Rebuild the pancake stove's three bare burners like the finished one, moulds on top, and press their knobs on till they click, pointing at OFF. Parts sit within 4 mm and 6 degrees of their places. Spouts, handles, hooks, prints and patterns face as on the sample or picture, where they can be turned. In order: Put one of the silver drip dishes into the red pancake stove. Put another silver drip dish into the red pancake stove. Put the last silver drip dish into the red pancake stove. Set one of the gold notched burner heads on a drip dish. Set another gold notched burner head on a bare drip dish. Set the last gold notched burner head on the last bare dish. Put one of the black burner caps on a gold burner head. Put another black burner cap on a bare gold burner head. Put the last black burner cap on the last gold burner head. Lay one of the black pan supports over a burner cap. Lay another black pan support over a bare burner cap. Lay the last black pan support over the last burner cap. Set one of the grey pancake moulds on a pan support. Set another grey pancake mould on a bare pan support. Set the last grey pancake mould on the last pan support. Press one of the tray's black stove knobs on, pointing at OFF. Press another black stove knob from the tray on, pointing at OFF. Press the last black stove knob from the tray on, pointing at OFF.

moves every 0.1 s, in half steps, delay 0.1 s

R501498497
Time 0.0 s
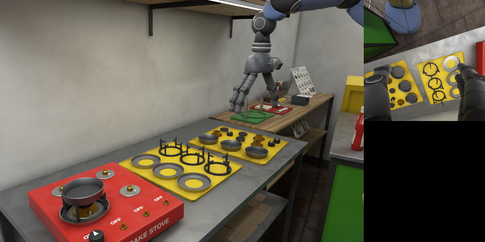C517 R571552476500600500412501452152t500408677i515590678m485590678e666451531

B500502500
B499507501
B498515502
B497523503
B497530504
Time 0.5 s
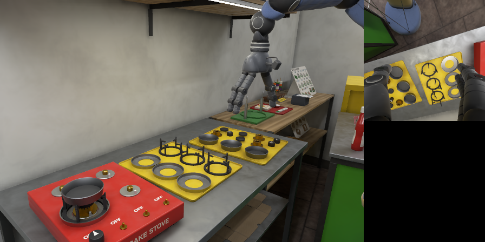C517 R567552472500600500413500451152t500408677i515590678m485590678e661451527

B496537505
B495543506
B494549507
B493554508
B492560508
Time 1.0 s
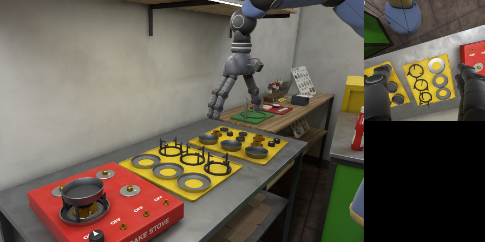C517 R546552455500600500414500449152t500408677i515590678m485590678e639451512

B492564509
B492568510
B492570510
B491572510
B491574510
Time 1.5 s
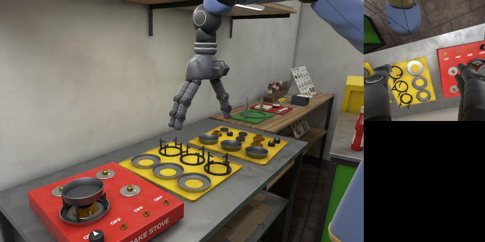C517 R518552431500600500415500447152t500408677i515590678m485590678e613451494

B491573510
B491574510
B491571510
B491570510
B492567509
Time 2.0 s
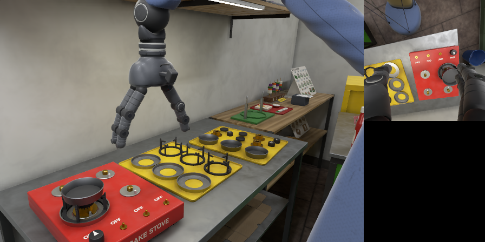C517 R487552401501600500417501444152t500408677i515590678m485590678e579451468

B492564509
B493559508
B494553508
B494548507
B495542506
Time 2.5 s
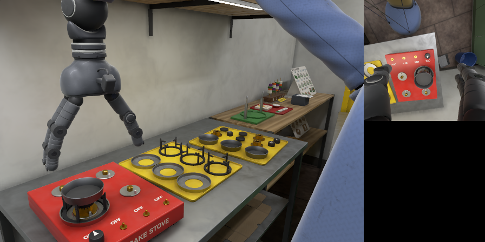C517 R459552374501600500419501441152t500408677i515590678m485590678e547451441

B496535505
B496529504
B497521503
B499513502
B500506501
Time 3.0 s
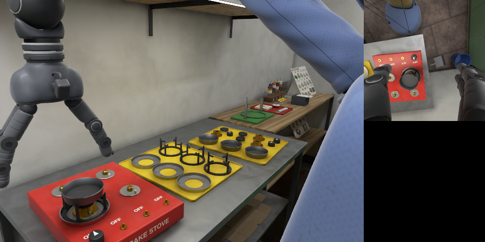C517 R449552362501600501420501440152t500408677i515590678m485590678e536451431

hold
hold
hold
hold
hold
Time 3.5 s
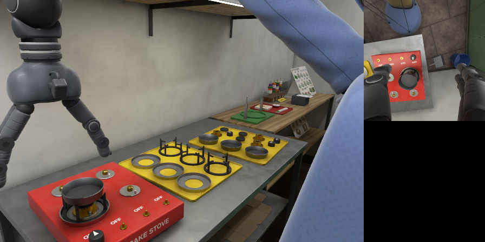C517 R449552362501600500420501440152t500408677i515590678m485590678e535451430

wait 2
E493498
E471490
E439479
E405468
E381461
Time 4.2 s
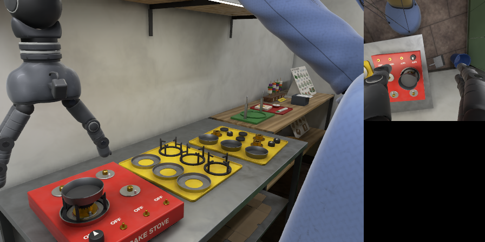C517 R449552362501600500420501440152t500408677i515590678m485590678e535451430

E374458
E386462
E414471
hold
hold
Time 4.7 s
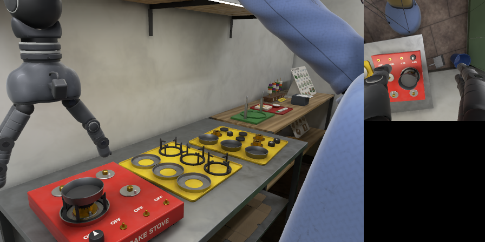C517 R449552362501600500420501440152t500408677i515590678m485590678e535451430

hold
hold
hold
hold
hold
R504484500t500506500i500494500m500494500e515478491
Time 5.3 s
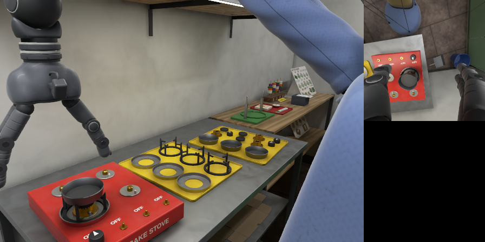C517 R449552362501600500420501440152t500408677i515590678m485590678e535451430

R507472507t500512500i500488500m500488500e533456481
R524478529500504500500t500511500i500489500m500489500e553448495
R540496553500506500500t500503501i500498501m500498501e559468530
R553518575499508502500t500516504i500489503m500489503e555494567
R558534585500508500500t500500499i500498499m500498499e549514584
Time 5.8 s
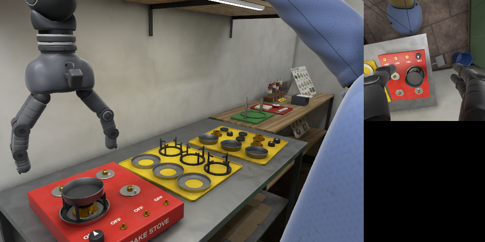C517 R454549370500600501418501442139t500419678i515580679m485580679e545442430

R560542586500508500500t500499498i500499498m500499498e548522586
R559546583500508500500t500498499i500502499m500502499e549526584
R558548581500510500500t500521502i500485502m500485502e548528579
R557548580501510498500t500500499i500501500m500501500e548528574
R557548580501508498500e550530568
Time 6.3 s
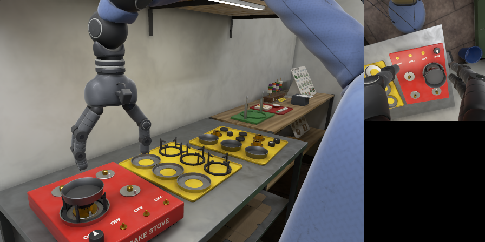C517 R470561393500600500414500449115t500433679i515569680m485569680e558448452

R555548579501508498500e552530568
R555550579500508500500e553532566
R555550579500508500500i500501499m500501499e555532562
R557550580501508498500e558534559
R557550580503510499500e559534557
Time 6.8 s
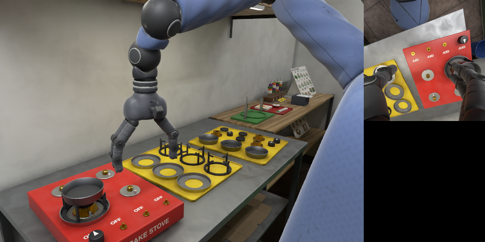C517 R486576417500600499410500456133t500422676i515577678m485577678e576457474

R557550580503510499500e560536556
R557552580501508498500e561538554
R555550579501508498500e564536549
R555550579502508501500e565540547
R555552579502508501500e566542545
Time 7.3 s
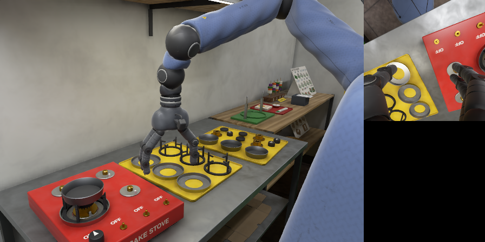C517 R501590439500600499407500464133t500422676i515577678m485577678e593467487

R557552580501508498500e565542543
R555552579501510498500e564542537
R553554578503508499500e562546536
R551554574503508499500e564560542
R546552566502508501500
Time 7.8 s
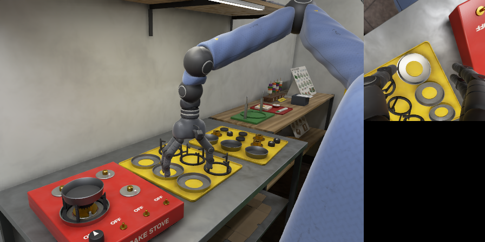C517 R515604459500600500405500470133t500422676i515577678m485577678e607476496

R531544545
R517532522
R506516506
R501504498501502498500
hold
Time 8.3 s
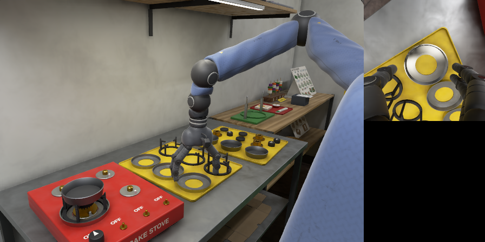C517 R521613467499600500404499473133t500422676i515577678m485577678e616486501

hold
hold
hold
R499496494
R499494494
hold
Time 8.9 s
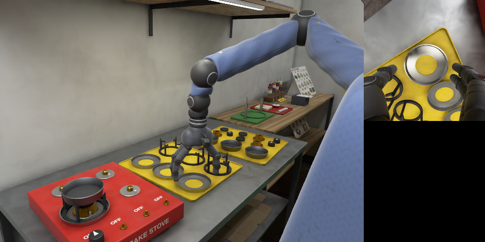C517 R521613467500600500404500473133t500422676i515577678m485577678e616486501

hold
R499498497
hold
R498500496
R494508494
R494516494
R496522495
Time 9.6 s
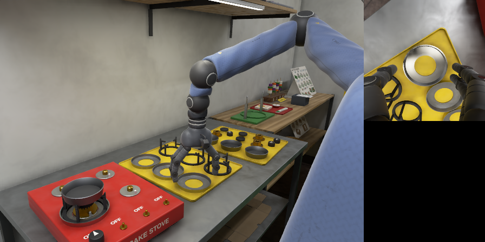C517 R520615467500600500404500473133t500422676i515577678m485577678e614487502

R498522496
R498516496
R499510497
R499502497
hold
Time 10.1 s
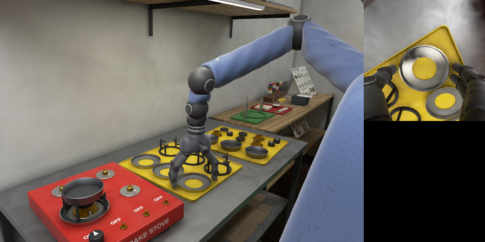C517 R519619466500600500404500473133t500422676i515577678m485577678e612490503

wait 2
Rt500506500i500494500m500494500
hold
Ri500494500m500494500
Rt500502500i500494500m500494500
Ri500494500m500494500
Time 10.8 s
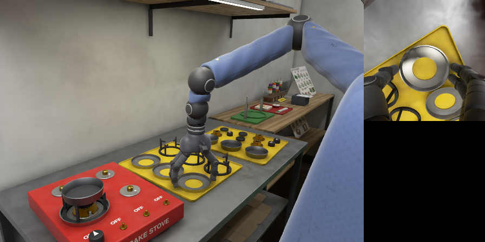C517 R519619466500600500404500473122t500427676i515571678m485571678e613490503

Rt500499501i500498501m500498501
Rt500505502i500496501m500497501
Rt500511502i500494501m500494501
R499490497t500513502i500492501m500492501e504494498
R499476497t500514501i500489501m500489501e510482495
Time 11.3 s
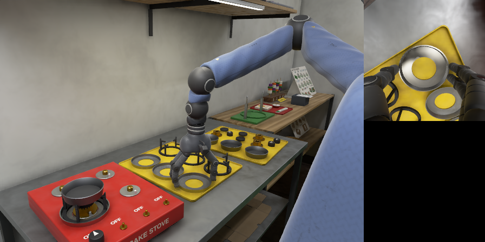C517 R519618467500600500404500473119t500427677i515569678m485569678e612489502

R490454496
R473432498
R447426498
R418438496e441468478
R397452492500498500500e417474475
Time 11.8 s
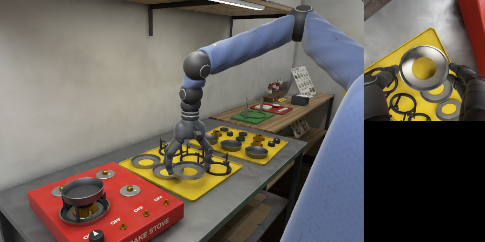C517 R509603466500600500404500473118t500428677i515569678m485568678e607480498

R390464488e406484473
R390472484e406492473
R391474479e404496469
R391476475e404498464
R392478469e404500462
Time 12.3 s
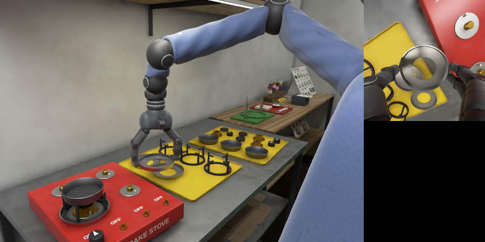C517 R482597463500600499404500473118t500428677i515569678m485568678e586477491

R393480464e406502458
R393482460e406504454
R396484455502498501500e407506449
R399484450e409506446
R400486445e408510443
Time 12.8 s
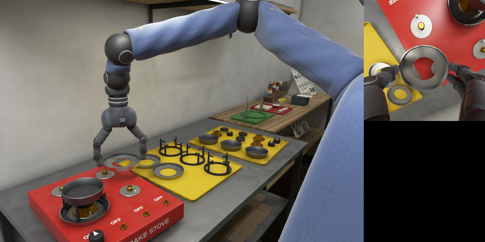C517 R454592453501600500404501472118t500428677i515569678m485568678e560476478

R402488442e410512440
R405490437e413514435
R407492431e415516431
R412500429e420522432
R423512434e428526437
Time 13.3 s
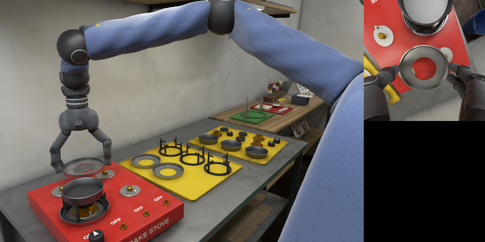C517 R429591437501600500404501472118t500428677i515569678m485568678e536478461

R443526448e444530454
R471532470
R490528489
R501514498
hold
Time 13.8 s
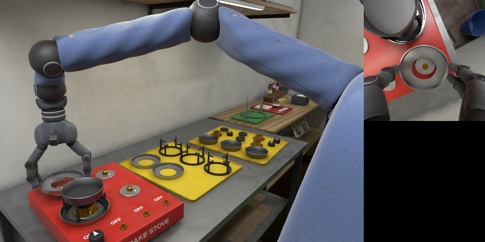C517 R418598428500600500404500472118t500428677i515569678m485568678e524485451

R503496499499498502500
hold
hold
R498502496
R495508492
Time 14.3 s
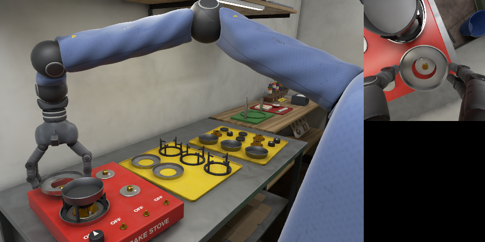C517 R418598428500600500404500471118t500428677i515569678m485568678e524485451

R495516492
R498522496
R501520498
R503514499
R503508499501500498500
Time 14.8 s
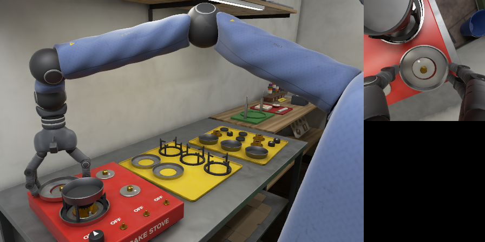C517 R418603427500600499404500471118t500428677i515569678m485568678e523488452

R501506498
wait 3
Rt500506501i500494501m500494501
Rt500500501i500500501m500500501
Rt500499500i500502500m500502500
R501498498t500498500i500503500m500503500
R501484498t500497500i500504500m500504500
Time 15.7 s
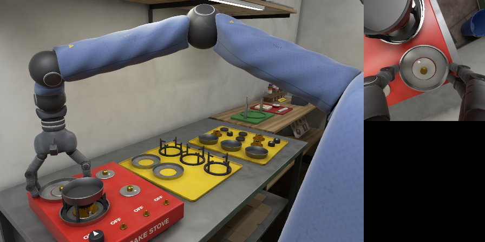C517 R418604427501600500404501471122t500426677i515570678m485570678e522489451

R503464502t500494500i500506500m500506500
R517450522t500496500e522470506
R534450544e537466523
R550462571500498500500m500502500e551474543
R561478587t500501500e560484556
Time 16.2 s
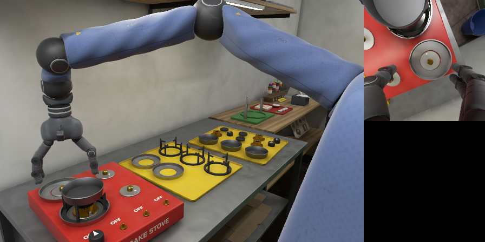C517 R424594437500600500404500470133t500421677i515576678m485576678e530481456

R564490594500498500500i500501500e562492559
R565494592e561494557
R567496593500498500500e561496554
R566498595501498498500e561498550
R564500594501498498500e557500545
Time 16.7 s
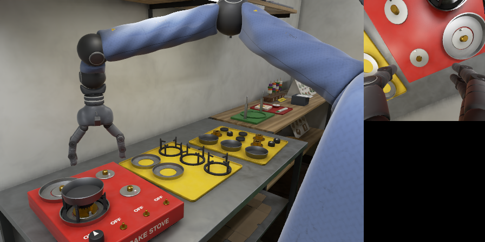C517 R439593459500600500405500469133t500422677i515577678m485577678e545479469

R564502594501498498500e556500542
R565506592e555504541
R563506593500498500500e554506538
R563510593500496500500e553506535
R564512591
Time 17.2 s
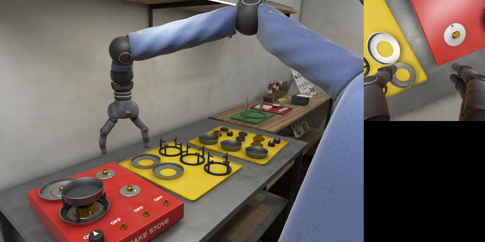C517 R456594485500600499406500467133t500422677i515577678m485577678e562478480

R564520591501498498500
R560530586
R548550570e529532530
R535564550e515538526
R517560522503498499500e500538519
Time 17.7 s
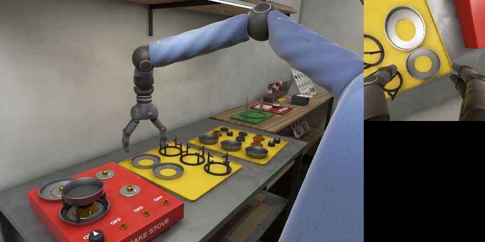C517 R471604507501600499406500465133t500422677i515577678m485577679e575482489

R506544506e493532512
R499522497e494518506
hold
hold
hold
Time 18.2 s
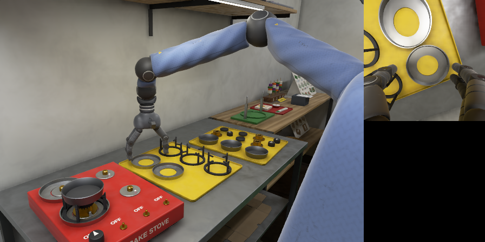C517 R473612509501600500406501465133t500422677i515577678m485577678e575487492

R493502493
R486508492
R488520493
R493524496
R498522496
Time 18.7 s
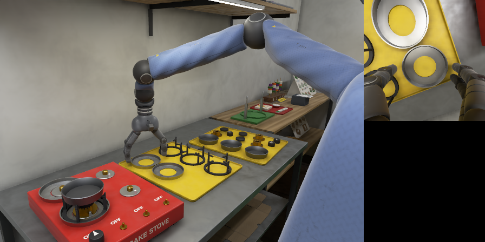C517 R470616508501600500406501465133t500422677i515577678m485577678e573489492

R500514496
hold
hold
hold
Rt500505500i500496500m500496500
hold
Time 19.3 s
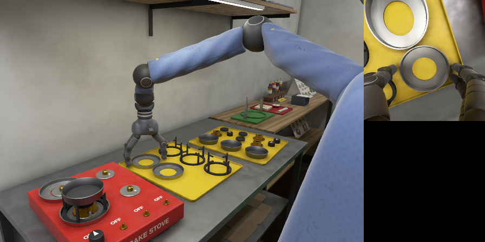C517 R470619508501600500406501465133t500422677i515577678m485577678e572492493

Ri500496500
Ri500496500m500496500
Rt500501500i500496500m500496500
Rt500502500i500496500m500496500
Rt500503500i500496500m500496500
Rt500499500i500501500m500501500
Rt500504501i500497501m500497501
Rt500510501i500493501m500494501
Rt500513501i500490501m500490501
hold
R499490497t500512501i500489501m500489501
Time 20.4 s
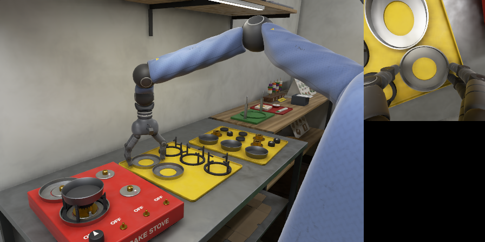C517 R470619508501600500406501465119t500428677i515569679m485570679e572492493

R499478497
R497454493e501480491
R495432485500502500500t500511500i500491500m500491500e502466485
R485420467500504500500t500507499i500494499m500494499e495464481
R472426443500508500500t500494499i500501499m500501499e482468475
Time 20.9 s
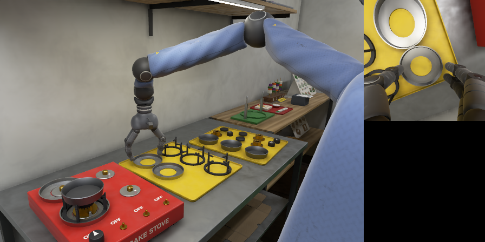C517 R470608506501600500406501466095t500441678i515558679m485559679e573484490

R469450441500508500500t500497499i500497499m500497499e476480478
R480476464t500500499i500496499m500496499
R496494491t500505500m500496500
Rt500506500i500495500m500495500
R499496497i500495500m500495500
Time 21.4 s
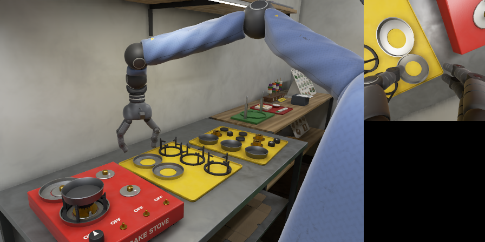C517 R465600498500600500405501469090t500441677i515553678m485554678e571481487

Rt500503500i500495501m500495500
Rt500504500i500495500m500495500
Rt500498500i500506500m500505500
R503490499t500489500i500516500m500515500
R503482502t500480500i500524500m500523500
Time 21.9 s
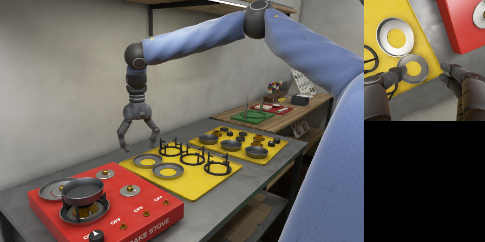C517 R465600498500600500405500469083t500445677i515551678m485551678e571481487

R508492510500498500500t500478500i500523500m500523500
R513512517
R516532527500496500500
R521544531
R522550530500496500500
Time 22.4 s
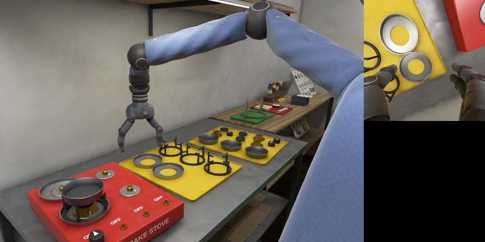C517 R468602503500600500406500467133t500422677i515576678m485576678e573484489

R521550527500496500500e502530515
R515538521
R510526514
R506512506
R502502501500498500500
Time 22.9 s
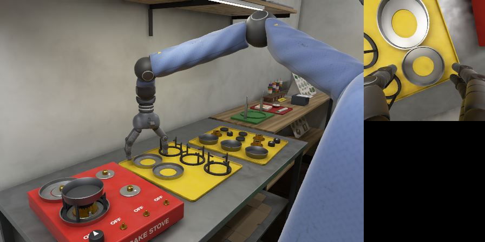C517 R472613509501600499406500465133t500421677i515577678m485577678e575488492

hold
hold
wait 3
R501498498
hold
hold
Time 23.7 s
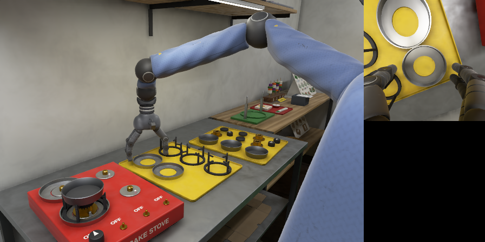C517 R472614509501600499406500465133t500421677i515577678m485577678e575489492

hold
R499508497
R500520500
R500524500503500499500
R501518498
R500510496
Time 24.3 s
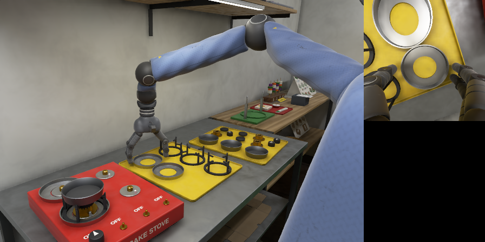C517 R472618510501600500407501465133t500421677i515577678m485577678e574491493

hold
hold
hold
Rt500507500i500496500m500496500
hold
Ri500496500m500496500
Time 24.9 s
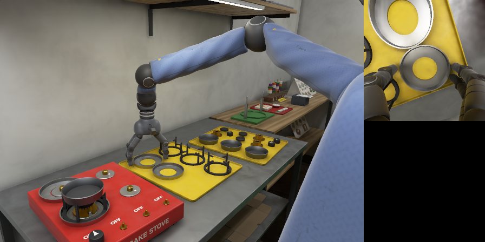C517 R472619509501600500407501465126t500426677i515574678m485574678e574492493

Ri500496500m500496500
Ri500496500m500496500
Rt500497500i500496500m500496500
Rt500500501i500499500m500499500
Rt500506501i500497501m500497501
Rt500512501i500492501m500492501
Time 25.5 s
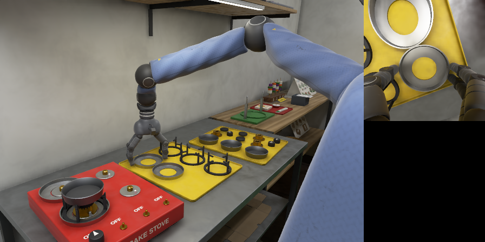C517 R472619509501600500407501465122t500426677i515570678m485570678e574492493

Rt500512501i500491501m500491501
R499488497t500512501i500489501m500489501
R499474497t500512501i500489501m500489501
R498452492i500489501e499478490
R492430483500502500500t500513501e499464483
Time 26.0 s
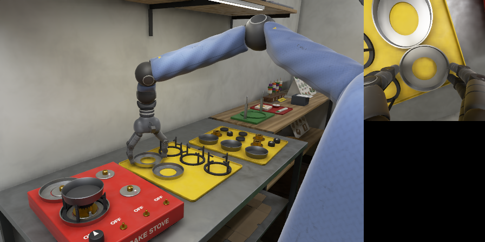C517 R472616509501600500406501465119t500428677i515569678m485569678e574491493

R482418465500506500500e492462479
R470426439500508500500e480468476
R460442421500510500500e466478475
R453456412498510499500e459486472
R451464408498512499500e454490472
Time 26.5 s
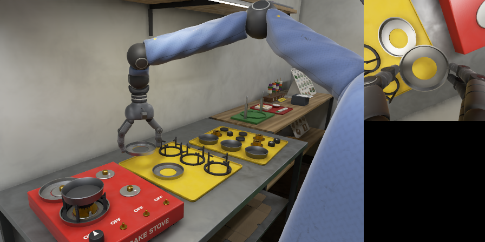C517 R464598493500600500404500472119t500428677i515569678m485569678e570480486

R452468407500512500500e454492472
R450472406500512500500e451498472
R452476407500512500500e448500470
R451480404500512500500e447502467
R449484403500512500500e446504466
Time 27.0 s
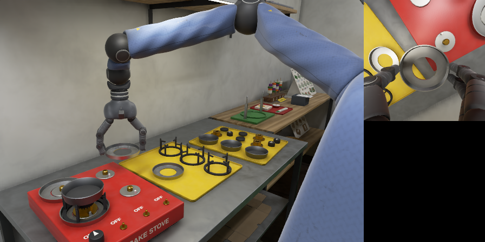C517 R452592472501600501402501482119t500428677i515569678m485569678e560478479

R456496412498512499500e446512469
R463514427498510499500e453520478
R476528452500506500500
R487532475
R498524492
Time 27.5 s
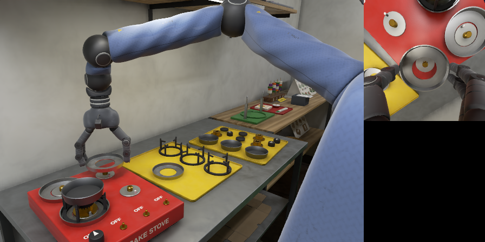C517 R443595454501600501401501490119t500428677i515569678m485569678e548480472

hold
R499498497499500502500
hold
R499498497
hold
hold
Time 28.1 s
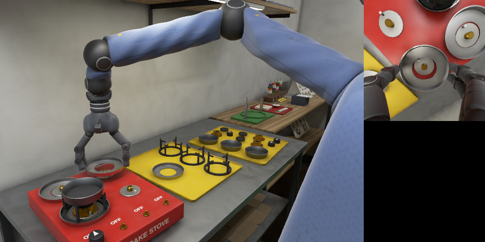C517 R443597453500600500401500490119t500428677i515569678m485569678e547482473

R501498498
hold
hold
R499498497
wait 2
R501504498
R500510500
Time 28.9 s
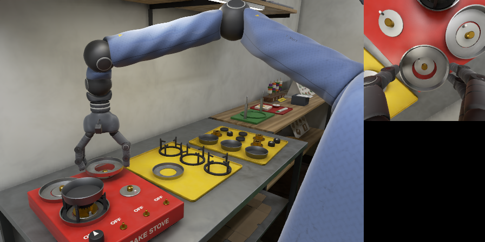C517 R443598454500600500401500490119t500428677i515569678m485569678e548482473

R498518499
R499522497
R500520496
R499514497
R499508497
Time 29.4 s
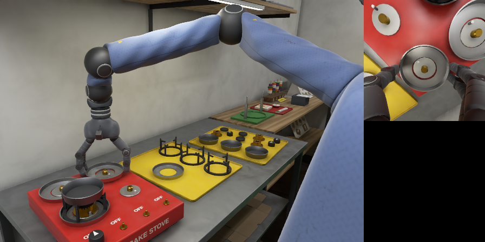C517 R443603454501600500401501490119t500428677i515569678m485569678e547486475

R499506497
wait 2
Rt500509501i500492501m500492501
Rt500503500i500497500m500497500
Rt500499500i500501500m500501500
R501498498500498500500t500498500i500502500m500502500
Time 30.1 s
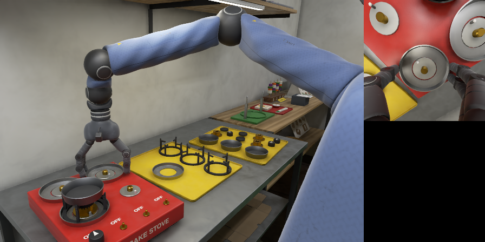C517 R443604454501600500401501490121t500427677i515570678m485570678e546487475

R501484498500500500500t500497500i500504500m500504500e498488492
R503466499t500496500i500504500m500505500e505478491
R519452507t500496500i500505500m500505500e521476504
R541454521i500504500m500504500e541478518
R566470541t500499500e563482534
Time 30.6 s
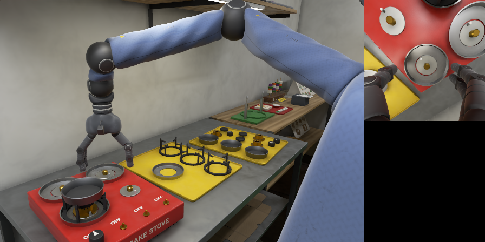C517 R446598455501600500401501490131t500422677i515575678m485575678e549482474

R587492554
R594508561
R595514559e583506549
R592518557501500498500e581506543
R593520555e584508540
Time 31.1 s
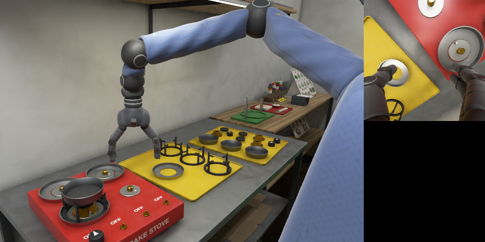C517 R471598472500600500401500490133t500421677i515576678m485577678e575480488

R593522555e582514539
R590528556e580518538
R582542550e571526534
R566552541e553530528
R538548521e525532520
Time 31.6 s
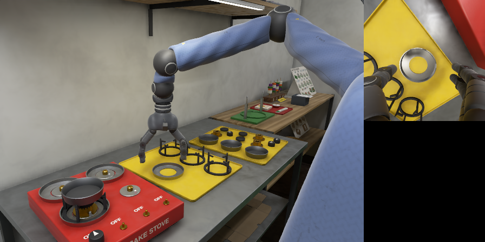C517 R492607485500600500401500490133t500421677i515576678m485577678e593483496

R514538508
R501522498
R499506497
hold
hold
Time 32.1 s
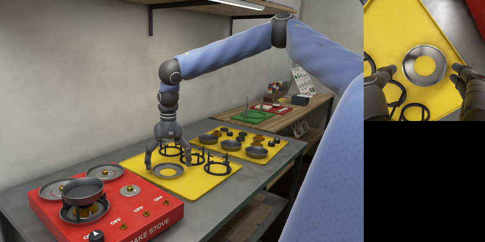C517 R495614487501600500401501490133t500421677i515576678m485577678e596488499

hold
hold
R499496497
hold
R498496496
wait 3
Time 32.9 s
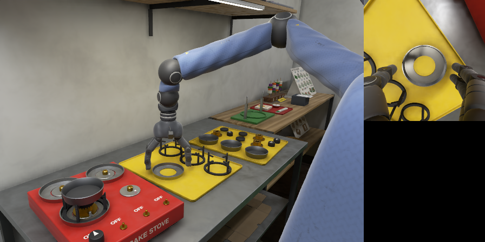C517 R495614487501600500401501490133t500421677i515576678m485577678e596488499

R499510497
R499520497
R499524497
R499518497
R499510497
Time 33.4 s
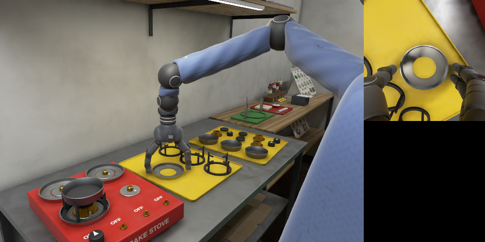C517 R495619487501600500401501490133t500421677i515576678m485577678e595491500

hold
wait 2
Rt500507500i500496500m500496500
hold
Ri500496500m500496500
Ri500496500m500496500
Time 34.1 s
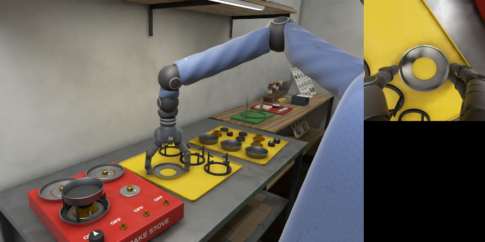C517 R495619487501600500401501490124t500427677i515573678m485573678e595491500

Ri500496500m500495500
Rt500501500i500495500
Rt500497500i500495500m500501500
Rt500501500i500499500m500499500
Rt500508501i500496501m500495501
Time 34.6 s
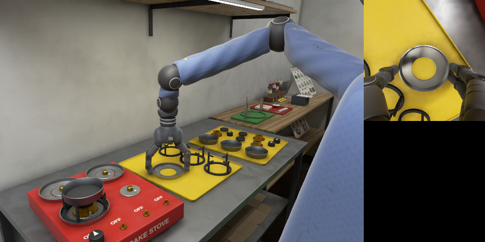C517 R495619487501600500401501490122t500426676i515569678m485571678e595491500

Rt500514502i500494501m500490501
R499488497t500514502i500491501m500490501
R499476497t500513501i500490501m500489501
R496454491t500513501i500489501e504474490
R493428481e501460484
R484418462m500489501e492456479
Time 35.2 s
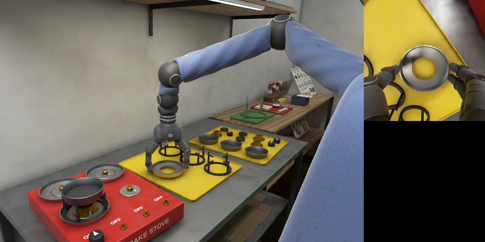C517 R494614487501600500401501490118t500429677i515569678m485570678e595489499

R472428438e477464476
R462444418e459472475
R458456408e450478474
R457464405e446482474
R458470404e444486472
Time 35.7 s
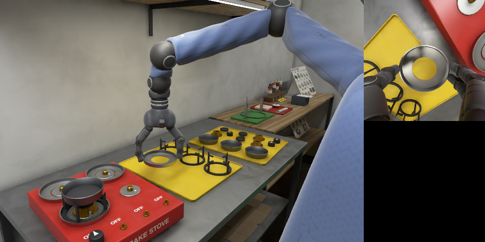C517 R487598471501600501400501490118t500429677i515569678m485569678e588478492

R458472401498498499500e442486471
R456474400e439490469
R455478402e438492467
R455484402e437496466
R460496409499498502500e441504470
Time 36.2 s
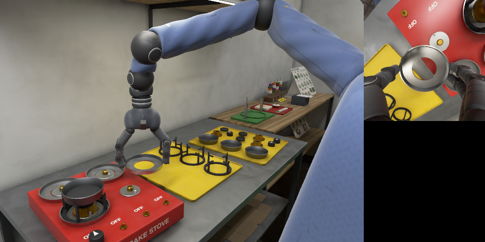C517 R474591443501600500401501489118t500429677i515569678m485569678e569473481

R467514423e445514478
R477528446
R490532475
R497526493
R501512498500500500500
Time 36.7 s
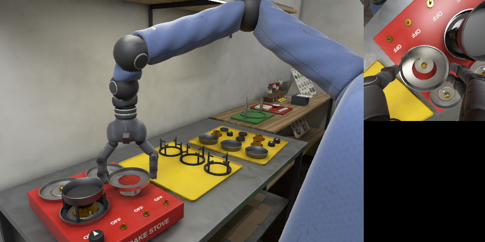C517 R468596429501600500401501489118t500429677i515569678m485569678e560476478

hold
hold
hold
R499504497
R501510498
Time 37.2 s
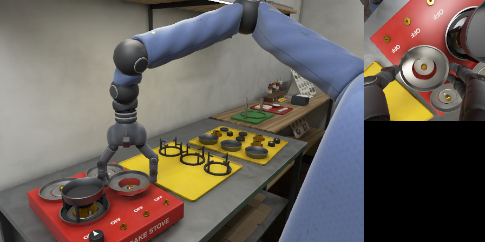C517 R468598429501600500401501488118t500429677i515569678m485569678e559477478

R502518497
R499520497
R499518497
R499514497
R500510496
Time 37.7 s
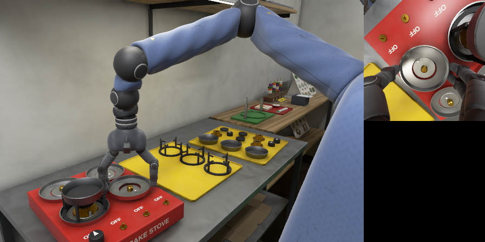C517 R468603429501600500401501489118t500429677i515569678m485569678e558481479

R500506496
R499502497
hold
hold
Rt500510501i500492501m500492501
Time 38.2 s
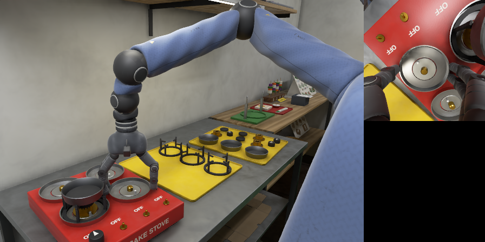C517 R468604429501600500401501488119t500428677i515569678m485569678e557482480

Rt500503500i500497500m500497500
Rt500499500i500501500m500501500
R499498497500498500500t500498500i500502500m500502500
R499490497t500497500i500504500m500504500
R499480497502502501500t500496500i500505500m500505500e507486497
R500472496
R500474496i500503500
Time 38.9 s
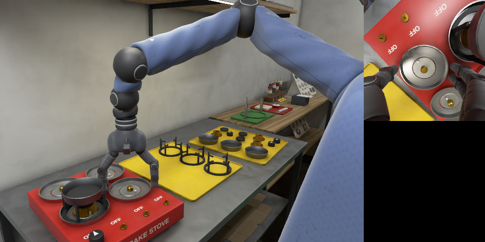C517 R468602429501600501401501489128t500424677i515573678m485574678e558480479

R499484497
hold
Rt500501500
hold
R501496498t500506500i500496500m500496500
R503484499t500512500i500488500m500488500
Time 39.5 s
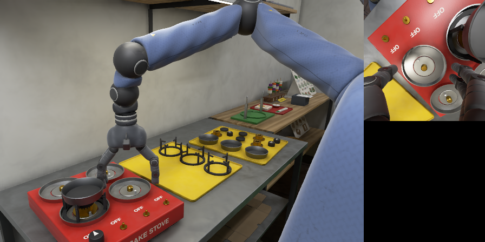C517 R468599429501600501401501489130t500423677i515575678m485575678e559478478

R510470506500502500500m500488500
R530466528500510500500t500508500i500488500m500488500
R553472554500518500500t500505500i500488500m500488500e569490533
R569482571500522500500t500504500i500488500m500488500e584496543
R575490577500524500500t500506500i500488500m500488500e590502544
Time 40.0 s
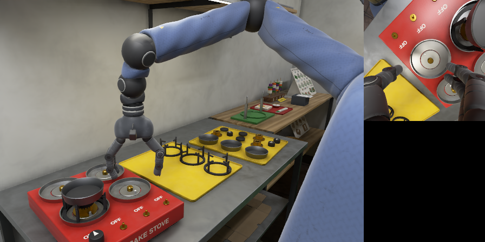C517 R474593435501600501400501495102t500436677i515560678m485560678e568475482

R575496577498524499500t500508500i500488500m500488500e589504539
R575500577501524498500t500509500i500488500m500488500e589480520
R575500577501524498500t500509500i500488500m500488500e588478514
R576500575501524498500t500509500i500488500m500488500e590496522
R576504578500524500500t500511500i500495500m500495500e590514530
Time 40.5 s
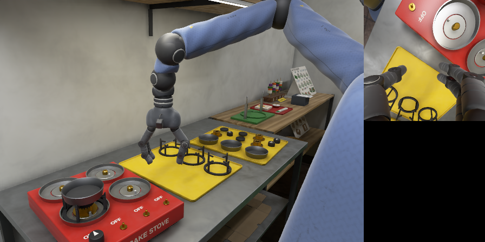C517 R494593456501600500402501518073t500446677i515542678m485542678e592472490

R575506580501524498500t500512500i500495500m500495500e589516527
R576504578501524498500t500512500i500497500m500497500e589518524
R575504577501524498500t500501500e586520520
R575504577503524499500t500504499i500494499m500494499e588520517
R576504578503524499500t500501500i500499500m500499500e586522513
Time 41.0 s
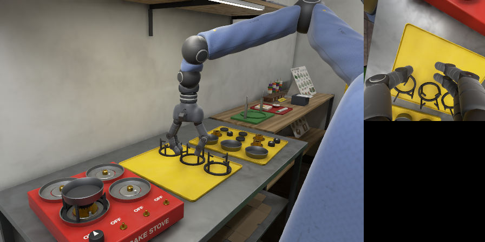C517 R515594478501600500408501539050t500461677i515534678m485534678e617476497

R576504578501524498500t500507499i500497499m500497499e584522512
R576504578501526498500t500502500i500502500m500502500e582524508
R575506577501524498500t500502500i500499500m500499500e577524505
R575506577501524498500i500502501m500502501e575526504
R575504577503524499500e572524502
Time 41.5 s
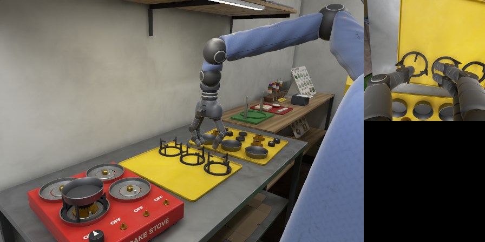C517 R537597501501600499420501560044t500465676i515531678m485531678e644482499

R576506578503524499500e571526499
R577506578503524499500i500501500m500501500e565526498
R576506578501526498500e560526497
R575506577501524498500e556526497
R575506577501524498500e551526497
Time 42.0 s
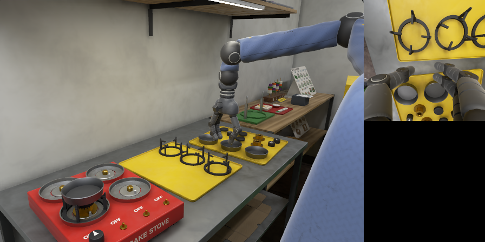C517 R555598521501600500434501575045t500465676i515533678m485533678e659487498

R575506577503524499500e550526496
R575506577503524499500e545524495
R576506578503524499500e541524495
R575506577503524499500e533524497
R576506578501524498500e530524497
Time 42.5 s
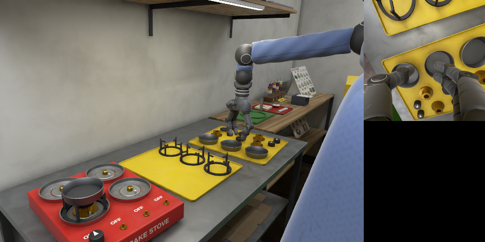C517 R575601542500600500452501588046t500465676i515533678m485533678e672493497

R575506577501524498500e522522499
R575508577503524499500e519520500
R575508577504524498500e513520501
R575508577503524499500e510522504
R575510577503524499500e504520505
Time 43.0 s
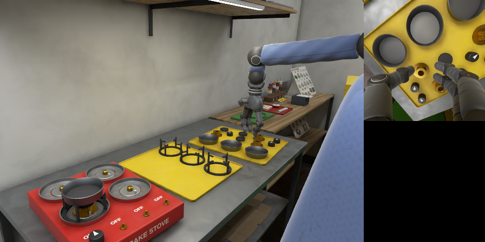C517 R596604563500600500473501596046t500465676i515533678m485533678e679498496

R572512573503524499500e497518508
R565512566503522499500
R546516547503514499500
R525518525502508497500e491526511
R506510509e490516508
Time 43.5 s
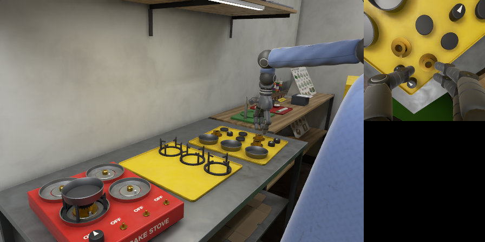C517 R614609582500600500493500600046t500465676i515533678m485533678e680504497

Re494512506
hold
hold
hold
R499496497
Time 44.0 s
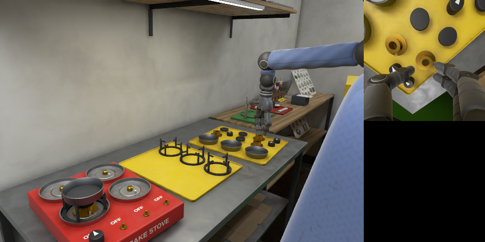C517 R615610583501600500494500600046t500465676i515533678m485533678e680505497

R499490497500496500500
R499478497500490500500
R498474496500472500500
R498478496500446500500e488484500
R497488498500426500500e486484500
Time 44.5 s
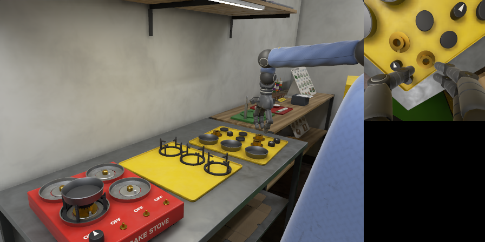C517 R614606583501600500472500596046t500465676i515533678m485533678e680503497

R497492498500418500500e483488504
R497496498500416500500e486490503
R497498498500414500500
R498500499500414500500
R497498498500414500500e482486503
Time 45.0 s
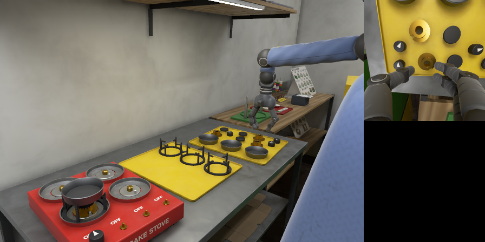C517 R614606583501600500417501556046t500465676i515533678m485533678e678499496

R497498498500414500500
R497498498500412500500e491510506
R499502497500414500500
R499504497500414500500
R497500498500414500500e490510508
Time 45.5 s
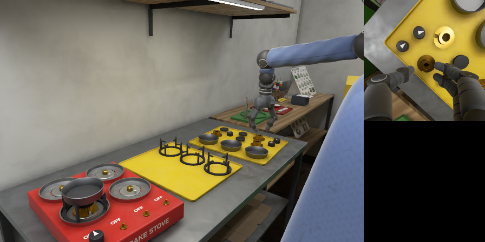C517 R613607583501600500404501473046t500465676i515533678m485533678e677498496

R495498497500412500500
R497500498501414498500
R497500498501414498500e489504507
R497500498500414500500e493512507
R498502499500414500500
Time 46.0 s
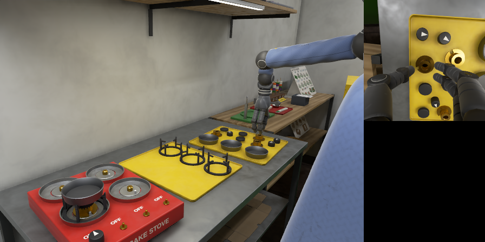C517 R612608584501600500445501416046t500465676i515533678m485533678e676498497

R498502499500414500500
R497500498500414500500e492516509
R495500497500414500500
R498504496500414500500
R497502498500416500500e493512507
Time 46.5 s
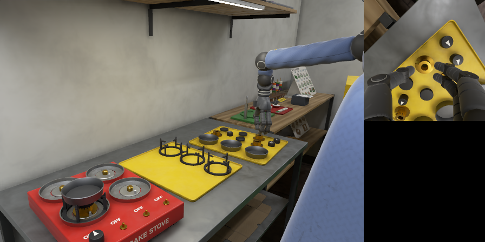C517 R611610584501600500529500404046t500465676i515533678m485533678e675499497

R498500496500418500500
R499502497500432500500
R497498498500452500500
R498496496500472500500
hold
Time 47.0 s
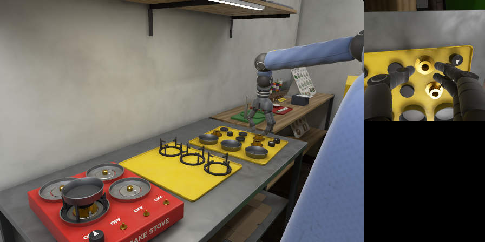C517 R611611584501600500574499432046t500465676i515533678m485533678e675499498

hold
hold
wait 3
R502496497
hold
hold
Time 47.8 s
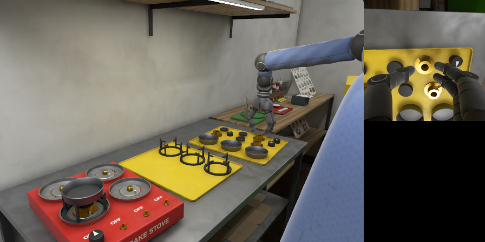C517 R611611584501600500574500433046t500465676i515533678m485533678e675499498

hold
R499510497
R499524497e496528510
R501528498e501536510
R501522498e502532508
Re497522508
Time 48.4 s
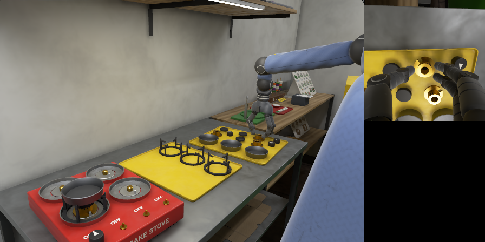C517 R611617584501600500574499433046t500465676i515533678m485533678e676504499

hold
R498496496
hold
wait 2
Rt500504501i500494500m500495500
hold
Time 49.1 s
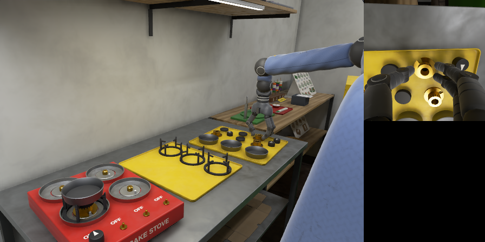C517 R611617584501600500574499433046t500465676i515533678m485533678e676505499

Rt500505500m500495500
Rt500506500i500494500m500495500
Rt500506500i500494500m500495500
Rt500506500i500494500m500495500
Rt500501500i500499500m500499500
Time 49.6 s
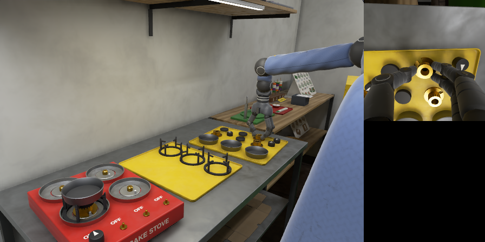C517 R611617584501600500574499433031t500472677i515525679m485526678e676505499

Rt500505498i500496499m500496499
Rt500510496i500492497m500493497
Rt500513495i500490496m500491497
R499486497
R499470497t500512496i500490497m500491497
R488452488500504500500
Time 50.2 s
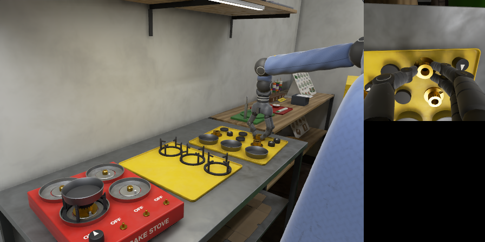C517 R611616584501600500574499433028t500474676i515524678m485525678e676504499

R470438472500510500500
R447438453501516498500e488476497
R427450439501522498500e481478500
R416466431500526500500e476486504
R412476429499528502500e472488506
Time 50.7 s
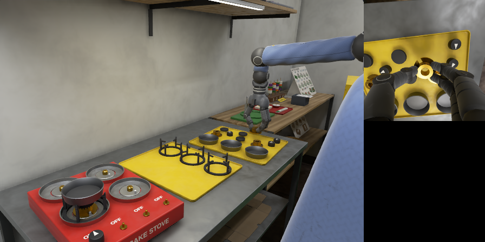C517 R599603574501600501564500423028t500474676i515524678m485524678e675498497

R415482429497530501500
R413482427497530501500
R411486426500528500500
R411486426500528500500e456488510
R410488425499528502500e446468504
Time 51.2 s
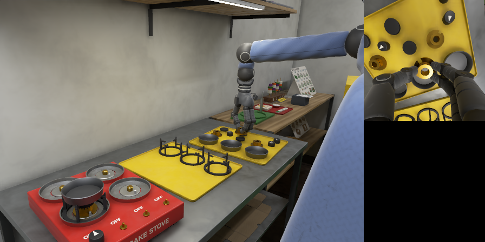C517 R576599555502600501542501409028t500474676i515524678m485524678e666495499

R410488425499528502500e444466503
R411488426499528502500e444482507
R411488426499528502500e444492510
R413490428499528502500e442496511
R412490429499528502500e436490508
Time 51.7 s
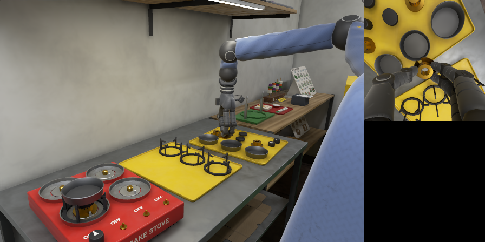C517 R555598538501600501519501402028t500474676i515524678m485524678e654489500

R411492426499528502500e427472500
R411490426499528502500e422470497
R411488426499528502500e426484499
R413492428499530502500e425498503
R413494428499530502500e422502504
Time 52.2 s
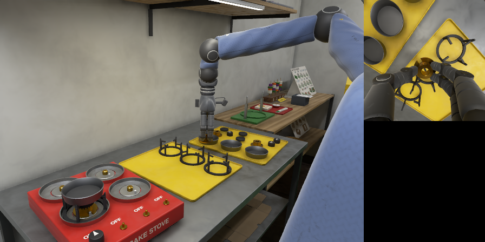C517 R532596519501600501493501400028t500474676i515524678m485524678e635482500

R412492429499528502500e422502501
R411492426499528502500e418504499
R411492426500528500500e414486487
R411490426500528500500e411472476
R411492426499528502500e413482477
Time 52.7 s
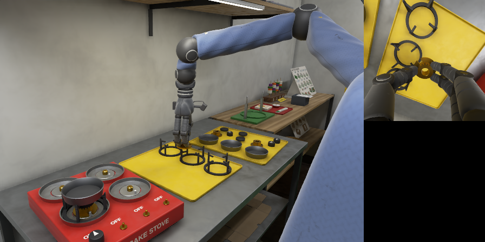C517 R506595499502600501464501407028t500474676i515524678m485524678e608478497

R411492426499528502500e416500483
R415494429499528502500e415510485
R413494427500528500500e414512482
R413494428500528500500e412512479
R411494424502528501500e411496466
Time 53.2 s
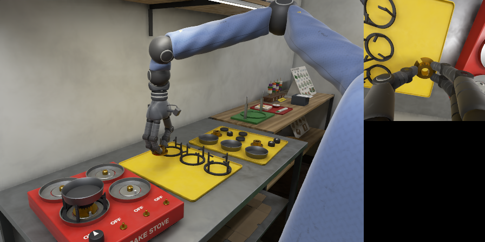C517 R485594482502600500443501418028t500474676i515524678m485524678e589478492

R411492426501528503500e411482454
R412492425499528502500e412492455
R413494428499528502500e414510461
R413496428500528500500e413522462
R412496429502528501500e413522458
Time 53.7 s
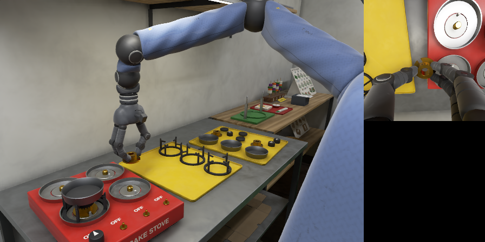C517 R459593461502600500422501437028t500474676i515524678m485524678e560477479

R411496426502530501500e413518451
R412496425501528503500e416498434
R413496428499528502500e418498428
R413496428502528501500e417514432
R415500429502528501500e418530438
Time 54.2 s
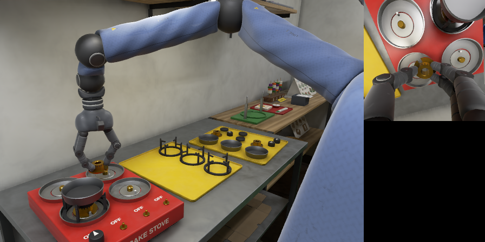C517 R436593442502600500408502460028t500474676i515524678m485524678e537478461

R417504432501526503500e423530438
R433508445499522502500
R458512462499514502500
R481512481
R494504494502502501500
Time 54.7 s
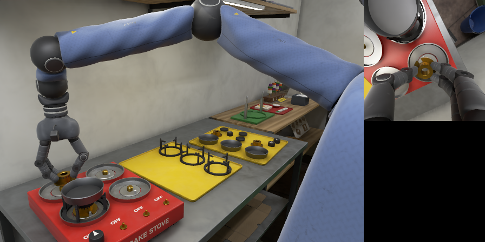C517 R419596428502600500402502478028t500474676i515524678m485524678e524485450

hold
hold
R501496498499500502500
hold
hold
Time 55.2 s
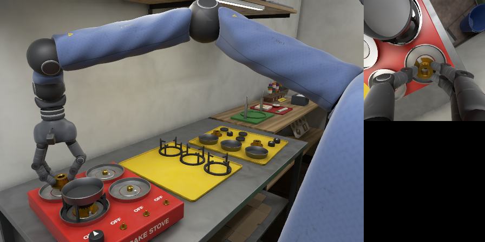C517 R418596428501600500402501479028t500474676i515524678m485524678e523485450

hold
hold
R503498499
hold
hold
hold
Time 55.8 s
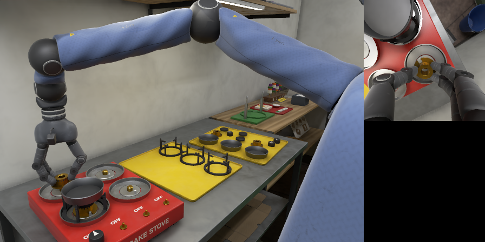C517 R418596428501600500402501479028t500474676i515524678m485524678e524485451

R499506497500502500500
R500514496500506500500
R502520497
R501520498
R501516498
R501510498
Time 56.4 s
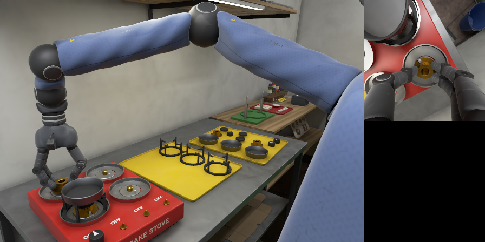C517 R418601428501600500402501481028t500474676i515524678m485524678e523488452

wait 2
R501502498t500506499i500495499m500495499
Rt500499500i500499500m500499500
R501502498500498500500t500498500i500502500m500502500
R501498498t500498500i500503500m500503500
R503484499t500497500i500504500m500504500
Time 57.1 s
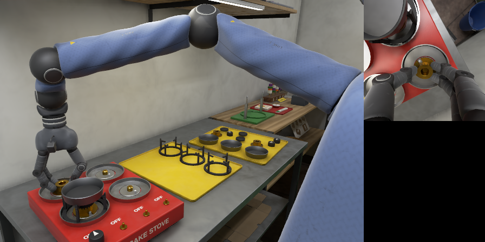C517 R418602428501600500402501481031t500472677i515525678m485525678e523489452

R505466503t500494500i500508500m500507500
R524456522500488500500i500506500e522468506
R543460545500476500500m500504500
R562472571500466500500
R571486584500458500500
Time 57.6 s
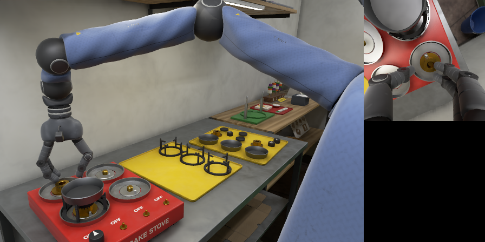C517 R424594435501600500405501469045t500466677i515533678m485533678e532481457

R575494588500456500500e569472552
R576496587500456500500e569470545
R575498584501456498500
R574500586501456498500
R573500587500456500500
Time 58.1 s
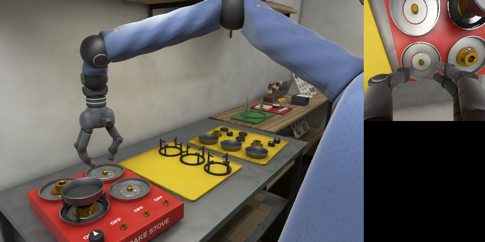C517 R442594456500600500422500437045t500466677i515533678m485533678e548474468

R574504586500456500500e564482533
R576504587501456498500e561480526
R572500585501456498500e558482524
R572502585501456498500e557488526
R574504586500456500500e562502533
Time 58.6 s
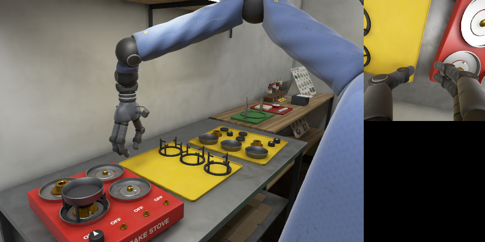C517 R462595480501600500454500411045t500466677i515533678m485533678e566469477

R574504586500456500500e564520544
R575506588500456500500e569536552
R575506588501456498500e566542553
R574506586501456498500e563536543
R572502585503454499500e558522531
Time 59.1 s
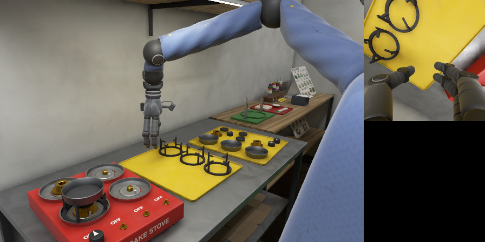C517 R481597504500600499493500400045t500466677i515533678m485533678e585473488

R574504586503454499500e558528531
R574504586501456498500e554524526
R576508587501456498500e552528525
R572504585500456500500e551530524
R573504583500456500500
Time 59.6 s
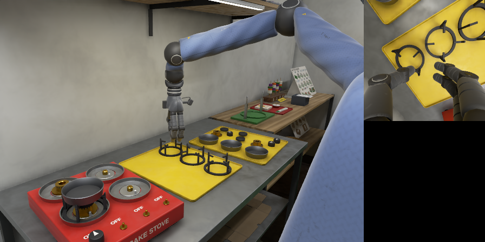C517 R503599530501600500537500407045t500466677i515533678m485533678e605480497

R574504586503456499500e542522516
R574506586503456499500e538528519
R574506586501456498500e531524514
R574506586501456498500e523516509
R574506586503456499500e527528514
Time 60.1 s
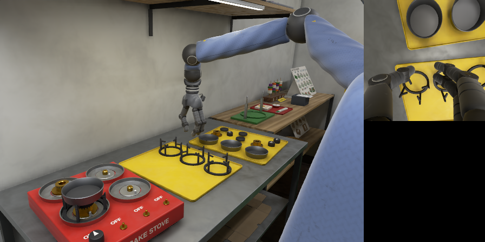C517 R521601551501600499568499427045t500466677i515533678m485533678e615484500

R572506585502456501500e524530515
R574508586501456498500e515534514
R574506586503454499500e509536515
R572508585503454499500
R573508583503456499500e499534513
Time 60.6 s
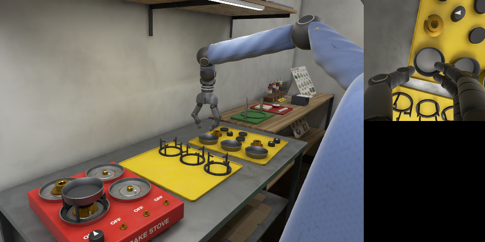C517 R542604577501600500593499464045t500466677i515533678m485533678e622491504

R570510581503458499500e492542516
R566514576500462500500
R547518553501472498500e483542513
R526516530503482499500e490540513
R511510509e495530509
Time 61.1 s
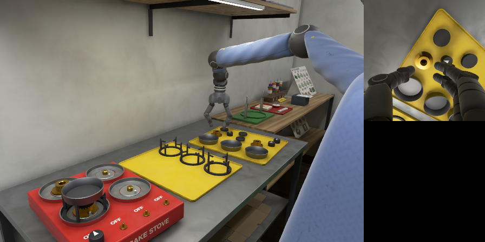C517 R558608596501600499600499496045t500466677i515533678m485533678e621499507

hold
hold
hold
hold
R499498497
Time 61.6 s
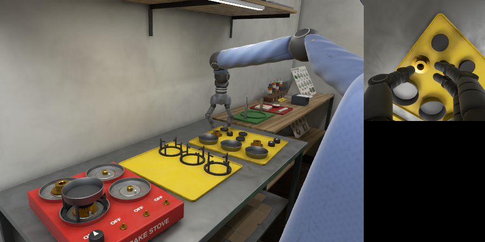C517 R559609597501600500600499497045t500466677i515533678m485533678e622500507

hold
R499496494
hold
hold
hold
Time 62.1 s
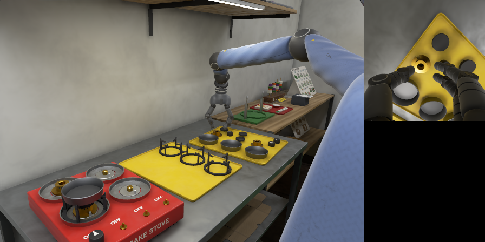C517 R559609597501600500600499497045t500466677i515533678m485533678e622500507

R489502495
R480508495
R482522496
R492532497
R499530497
R500518496
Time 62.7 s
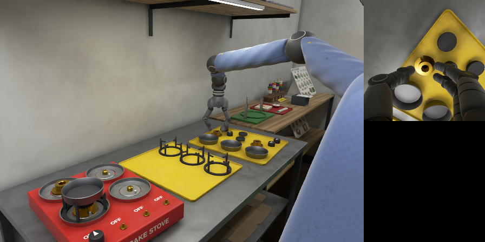C517 R556614596501600500600499498045t500466677i515533678m485533678e619503508

R500506496
hold
hold
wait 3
R502496497
hold
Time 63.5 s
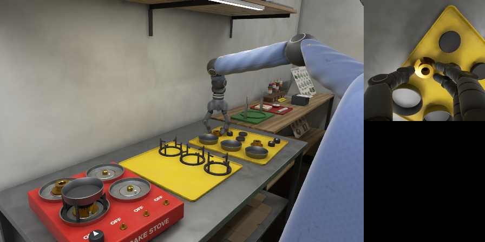C517 R556617596501600500600499497045t500466677i515533678m485533678e620505508

hold
hold
Rt500505500i500494500m500495500
hold
Rt500505500
Rt500505500i500494500m500495500
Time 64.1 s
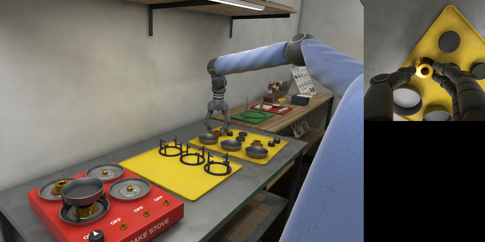C517 R556617596501600500600499497036t500470677i515528678m485529678e620505508

Rt500505500i500495500m500495500
Rt500505500i500494500
Rt500500499i500500499m500495500
R499496497t500505498i500496498m500497499
Rt500510497i500493497m500495498
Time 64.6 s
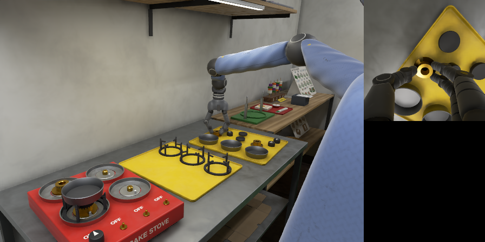C517 R556617596501600500600499497031t500472677i515525678m485525678e620505508

Rt500514496i500490497m500493497
R500486496
R500472496m500492497
R493452489500504500500t500511496
R481434474500512500500
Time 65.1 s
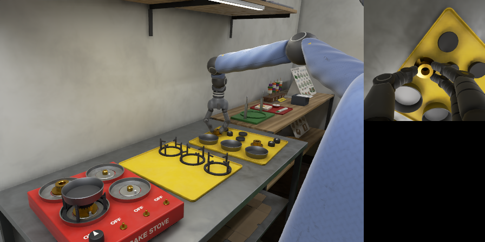C517 R555613596501600500600499496028t500474676i515524678m485525677e620502507

R462432451500524500500
R449446431500536500500
R436462418500544500500
R433474414498548499500
R431480410498548499500e485494498
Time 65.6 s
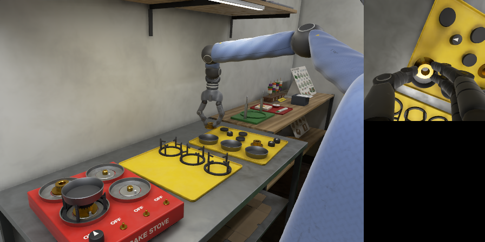C517 R542600578501600501593499464027t500475676i515524678m485525677e623496506

R430482412500546500500e476478492
R431482410500546500500e475480491
R431484410497548501500e473490495
R434488412497548501500e468484492
R432488413499548502500e463484491
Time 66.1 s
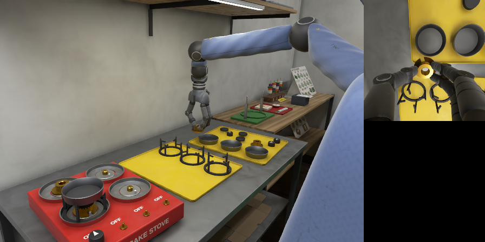C517 R526597558501600501572500431027t500475676i515524678m485525677e620491504

R430488412500548500500e462492493
R430486412499548502500e457484490
R431488410499548502500e455484489
R433488411499548502500e456494492
R433492411498548499500e446486485
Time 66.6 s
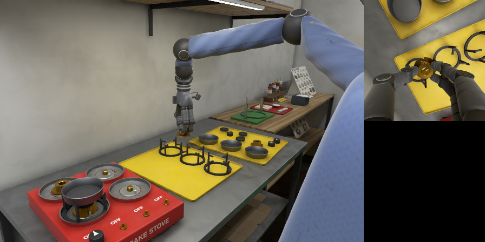C517 R507595535501600501536501407027t500475676i515524678m485525677e610485500

R433492414498548499500e444486484
R431490410500548500500e446500488
R431490410499548502500e444496484
R433492411499546502500e439484477
R433490411500548500500e437494480
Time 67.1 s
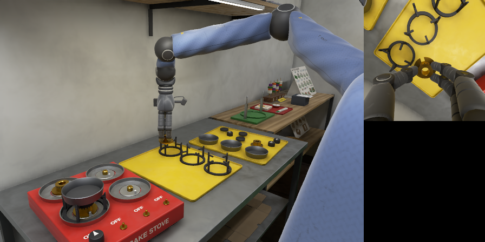C517 R488594510501600501489501401027t500475676i515524678m485525677e593480494

R431492410500548500500e437506484
R430492412499548502500e434492473
R432492413499548502500e432490470
R433492411499548502500e433504475
R431492410500548500500e432514477
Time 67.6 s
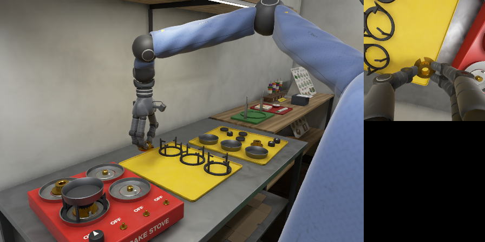C517 R469593487501600501447501415027t500475676i515524678m485525677e575478487

R433494411500548500500e427496462
R431496410499548502500e428494458
R433494411499548502500e428510465
R434498412499546502500e430510461
R436502418500544500500e431500452
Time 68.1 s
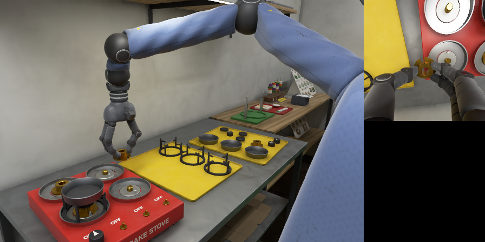C517 R453592466501600500418501442027t500475676i515524678m485525677e560478479

R448506432500536500500e442506461
R466512456499524502500e461518483
R487512480499512502500
R497506493
hold
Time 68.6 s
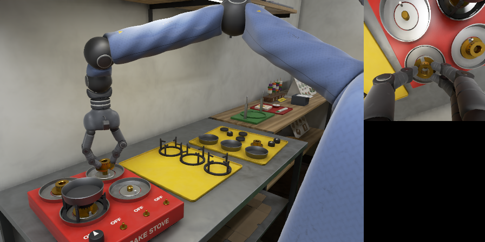C517 R443595454501600500407501463027t500475676i515524678m485525677e548479472

hold
hold
R499500497500494500500
R499504497500488500500
R499510497502488501500
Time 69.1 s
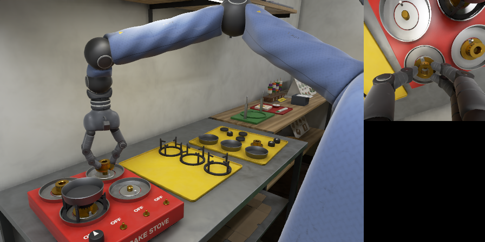C517 R443596454501600500408501460027t500475676i515524678m485525677e548479472

R499518497502488501500
R501518498
R499516497
R499510497
R500508496
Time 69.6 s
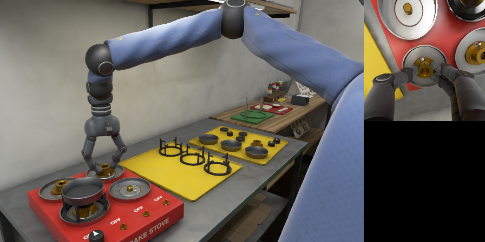C517 R443601454501600500411501454027t500475676i515524678m485525677e548481472

hold
hold
hold
R499500497t500508497i500493498m500493498
R499498497500498500500t500503499i500498499m500498499
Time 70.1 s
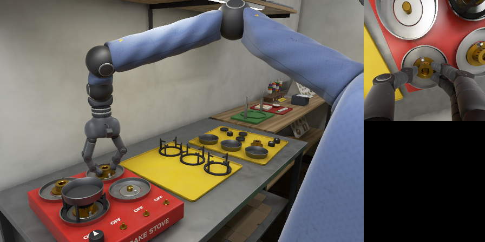C517 R443602454500600500411500455027t500474676i515524678m485524677e547482473

Rt500499500i500501500m500501500
R501496498t500498500i500502500m500502500
R501482498t500497500i500503500m500503500
R504466500t500496500i500504500m500504500
R527458514t500494500i500506500m500507500
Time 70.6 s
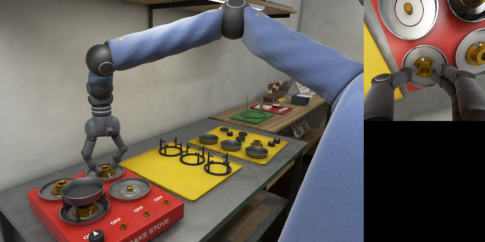C517 R444598454500600500411500454035t500471676i515527678m485528677e549480473

R551462532500496500500m500505500e549472519
R576474549500494500500i500504500e569474533
R589486557500492500500e581484543
R596496562500492500500e588492547
R595500563501492498500e587496542
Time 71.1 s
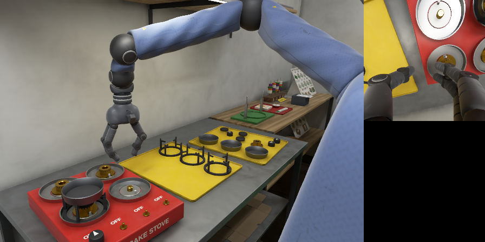C517 R461593465500600500414500450044t500466676i515533678m485533677e563475479

R594500561499492497500e585498538
R594502561499490497500e587500535
R594504561501492498500e588500533
R596506562501492498500e590502530
R594504561501492498500e587504526
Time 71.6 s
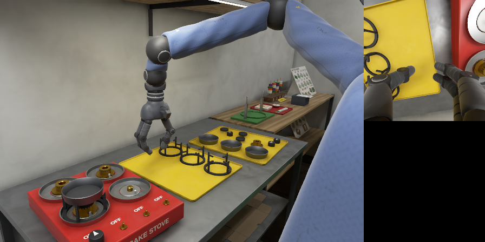C517 R489594484500600500418500442045t500466676i515533678m485533677e593473491

R594506561501492498500e587506523
R594506561501492498500e588506521
R594506561500490500500e588508517
R593506562500492500500e586510513
R593506562501492498500e584512512
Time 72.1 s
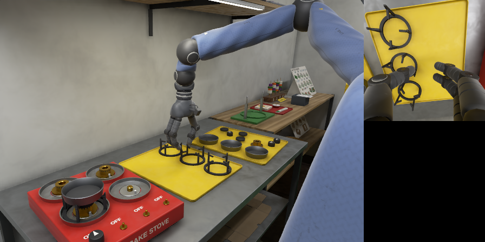C517 R511596500500600500423500437045t500466676i515533678m485533677e613474495

R594506561501492498500e582512508
R594508561501492498500e581514506
R594508561501492498500e580516504
R594506561501492498500e578516503
R596508562501492498500e578524503
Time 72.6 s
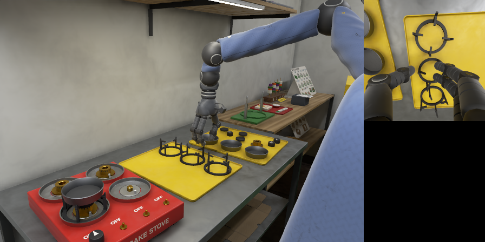C517 R539599518500600500428500430045t500466676i515533678m485533677e641477497

R596508562501492498500e584548509
R596508562501492498500
R594508561501490498500
R594508561501490498500
R591508561503492499500e562522491
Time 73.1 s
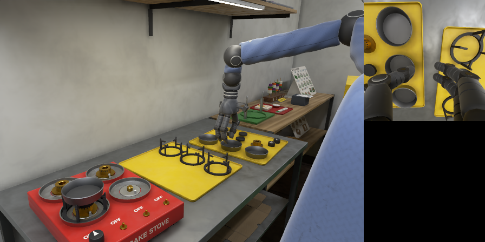C517 R564602535500600500434500425045t500466676i515533678m485533677e662487497

R594508561503492499500e558518489
R594508561501492498500e553520490
R594510561501492498500e549524493
R593512560501492498500e545524492
R589514557501492498500e539526494
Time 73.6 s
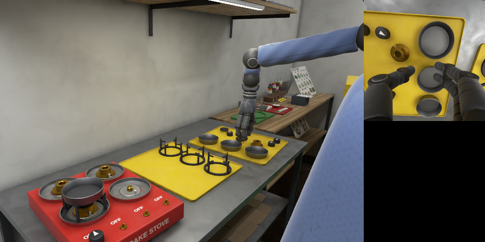C517 R587605551500600500440500420045t500466676i515533678m485533677e675491494

R582516553501494498500e537536497
R558518539503496499500e528544503
R534520521e516534505
R512510507501498498500e501518506
R501500498
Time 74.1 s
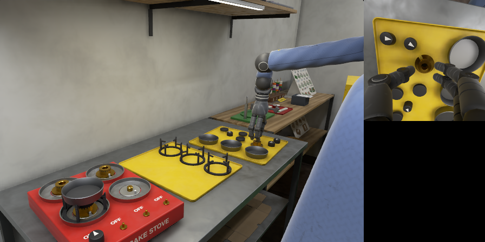C517 R603611562500600500444500417045t500466676i515533678m485533677e685499493

hold
hold
R500512496
R500526496
R500530496
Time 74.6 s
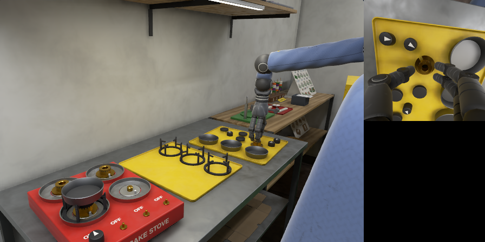C517 R603613561501600500444500417045t500466676i515533678m485533677e684500494

R499520497
R499510497
hold
R499496497502500501500
hold
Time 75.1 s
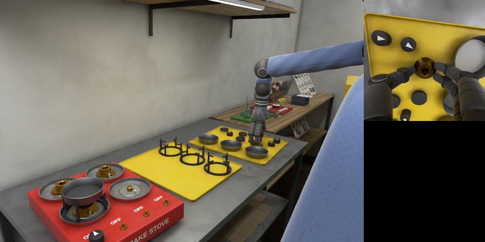C517 R603617561500600500444500417045t500466676i515533678m485533677e685502494

hold
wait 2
Rt500505500i500496500m500496500
hold
Ri500496500
Rt500505500i500496500m500496500
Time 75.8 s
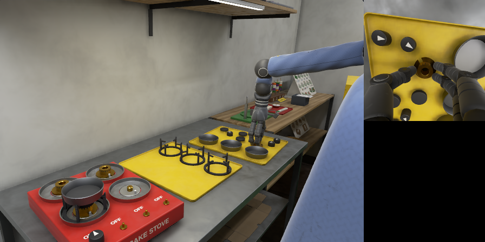C517 R603617561500600500444500417037t500470676i515530678m485530677e685502494

Ri500496500
Rt500505500i500496500m500497500
Rt500499500i500496500m500496500
Rt500502499i500499500m500499500
Rt500507498i500496499m500497499
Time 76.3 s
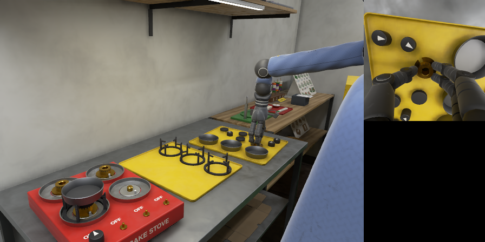C517 R603617561500600500444500417032t500472677i515526678m485526678e685502494

Rt500512496i500494498m500494498
R499488497t500512496i500492497m500493498
R499472497t500512496i500491497m500492498
R490450486500502500500t500511497
R475432473500504500500e491472495
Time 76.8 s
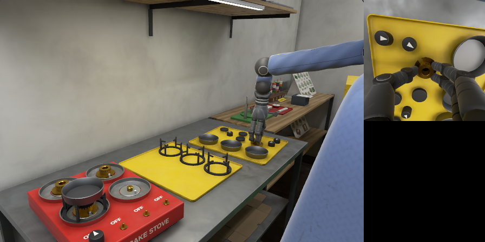C517 R602612561500600500443500418028t500475676i515526678m485526677e685501494

R454432453500506500500e483468497
R437446435501510498500e476474501
R424464422498512499500e470480507
R418474419498512499500e463482510
R420480420498512499500e463484510
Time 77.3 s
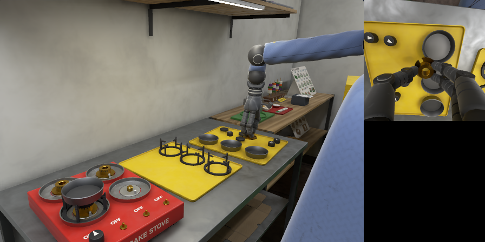C517 R586600544501600501436501423028t500475676i515526678m485526677e680493493

R418484419499512502500e459484510
R418484419499512502500e456484510
R418484416499512502500e450484512
R418486416497512501500e448486512
R418486419499512502500e443486512
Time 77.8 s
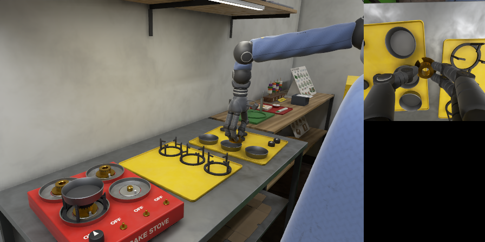C517 R564597523501600501428501431028t500475676i515526678m485526677e667487496

R418488419499514502500e439486512
R418488416499514502500e434486511
R418490419497512501500e433486510
R418490419497512501500e426486509
R418490419499512502500e423488507
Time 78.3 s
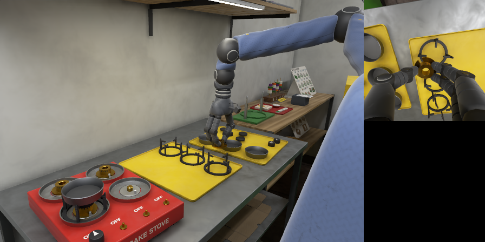C517 R545596504501600501421501439028t500475676i515526678m485526677e652482498

R417490418499512502500e422488504
R418490416499512502500e419490502
R419490417499512502500e417492501
R419490417499512502500e414494499
R418492419499512502500e412494495
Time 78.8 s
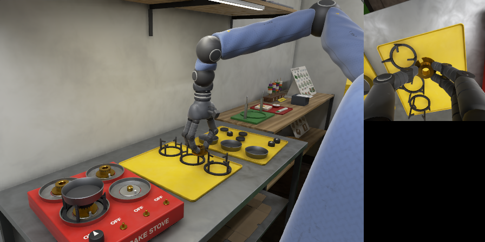C517 R521594481501600501414501449028t500475676i515526678m485526677e624477498

R419494417499512502500e409494491
R418492419499512502500e409496488
R418492419499512502500e408498485
R419492417499512502500e408500481
R419494417499512502500e406502477
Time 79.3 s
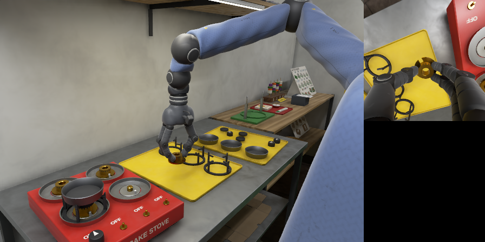C517 R502593462501600501409501458028t500475676i515526678m485526677e603475494

R419494417500514500500e405502474
R418494419500514500500e406502470
R419496417499512502500e407508468
R421498418499510502500e411510466
R423500422499512502500e414510464
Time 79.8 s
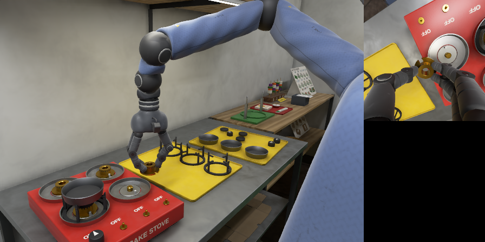C517 R481592441501600501405501469028t500475676i515526678m485526677e577474486

R438506436499510502500e429512470
R460512459499506502500
R479512480
R494506491
hold
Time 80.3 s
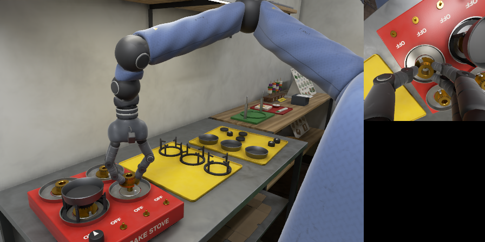C517 R469595429501600500403501475028t500475676i515526678m485526677e561477479

hold
hold
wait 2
R500500500
hold
R499498497
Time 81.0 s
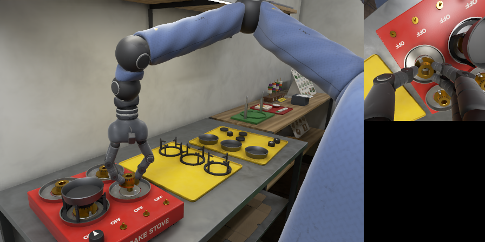C517 R469596429500600500403500475028t500475676i515526678m485526677e561477479

hold
hold
R501506498
R504516498
R502522497
R499520497
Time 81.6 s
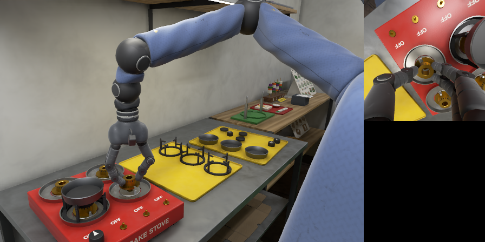C517 R469598429500600500403500475028t500475676i515526678m485526677e560479480

R499518497501500498500
R499512497
R499504497
hold
hold
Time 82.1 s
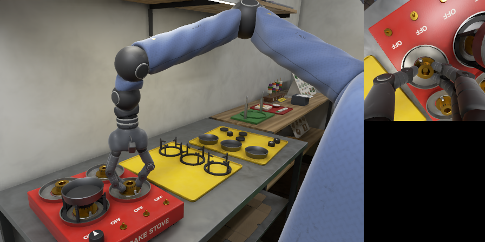C517 R469602429501600500403501475028t500475676i515526678m485526677e559481480

Rt500505499i500495499m500496499
Rt500499500i500499500m500499500
Rt500499500i500502500m500502500
R501496498t500498500i500503500m500503500
R501482498t500497500i500504500m500504500
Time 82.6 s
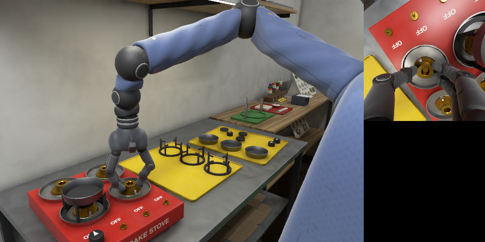C517 R469602429501600500403501475032t500473677i515528678m485528678e559481480

R503468502t500491500i500508500m500508500
R518458520t500487500i500511500m500511500e535476505
R538460545t500490500i500508500m500508500e558476517
R555470567e577484531
R566484580e585496541
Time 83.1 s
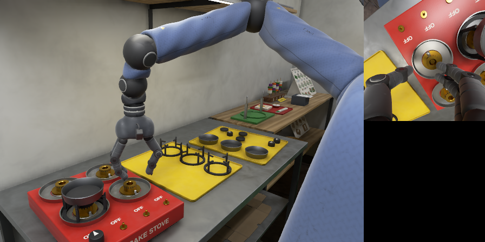C517 R476593438501600500403501475056t500460677i515538678m485538678e571475484

R570494585e590502541
R570498588e589506539
R571500586e589508534
R570500585e587508530
R571502586e586510528
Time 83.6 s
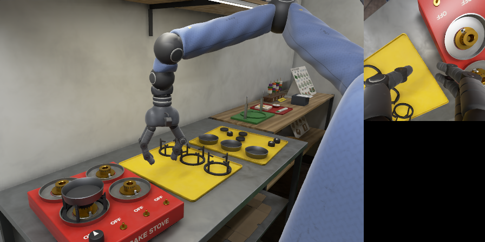C517 R493593459500600500403500475056t500460677i515539678m485538678e590476492

R571502586e586512525
R571504586e583514521
R568504587e581514517
R568504587e578514515
R568504587e577514512
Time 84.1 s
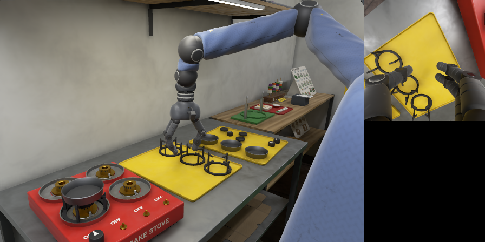C517 R514594486501600499403500475056t500460677i515539678m485539678e618479498

R570504585e575516511
R571506584e572518509
R571504586e570518505
R568504587e563518504
R570506585e562518503
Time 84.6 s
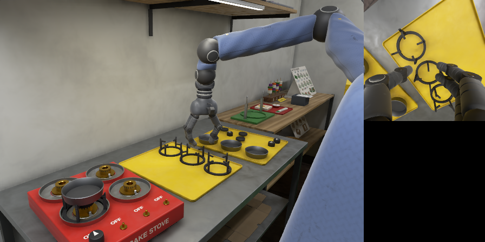C517 R531596507501600499403500475056t500460677i515539678m485539678e634482500

R570506585e557518502
R570508585e553520502
R570506588e547520501
R570506585e545520500
R570506585e538518500
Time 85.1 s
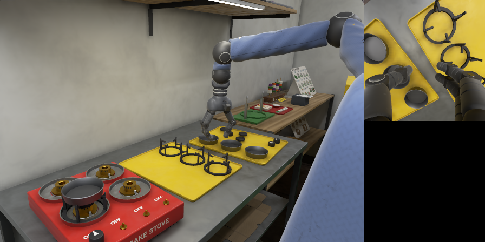C517 R549599531501600499403500475056t500460677i515539678m485539678e650487500

R570508585e535518500
R570508585e528518501
R568510587e525520501
R570510588e517520503
R570512585e514520504
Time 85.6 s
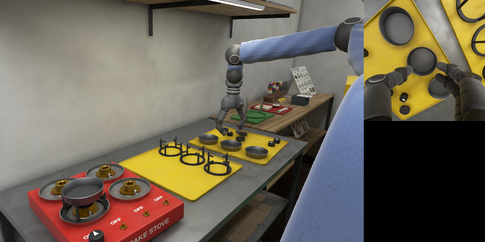C517 R570602557501600499403500475056t500460677i515539678m485539678e660492500

R568516584e506520506
R564524579e499524509
R556534570e495528511
R535536543e496526510
R516532517e495522509
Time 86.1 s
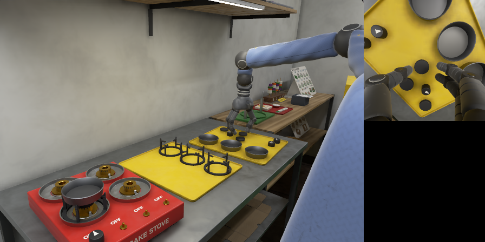C517 R585610576501600499403500475056t500460677i515539678m485539678e661497501

R502518501
hold
R498496496
hold
hold
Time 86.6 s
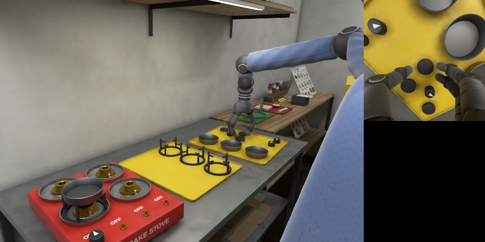C517 R586613577501600500403501475056t500460677i515539678m485539678e661498502

hold
hold
R498494496
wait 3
R500510496
R500524496
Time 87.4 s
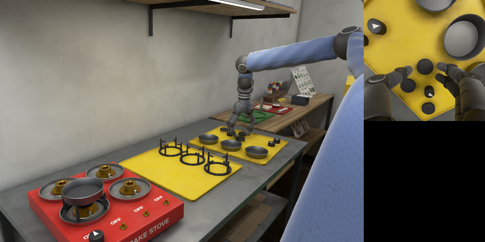C517 R585613577501600500403501475056t500460677i515539678m485539678e661498502

R499526497
R499520497
hold
hold
hold
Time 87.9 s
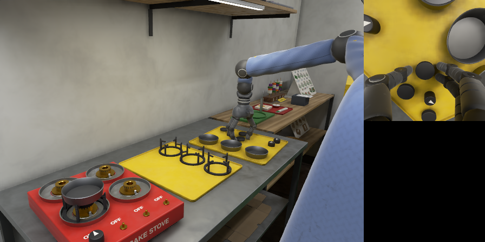C517 R585619577501600500403501475056t500460677i515539678m485539678e661501503

hold
Rt500505500i500496500m500496500
Ri500495500
Rt500505500i500495500m500495500
Rt500506500i500495500m500496500
Rt500506500i500495500m500496500
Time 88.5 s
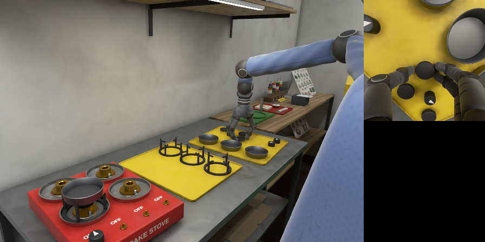C517 R585618577501600500403501475048t500464677i515535678m485535678e661501503

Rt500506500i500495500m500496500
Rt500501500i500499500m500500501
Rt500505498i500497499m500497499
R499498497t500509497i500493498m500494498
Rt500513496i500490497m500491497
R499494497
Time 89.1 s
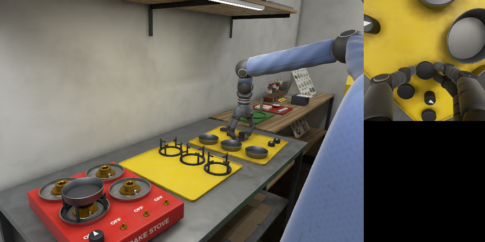C517 R585619577501600500403501475040t500469676i515531678m485532678e661501503

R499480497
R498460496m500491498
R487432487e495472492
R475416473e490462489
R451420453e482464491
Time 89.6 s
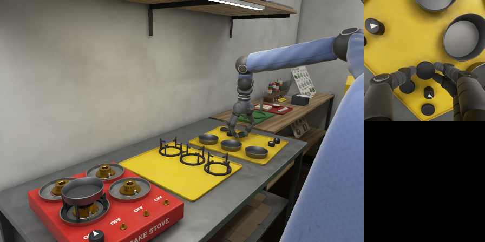C517 R584612576501600500403501475035t500472676i515529677m485530677e661498502

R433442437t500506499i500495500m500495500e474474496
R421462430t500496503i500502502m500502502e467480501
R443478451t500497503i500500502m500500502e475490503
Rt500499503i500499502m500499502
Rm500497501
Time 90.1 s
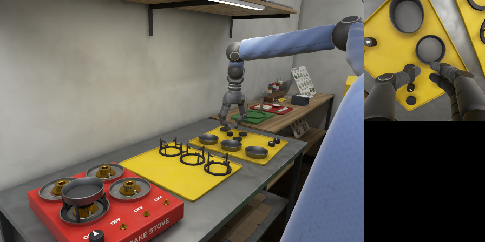C517 R569598562501600501403501475022t500479675i515523677m485524677e657490500

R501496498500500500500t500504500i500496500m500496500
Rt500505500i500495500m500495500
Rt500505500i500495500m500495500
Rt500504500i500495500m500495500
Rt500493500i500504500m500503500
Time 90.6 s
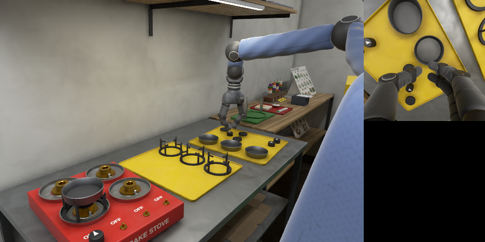C517 R569598562501600500403501475010t500485676i515517678m485517678e656489500

R501486498t500483500i500514500m500513500
R504480500t500476500i500522500m500521500
R513490513t500481500i500519500m500519500
R525510527
R537534539
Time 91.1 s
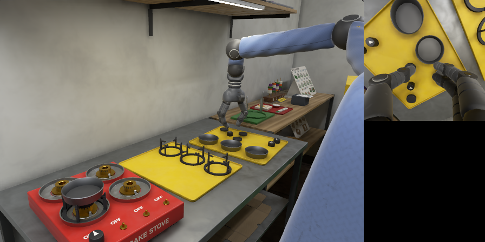C517 R570596563501600501403501475048t500464677i515534678m485534678e657489500

R541550544
R541554544e500532512
R539550540e498528511
R527534528502500501500
R518520516
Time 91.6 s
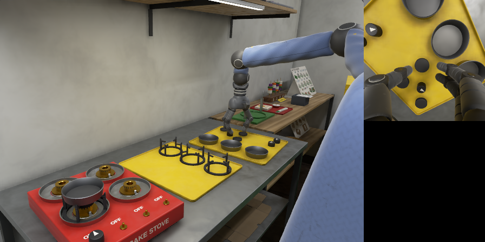C517 R580608575501600500403501475057t500460677i515539678m485539678e657495502

R509506505
hold
hold
hold
R497500493500506500500
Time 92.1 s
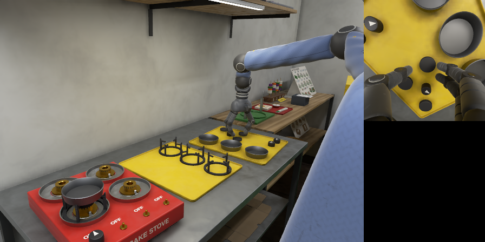C517 R582611577501600500403501475057t500460677i515539678m485539678e659497502

R493504489500510500500
R494518487500510500500
R495530490500506500500
R497530493500504500500
R498518496
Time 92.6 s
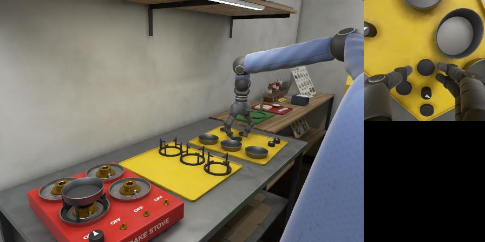C517 R581617576501600500402501481057t500460677i515539678m485539678e658501503

R500508496
hold
R499496497
hold
Rt500504500i500496500m500496500
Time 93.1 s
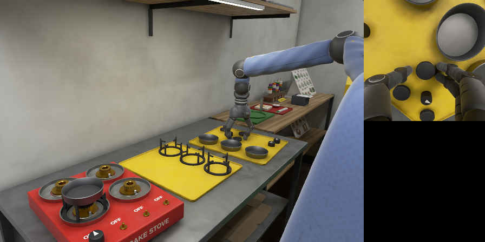C517 R581619576501600500402501482057t500460677i515539678m485539678e659502504

Rt500505500i500495500m500495500
Rt500505500i500495500m500495500
Rt500505500i500495500m500495500
Rt500505500i500495500m500495500
Rt500505500i500495500m500495500
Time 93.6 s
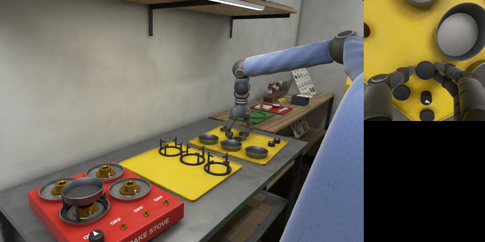C517 R581619576501600500402501482045t500466677i515533678m485533678e659502504

Rt500505500i500495500m500495500
Rt500503499i500498499m500498499
Rt500507498i500495499m500495499
Rt500511497i500492498m500492498
R499494497t500512497i500491498m500491498
R499480497t500513497i500490498m500490498
R498460496e492484497
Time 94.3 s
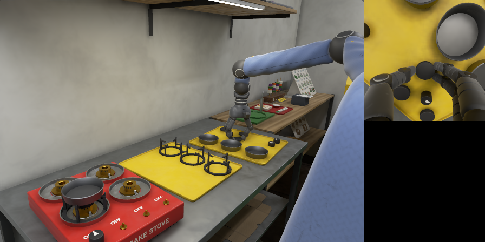C517 R581618576501600500402501482039t500469677i515531678m485531678e659501503

R490434486e491470492
R475416475t500512496e487462490
R453422454
R434438440
R422458428
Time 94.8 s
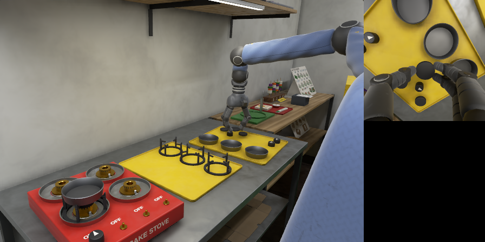C517 R574602569501600501402501482039t500470676i515531678m485531678e658493501

R419468426e461482502
R416478422e457482501
R416480422e454484502
R416484422
R416484422
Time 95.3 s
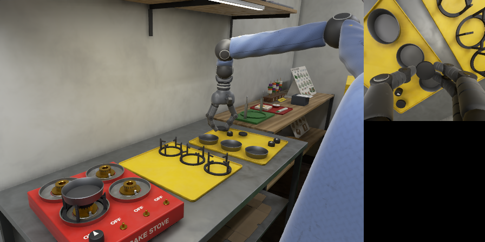C517 R553596550501600501402501482039t500470676i515531678m485531678e649487501

R416488422
R416488422e442492502
R416488422e439488500
R417488421e436490501
R415490421e433490498
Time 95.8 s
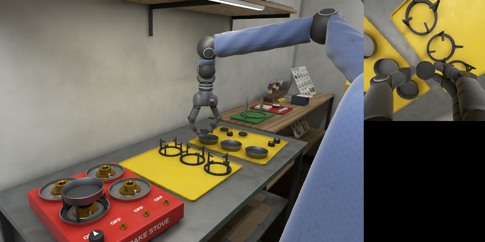C517 R531594530501600501402501482039t500470676i515531678m485531678e634484501

R415492421e424470486
R416492422e422470482
R416490422e426484487
R416492422e428496491
R416492422e424500490
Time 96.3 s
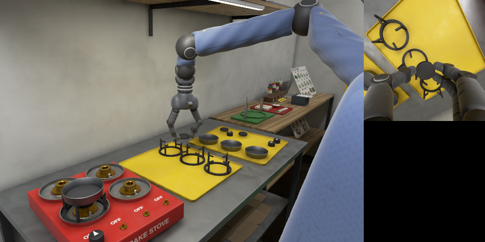C517 R508592510501600501402501482039t500470676i515531678m485531678e615477497

R417492421e423502488
R417494421e422502485
R415494421e419502483
R416494422e418504480
R416494422e416506476
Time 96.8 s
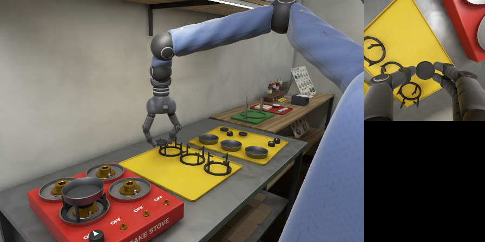C517 R484591487501600500402501482039t500470676i515531678m485531678e589476491

R416496422e418506473
R416494422e416506469
R416494422e415508466
R417494421e414510464
R416496422e415512459
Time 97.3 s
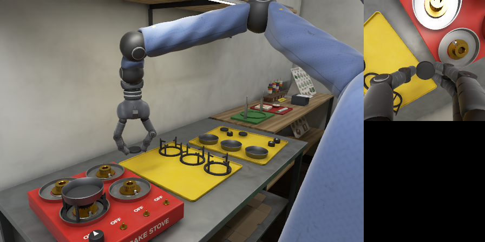C517 R461591467501600500402501482039t500470676i515531678m485531678e566476482

R416498422e415512455
R415498421e415508447
R417496421e418488431
R417498421e419488426
R416498422e418504431
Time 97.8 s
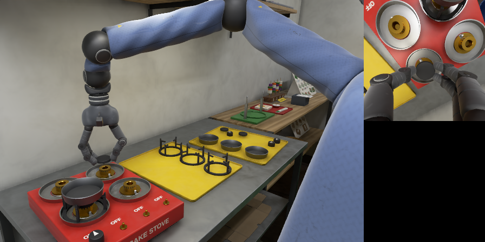C517 R441591449501600500402501482039t500470676i515531678m485531678e548476469

R417500425e421518434
R420504427e424524437
R427506431e432526439
R447510449e447526456
R471514470e469524478
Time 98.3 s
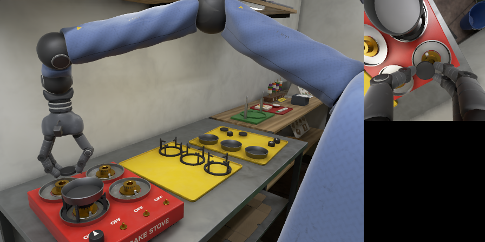C517 R420593429502600500402502482039t500470676i515531678m485531678e525479449

R490508489e487514494
R499502497499500502500e496508500
hold
hold
hold
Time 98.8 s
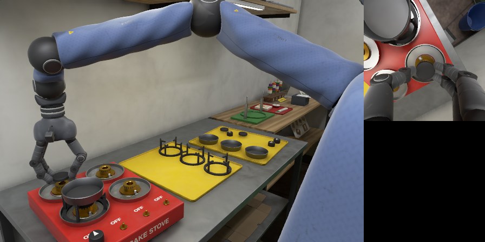C517 R418595428501600500402501482039t500470676i515531678m485531678e524481448

hold
R503498499
hold
R503498499
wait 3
R501504498
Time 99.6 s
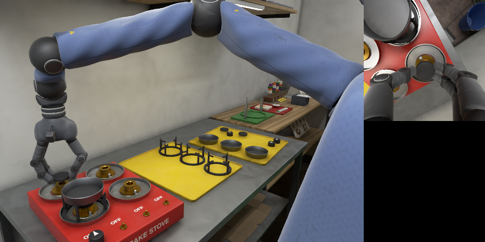C517 R418595428501600500402501482039t500470676i515531678m485531678e524481448

R501510498
R502514497
R501512498
R501510498t500511497i500489497m500490497
R501508498
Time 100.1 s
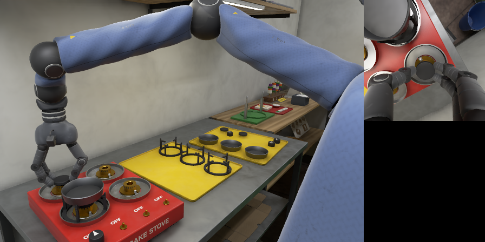C517 R418598428501600500402501482039t500470676i515531678m485531678e524482449

hold
hold
hold
R501498498t500506499i500495499m500495499
R501498498500498500500t500501500i500499500m500499500
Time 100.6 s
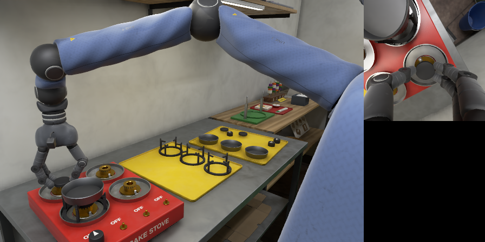C517 R419599428501600500402501482039t500469677i515530678m485530678e524483449

Rt500499500i500502500m500502500
R501496498t500498500i500503500m500503500
R501482498t500496500i500504500m500504500
R505468503t500492500i500507500m500507500
R521460523
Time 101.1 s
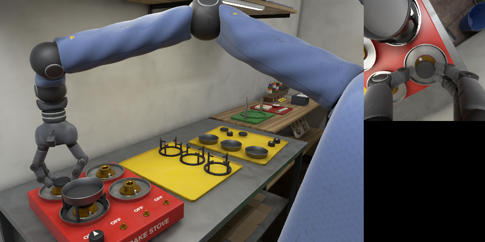C517 R419597428501600500402501481047t500465677i515534678m485534678e524483449

R542464547m500504500e538474530
R558474569500498500500e555476548
R570486581500496500500e563484558
R574498586e567492563
R573498587500496500500e566494560
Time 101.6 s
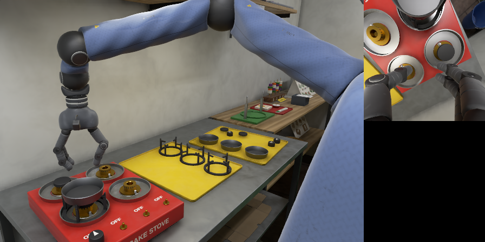C517 R434591447500600500402500479057t500459677i515539678m485539678e540475462

R573500587e564496556
R572502585501496498500e563498551
R572504585501496498500e563498546
R572504585501496498500e563500543
R573506587501496498500e564502542
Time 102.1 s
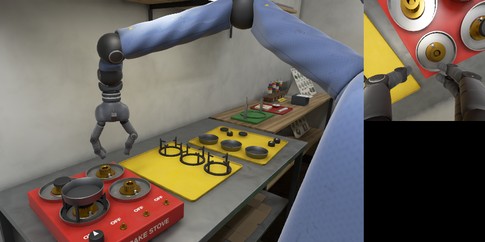C517 R451592468500600500403500476057t500459677i515539678m485539678e555474474

R571506584500496500500e563502539
R572508585e562504536
R572506585501496498500e562504533
R574506586501496498500e558506531
R572504585501496498500e558506529
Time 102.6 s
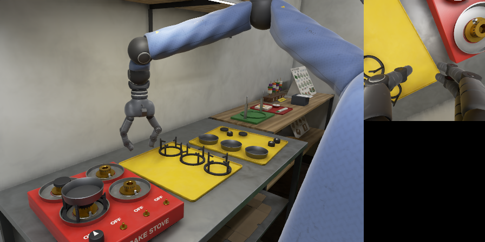C517 R472595494501600500404501472057t500459677i515539678m485539678e577473486

R571506586500496500500e556508528
R570506585500496500500e554508524
R571506584e555524532
R572508585501496498500e558540539
R572508585e554532531
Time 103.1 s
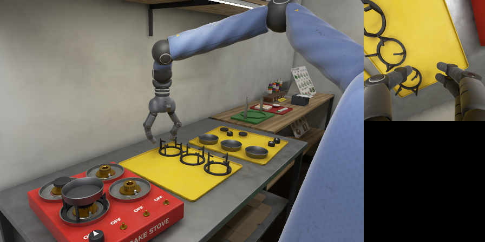C517 R491597517501600499405500468057t500459677i515539678m485539678e594477494

R571508586503496499500e547518519
R572508585503496499500e542514516
R571506584e538514514
R572506585501496498500e541530521
R572508585e541542525
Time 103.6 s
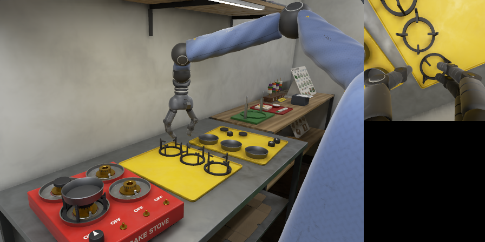C517 R508599538501600500406500466057t500459677i515539678m485539678e605480497

R572510585500496500500e537536520
R571508584e528522512
R571506584503496499500
R572506585
R571508586503496499500
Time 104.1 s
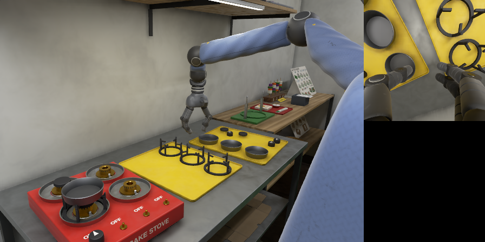C517 R528602562501600499407500462057t500459677i515539678m485539678e616486502

R571510586e511540516
R572510585501496498500e508544517
R573510583501496498500e499538513
R572508585503496499500e485532512
R572508585503496499500e479534511
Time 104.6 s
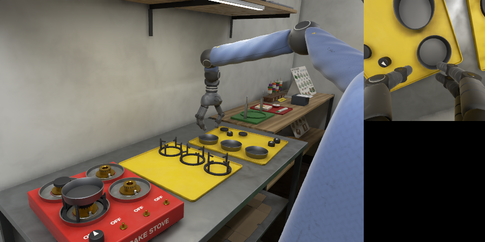C517 R549606587501600499409500459057t500459677i515539678m485539678e620495505

R570508585503496499500
R569512583503496499500e464558516
R568514580e454568517
R565518573503498499500
R546518552
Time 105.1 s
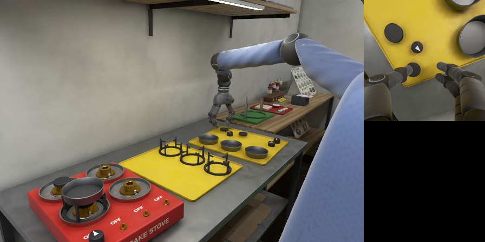C517 R565610608500600499410500456057t500459677i515539678m485539678e615504508

R525516527
R509508508501498498500
hold
hold
hold
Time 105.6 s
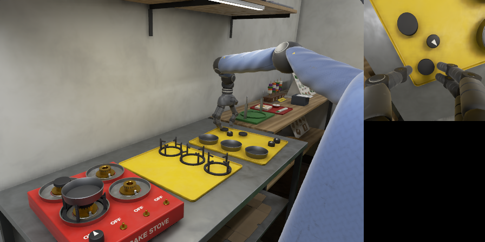C517 R570613614501600499411500455057t500459677i515539678m485539678e608512509

hold
hold
R500496493
R499496490
hold
hold
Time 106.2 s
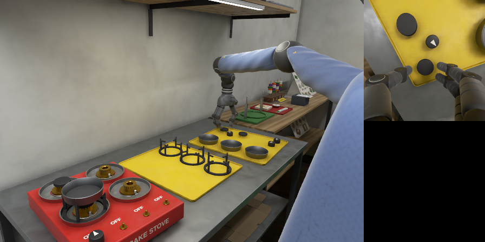C517 R570613614501600500411501455057t500459677i515539678m485539678e609511509

hold
R500500496500506500500
R501504494502512501500
R501512494503514499500
R503518495500514500500
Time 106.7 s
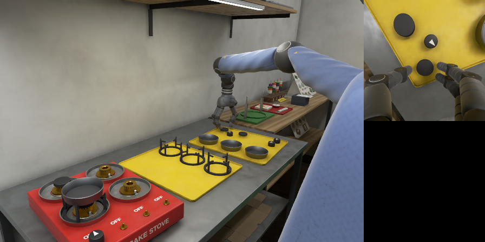C517 R570615614501600500408501461057t500459677i515539678m485539678e611512509

R500520496500510500500
R499518497
R500508496
hold
hold
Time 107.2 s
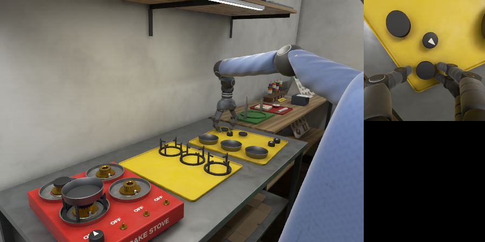C517 R570619614501600500406501465057t500459677i515539678m485539678e611515510

Rt500505500i500495500m500496500
Rt500506500m500495500
Ri500495500m500495500
Rt500506500i500494500m500495500
Rt500506500i500494500m500495500
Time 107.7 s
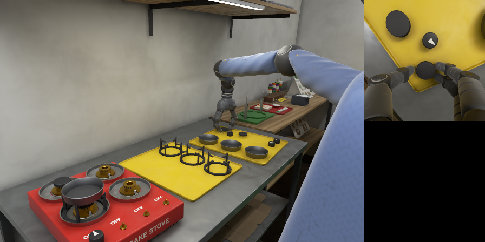C517 R570619614501600500406501465046t500466677i515534678m485534678e611515510

Rt500506500i500495500m500495500
R501498494t500501500i500499500m500495500
Rt500505498i500496499m500497499
Rt500510497i500493498m500494498
R500498496t500512496i500491497m500493497
R500494496i500492498
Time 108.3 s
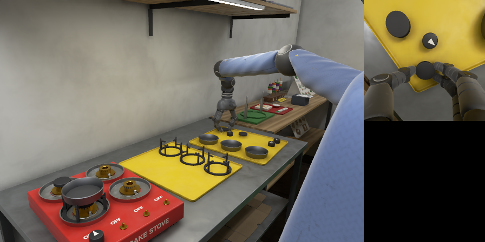C517 R570619614501600500406501465040t500469677i515531678m485531678e611515510

R499480494t500511497i500492498m500492498
R495464490i500491498
R478452467t500511497
R460450443t500512497m500491498
R444454423i500490498e523458493
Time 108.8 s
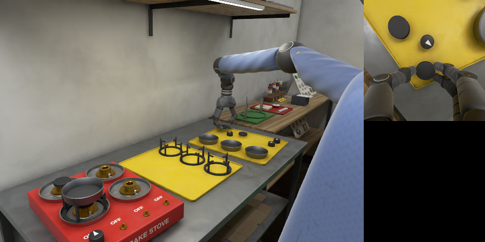C517 R567612610501600500406501465039t500469676i515530678m485531678e616507509

R436466413e519464493
R429476409e513474494
R430480407e508482495
R430482407e500486496
R427480408e495490497
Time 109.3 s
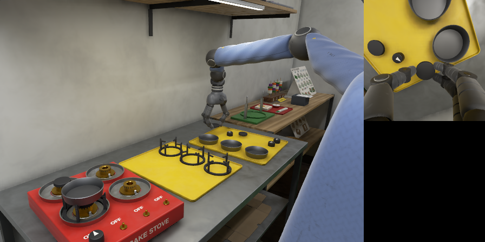C517 R550605588501600501406502465039t500470677i515530678m485531678e623497506

R427482408e488490497
R429484406
R427484408
R429482409
R427484408e467492496
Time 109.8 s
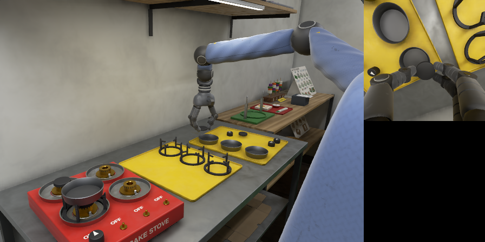C517 R533602566501600501406502465039t500470677i515530678m485531678e622494505

R429484409e465492495
R429484409e455478489
R427486408e451470484
R427486408e450476486
R430486407e452490489
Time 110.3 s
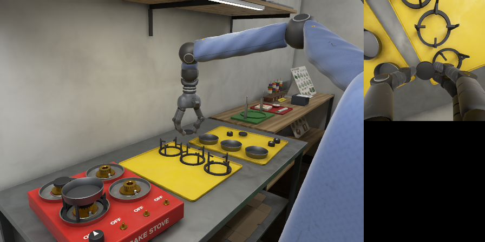C517 R514599543501600501406501465039t500470677i515530678m485531678e613487502

R429486409e450496490
R429486409e447500491
R427486408e444498489
R429486406e439492484
R429486406e433472471
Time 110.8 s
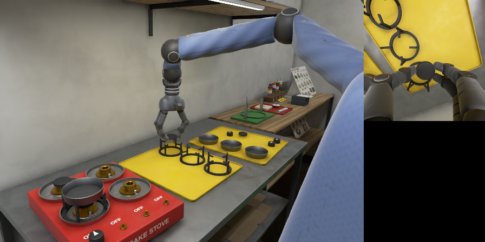C517 R493596516501600501406501465039t500470677i515530678m485531678e596483497

R429486409e431472467
R429486409e432488472
R431488410e435500476
R429488409e433502475
R429490409e430502473
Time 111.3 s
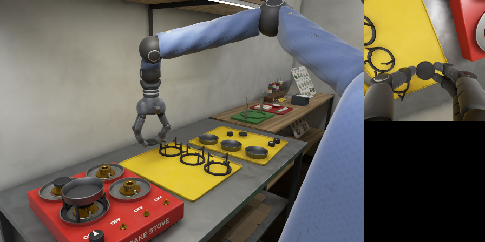C517 R475594493501600501406501465039t500470677i515530678m485531678e579478489

R429488406e429504470
R429490409e428506467
R429490409e426506464
R429492409e428506460
R433494411e431508460
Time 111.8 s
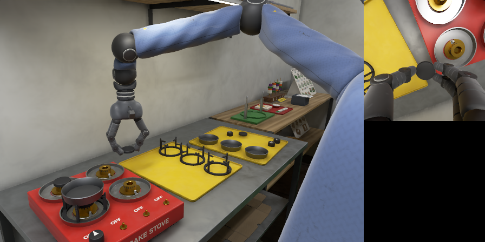C517 R458592471501600501406501465039t500470677i515530678m485531678e563478481

R438498417e434512462
R455506439e450514474
R473512464e468518487
R490510486e485514498
Re494508501
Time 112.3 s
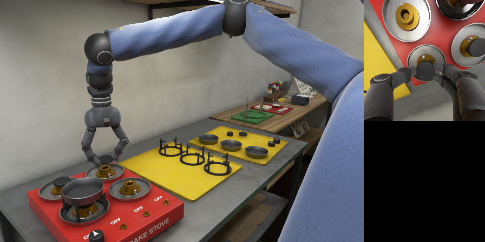C517 R444594454501600501406501465039t500470677i515530678m485531678e548480472

hold
hold
hold
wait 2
R500498500
hold
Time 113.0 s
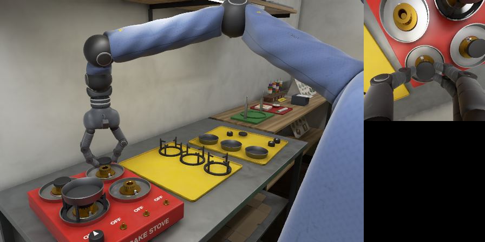C517 R444594454501600500406501465039t500470677i515530678m485531678e548480473

hold
hold
R501504498
R501514498
R500518500
R498516499
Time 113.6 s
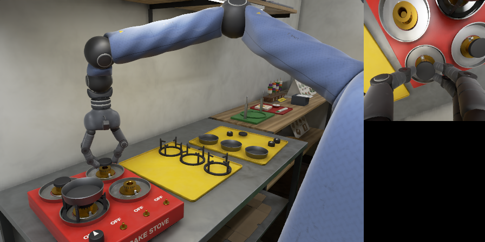C517 R444596454501600500406501465039t500470677i515530678m485531678e548482473

R499510497
R500508496
hold
hold
hold
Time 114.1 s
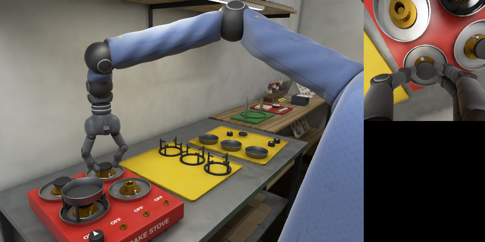C517 R444599454501600500406501465039t500470677i515531678m485531678e548483474

R499498497498498499500t500506498i500494498m500495499
Rt500499500i500499500m500499500
Rt500498500i500502500m500502500
R501496498t500498500i500503500m500503500
R501482498t500497500i500504500m500504500
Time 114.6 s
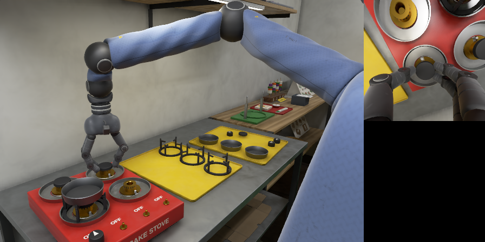C517 R444599454501600499407501464042t500468677i515531678m485532678e548483474

R506466501t500492500i500508500m500507500
R523458519502496501500i500506500e529476506
R546464543502490501500t500495500m500503500e549472519
R567476563500486500500i500501500e567478532
R580488573498482499500e575488542
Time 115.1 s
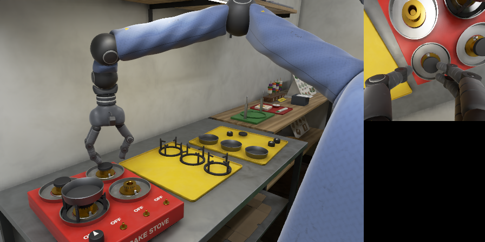C517 R449592459501600500408501461057t500460677i515539678m485539678e554478476

R582498577498482499500e580494542
R584502578500480500500e579496539
R583504575500480500500e577498536
R584504578501482498500e576498533
R584506578501482498500e574500529
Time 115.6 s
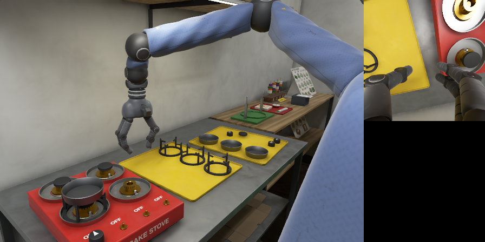C517 R470592480500600499416500446057t500460677i515539678m485539678e576475486

R582506577501482498500e573502526
R582508577500482500500e572504524
R582506577500482500500e573504522
R583508575503482499500e568504519
R585508576503480499500e567506518
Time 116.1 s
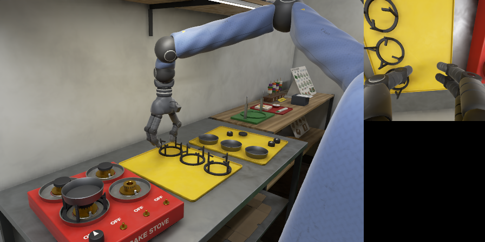C517 R495594503500600499427499431057t500460677i515539678m485539678e602475494

R583508575501480498500e564508514
R582508577501482498500e563508513
R582508577501482498500
R584508578500482500500e568534523
R582510577500482500500e566540522
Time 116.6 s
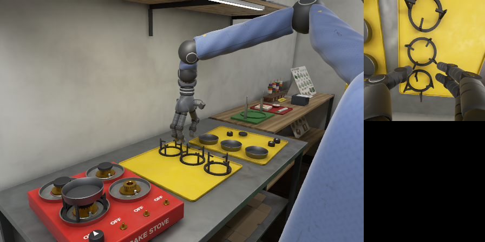C517 R515597522501600499439500421057t500460677i515539678m485539678e616476497

R585512579501482498500
R580508576503482499500
R581506574503482499500
R583508575503482499500
R584510578501482498500e545532511
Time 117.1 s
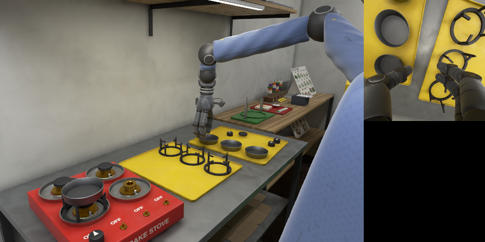C517 R537600543500600499454499411057t500460677i515539678m485539678e633482500

R584512578501480498500e540534511
R583512575501482498500e534526507
R581510574503482499500e528518503
R582508577503482499500e528530508
R582510577503482499500e525542513
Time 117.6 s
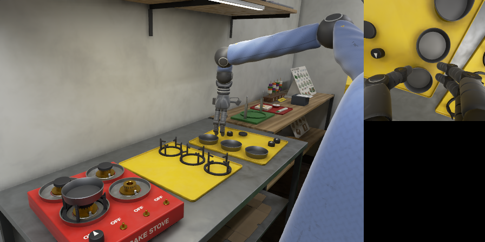C517 R559604564500600499470499405057t500460677i515539678m485539678e645488501

R582512577501482498500e517536511
R583514575501480498500e507524507
R581512574503482499500
R580514573503482499500e504540512
R574516567503484499500e497546517
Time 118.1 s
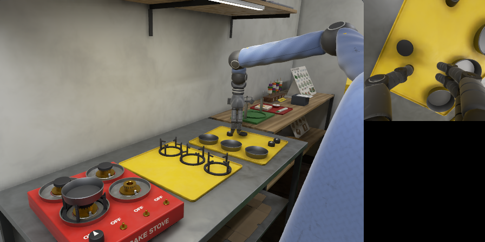C517 R583608587500600499488499401057t500460677i515539678m485539678e651497504

R553520547501488498500
R529518525
R509510508503498499500
hold
hold
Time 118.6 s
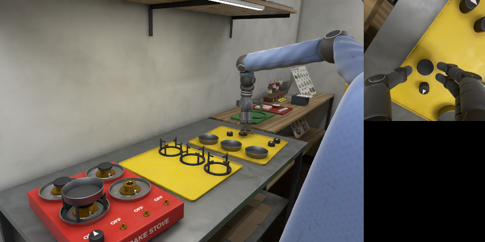C517 R593613597501600499496499400057t500460677i515539678m485539678e651501505

hold
hold
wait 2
R499494494
hold
hold
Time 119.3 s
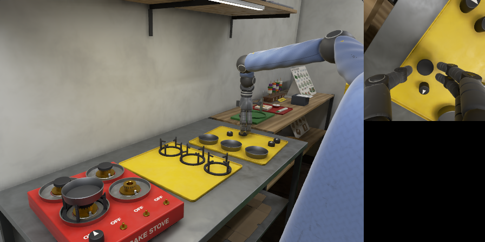C517 R593613596501600500496500400057t500460677i515539678m485539678e651501505

hold
R499510497
R499522497
R501526498
R501520498
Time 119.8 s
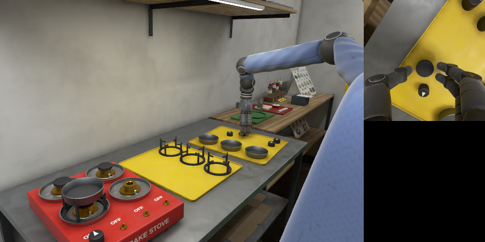C517 R593617596501600500496500400057t500460677i515539678m485539678e651503506

R499508497e493522507
hold
hold
Rt500504500i500495500m500496500
Rt500505500m500495500
Rt500505500i500495500
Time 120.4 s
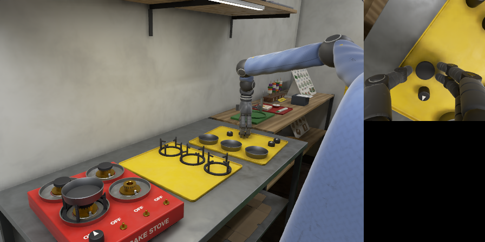C517 R593619596501600500496500400056t500460677i515538678m485538678e651505506

Rt500505500i500494500m500495500
Rt500505500i500494500m500495500
Rt500505500i500494500m500495500
Rt500502500i500499500m500495500
Rt500503499i500498499m500499500
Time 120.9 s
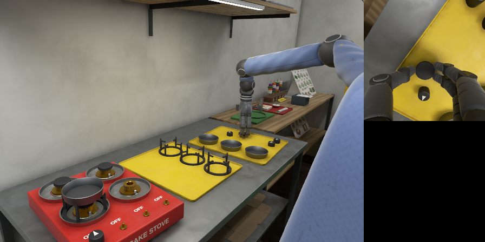C517 R593619596501600500496500400041t500467677i515531679m485531678e651505506

Rt500508498i500494498m500496499
Rt500512497i500491498m500493498
R500494496t500512496i500490497m500491497
R500480496t500513496
R497462493i500490498m500491498
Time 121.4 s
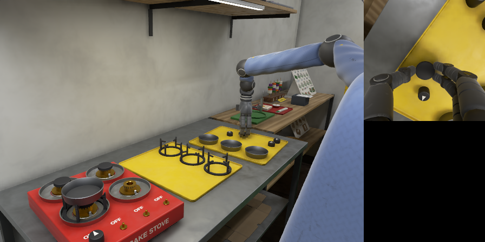C517 R593618596501600500496500400039t500469676i515530678m485530678e651504506

R485442479t500512497
R470430461
R453438438
R442454419
R435470411e501482494
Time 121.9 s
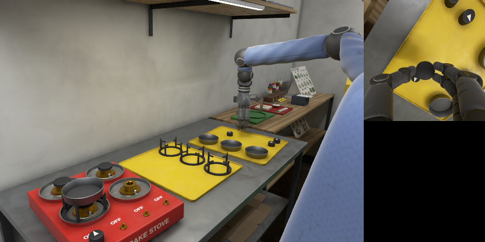C517 R584604585501600501496501400039t500469676i515530678m485531678e655497503

R434476410e496482495
R432480409e495488497
R432482409e491492499
R433484407e487496502
R432484409e483494501
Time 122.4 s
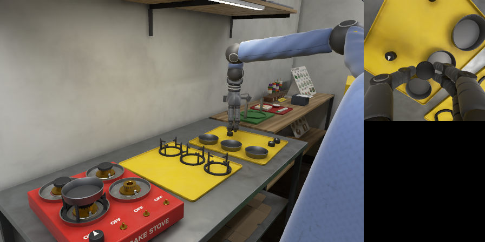C517 R568600564501600501496501400039t500469676i515530678m485531678e656493501

R432486409e477492502
R430486407e473492502
R431486406e470492503
R433486407e467494503
R432486409e461488502
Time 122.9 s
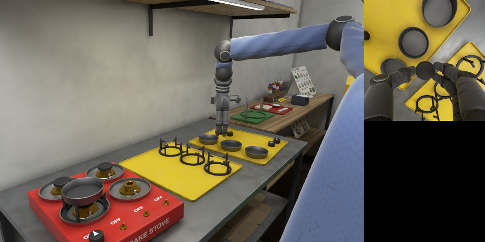C517 R549597537501600501496501400039t500469676i515530678m485531678e649489501

R432488409e450466493
R430490407e444462491
R432488409e447476495
R432490409e448490501
R434490410e446492500
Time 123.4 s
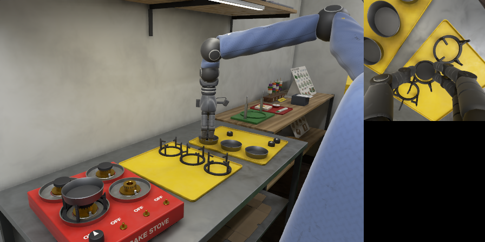C517 R531595514501600501496501400039t500469676i515530678m485531678e635481499

R434490410e442492499
R433490407e438494497
R433490407e437494496
R433490407e433494494
R432490409e430494492
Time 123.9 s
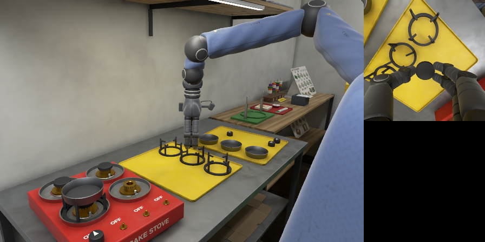C517 R513593490501600501496501400039t500469676i515530678m485531678e618477498

R432490409e428496491
R432490409e426496487
R434492410e425496484
R435494408e422496482
R435492408e421496479
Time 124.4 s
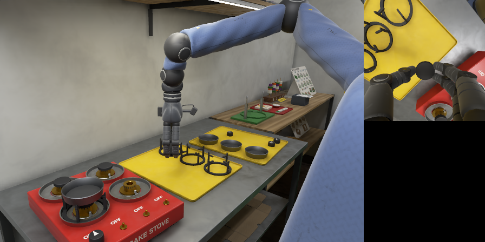C517 R497592469501600501496501400039t500469676i515530678m485531678e601475494

R432492409e420498477
R432492409e418502473
R432494409e420502469
R434496410e419504467
R437498412e421506465
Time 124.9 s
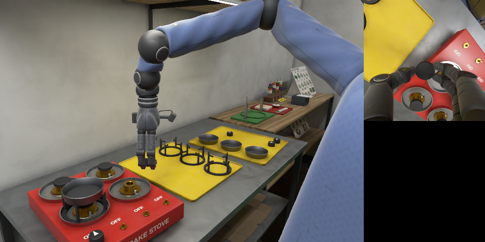C517 R480591445501600500496501400039t500469676i515530678m485531678e578473486

R442502419e427506466
R459508441
R477514465
R492510486
R498502496
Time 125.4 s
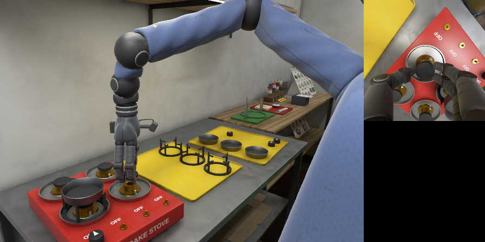C517 R469594430501600500496500400039t500469676i515530678m485531678e561474478

hold
hold
hold
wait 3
R501506498
R501516498
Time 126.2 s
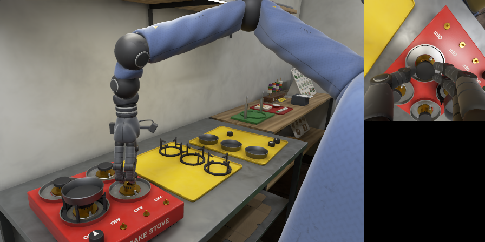C517 R468594430501600500496500400039t500469676i515530678m485531678e561475478

R501520498
R499516497
R499512497
R499508497
R499504497
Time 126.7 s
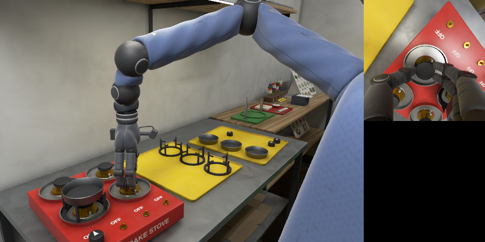C517 R469599430501600500496500400039t500469676i515530678m485531678e560478479

hold
hold
Rt500506499i500495499m500495499
R500500496500498500500t500501500i500499500m500499500
Rt500499500i500502500m500502500
R501498498t500498500i500503500m500503500
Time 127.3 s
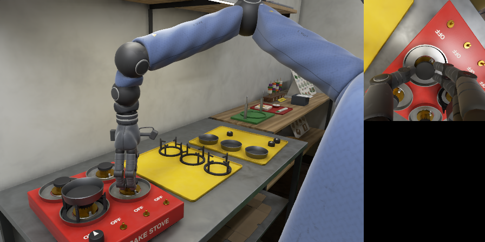C517 R469599430501600500497500400041t500468677i515531678m485531678e560479480

R499484497t500497500i500504500m500504500
R499468497t500494500i500507500m500506500
R499458497i500505500m500504500e510474492
R501460498500502500500
R499474497
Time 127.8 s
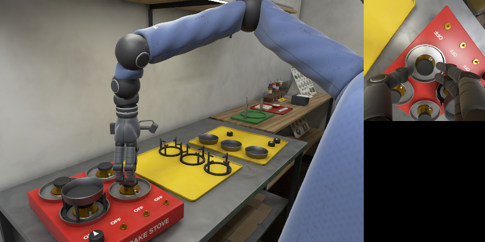C517 R469593430500600500496500400053t500462677i515537679m485537678e561475479

hold
R499498497
hold
B499500500
B490498503
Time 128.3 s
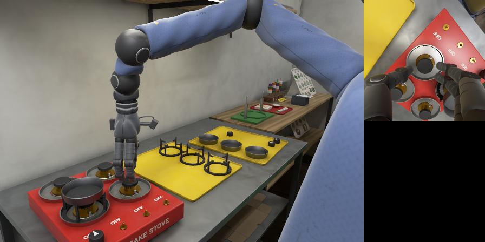C517 R469591430501600500496500400054t500461677i515538679m485537678e562473478

B476495509
B462493515
B454491517
B456492516
B467494513
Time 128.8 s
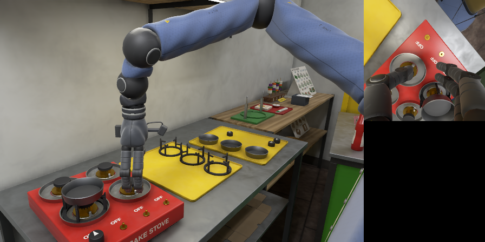C517 R477591413500600500500500400054t500461677i515538679m485537678e568473467

B484497507
hold
hold
hold
hold
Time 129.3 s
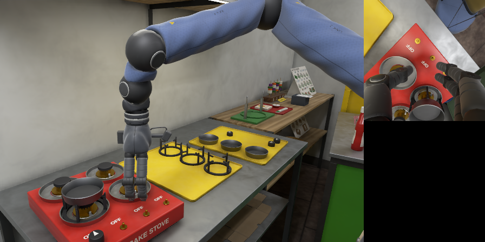C517 R479592408501600499502499400054t500461677i515538679m485537678e570474461

hold
hold
hold
R500482500t500497500i500502500m500503500
R507466505500498500500t500489500i500511500m500511500
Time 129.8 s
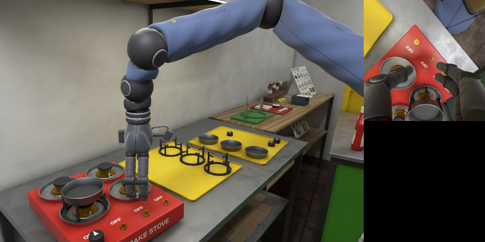C517 R480590407501600500502500400055t500461677i515538679m485538678e571473461

R525464530500494500500t500481500i500519500m500519500
R544474556500488500500t500475500i500525500m500525500
R558490577500486500500t500474500i500526500m500526500e576492539
R564502587500484500500i500518499e581498542
R566510590501482498500t500491499e582506543
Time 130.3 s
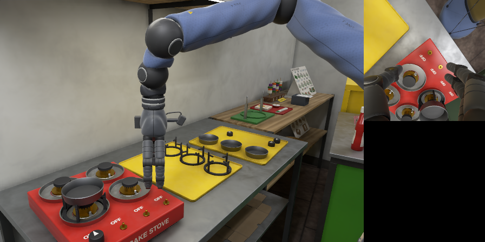C517 R491585423500600499512499401118t500429677i515569679m485569679e587470468

R566514590501482498500e580510542
R565516588503484500500e581512538
R567516589503484500500e582512536
R567518589501482498500e582516533
R565516588501482498500e577516530
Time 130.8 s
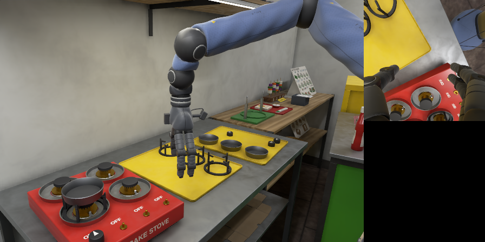C517 R507590445500600500526500404124t500426676i515573678m485572678e605472477

R567518589501484498500e576518527
R565518588503484500500e577514523
R567520589502482501500e577518520
R565518588501482498500
R567518589501484498500
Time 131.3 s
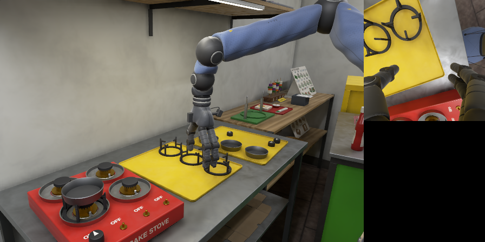C517 R525595470500600499542499409124t500426676i515573678m485572678e627475483

R564520589503484500500e566522514
R562518585503484500500e565520512
R558516578503484500500e555518509
R546512559501488498500e540514506
R528506537501494498500
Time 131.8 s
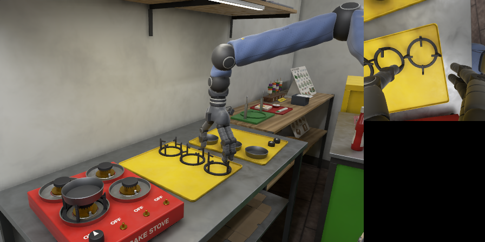C517 R541601492500600500555500416124t500426676i515573678m485572678e644481487

R513500516503498500500
hold
hold
R500498497500500500500
hold
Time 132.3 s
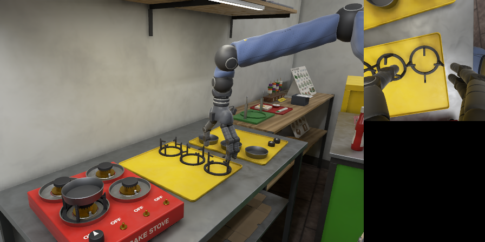C517 R544601496501600500556500417124t500426676i515573678m485572678e648481487

R500500497
R496508495500502500500
R492520494500504500500
R492534494500504500500
R496542495
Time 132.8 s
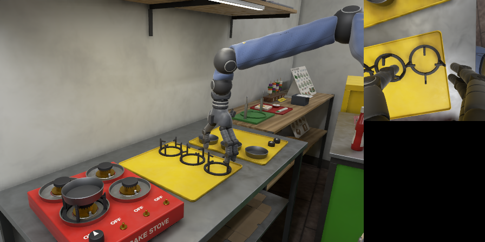C517 R543606496501600500555499416124t500426676i515573678m485572678e646484488

R501534496
R501520498
hold
hold
hold
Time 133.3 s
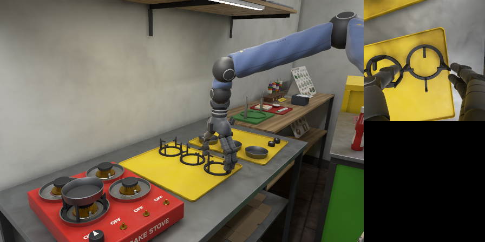C517 R543612496501600500555499416124t500426676i515573678m485572678e645487489

hold
hold
R499496494
hold
R500496497
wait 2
Rt500508500i500490500
Ri500480501
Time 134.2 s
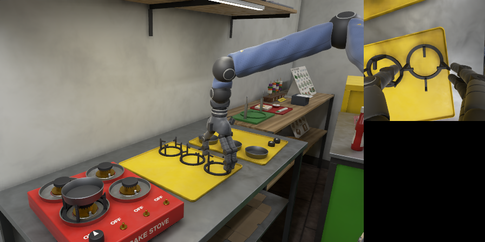C517 R543612495501600500555500416124t500426676i515573678m485572678e645487489

Rt500506500i500480500
Rt500502500i500479499
Rt500506501i500475499
Rt500513500i500472498
Rt500521500i500472498
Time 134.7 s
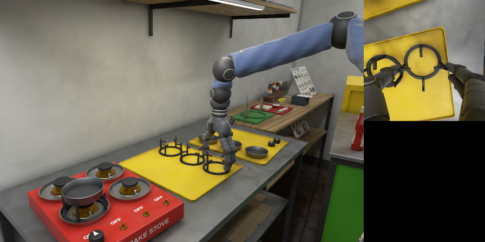C517 R543612495500600500555500416115t500428676i515557678m485572678e645487489

Rt500525500i500472497
Rt500530500
Rt500535500i500472498
hold
hold
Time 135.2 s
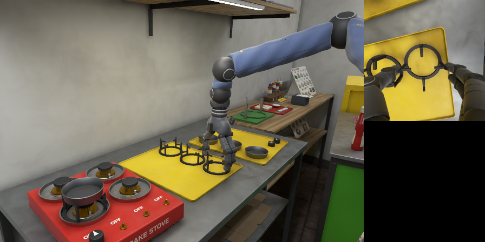C517 R543612495501600500555499416112t500432676i515560678m485572678e645487489

R500480497e499488494
R500460497
R495428494501502498500
R488406489
R468400480500504500500e481454479
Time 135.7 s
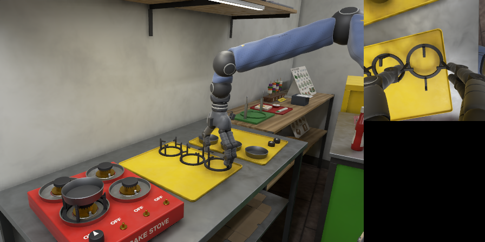C517 R542601495501600500554499416110t500436677i515564679m485572678e646480486

R446408469500508500500e459456478
R422430457500512500500e432466482
R407450452500514500500e414476483
R402468448501516498500e406484485
R402476445500516500500e403492485
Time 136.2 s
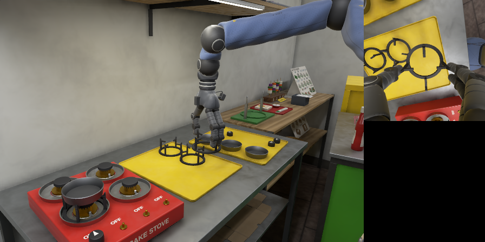C517 R524583486501600500546500411110t500436677i515564679m485572678e628471481

R400482444500514500500e404496484
R400484444500514500500e403500481
R398488443502516501500e403488468
R398490443500516503500e402478455
R398492443500514503500e402488458
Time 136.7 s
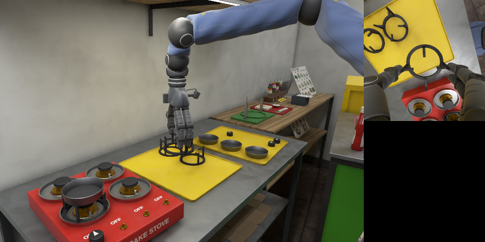C517 R500580473502600500534500406110t500436677i515564679m485572678e607469475

R400494444500514500500e403506464
R399496446500516500500e402514465
R399496446500516503500e404518462
R400496444500514503500e405518458
R402498445502514501500
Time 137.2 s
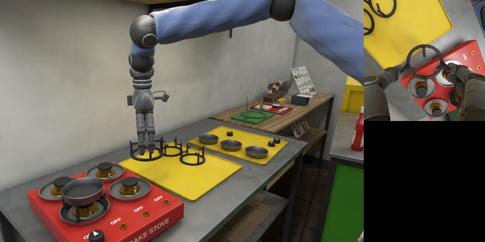C517 R473580459501600500520500402110t500436677i515564679m485572678e580468464

R400498444502516501500
R398502443502516501500e402516434
R400500444500514503500e404506420
R398498443500514503500e404516418
R400500444502516501500e406534422
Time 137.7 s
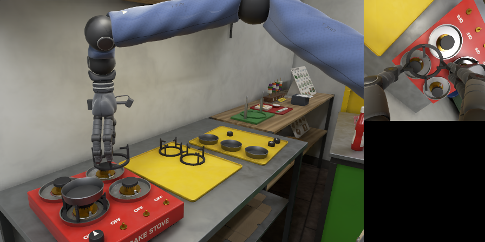C517 R446581445502600500506500400110t500437677i515564679m485572678e555471447

R399504446502516501500e402544416
R402510448502514501500e406550414
R412512451502512501500e415552416
R439514465502510501500e438546439
R468516480e464536467
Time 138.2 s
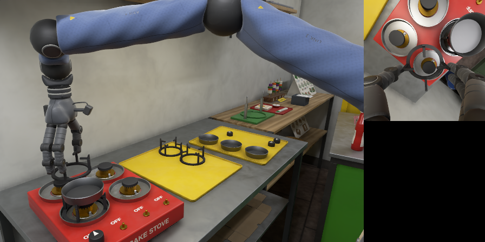C517 R420583431502600500493500400110t500437677i515564679m485572678e531481424

R489510495500502503500e482522490
R500502497e492512497
Re496508499
hold
hold
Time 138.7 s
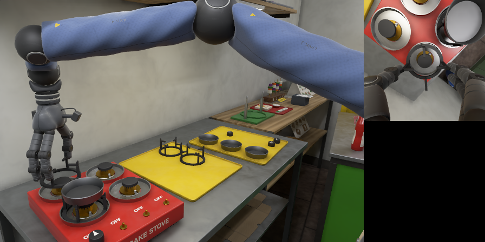C517 R416586428501600500490500400109t500437677i515564679m485572678e527485420

hold
R503498500
R504498501
hold
hold
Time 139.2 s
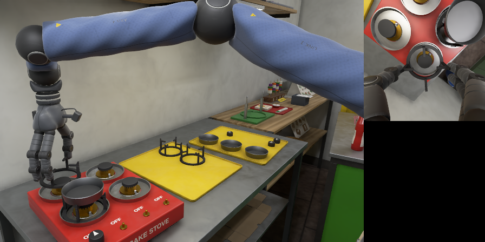C517 R416586429501600500490500400109t500437677i515564679m485572678e527485421

hold
R503504495500502500500
R505514493
R503528495
R504534498
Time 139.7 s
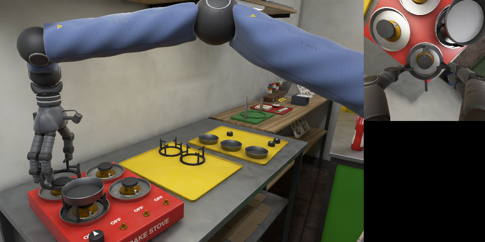C517 R416588428501600500489500401109t500437677i515564679m485572678e527486422

R503530500
R503522500
R502514497
R502508497
R503502500
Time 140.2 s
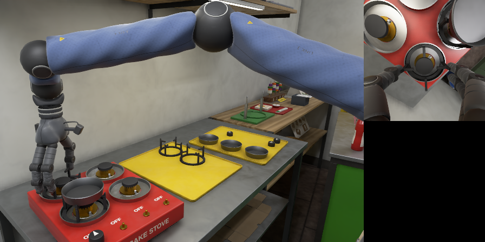C517 R416596428501600500489500401109t500437677i515564679m485572678e527490425

hold
hold
hold
R501500498t500498500i500482501
Rt500499500i500499500
Rt500499500i500502500m500502500
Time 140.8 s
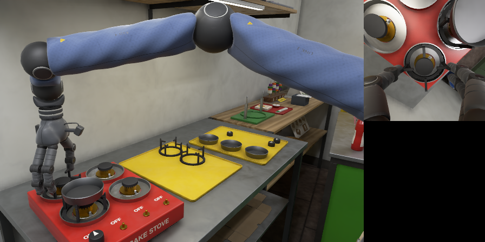C517 R416596428501600500489500401112t500434677i515564679m485572678e527490425

R501496498t500500501i500504500m500503500
R501482498t500498500i500504500m500505500
R503464500t500498500i500504500m500503500
R512446511502502501500m500499500
R524436529500504500500t500495500i500503500m500496500
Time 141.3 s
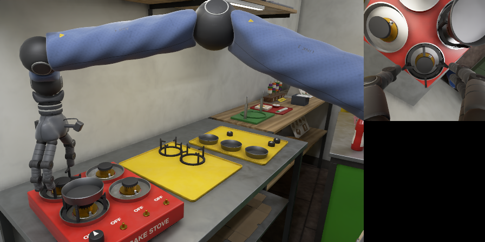C517 R417590429500600501489501401119t500432677i515570679m485576679e528487425

R541450556500508500500t500495500e532470527
R558472577500510500500e545476551
R566490590500510500500i500501500
R568498592500510500500t500499500
R567504589500510500500
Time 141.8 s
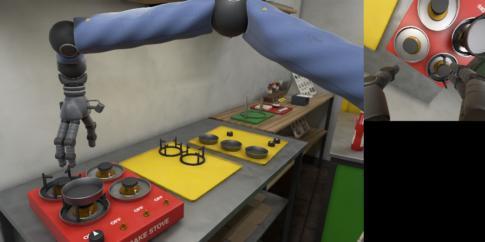C517 R429583447500600501482501402123t500427677i515571679m485573678e539480435

R565506588500512500500i500501499
R564506589500512497500
R564510589500510497500e541506546
R565512588501510498500e545504547
R565510588502510501500e547508548
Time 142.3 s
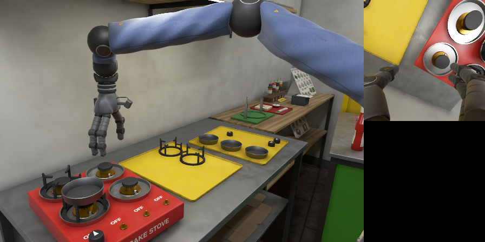C517 R448586474500600500471500404124t500426677i515572678m485573678e557480455

R565512588500512500500e544516546
R564512589500512500500e540518543
R563512588501510498500e540516538
R564514587501510498500e536518535
R562514585501510498500e537522534
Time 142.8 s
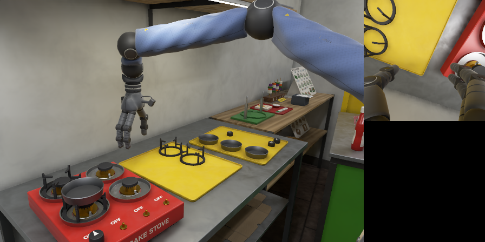C517 R464590496500600500463500407124t500426677i515572678m485573678e568481464

R563516588502510501500e535522534
R564516589502512501500
R565514588501512498500
R562516585501510498500
R561518584501510498500
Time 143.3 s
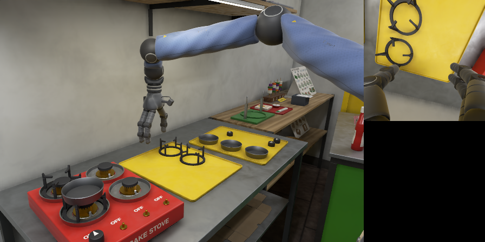C517 R480594520501600500454500411124t500426677i515572678m485573678e579486473

R560520581502510501500e521524522
R556522576502510501500e516524519
R539522552e506530516
R520522527503504500500
R507512507
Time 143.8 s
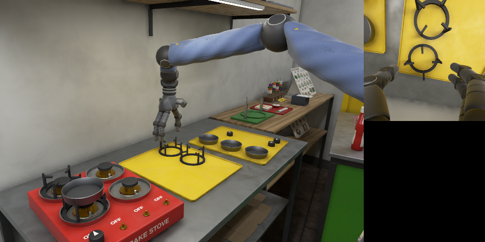C517 R494601539500600500447500415124t500426677i515572678m485573679e586491479

hold
hold
hold
hold
R498498496
hold
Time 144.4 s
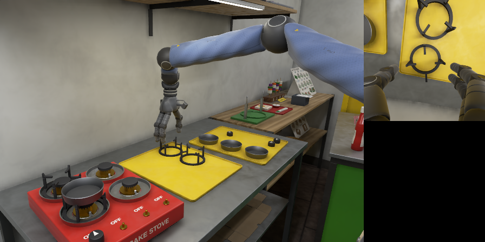C517 R494602539500600501447501415124t500426677i515572678m485573679e587492480

R499496494
hold
hold
hold
R500508497
R500520497
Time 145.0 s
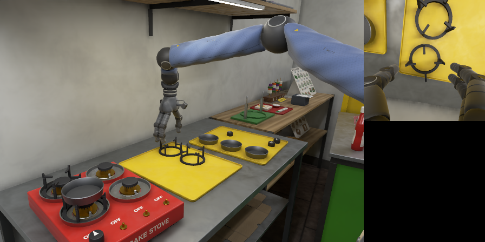C517 R494602539500600501447501415124t500426677i515572678m485573679e587492480

R500534497
R501538496
R501528496500500500500
R502516497
R501506498
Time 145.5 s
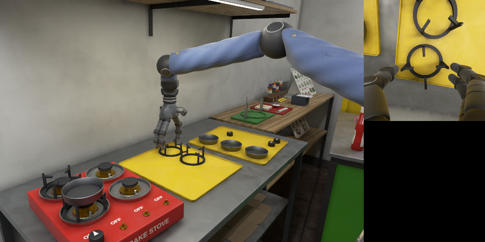C517 R494610539501600501447501415124t500426677i515572678m485573679e587497482

hold
R500496497
hold
Rt500508499i500488500
Rt500508500i500480501
Ri500480500
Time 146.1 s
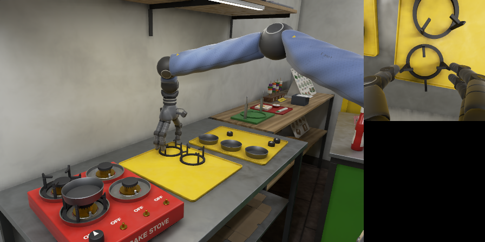C517 R494612539500600501447501415117t500430677i515567678m485573679e587497482

Ri500479499
Rt500508500i500474499
Rt500514499i500472498
Rt500518499i500472497
Rt500524500i500472497
Rt500530500
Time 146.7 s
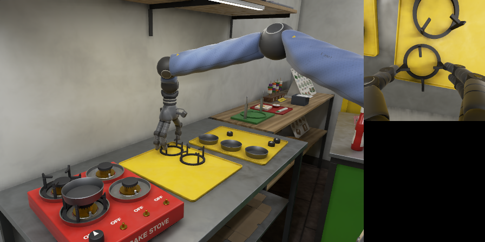C517 R494612539500600501447501415114t500428675i515556678m485573679e587498482

Rt500536500
hold
hold
R501480496
R497462490
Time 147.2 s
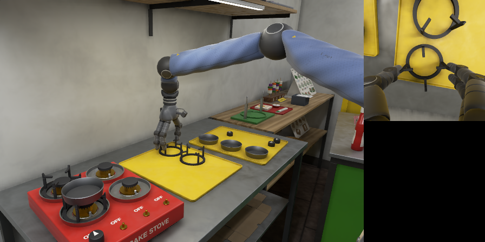C517 R494611539500600500447501415110t500436676i515564678m485573679e587497482

R484442471500496500500
R469432446500492500500e473464476
R454434423500488500500e467460470
R446448410501486498500
R444458406498486499500
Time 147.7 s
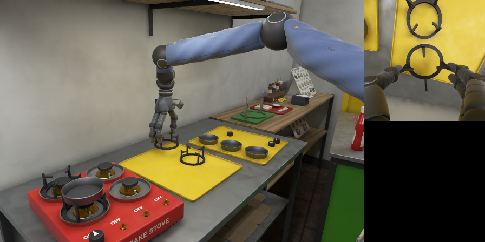C517 R486597527500600501452501412110t500436677i515564678m485573679e584486476

R441462407498486499500
R444464406500486500500
R441466402500484500500e457480464
R441466403500484500500e453482462
R440466401498486499500e449488462
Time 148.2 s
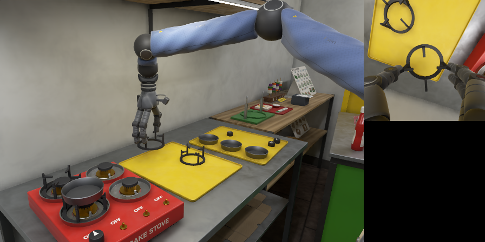C517 R473590505501600501463501407110t500436677i515564678m485573679e577481470

R441468402497486500500e452486461
R441470402497486500500
R441472403500486500500
R441474403500486500500
R440476401500484500500
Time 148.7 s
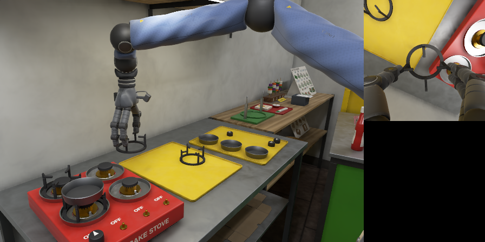C517 R457582480501600501476501403110t500436677i515564678m485573679e565476458

R441480402500484500500
R446494410500486500500e446504452
R454508423499488502500e452510461
R472522453
R489528480
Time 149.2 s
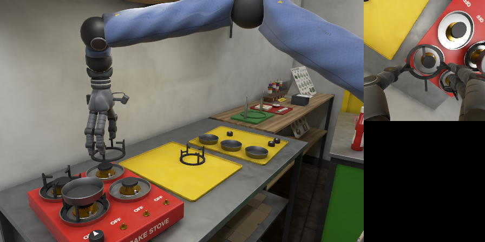C517 R442580456501600501489501401110t500436677i515564678m485573679e552474446

R500520497500500500500
hold
R501496496
hold
R501498496
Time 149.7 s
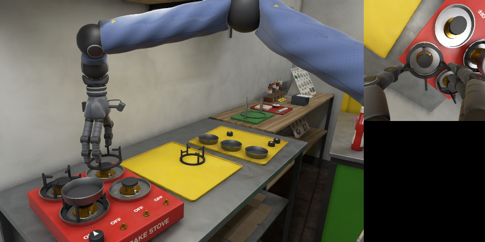C517 R441585454501600501490501401110t500436677i515564678m485573679e551477447

R500506497
R498516496
R498530496
R500538497
R501534498
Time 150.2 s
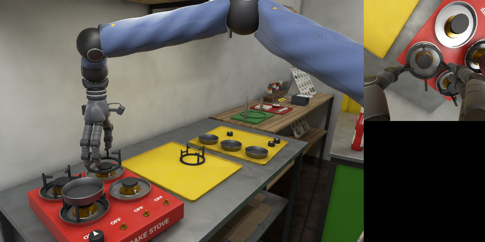C517 R441589454501600501490501401110t500436677i515564678m485573679e550479447

R501524498498500499500
R501516496
R501510496
hold
hold
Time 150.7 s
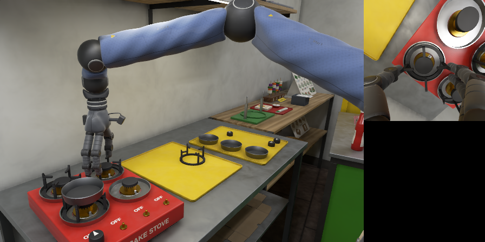C517 R441596454501600500490500401110t500437677i515564678m485573679e549484449

R500498497t500498500i500473499
Rt500499500i500491501
Ri500501500m500501500
R501496498500498500500t500504501i500507500m500503500
R501482498500500500500t500502501i500507500m500504500
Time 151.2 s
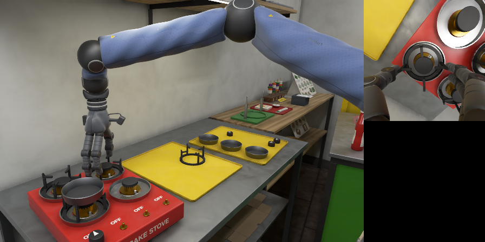C517 R441596454501600500490500401114t500431676i515562678m485573679e549484449

R503464500t500498500i500505500m500505500
R511444505500500500500t500493500i500506500m500503500
R527434517500496500500m500499500e524462500
R553450540500492500500m500496500e545464519
R575474557500488500500m500495500e564474540
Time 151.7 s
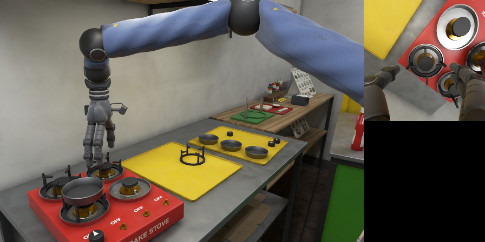C517 R443586456501600500491500400125t500428677i515571678m485578679e553477449

R587498568500488500500e572488551
R588504569500488500500e574492552
R588512567498486499500e570498550
R586512568500486500500e570498547
R585516567500486500500e568502543
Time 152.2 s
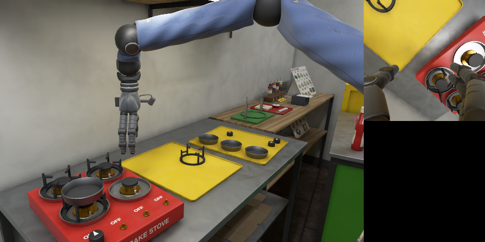C517 R467585476500600500504500400124t500426677i515572678m485573679e577471464

R588518567501488498500e566504539
R588520567501488498500e565508536
R586520568500486500500e565508533
R586520568500486500500e570524542
R586520568501488498500e571536548
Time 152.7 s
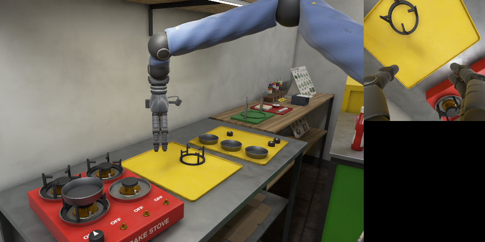C517 R491591494500600500517500401124t500426677i515572678m485573679e598473475

R586524565501488498500
R584524564501488498500
R581524562500488500500e560532533
R575526557500488500500e558544536
R553530540501492498500
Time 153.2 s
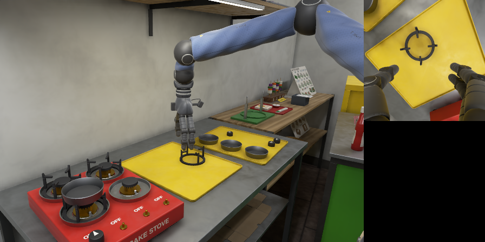C517 R511597511500600500527500404124t500426677i515572678m485573679e613478482

R525526520501496498500
R507514505
hold
R501496496
hold
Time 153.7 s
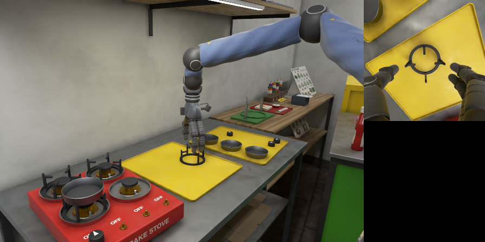C517 R518603517501600500530499405124t500426677i515572678m485573679e619483486

R500498497
R500506497
R498518496
R500530497
R500534497
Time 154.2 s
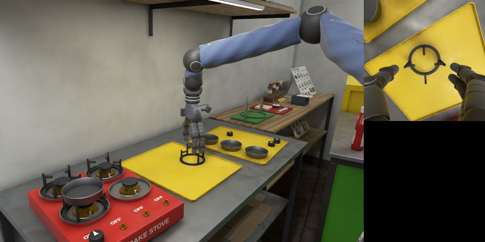C517 R518606517501600500530499405124t500426677i515572678m485573679e618485487

R501528496
R501516496
R500504497
hold
hold
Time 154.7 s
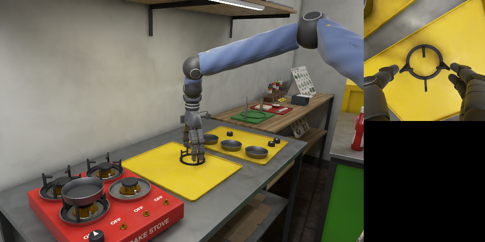C517 R518612517501600500530499405124t500426677i515572678m485573679e618488488

Rt500508500i500481501
hold
Ri500482500
Rt500505500i500483499
Rt500511499i500479498
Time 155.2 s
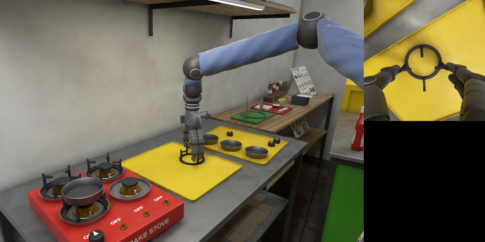C517 R518612517501600500530499405115t500430676i515560679m485573679e618488488

Rt500515499i500475498
Rt500520500i500472498
Rt500526500
Rt500530500
hold
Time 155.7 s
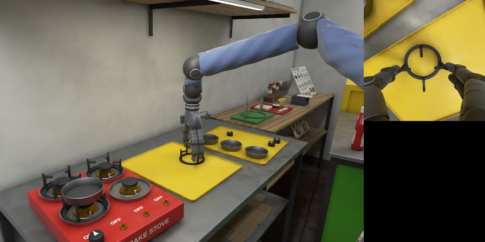C517 R518612517501600500530499405112t500432675i515560679m485573679e618488488

hold
R500480497
R497460490
R485440470502502501500
R470432445500506500500e483468483
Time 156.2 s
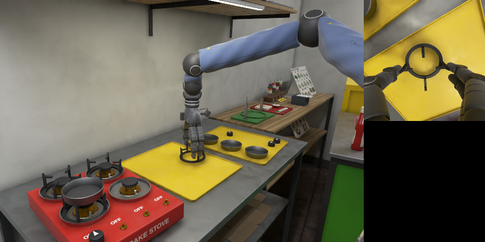C517 R517605515501600500530500405111t500435676i515563679m485573679e618485487

R455438422500510500500e468470480
R446450410500512500500e458478480
R445462405500512497500e454486482
R443462404498512499500e451488483
R443464401500514500500e451486480
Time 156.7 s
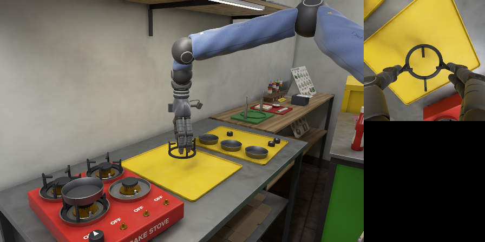C517 R505594494501600500521500402111t500435676i515563679m485573679e611478482

R443466401500514500500e449488479
R442466398500512500500e445492478
R443468401498512499500e444488472
R443470401497512500500e440466457
R441470400499512502500e439464452
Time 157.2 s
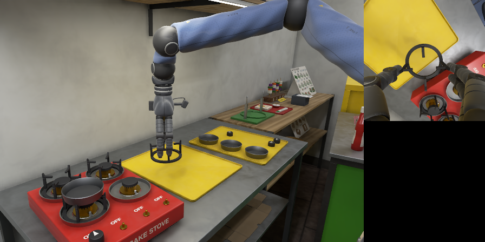C517 R490586469501600500509500400111t500435676i515563679m485573679e598474475

R442470398500514500500e438478459
R443474401500514500500e437494465
R441478402500512500500e437498465
R443482401497512500500e435504464
R448494407497512500500e437510468
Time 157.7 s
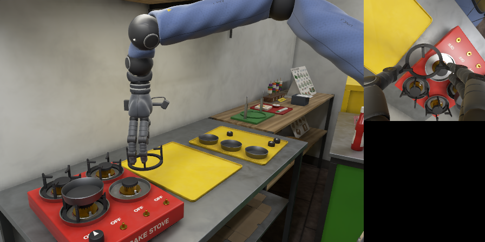C517 R473580440501600500495500400111t500435676i515563679m485573679e578467461

R455508422500510500500
R471522450500506500500
R489530478
R499520494
hold
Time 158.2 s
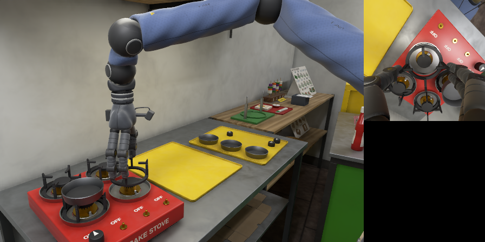C517 R467585429502600500490500400111t500435676i515563679m485573679e569471458

hold
hold
R501506496
R501518496502502501500
R501530496
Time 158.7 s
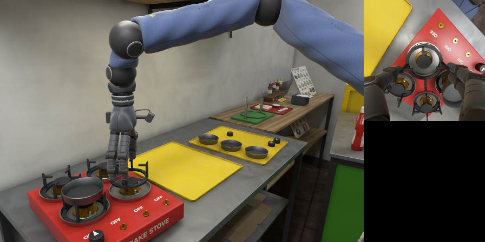C517 R467587429501600500490500401111t500435676i515563679m485573679e568472459

R501536496
R500532497
R501524498e492516504
R502516497e495510504
R501510496e496508502
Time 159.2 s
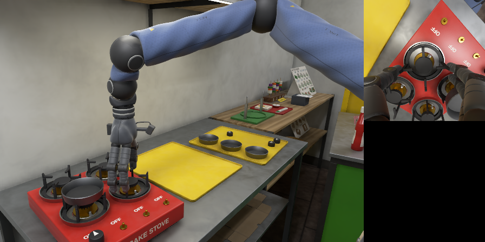C517 R467596429501600500490500401111t500435676i515563679m485573679e567477461

hold
R500500497
hold
hold
Rt500499500i500475499
Ri500492500
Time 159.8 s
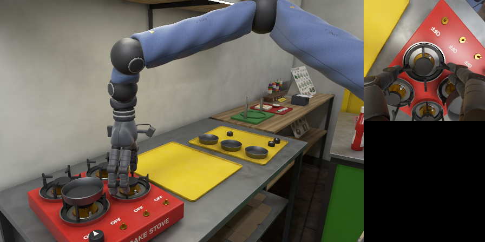C517 R467596429501600500490500401111t500435676i515563679m485573679e567477461

R500500497502498501500i500501500m500501500
R500496497t500503500i500506500m500503500
R500482497500500500500t500501500i500506500m500504500
R503464500m500501500
R512446511t500499501i500502500m500498500
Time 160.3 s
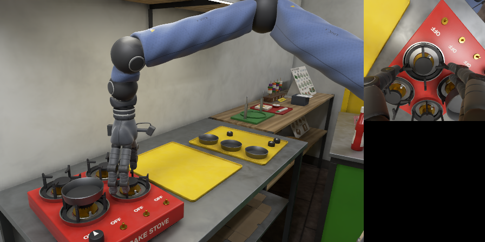C517 R467593429500600500490500400117t500431675i515566679m485576679e568475460

R526440528m500495500
R545454554t500497501i500503500m500495500e555474519
R561476573500498500500i500504500m500497500e567486533
R571494584e573496539
R572502585501498498500
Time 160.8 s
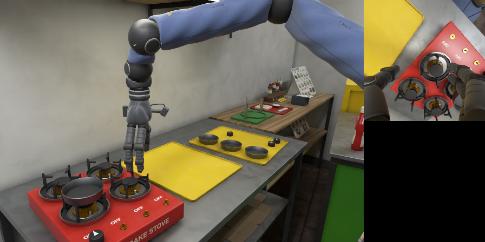C517 R477584442500600500491500400120t500428676i515569679m485571679e580470465

R572506582501498498500
R570508581501496498500
R572510582e570510532
R572510585500498500500e571510531
R572512582500498500500e569510527
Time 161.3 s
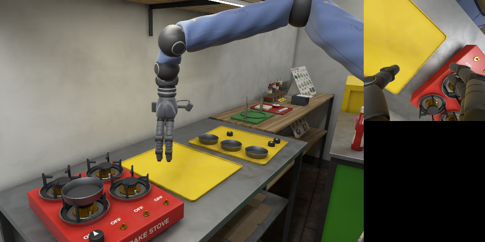C517 R499587467500600500494500400121t500428677i515570679m485571679e605471476

R570512581501498498500
R572514582503496500500
R571514584
R572516582501498498500e559516520
R571516584501498498500e556512515
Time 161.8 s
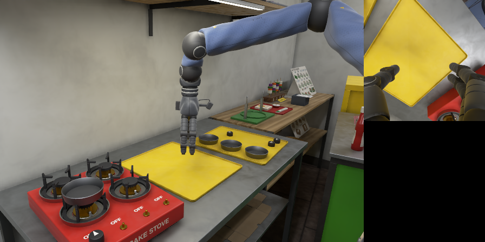C517 R515591488500600500496500400121t500428677i515570679m485571679e620474482

R569514583e556516515
R570514581501498498500e556520515
R570516581501498498500e551520514
R570516581503496500500e548520512
R569516583e546520511
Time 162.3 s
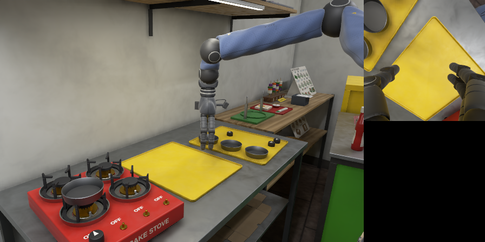C517 R536596513500600500499500400121t500428677i515570679m485571679e638479486

R570516581e542520510
R570516581500498500500e537520509
R572518582e533522509
R570520581503496500500e536540515
R570520581e535552520
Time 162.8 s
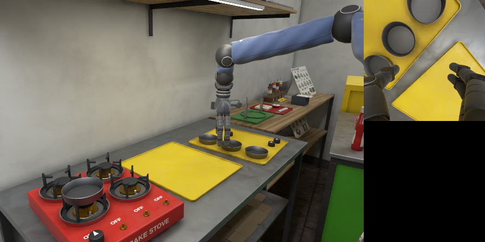C517 R555602536500600500501500400121t500428677i515570679m485571679e650485488

R568522577
R561524570501498498500
R541524549
R522522525
R509512509
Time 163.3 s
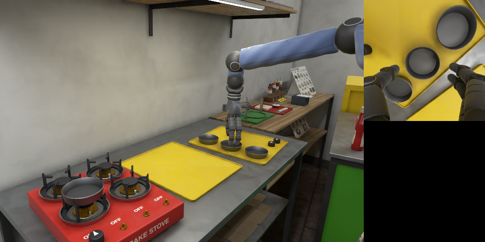C517 R568608551500600499503499400121t500428677i515570679m485571679e655491490

hold
hold
hold
R501506496t500504500i500497499m500497499
R501518496
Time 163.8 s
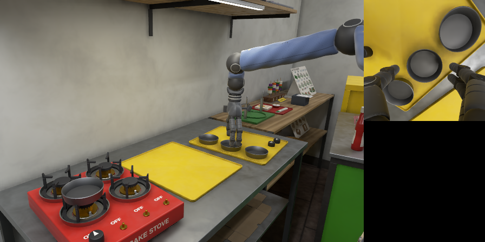C517 R568610552501600500503500400119t500428677i515570678m485570678e655493491

R501530496t500502500i500501500m500501500e499532512
R500536497t500510501i500494501m500494501e504546515
R501530498t500501500i500499500m500498500e504540512
R501518496t500508501i500491501m500490501
Rt500496500i500501500m500501500
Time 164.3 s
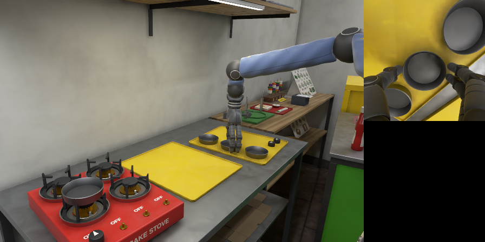C517 R569618552501600500503500400107t500435677i515565679m485565678e656500493

hold
hold
Ri500502499
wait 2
Rt500506500i500495500m500496500
hold
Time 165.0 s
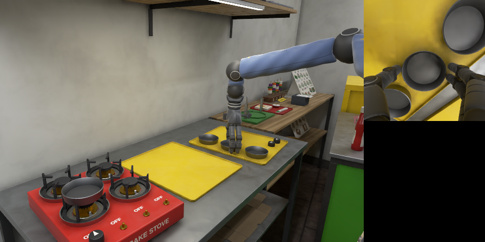C517 R568618551501600500503500400112t500432677i515566678m485566679e656500493

Ri500495500
Ri500495500m500496499
Ri500495500m500496499
Ri500495500m500496500
Rt500503499i500495500m500494500
Rt500504499i500495500m500494500
Rt500499500i500499500m500495500
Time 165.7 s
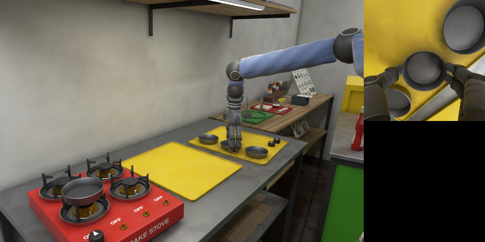C517 R568618551501600500503500400096t500438677i515556678m485557678e656500493

Rt500502500i500498500m500498500
Rt500508500i500494500m500495500
Rt500514500i500491500m500492500
R500488497i500491500m500491500
R500472497t500514500i500489500m500489500
R490450490
R473432476502504501500
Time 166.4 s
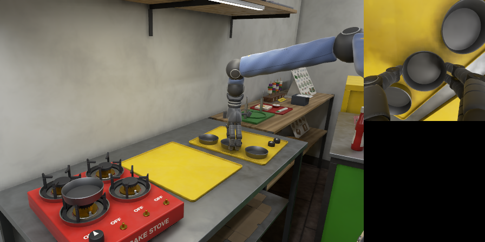C517 R568615551501600500503500400093t500440677i515555678m485556678e656499493

R451428458500506500500
R431440442500508500500e457472494
R418454432500510500500e447474495
R414462427500512500500
R416470428498512499500
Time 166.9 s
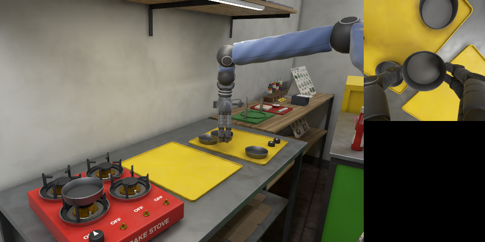C517 R550600537500600501495501400093t500440677i515555678m485556678e647490490

R414472427498512499500
R414474427500512500500e435490496
R413474426499512502500e432472486
R413476426499512502500e426462480
R413476426500510500500e427474483
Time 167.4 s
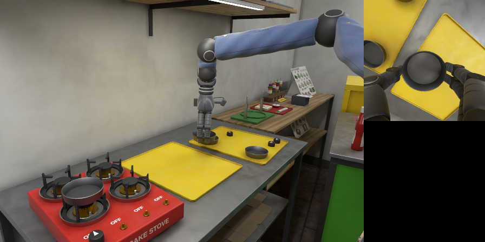C517 R530595520501600500484500401093t500440677i515555678m485556678e634486489

R414478425500510500500e426490487
R414480427499512502500e429496487
R414480427499512502500e427498485
R413480426499512502500e420484475
R411480425500512500500e415472465
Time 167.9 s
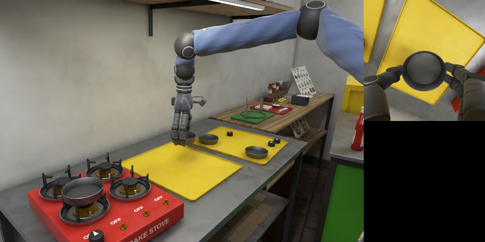C517 R504590499501600500473500404093t500440677i515555678m485556678e610479482

R413480426500512500500e417482466
R414480427500510500500e422498472
R414480427499510502500e422502472
R414482427499512502500e421504469
R414482425502512501500e419502462
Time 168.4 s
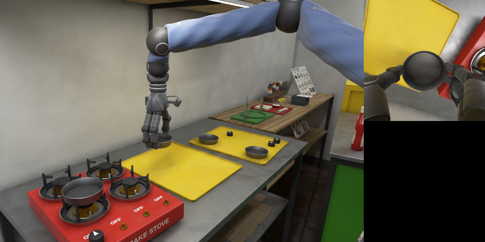C517 R481586480501600500462500407093t500440677i515555678m485556678e589475473

R414484425502512501500e416484446
R414482425500512500500e415484440
R414482427499512502500e418498447
R414484427499510502500
R414486427502510501500
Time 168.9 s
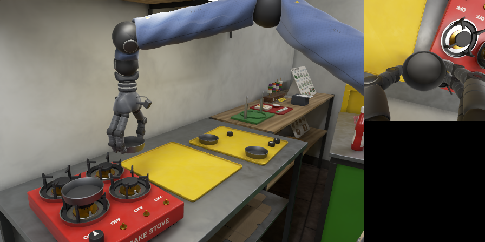C517 R458583461501600500453500412093t500440677i515555678m485556678e567473458

R413488426502512501500e413514439
R412486423500512500500e416498421
R414486425499512502500e418500418
R414488425502512501500e419516421
R414494427502512501500e416530421
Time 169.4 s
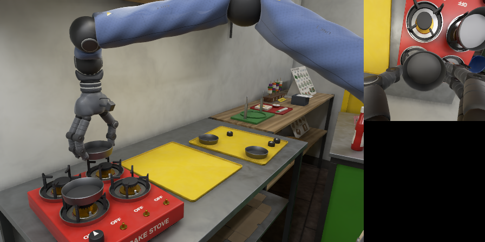C517 R435580442501600500443501418093t500440677i515555678m485556678e545474438

R416500431502510501500e418538422
R422510433499510502500e424544424
R442518450500508503500
R471528472502504501500
R491524491
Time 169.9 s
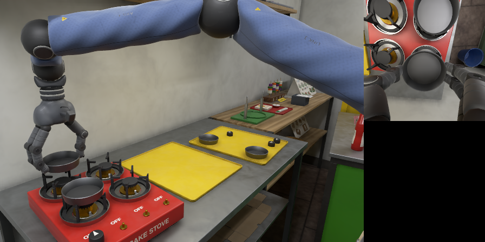C517 R418584428501600501437501423093t500440677i515555678m485556678e529483422

hold
hold
hold
hold
hold
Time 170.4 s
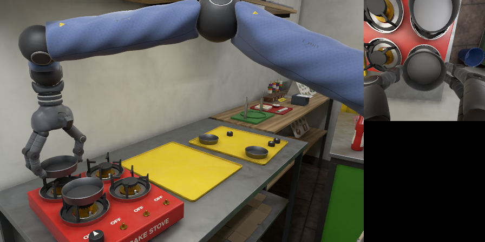C517 R418586428501600501437501422093t500440677i515555678m485556678e529484423

hold
R504498501
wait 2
R501496498
hold
R501498498
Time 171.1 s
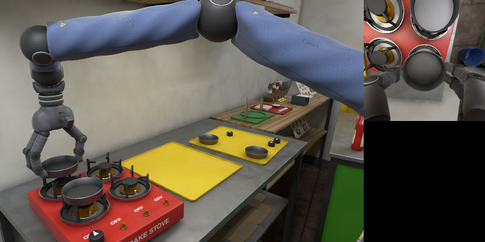C517 R418586428501600501437501422093t500440677i515555678m485556678e529484423

R502504497
R502510497
R502514497
R501514498
R501512498
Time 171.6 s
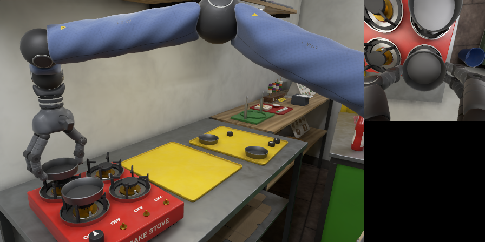C517 R418589428501600501437501422093t500440677i515555678m485556678e529485424

R503508500
hold
hold
R502498497
hold
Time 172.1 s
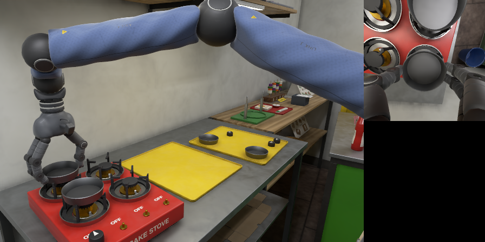C517 R418591428501600500437501422093t500440677i515555678m485556678e529486425

Rt500510500i500492500m500492500
R501500498500500500500t500503500i500497500m500497500
Rt500499500i500501500m500501500
R501498498500498500500t500498500i500502500m500502500
R502496497t500497500i500504500m500503500
R502482497500500500500t500496500i500504500m500504500
R504466501500502500500t500495500i500508500m500507500
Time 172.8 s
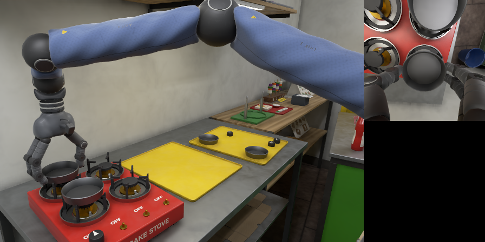C517 R418591428501600500437500422099t500437676i515558678m485558678e529486425

R514448512t500497500i500506500
R528442527t500499500
R549456552m500501500
R567476572e553474560
R575494582e560480567
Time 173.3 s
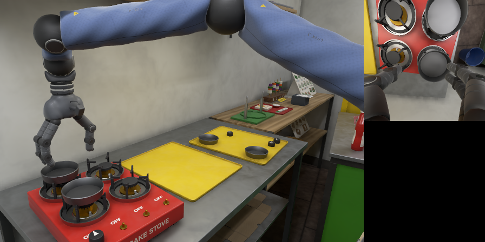C517 R425580436500600500437500423108t500434676i515564678m485565678e535479429

R576500583
R576504580
R574506579
R574508579
R572510578501502498500e556500552
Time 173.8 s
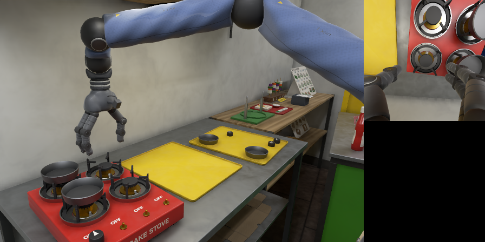C517 R445581458500600500437500422108t500434677i515564678m485565678e553475448

R572512578e555500546
R572512578e557502545
R573514581e557508545
R573512581e555510544
R572514578e554510541
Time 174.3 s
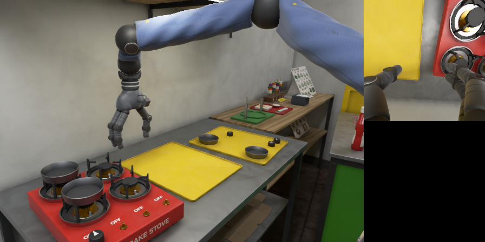C517 R466585482500600500436500423108t500434677i515564678m485565678e574474464

R572514578e554510538
R572514578e551512536
R572514578e550512533
R572514578e550514530
R571514580e548516529
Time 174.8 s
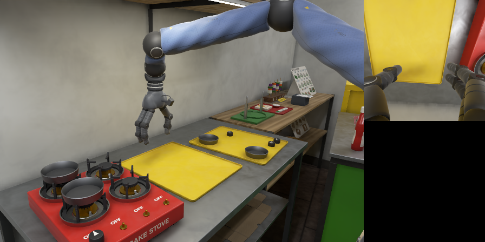C517 R486590504501600500436500423108t500434677i515564678m485565678e590475473

R571516580e545516527
R572514578e544520528
R574516579e550540537
R574516579
R573518581500502500500
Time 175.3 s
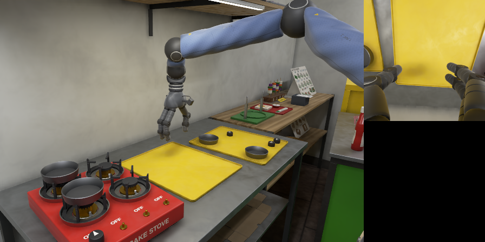C517 R503594523500600500436500423108t500434677i515564678m485565678e601479480

R572514578
R572516578
R572516578503500500500e526520516
R572518578e528532520
R572516578e527544524
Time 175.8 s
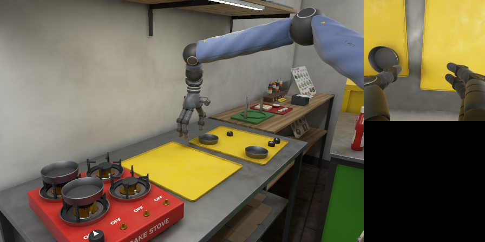C517 R522599545500600500436500423108t500434677i515564678m485565678e612485485

R574520579
R572520578
R569522573
R562520565
R544522546
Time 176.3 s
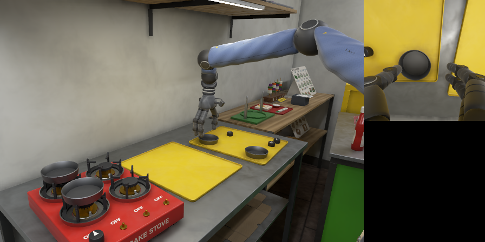C517 R542606568500600499436500423108t500434677i515564678m485565678e620495491

R523520523
R507510507
hold
hold
hold
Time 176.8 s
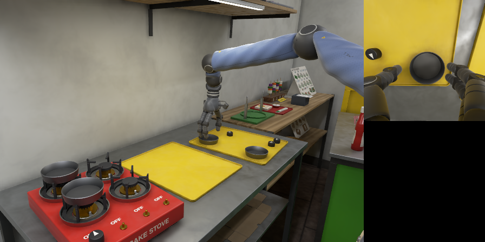C517 R545609572500600500436500423108t500434676i515564678m485565678e620498492

hold
hold
R499496494
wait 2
R500496497
hold
R495498497500498500500
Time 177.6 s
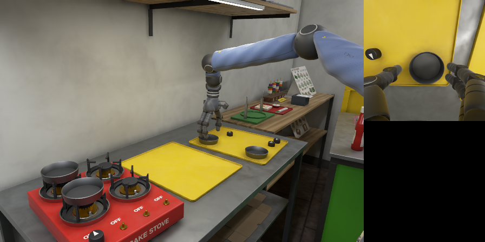C517 R545609571500600500436500423108t500434676i515564678m485565678e620497492

R488502496500492500500
R486514495500490500500
R489534495500492500500e481538509
R495542497e489548512
R498532499e492546511
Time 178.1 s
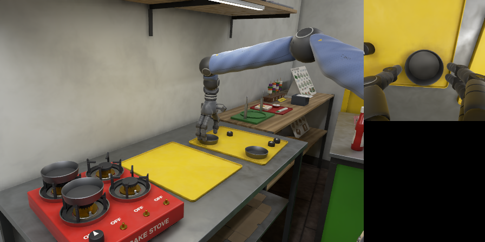C517 R542616571500600500440500420108t500434676i515564678m485565678e618502493

R500516497e494534508
hold
R501498496
hold
hold
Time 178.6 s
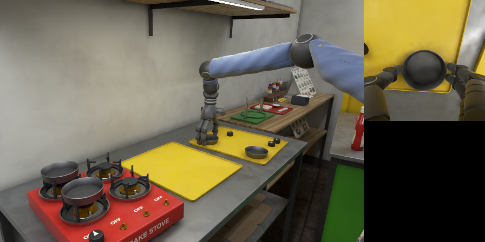C517 R542618571500600500440500420108t500434676i515564678m485565678e618505494

Rt500506500i500495500m500495500
hold
Rm500495500
Ri500495500m500495500
Ri500495500m500495500
Rt500502500i500495500m500495500
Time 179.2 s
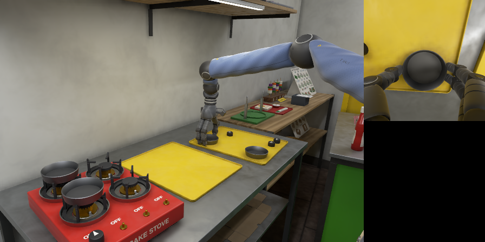C517 R542618571500600500440500420097t500439676i515558678m485558678e618505494

Rt500498500i500501500m500495500
Rt500502500i500498500m500498500
Rt500508500i500495500m500495500
Rt500514500i500490500m500492500
R501488496
R499472494t500513500i500489500m500489500
R489454485
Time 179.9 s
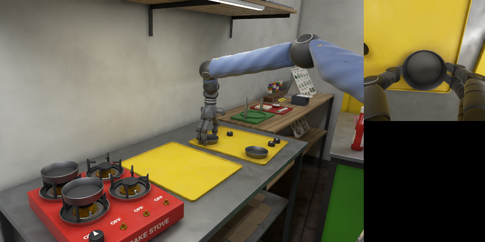C517 R542617571500600500440500420093t500440677i515557678m485556678e619504494

R472442463
R453440442t500513500
R441448427
R433458421
R431464417500502500500e468478487
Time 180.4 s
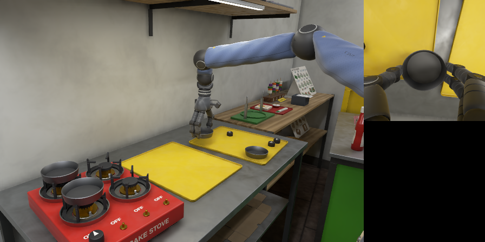C517 R530604557500600501440501420093t500440677i515556678m485555678e617496491

R432468416
R432468416
R432470416498502499500
R431472414
R428472415e450476477
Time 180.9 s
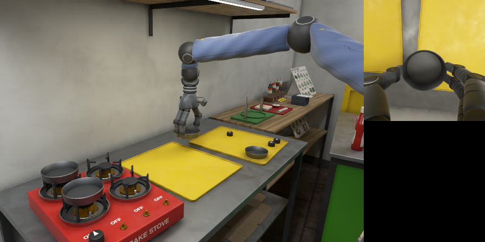C517 R512597535501600501439501421093t500440677i515556678m485555678e609491487

R431472417e446462469
R431468414e445470471
R431470414499502502500e449488479
R429474416e449494479
R431476417e444490475
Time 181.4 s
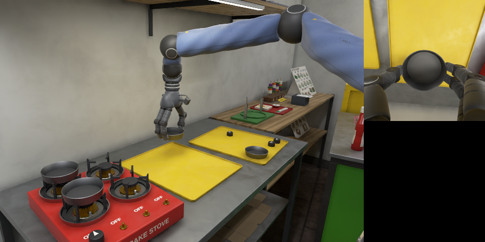C517 R493591513501600501438501421093t500440677i515556678m485555678e597483480

R431474414500502500500e439474462
R429472413e437472458
R431474414e438486463
R432476416e439496469
R431476414499502502500e435500467
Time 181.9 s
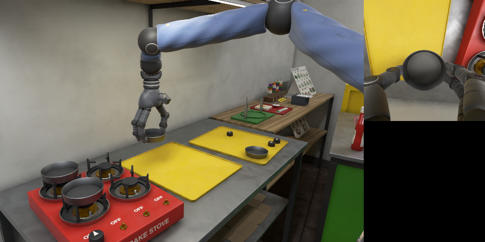C517 R475585491501600501437501422093t500440677i515556678m485555678e582477470

R429478416e436500462
R429478416e432488450
R429478413e429480440
R432480413500502500500e430488443
R431484414e431504449
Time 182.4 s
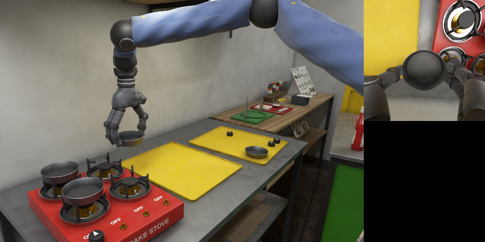C517 R458581471501600501436501423093t500440677i515556678m485555678e569473459

R433492421e435514454
R440506426e438520459
R456516444e452524474
R476526468e471526492
R492522490499502502500e486522502
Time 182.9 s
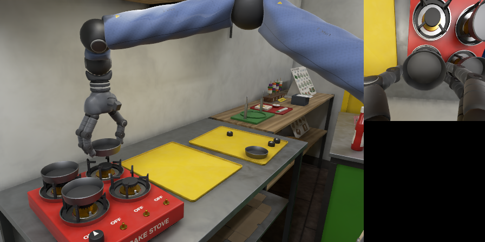C517 R443583454501600501436501423093t500440677i515556678m485555678e553475448

R501510498
hold
hold
hold
R498506496
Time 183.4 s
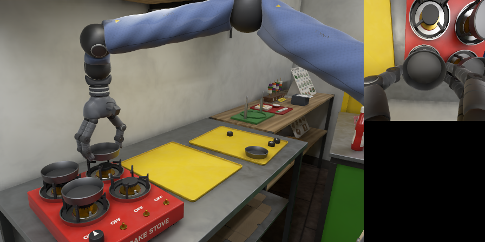C517 R443585453500600500435500424093t500440677i515556678m485555678e553477449

R498516499
R498520499
R501518498
R501514496
R500510497
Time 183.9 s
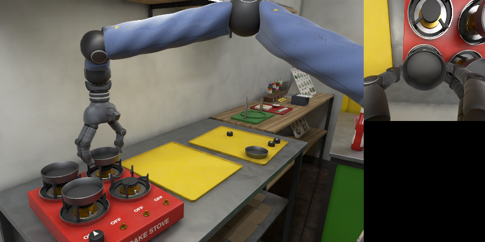C517 R443590454500600500435500424093t500440677i515556678m485555678e552479450

hold
hold
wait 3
R502498497
R502500497
hold
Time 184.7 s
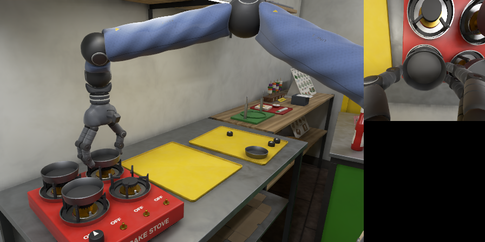C517 R443591454500600500435500424093t500440677i515556678m485555678e552480450

hold
R500500497t500507500i500495500m500495500
R500500497501498498500t500501500i500500501m500500501
Rt500498500i500502500m500502500
R500498497500498500500t500497500i500503500m500503500
R501484498t500496500i500503500m500503500
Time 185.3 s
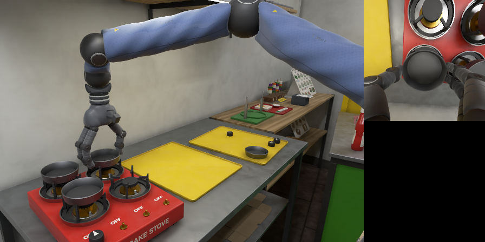C517 R443591454501600500436501423097t500439677i515558679m485557678e551480450

R506468499500502500500t500494500i500506500m500507500
R524458507500506500500t500496500
R547460521500506500500t500498500
R574474537500508500500e565478543
R591492544500510500500e577486554
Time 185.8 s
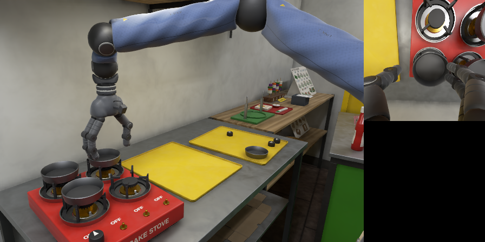C517 R452584458500600500433500426108t500434677i515564679m485564678e561475455

R599502550500512500500e585494560
R599506547498512499500e583502556
R597508546500512497500e581504552
R595510545501512498500e581506548
R596510548501512498500e584506544
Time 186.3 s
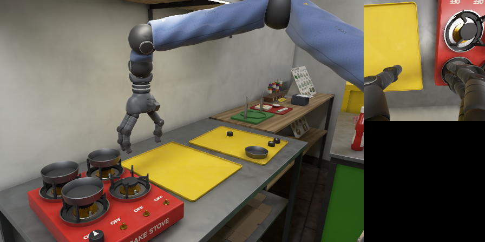C517 R478586472500600500425500434108t500434677i515564679m485564678e586473470

R596510548498510499500e583510542
R596510548498510499500e584512540
R597512546501512498500e585512535
R595512545501512498500e583512532
R594512547501512498500e584514527
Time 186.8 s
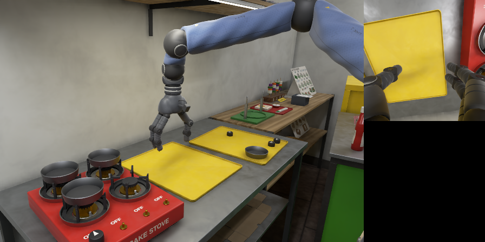C517 R504589485500600500419500442108t500434677i515564679m485564678e610475480

R596514548500510500500e585516525
R597514546500510500500e586518524
R599512547501512498500e585520521
R597514546500512497500e583520517
R594514547500510497500e581520513
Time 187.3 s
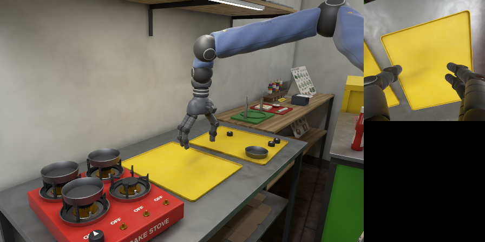C517 R530594499500600500413500451108t500434677i515564679m485564678e635479486

R594514547501512498500e584522510
R594514547500512500500e585524508
R597514546500512500500e584524505
R596514548501510498500e579524502
R597516546501510498500e578528501
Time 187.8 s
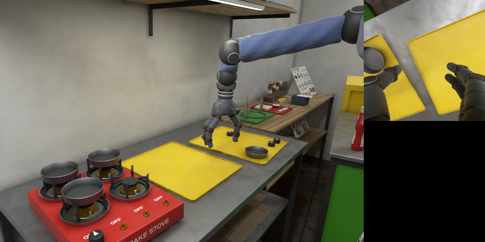C517 R552598511500600500409500459108t500434677i515564679m485564678e654483487

R594516547501512498500e576528500
R596516548501512498500e573528497
R596516548501512498500e572530495
R595518545501510498500e569530492
R589520543501510498500
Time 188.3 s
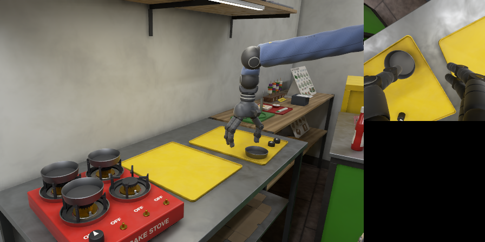C517 R580604525500600500405500469108t500434677i515564679m485564678e679491485

R580522539501510498500
R556522528
R531520515501504498500
R512512504
hold
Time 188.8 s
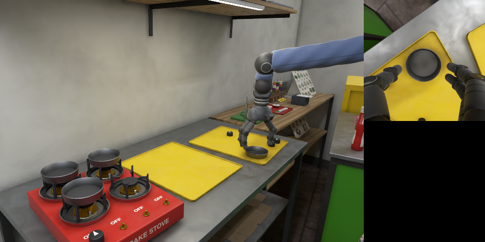C517 R593609532501600500403500475108t500434677i515564679m485564678e688497484

hold
hold
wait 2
R498494496
hold
hold
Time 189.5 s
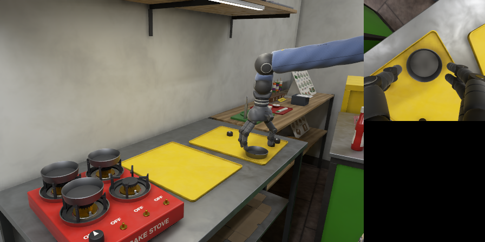C517 R593609532501600500403501475108t500434677i515564679m485564678e688497484

hold
R500506497
R500518497e497508505
R501532498e495512507
R501536498e495516507
R500528497
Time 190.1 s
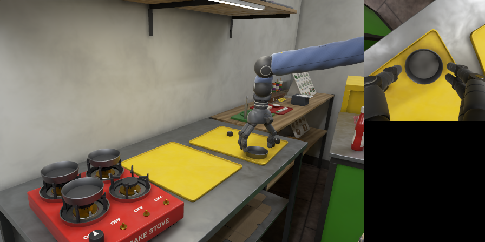C517 R594615532501600500403501475108t500434677i515564679m485564678e687499485

R500516497
hold
hold
R500496497
hold
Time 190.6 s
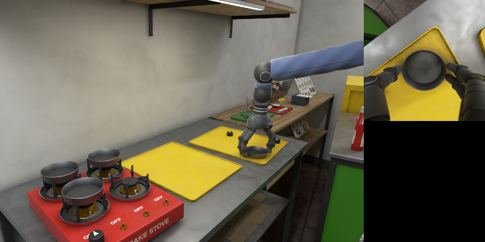C517 R594618532501600500403501475108t500434677i515564679m485564678e687500486

Rt500507500i500497500m500497500
Rt500508500i500496500m500496500
Rt500506500
Rt500497500i500496500m500496500
Ri500496500m500496500
Rt500496500i500496500m500496500
Ri500496500m500496500
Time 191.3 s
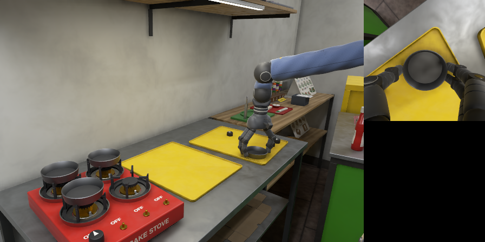C517 R594618532501600500403501475100t500437677i515559678m485559678e687500486

Ri500496500m500496500
Ri500496500m500496500
Ri500496500m500496500
Ri500500499m500501500
Rt500508500i500498500m500498500
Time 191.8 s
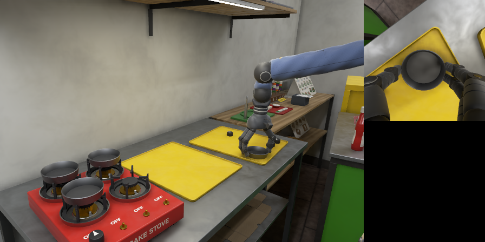C517 R594618532501600500403501475097t500435677i515554678m485555678e687500486

Rt500513500i500495500m500494500
Rt500516500i500491500m500490500
R500494497i500490499
R498480496i500488499m500488499
R493462493t500513500
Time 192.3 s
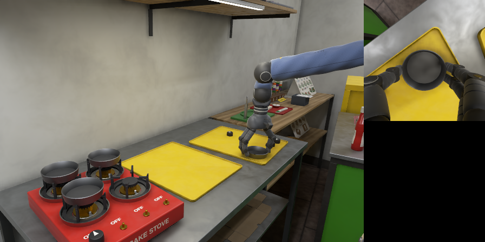C517 R594618532501600500403501475094t500439677i515555678m485555678e687500486

R473446476500498500500
R450438457500494500500e474468499
R431444442500492500500e457464502
R421456432500490500500e448468505
R416464428500490500500e441472507
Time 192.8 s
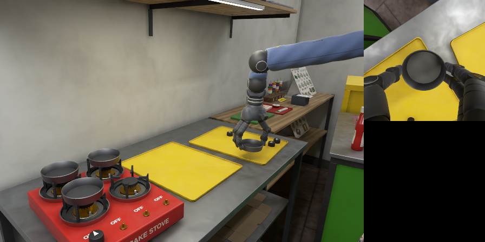C517 R582605523501600500404501470093t500439677i515554678m485555678e682493485

R414468427500490500500e437474507
R414468427499490502500e433474504
R414470427497490500500e433476504
R413468426499490502500e427476503
R413472426500492500500e426476501
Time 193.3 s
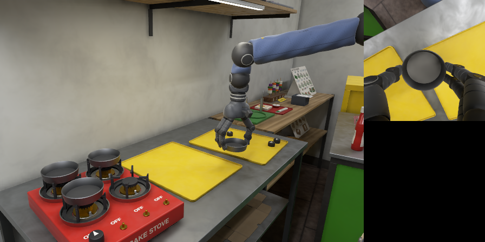C517 R557597502501600501408501461093t500439677i515554678m485555678e661483486

R414472427500492500500e424478500
R413472426499490502500e423480497
R413474426499490502500e421480494
R413474426499490502500e418480491
R414474427499490502500e418482488
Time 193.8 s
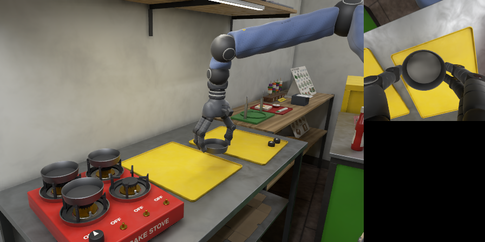C517 R534591483501600501412501453093t500439677i515554678m485555678e639476484

R413474426499490502500e416484487
R415474426500490500500e416486485
R414474427500490500500e413486481
R413476426499490502500e414486476
R413476426499490502500e414488473
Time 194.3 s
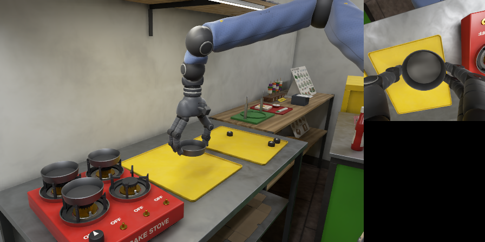C517 R513586466501600501416501446093t500439677i515554678m485555678e620471480

R414476425499490502500e413490471
R413478426500490500500e413492468
R413480426500490500500e412492465
R413482426499490502500e413494461
R414484425499490502500e414496459
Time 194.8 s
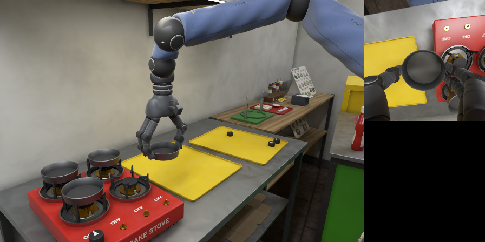C517 R490582447501600500421501439093t500439677i515554678m485555678e596467470

R414486425499490502500e413500456
R419496431500492500500e417508458
R429510440502492501500e426514463
R454522461e452520481
R481526482e476522500
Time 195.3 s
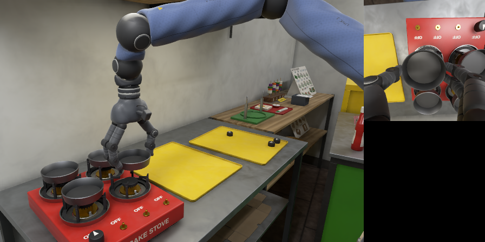C517 R469582430501600501426501433093t500439677i515554678m485555678e573467458

R498518496499500502500e493516507
hold
hold
hold
R500504497
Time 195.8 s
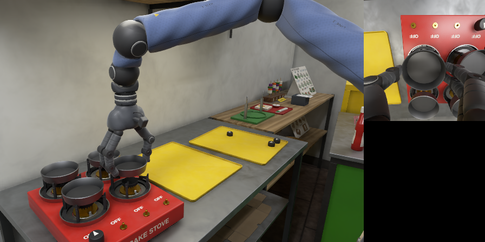C517 R468585429501600500426501432093t500439677i515554678m485555678e570469458

R498514499
R498520499
R498518499
R500514497
R501510496
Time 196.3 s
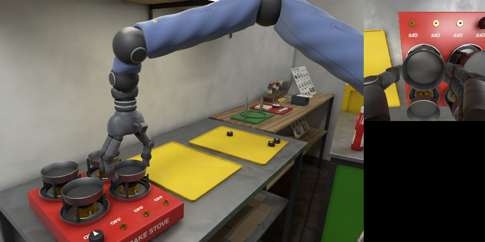C517 R468590429501600500426501432093t500439677i515554678m485555678e569472459

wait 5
R500498497
R501500498
hold
hold
hold
R500500497t500507500i500495500m500494500
R500500497500498500500t500501500i500500501m500500501
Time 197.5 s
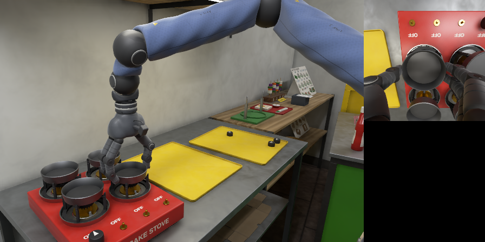C517 R468591429501600500426501432093t500439677i515554678m485555678e569473460

Rt500499500i500502500m500502500
R500498497t500497500i500503500m500503500
R500484497t500496500i500503500m500503500
R500470497t500495500i500507500m500506500
R501462496500502500500t500499500i500506500
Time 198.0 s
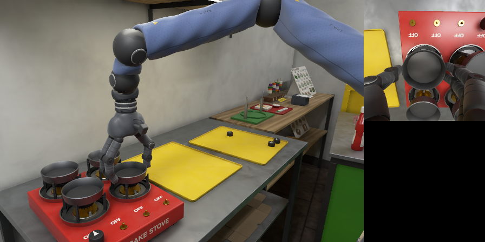C517 R468589429501600500427501432103t500434677i515559678m485559679e570471459

R501464496t500501500
R500476497
hold
hold
R504484501500498500500t500507500i500496500m500497500e505490496
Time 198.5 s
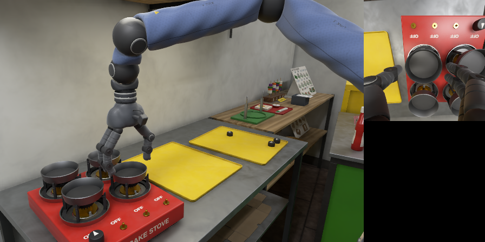C517 R468584429501600500426500432106t500435676i515563678m485563678e571469458

R513468506t500514500i500488500m500489500
R535466527500492500500
R559478549500488500500i500488500m500489500
R578490567500484500500t500503500i500488500m500488500e578490538
R584500571500482500500t500503500i500488500m500488500e581492538
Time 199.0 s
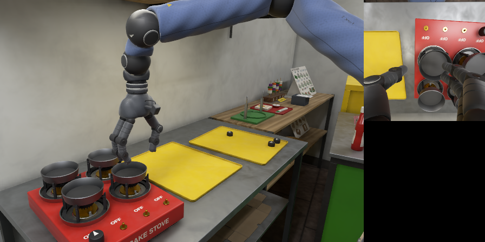C517 R479579439500600500432500426078t500448677i515548678m485549678e584465463

R584504572501482498500t500509500i500488500m500488500e581496538
R583506570501482498500t500512500i500488500m500488500e581502538
R583510570501482498500t500512500i500489500m500488500e583504534
R584512572500482500500t500512500i500495500m500494500e585506533
R586510573500482500500t500501500m500498500e582508529
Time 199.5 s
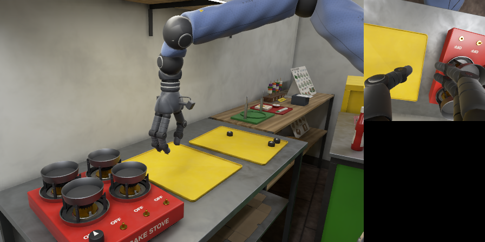C517 R500581457500600500444500417049t500461677i515532678m485533678e603464471

R586510573501482498500t500504499i500496499m500496499e582510526
R587512571501482498500t500504500i500498500m500498500e580512522
R583512570501482498500t500504499i500497499m500497499e578512521
R584512572501482498500t500508499i500495499m500494499e578512518
R584512572501482498500t500501500i500499500m500499500e577514515
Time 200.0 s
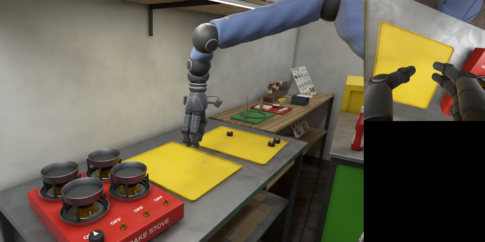C517 R525585479500600500461500408038t500468676i515528677m485529678e630466478

R584514572501482498500t500504499i500497499m500497499e576518514
R586514573503482500500t500498501i500503501m500503501e575518511
R584514572503482500500e573516507
R584512572501482498500e569518507
R583512573501482498500e564520506
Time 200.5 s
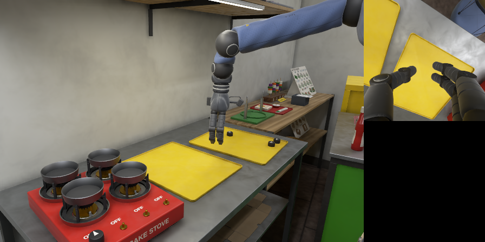C517 R545589497500600500475500403038t500469676i515529678m485529678e647469480

R583514573501482498500m500501500e570538512
R584514572501482498500e572552516
R587516571501482498500e568546511
R584514572503482500500e559528503
R584512572503482500500e552522500
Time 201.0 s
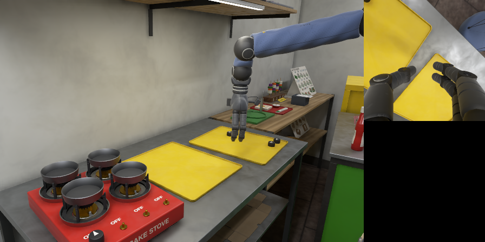C517 R570594519500600500494500400039t500469677i515530678m485530678e670480483

R583512570501482498500e547522499
R584516572501482498500e543522498
R584516572501482498500e542528500
R584514572503482500500e544548507
R584514572503482500500e541548507
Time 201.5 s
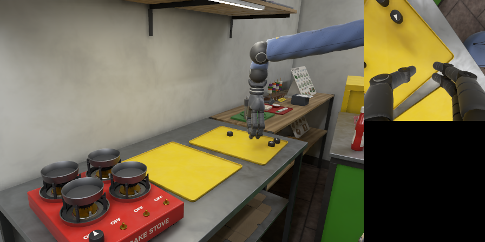C517 R592598539500600499511499401039t500469677i515530678m485530678e683487482

R584514572503482500500e528534505
R583516570501482498500e520522502
R584516572501482498500e515524503
R584516572503482500500e519540508
R583518570503484500500e515544510
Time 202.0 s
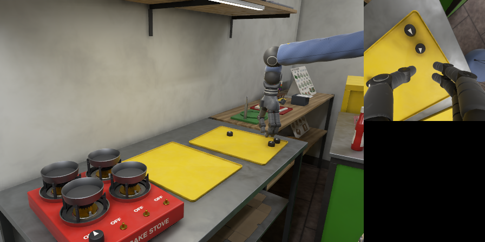C517 R613603557500600499526499403039t500469677i515530678m485530678e689493482

R579520568503484500500e503530510
R571522562504484498500e498528510
R550520543504490498500e501538513
R530518524501494498500e496534512
R511510508
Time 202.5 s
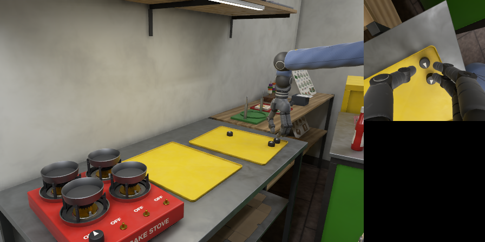C517 R631610573500600499538499408039t500469677i515530678m485530678e693503484

hold
hold
R500496497
hold
R500502497
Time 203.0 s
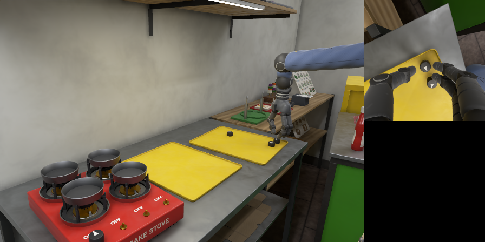C517 R631611573501600500539500408039t500469677i515530678m485530678e693503485

R498510496
R497518493
R499526494
R498526496
R500518497
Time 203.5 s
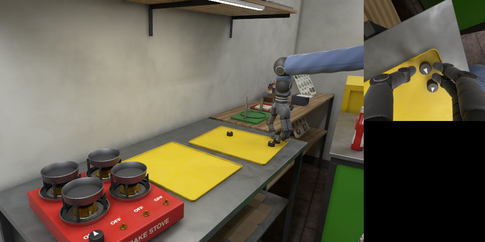C517 R631616573501600500539499408039t500469677i515530678m485530678e693505485

R500508497
hold
hold
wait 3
R500494497
hold
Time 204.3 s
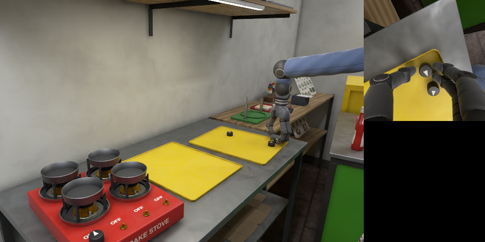C517 R631618573501600500539500408039t500469677i515530678m485530678e693507486

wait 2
Rt500505500i500495500m500494500
hold
Rt500505500i500495500m500494500
Rt500505500i500495500m500494500
Rt500505500i500495500m500494500
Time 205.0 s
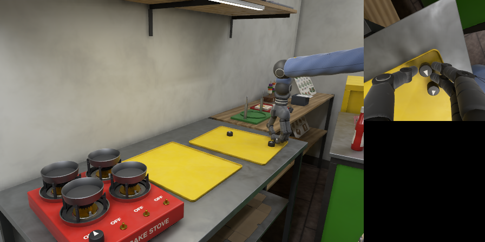C517 R631618573501600500539500408029t500473677i515525678m485525678e693507485

Rt500505500i500495500m500494500
Rt500502499i500498499m500498499
Rt500506498i500496498m500495498
Rt500511496i500492497m500492497
Rt500512495i500491497m500491496
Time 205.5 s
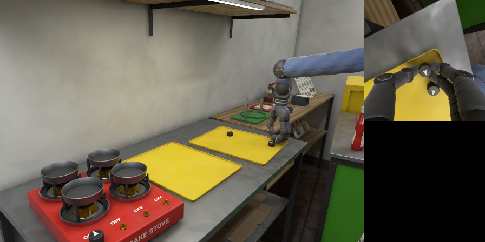C517 R631618573501600500539500408024t500476677i515522678m485521678e693507485

R501486496t500512496m500490497
R501472496i500491497
R490452486500502500500m500490497
R475436470500508500500e499480494
R456436447500514500500e504476491
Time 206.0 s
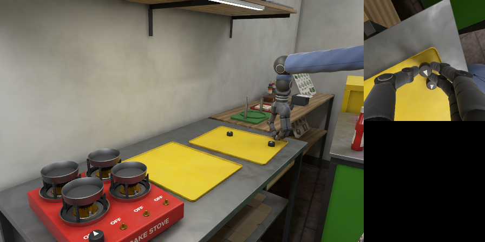C517 R629611571500600500537500407022t500477676i515522678m485521678e693505485

R441452427500518500500e506482492
R429468416500522500500e500490497
R426476414498524499500e494496501
R425480413498524499500e492494501
R426484411497524500500e485494504
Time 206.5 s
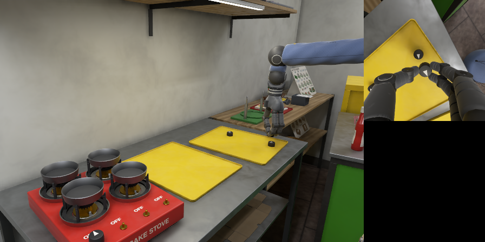C517 R611601550501600501517501402022t500477676i515522678m485521678e695500482

R426486411497524500500e482492505
R426486411499524502500e478492507
R424488410499524502500e474492509
R424488410497524500500e468492511
R423490411497522500500e463490511
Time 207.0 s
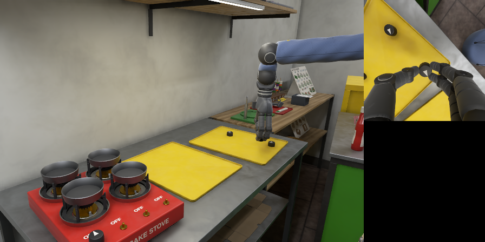C517 R592599527501600501495501400022t500477676i515522678m485521678e690496483

R423492411497522500500e459486510
R424492410499524502500e456488511
R424490410499524502500e452490513
R426492411497524500500e444472507
R422492409497524500500e434454500
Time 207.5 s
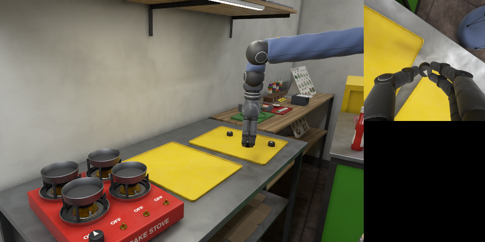C517 R572597504501600501474501403022t500477676i515522678m485521678e676490486

R422492409499524502500e434462500
R422492409499524502500e433478504
R424494410499524502500e431486508
R425494413497524500500e427488507
R426494411497524500500e423490505
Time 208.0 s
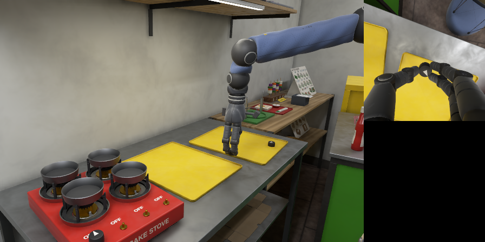C517 R553596481501600501454502411022t500477676i515522678m485521678e657481486

R424494410499524502500e420490502
R424492410499522502500e420490500
R426492411499522502500e416492497
R424494410499524502500e413494495
R426494411499524502500e411494491
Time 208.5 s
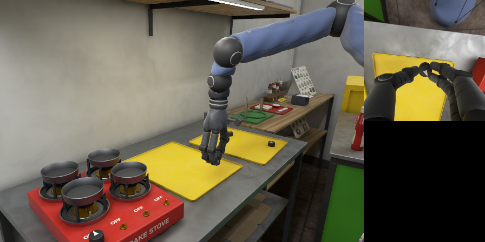C517 R535595460501600501437502422022t500477676i515522678m485521678e638478485

R426496411497524500500e410496488
R426494411499522502500e408498484
R426494411499522502500e408500482
R426496411499524502500e407502479
R426496411499524502500e406502473
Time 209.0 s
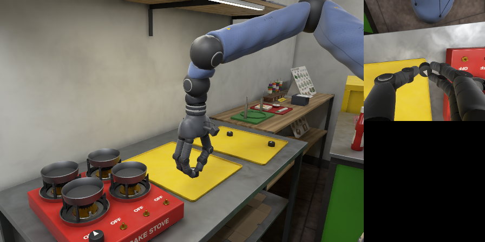C517 R513594435501600501421501439022t500477676i515522678m485521678e606475479

R427496412499524502500e406506470
R427496412500524500500e405506468
R426498411499522502500e406508463
R429500413499522502500e410512461
R431502417499522502500e416514460
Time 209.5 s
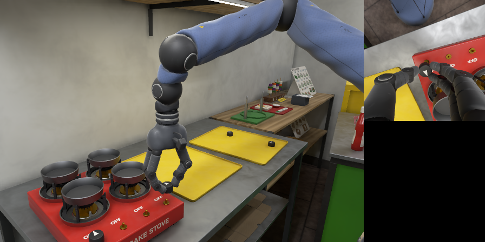C517 R496594414501600500410501456022t500477676i515522678m485521678e585475471

R444508431499518502500e428518467
R463514455499512502500e452520481
R482512477
hold
R501500496
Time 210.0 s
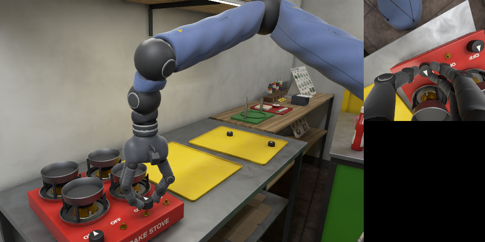C517 R485597402501600500406501467022t500477676i515522678m485521678e569478463

hold
hold
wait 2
R501500498
hold
hold
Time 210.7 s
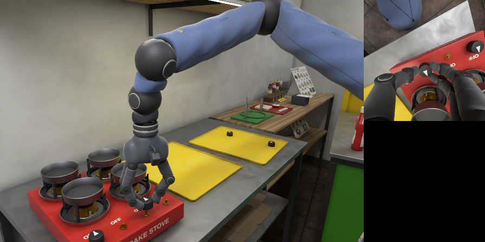C517 R485597402500600500406500467022t500477676i515522678m485521678e569478463

hold
R500502497501498498500t500521491i500484494m500483493
R498508499501496498500t500533484i500474490m500473488
R497516498t500537479i500470487m500469485
R500520497
R500518497t500536480
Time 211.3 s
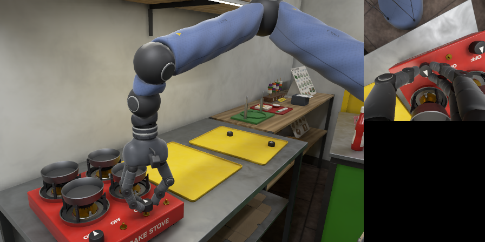C517 R485600402501600500406501465020t500479675i515521678m485520678e567480463

R500512497
R500514497t500535481
R501522498
R501530498
R501536498e489520502
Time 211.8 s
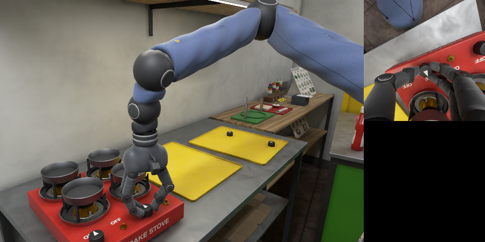C517 R485603402501600500406501465020t500479675i515521677m485520677e567482464

R501538498
hold
hold
R501518498t500532485i500475490m500474490
R501502498t500528489i500479493m500479493
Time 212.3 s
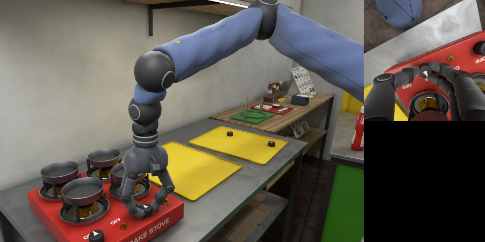C517 R485604402500600500406500465020t500478675i515520676m485519676e567482464

R501494498t500522492i500483495m500483495
R502490497t500519494i500486496m500486496
R502490497t500517494i500487496m500487496
Rt500515495i500488496m500488496
Rt500514495i500489496
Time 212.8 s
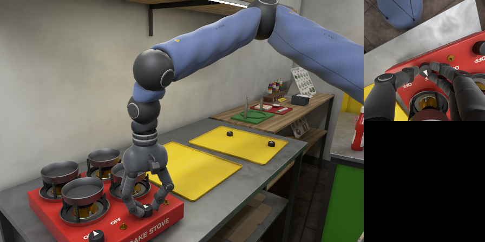C517 R485603402501600500406501465021t500478676i515521678m485521678e567481464

Rt500513495m500488496
Rt500510496i500492497m500491497
R501494498500498500500t500503499i500497499m500497499
Rt500499500i500501500m500501500
Rt500498500i500502500m500502500
R500492497t500497500i500503500m500503500
R500480497t500496500i500503500m500504500
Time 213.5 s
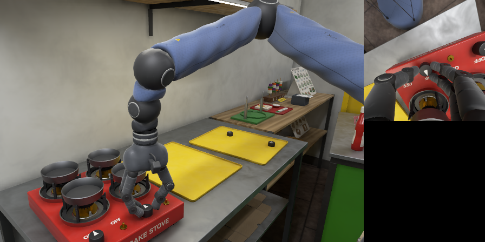C517 R485602402501600500407501464025t500476676i515524678m485523679e568481464

R502464501t500493500i500506500m500507500
R514450515e532470503
R529446535
R547456562500498500500
R560476581500496500500e589470531
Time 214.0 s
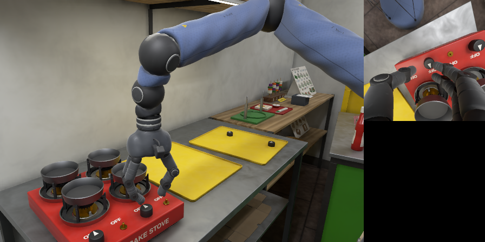C517 R489591407500600500407500464039t500469677i515530678m485530679e579474467

R565492592500496500500e594460522
R563498591501496498500e589476526
R563502591501496498500e585500535
R564506594501496498500e586510538
R561506597500496500500e583514534
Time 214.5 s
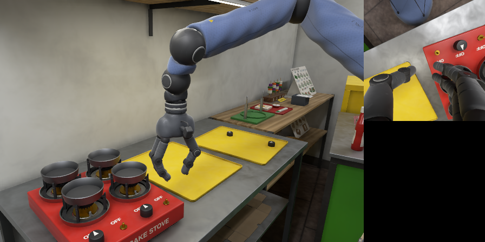C517 R506590432500600500408500460039t500468677i515530678m485530679e603469475

R560508596500496500500e583516532
R560508596503496500500e579516526
R558510595503496500500e574516523
R555510595501496498500e571518521
R554510597501496498500e569518520
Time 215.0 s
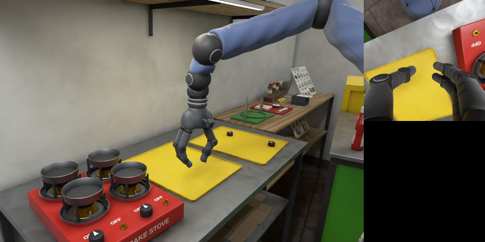C517 R522593458500600499410500457040t500468677i515530678m485530679e625473482

R555510600503496500500e565520516
R553510601503496500500e561518514
R551510597503496500500e554522514
R550510599503496500500
R549512601503496500500
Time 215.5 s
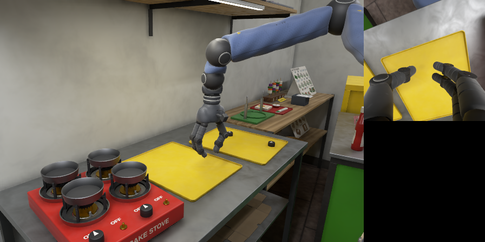C517 R534596483500600499411500454040t500468677i515530678m485530679e639477485

R549512601501496498500
R546512601501496498500
R545512603503496500500
R543512602503496500500
R544512604503496500500e514520508
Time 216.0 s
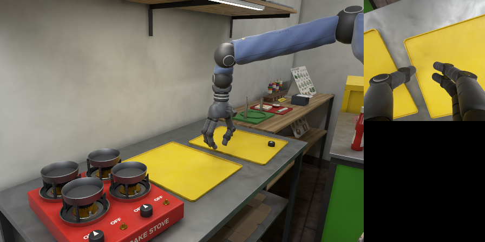C517 R547600511501600499413500450040t500468677i515530678m485530679e650484488

R539512604503496500500e505516506
R539512604503496500500e500518507
R539512604503496500500e491520509
R538510605503496500500e484520508
R536510606503496500500e476520510
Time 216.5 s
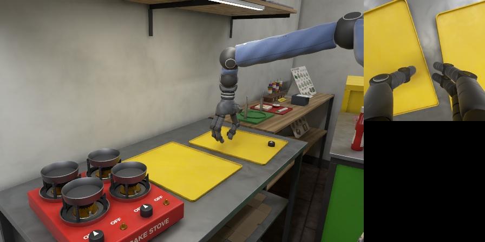C517 R558604539501600499415500447040t500468677i515530678m485530679e652488489

R533510606503496500500e469528513
R531512605503496500500e462536515
R533512606503496500500
R532512608503496500500e444550517
R528512606503496500500e433562519
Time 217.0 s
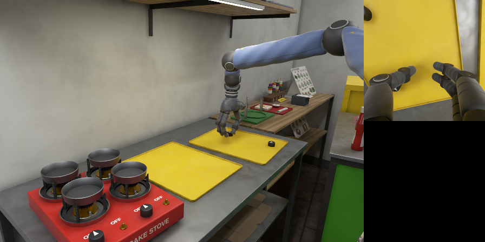C517 R569608571501600499418500443040t500468677i515530678m485530679e641497493

R527512604503496500500
R522510597503496500500
R514506574
R507502546
R503498520
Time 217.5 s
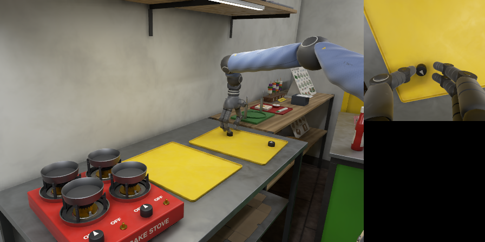C517 R575612594500600498419499441040t500468677i515530678m485530679e624508495

R500496503503498500500
hold
hold
hold
hold
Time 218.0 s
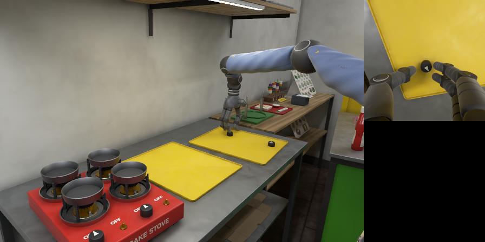C517 R575612597501600500420500440040t500468677i515530678m485530679e620510495

R499496494
R500496493
hold
hold
hold
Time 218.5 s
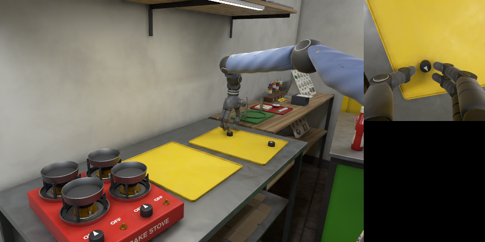C517 R575612597501600500420500440040t500468677i515530678m485530679e621510495

R499510494
R500524493
R502530494
R501522496
R499508494
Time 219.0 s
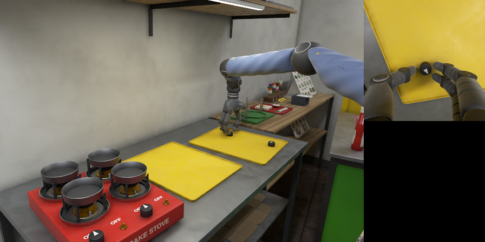C517 R575617597501600500420500440040t500468677i515530678m485530679e621512496

hold
hold
hold
Rt500504500i500495500m500494500
Rt500505500i500494500
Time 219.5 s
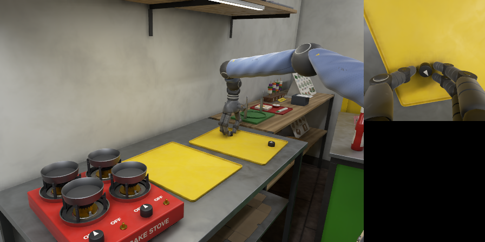C517 R575618597501600500420500440038t500469677i515530678m485529679e622513496

Rt500505500m500494499
Rt500505500i500494500m500494499
Rt500505500i500494500m500494500
Rt500505500i500494500m500495500
Rt500502499i500498499m500499499
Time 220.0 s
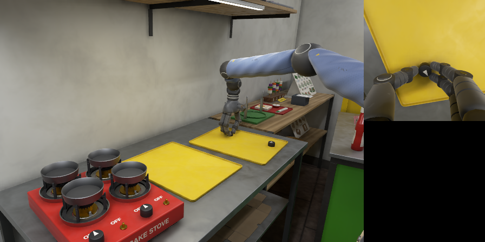C517 R575618597501600500420500440025t500475677i515522679m485522679e622513496

Rt500506498i500495498m500496498
Rt500511496i500492497m500493497
Rt500512496i500491497m500492497
R501494496t500512496i500490497m500491497
R499480494
R498464489
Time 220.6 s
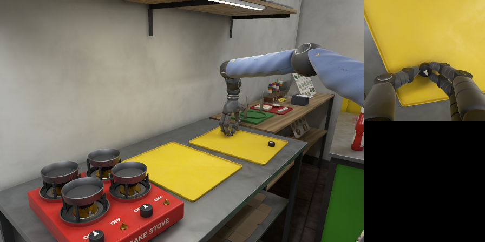C517 R575618597501600500420500440023t500477676i515522678m485521678e622513496

R488452465500502500500
R476450437500506500500
R466456413500508500500e555454492
R461466399500508500500e552460492
R457476394500506500500e543472494
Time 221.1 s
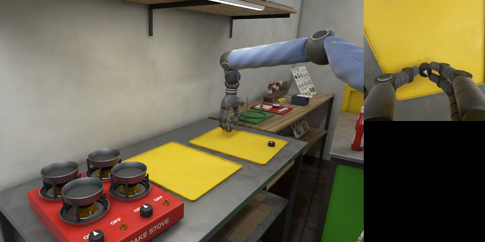C517 R569607583501600501418501443023t500477676i515522678m485521678e632502494

R456480396498508499500
R454482394497508500500
R456480393497508500500
R456482393497508500500e512490496
R454482395497508500500e505490496
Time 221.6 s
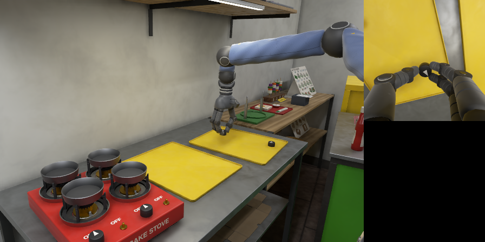C517 R558602556501600502414502449023t500477676i515522678m485521678e645495492

R454484392497508500500e501494498
R456486393497508500500e498496499
R456486396497508500500e494496498
R454486395497508500500e483480493
R454486392497508500500e475466487
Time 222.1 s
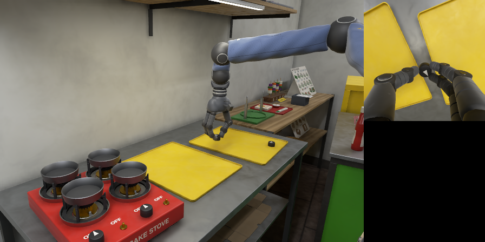C517 R546599529501600501410501456023t500477676i515522678m485521678e647491491

R454484392497508500500e473472490
R454486392497508500500e472488495
R456488393497508500500e470494498
R456488393497508500500e465496497
R454486395497506500500e461494497
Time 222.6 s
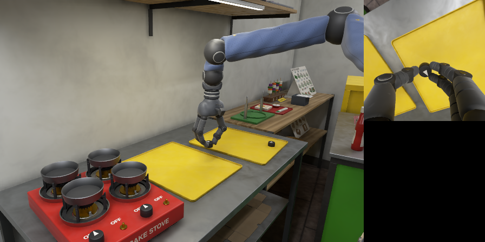C517 R535596501501600501407501462023t500477676i515522678m485521678e640484488

R454488392498506499500e456488493
R453488393498508499500e448464480
R454488395497508500500e447464478
R454486395499508502500e447478482
R457488394499508502500e448490488
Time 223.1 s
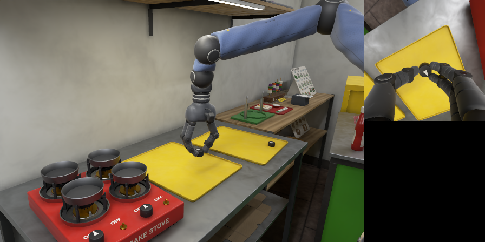C517 R523593473501600501405501469023t500477676i515522678m485521678e628476484

R456490396497508500500e443494487
R454490395497508500500e439496486
R453490393499508502500e434496483
R456490393500506500500e432496482
R456492393498506499500e429498479
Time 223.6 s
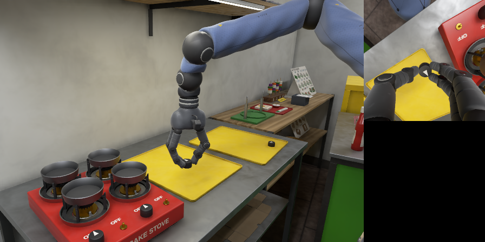C517 R510591443501600501403501476023t500477676i515522678m485521678e607472477

R456496393497508500500e428498477
R456500396499508502500e428502474
R459508402500508500500e427508475
R463518413e431516480
R477526442497504500500e453520491
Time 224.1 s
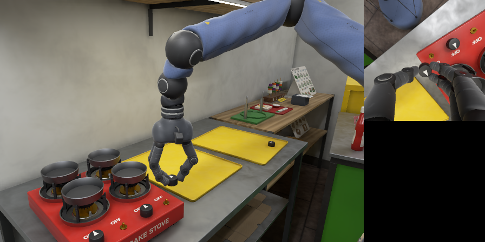C517 R499593417501600501402501483023t500477676i515522678m485521678e587472470

R491530474
R499520494
R500506497
hold
hold
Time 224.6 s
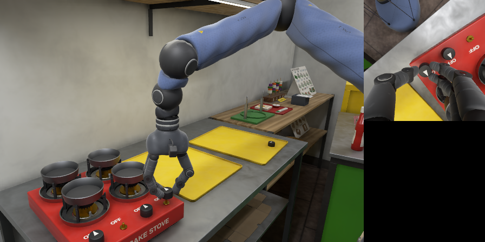C517 R498597414501600500401501484023t500477676i515522678m485521678e584475470

hold
hold
R502498501
hold
hold
hold
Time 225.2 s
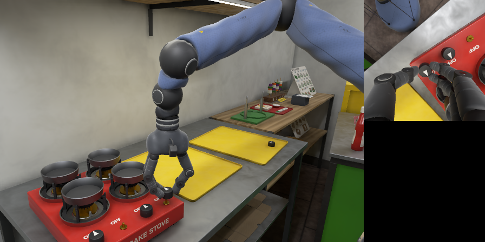C517 R498597414501600500401501483023t500477676i515522678m485521678e584475470

R498502499502496501500t500515494i500487495m500489496
R497508498502494501500t500527488i500478491m500480493
R500516497t500537480i500469486m500471488
R500518497500498500500t500537480m500471487
R500516497i500469486m500471487
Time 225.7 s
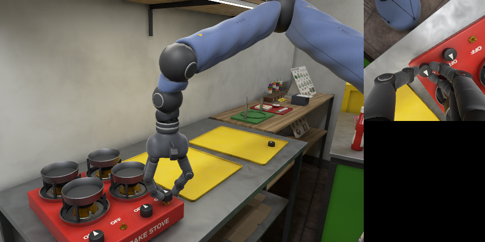C517 R497600415500600500402500481020t500478676i515521678m485520677e583476470

R500514497
R500518497
R500522497
R500528497
R501536498
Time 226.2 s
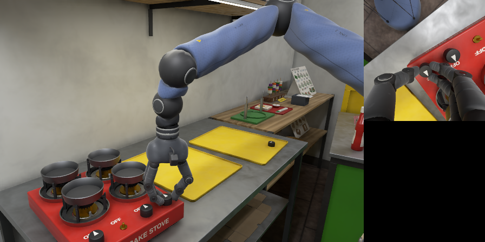C517 R497603414500600500402500480020t500478675i515521678m485520677e582479471

R501538498
R501536498
hold
hold
R501518498t500532485i500474490m500476491e494504498
R501502498t500527489i500478492m500480493
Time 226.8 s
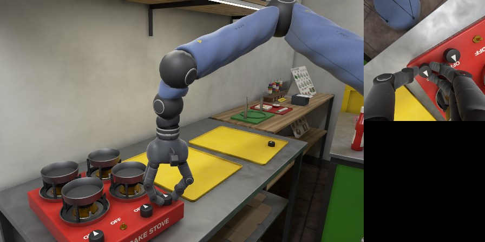C517 R497603414499600500402499480020t500478675i515520677m485520676e582480472

R501494498t500522492i500482494m500484495
R501490498t500518494i500485495m500487496
R501490498t500517494i500487495m500488496
Rt500515495i500488496m500489497
Rt500514495m500490496
Rt500513495i500489496
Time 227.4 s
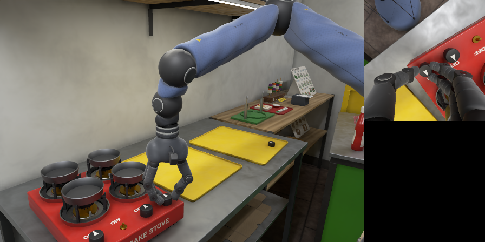C517 R497603415500600500402500480021t500477676i515521678m485521678e583478471

R500492497t500510496i500491497m500492497
Rt500503499i500497499m500497499
Rt500499500i500501500m500501500
R501492498500498500500t500498500i500502500m500502500
R501492498t500497500i500503500m500503500
R501482498t500496500i500504500m500504500
R503468502t500494500i500507499m500507500
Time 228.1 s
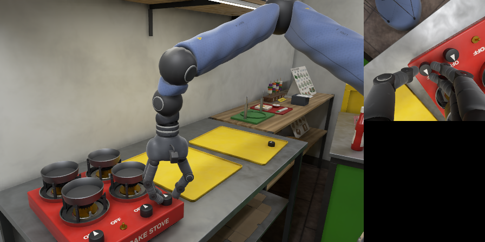C517 R497601415500600500402500479027t500474676i515525678m485523678e583477471

R519460521501498498500i500505500
R541462543501492498500i500503500e563478515
R559474566500486500500e586484527
R570488578500482500500e596494534
R572496585500480500500e598504535
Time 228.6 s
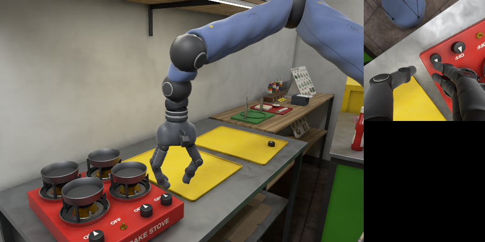C517 R505593424500600500403500474038t500469676i515530678m485530678e596472474

R572500585501480498500e597508532
R572502585501480498500e597510529
R573502583501482498500e595512525
R575504585501482498500e597514522
R575506585501480498500e595516518
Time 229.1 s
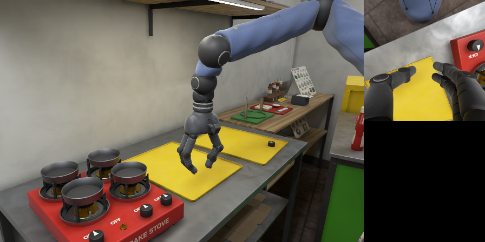C517 R524594447500600499410500457038t500469676i515530678m485530678e622474482

R572504585503480500500e592518516
R572504585503482500500e590518512
R573506583501482498500e586520509
R573506583501480498500e584522506
R572506585503480500500e581522503
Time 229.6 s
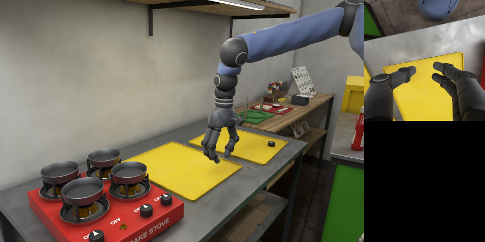C517 R546596472500600499420500440038t500469676i515530678m485530678e652479485

R574506586503482500500e578524501
R573506583501482498500e572524499
R574506586501482498500e568524497
R572508585503482500500e564524496
R572508585503480500500e561524497
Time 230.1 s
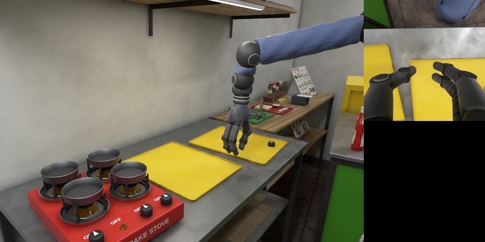C517 R564598494500600499430499428038t500469676i515530678m485530678e668484485

R573506583503480500500e554526496
R573506583501482498500e549524496
R573508583501482498500e543520494
R574508586503480500500e538520495
R572508585503480500500e535520495
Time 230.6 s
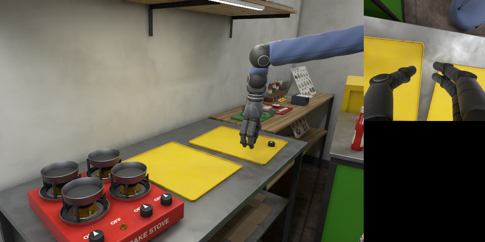C517 R583601517500600499444499417038t500469676i515530678m485530678e684489483

R572508585503482500500e527518497
R572508585504482498500
R572508585504482498500
R572510585503482500500
R571510584503482500500e502512504
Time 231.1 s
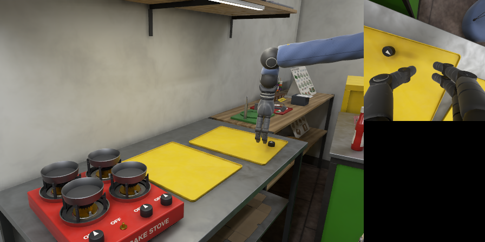C517 R603604540500600499460499409038t500469676i515530678m485530678e692494482

R570512581501482498500e500522507
R563512574503482500500e501536513
R546518552503488500500
R525518530504494498500
R508510510
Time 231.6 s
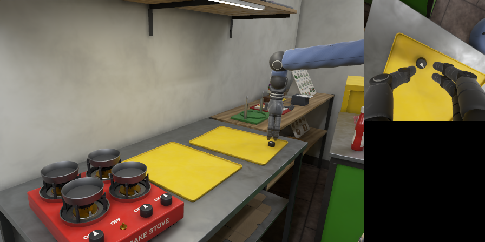C517 R620609560500600499474499403038t500469676i515530678m485530678e694500483

hold
hold
R500496497500500500500
hold
hold
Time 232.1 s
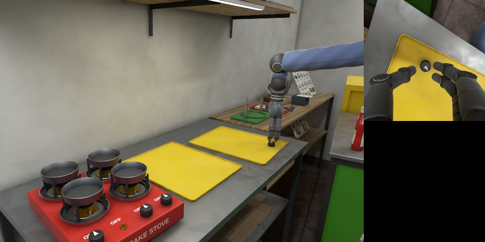C517 R621610562501600500475500403038t500469676i515530678m485530678e693501483

hold
hold
R498494496
R499494494
hold
hold
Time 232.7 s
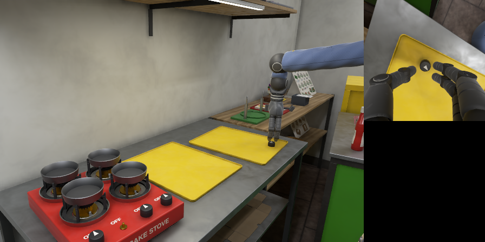C517 R621610562501600500475500403038t500469676i515530678m485530678e694501483

hold
R500506497
R500516497
R500526497
R500528497
R500524497e501532508
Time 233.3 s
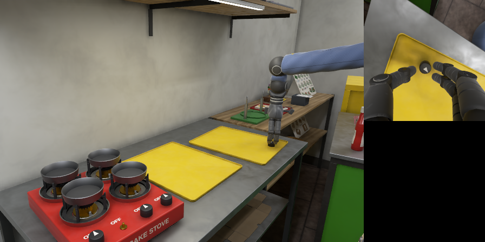C517 R621615562501600500475500403038t500469676i515530678m485530678e693502484

R500514497e505532506
hold
hold
hold
hold
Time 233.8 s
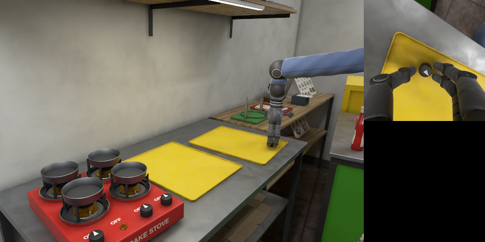C517 R621618562501600500475500403038t500469676i515530678m485530678e694507485

Rt500504500i500496500m500496500
Ri500495500m500495500
Rt500504500i500495500
Rt500504500i500495500m500495500
Rt500504500i500495500m500495500
Rt500504500i500495500m500495500
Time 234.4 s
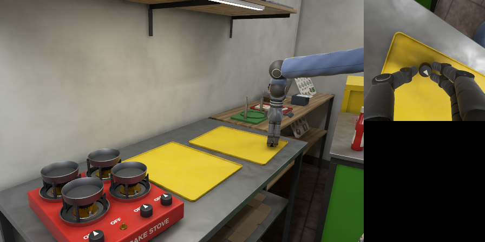C517 R621618562501600500475500403027t500474676i515524678m485524678e694507485

Rt500499500i500499500m500495500
Rt500502499i500498499m500498499
Rt500507498i500495498m500496498
Rt500512496i500492497m500494497
R500494497t500509497i500494498m500496498
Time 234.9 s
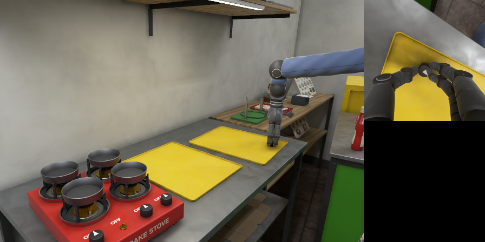C517 R621618562501600500475500403024t500475676i515522678m485521678e694507485

R499480494m500495498
R494464491i500493498
R477452469500504500500t500508498m500494499
R455452446500510500500
R437460426500514500500e494486498
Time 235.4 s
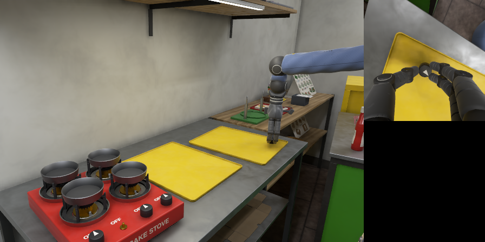C517 R618611558501600500473500404023t500476676i515522678m485521678e695504484

R428468415500516500500t500510497i500492498m500493498e487484501
R426474411500516500500t500511496i500491497m500492497e483486503
R424478410497516500500e478490507
R426482411497518500500t500511496i500490497m500491497e474492509
R426484411497518500500e470488508
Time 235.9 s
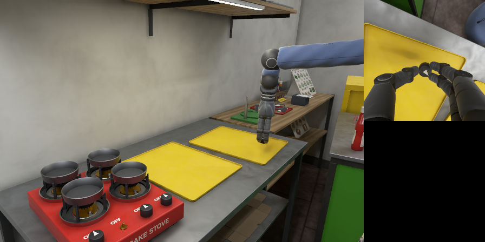C517 R599604536501600501459501409022t500477676i515522678m485521678e692500484

R424484410499516502500e464486509
R423484411499516502500e461488510
R424484410497516500500e456486511
R424486410497518500500e450486511
R424486410499518502500e446484511
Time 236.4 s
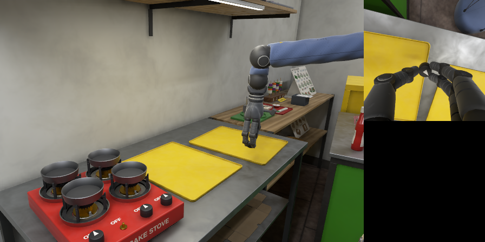C517 R579601513501600501446501416022t500477676i515521678m485521678e680494486

R422486409499516502500e439466503
R422486409499516502500e432454499
R421484410497518500500e430460499
R425486413497518500500e432476503
R426488411499516502500e429484504
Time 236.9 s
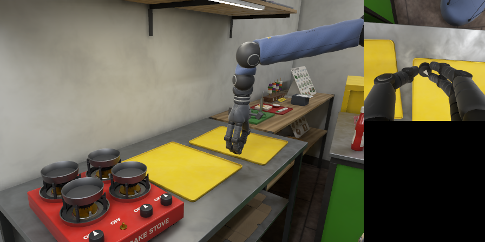C517 R561598492501600501434501425022t500477676i515521678m485521678e665485486

R424486410499516502500e424484503
R422486409499516502500e421486501
R424488410497516500500e418488498
R424490410497516500500e416490497
R423488411499518502500e414490493
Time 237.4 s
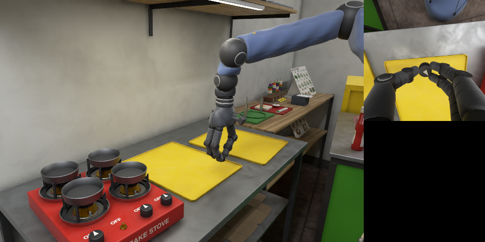C517 R541596469501600501423501436022t500477676i515521678m485521678e644479486

R426488411499518502500e414490491
R424488410499516502500e412492487
R426488411499516502500e411494484
R426490411499516502500e409496480
R426488411499516502500e407496476
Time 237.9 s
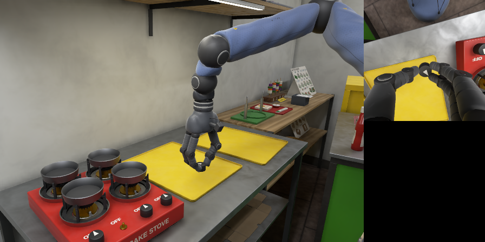C517 R521593446501600500414501449022t500477676i515521678m485521678e618475482

R424490410500516500500e405498472
R424492410500518500500e404500469
R424492410499518502500e407502466
R426490411499516502500e410502464
R426492411499516502500e411504459
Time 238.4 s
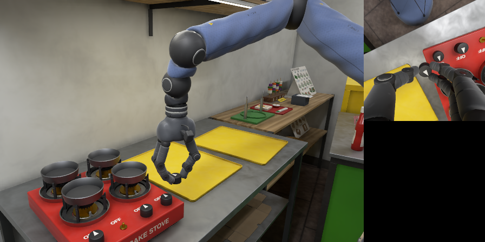C517 R501591422501600501407501463022t500477676i515521678m485521678e592473473

R424494410499516502500e410508454
R424498410499516502500e410510451
R426500411499516502500e412512448
R431508417500516500500e415518450
R438518425500514500500e423524456
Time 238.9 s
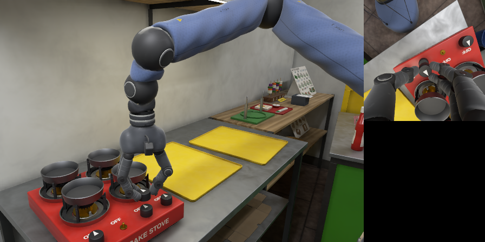C517 R481591399501600500403501477022t500477676i515521678m485521678e567473459

R460526450499510502500e448526473
R483530476
R496520495
hold
hold
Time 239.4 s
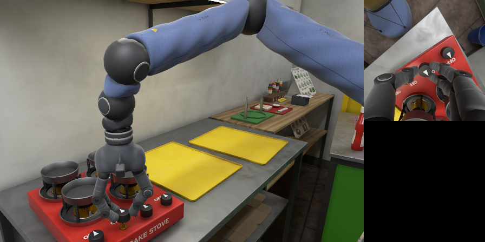C517 R472597389501600500401501485022t500477676i515521678m485521678e555479452

R501498496
hold
hold
R501500498
hold
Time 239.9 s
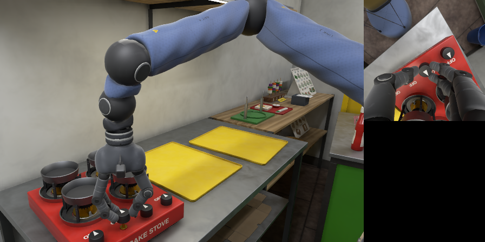C517 R472597389501600499401501484022t500477676i515521678m485521678e555479452

R501500498
hold
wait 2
R500504497502504501500t500521492i500483494m500484495
R498508496502506501500t500533484i500473489m500475490
R498514496500506500500t500537480i500470486m500471487
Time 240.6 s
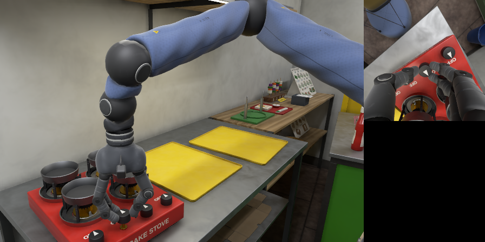C517 R472598389500600500401500485022t500477676i515521678m485521678e555479453

R500516497t500537479i500469486m500470486
R500516497t500536480
R500514497
R500516497
R501522498
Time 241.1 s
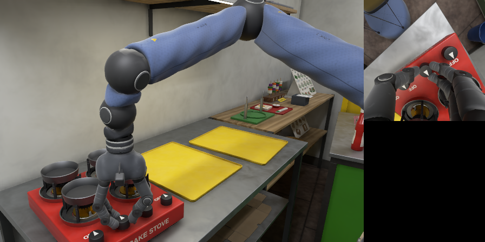C517 R472603389500600500401500488019t500479675i515521678m485520678e554483454

R501532498
R501538498
R501538498
R501538498
hold
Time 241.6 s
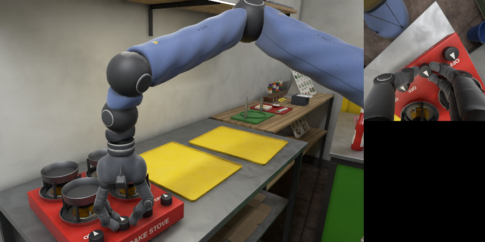C517 R472603388499600500401499488020t500478675i515520677m485520676e553484454

hold
R501520498t500533485i500474490m500475490e493504495
R501504498t500528489i500478492m500479493e497494493
R501496498t500522492i500482494m500483495e500496497
R501490498t500519494i500485496m500486496
Rt500517494i500487496m500488496
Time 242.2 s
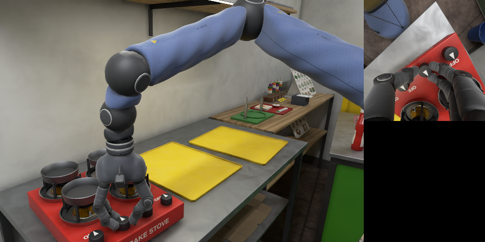C517 R472603388500600500401500488020t500477676i515520677m485519677e554482453

Rt500516494i500488496m500489496
Rt500515495i500488496
Rt500514495i500489496m500490496
R501494498t500510496i500492497m500492497
Rt500504499i500497499m500497499
R501494498503498500500t500499500i500501500m500501500
Rt500498500i500502500m500502500
R500494497500498500500t500497500i500502500m500503500
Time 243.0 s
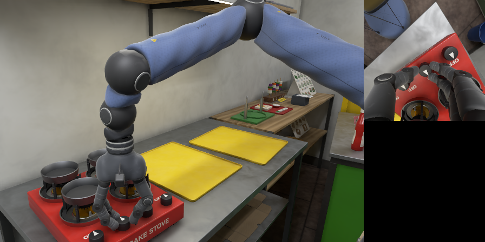C517 R472602389500600500401500488023t500476677i515522679m485521678e554482453

R501484498t500496500i500503500m500504500
R501466498500502500500t500492500i500510500m500510500
R505438493i500508499m500508500
R508416486e523448485
R522416472e533418467
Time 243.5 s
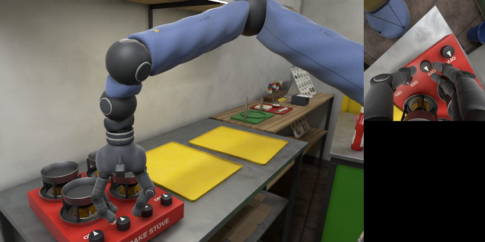C517 R473593388500600500401500488041t500468677i515531678m485531678e557474452

R536426459i500501500e535420468
R536446462e524452483
R526468474e514482498
R511488488
R502496494
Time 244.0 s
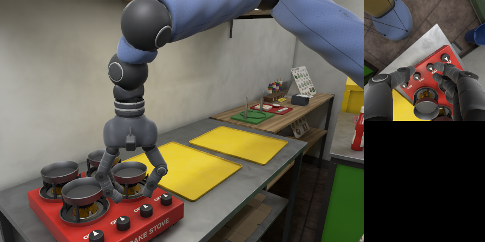C517 R480578381500600501401500488043t500467677i515532678m485532678e563462447

hold
hold
hold
hold
hold
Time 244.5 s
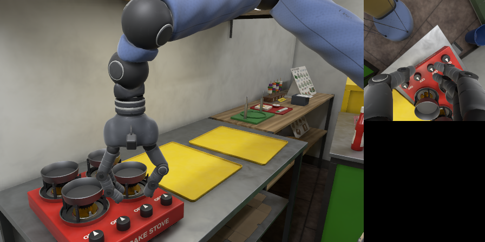C517 R480578381500600500401500488043t500467677i515532678m485532678e563462447

hold
hold
hold
hold
hold
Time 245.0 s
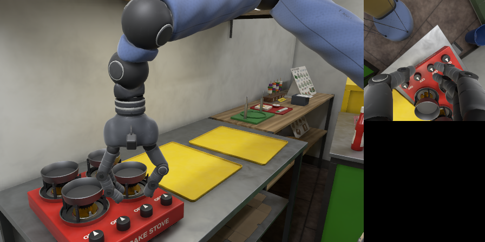C517 R480578381500600500401500488043t500467677i515532678m485532678e563462447

done
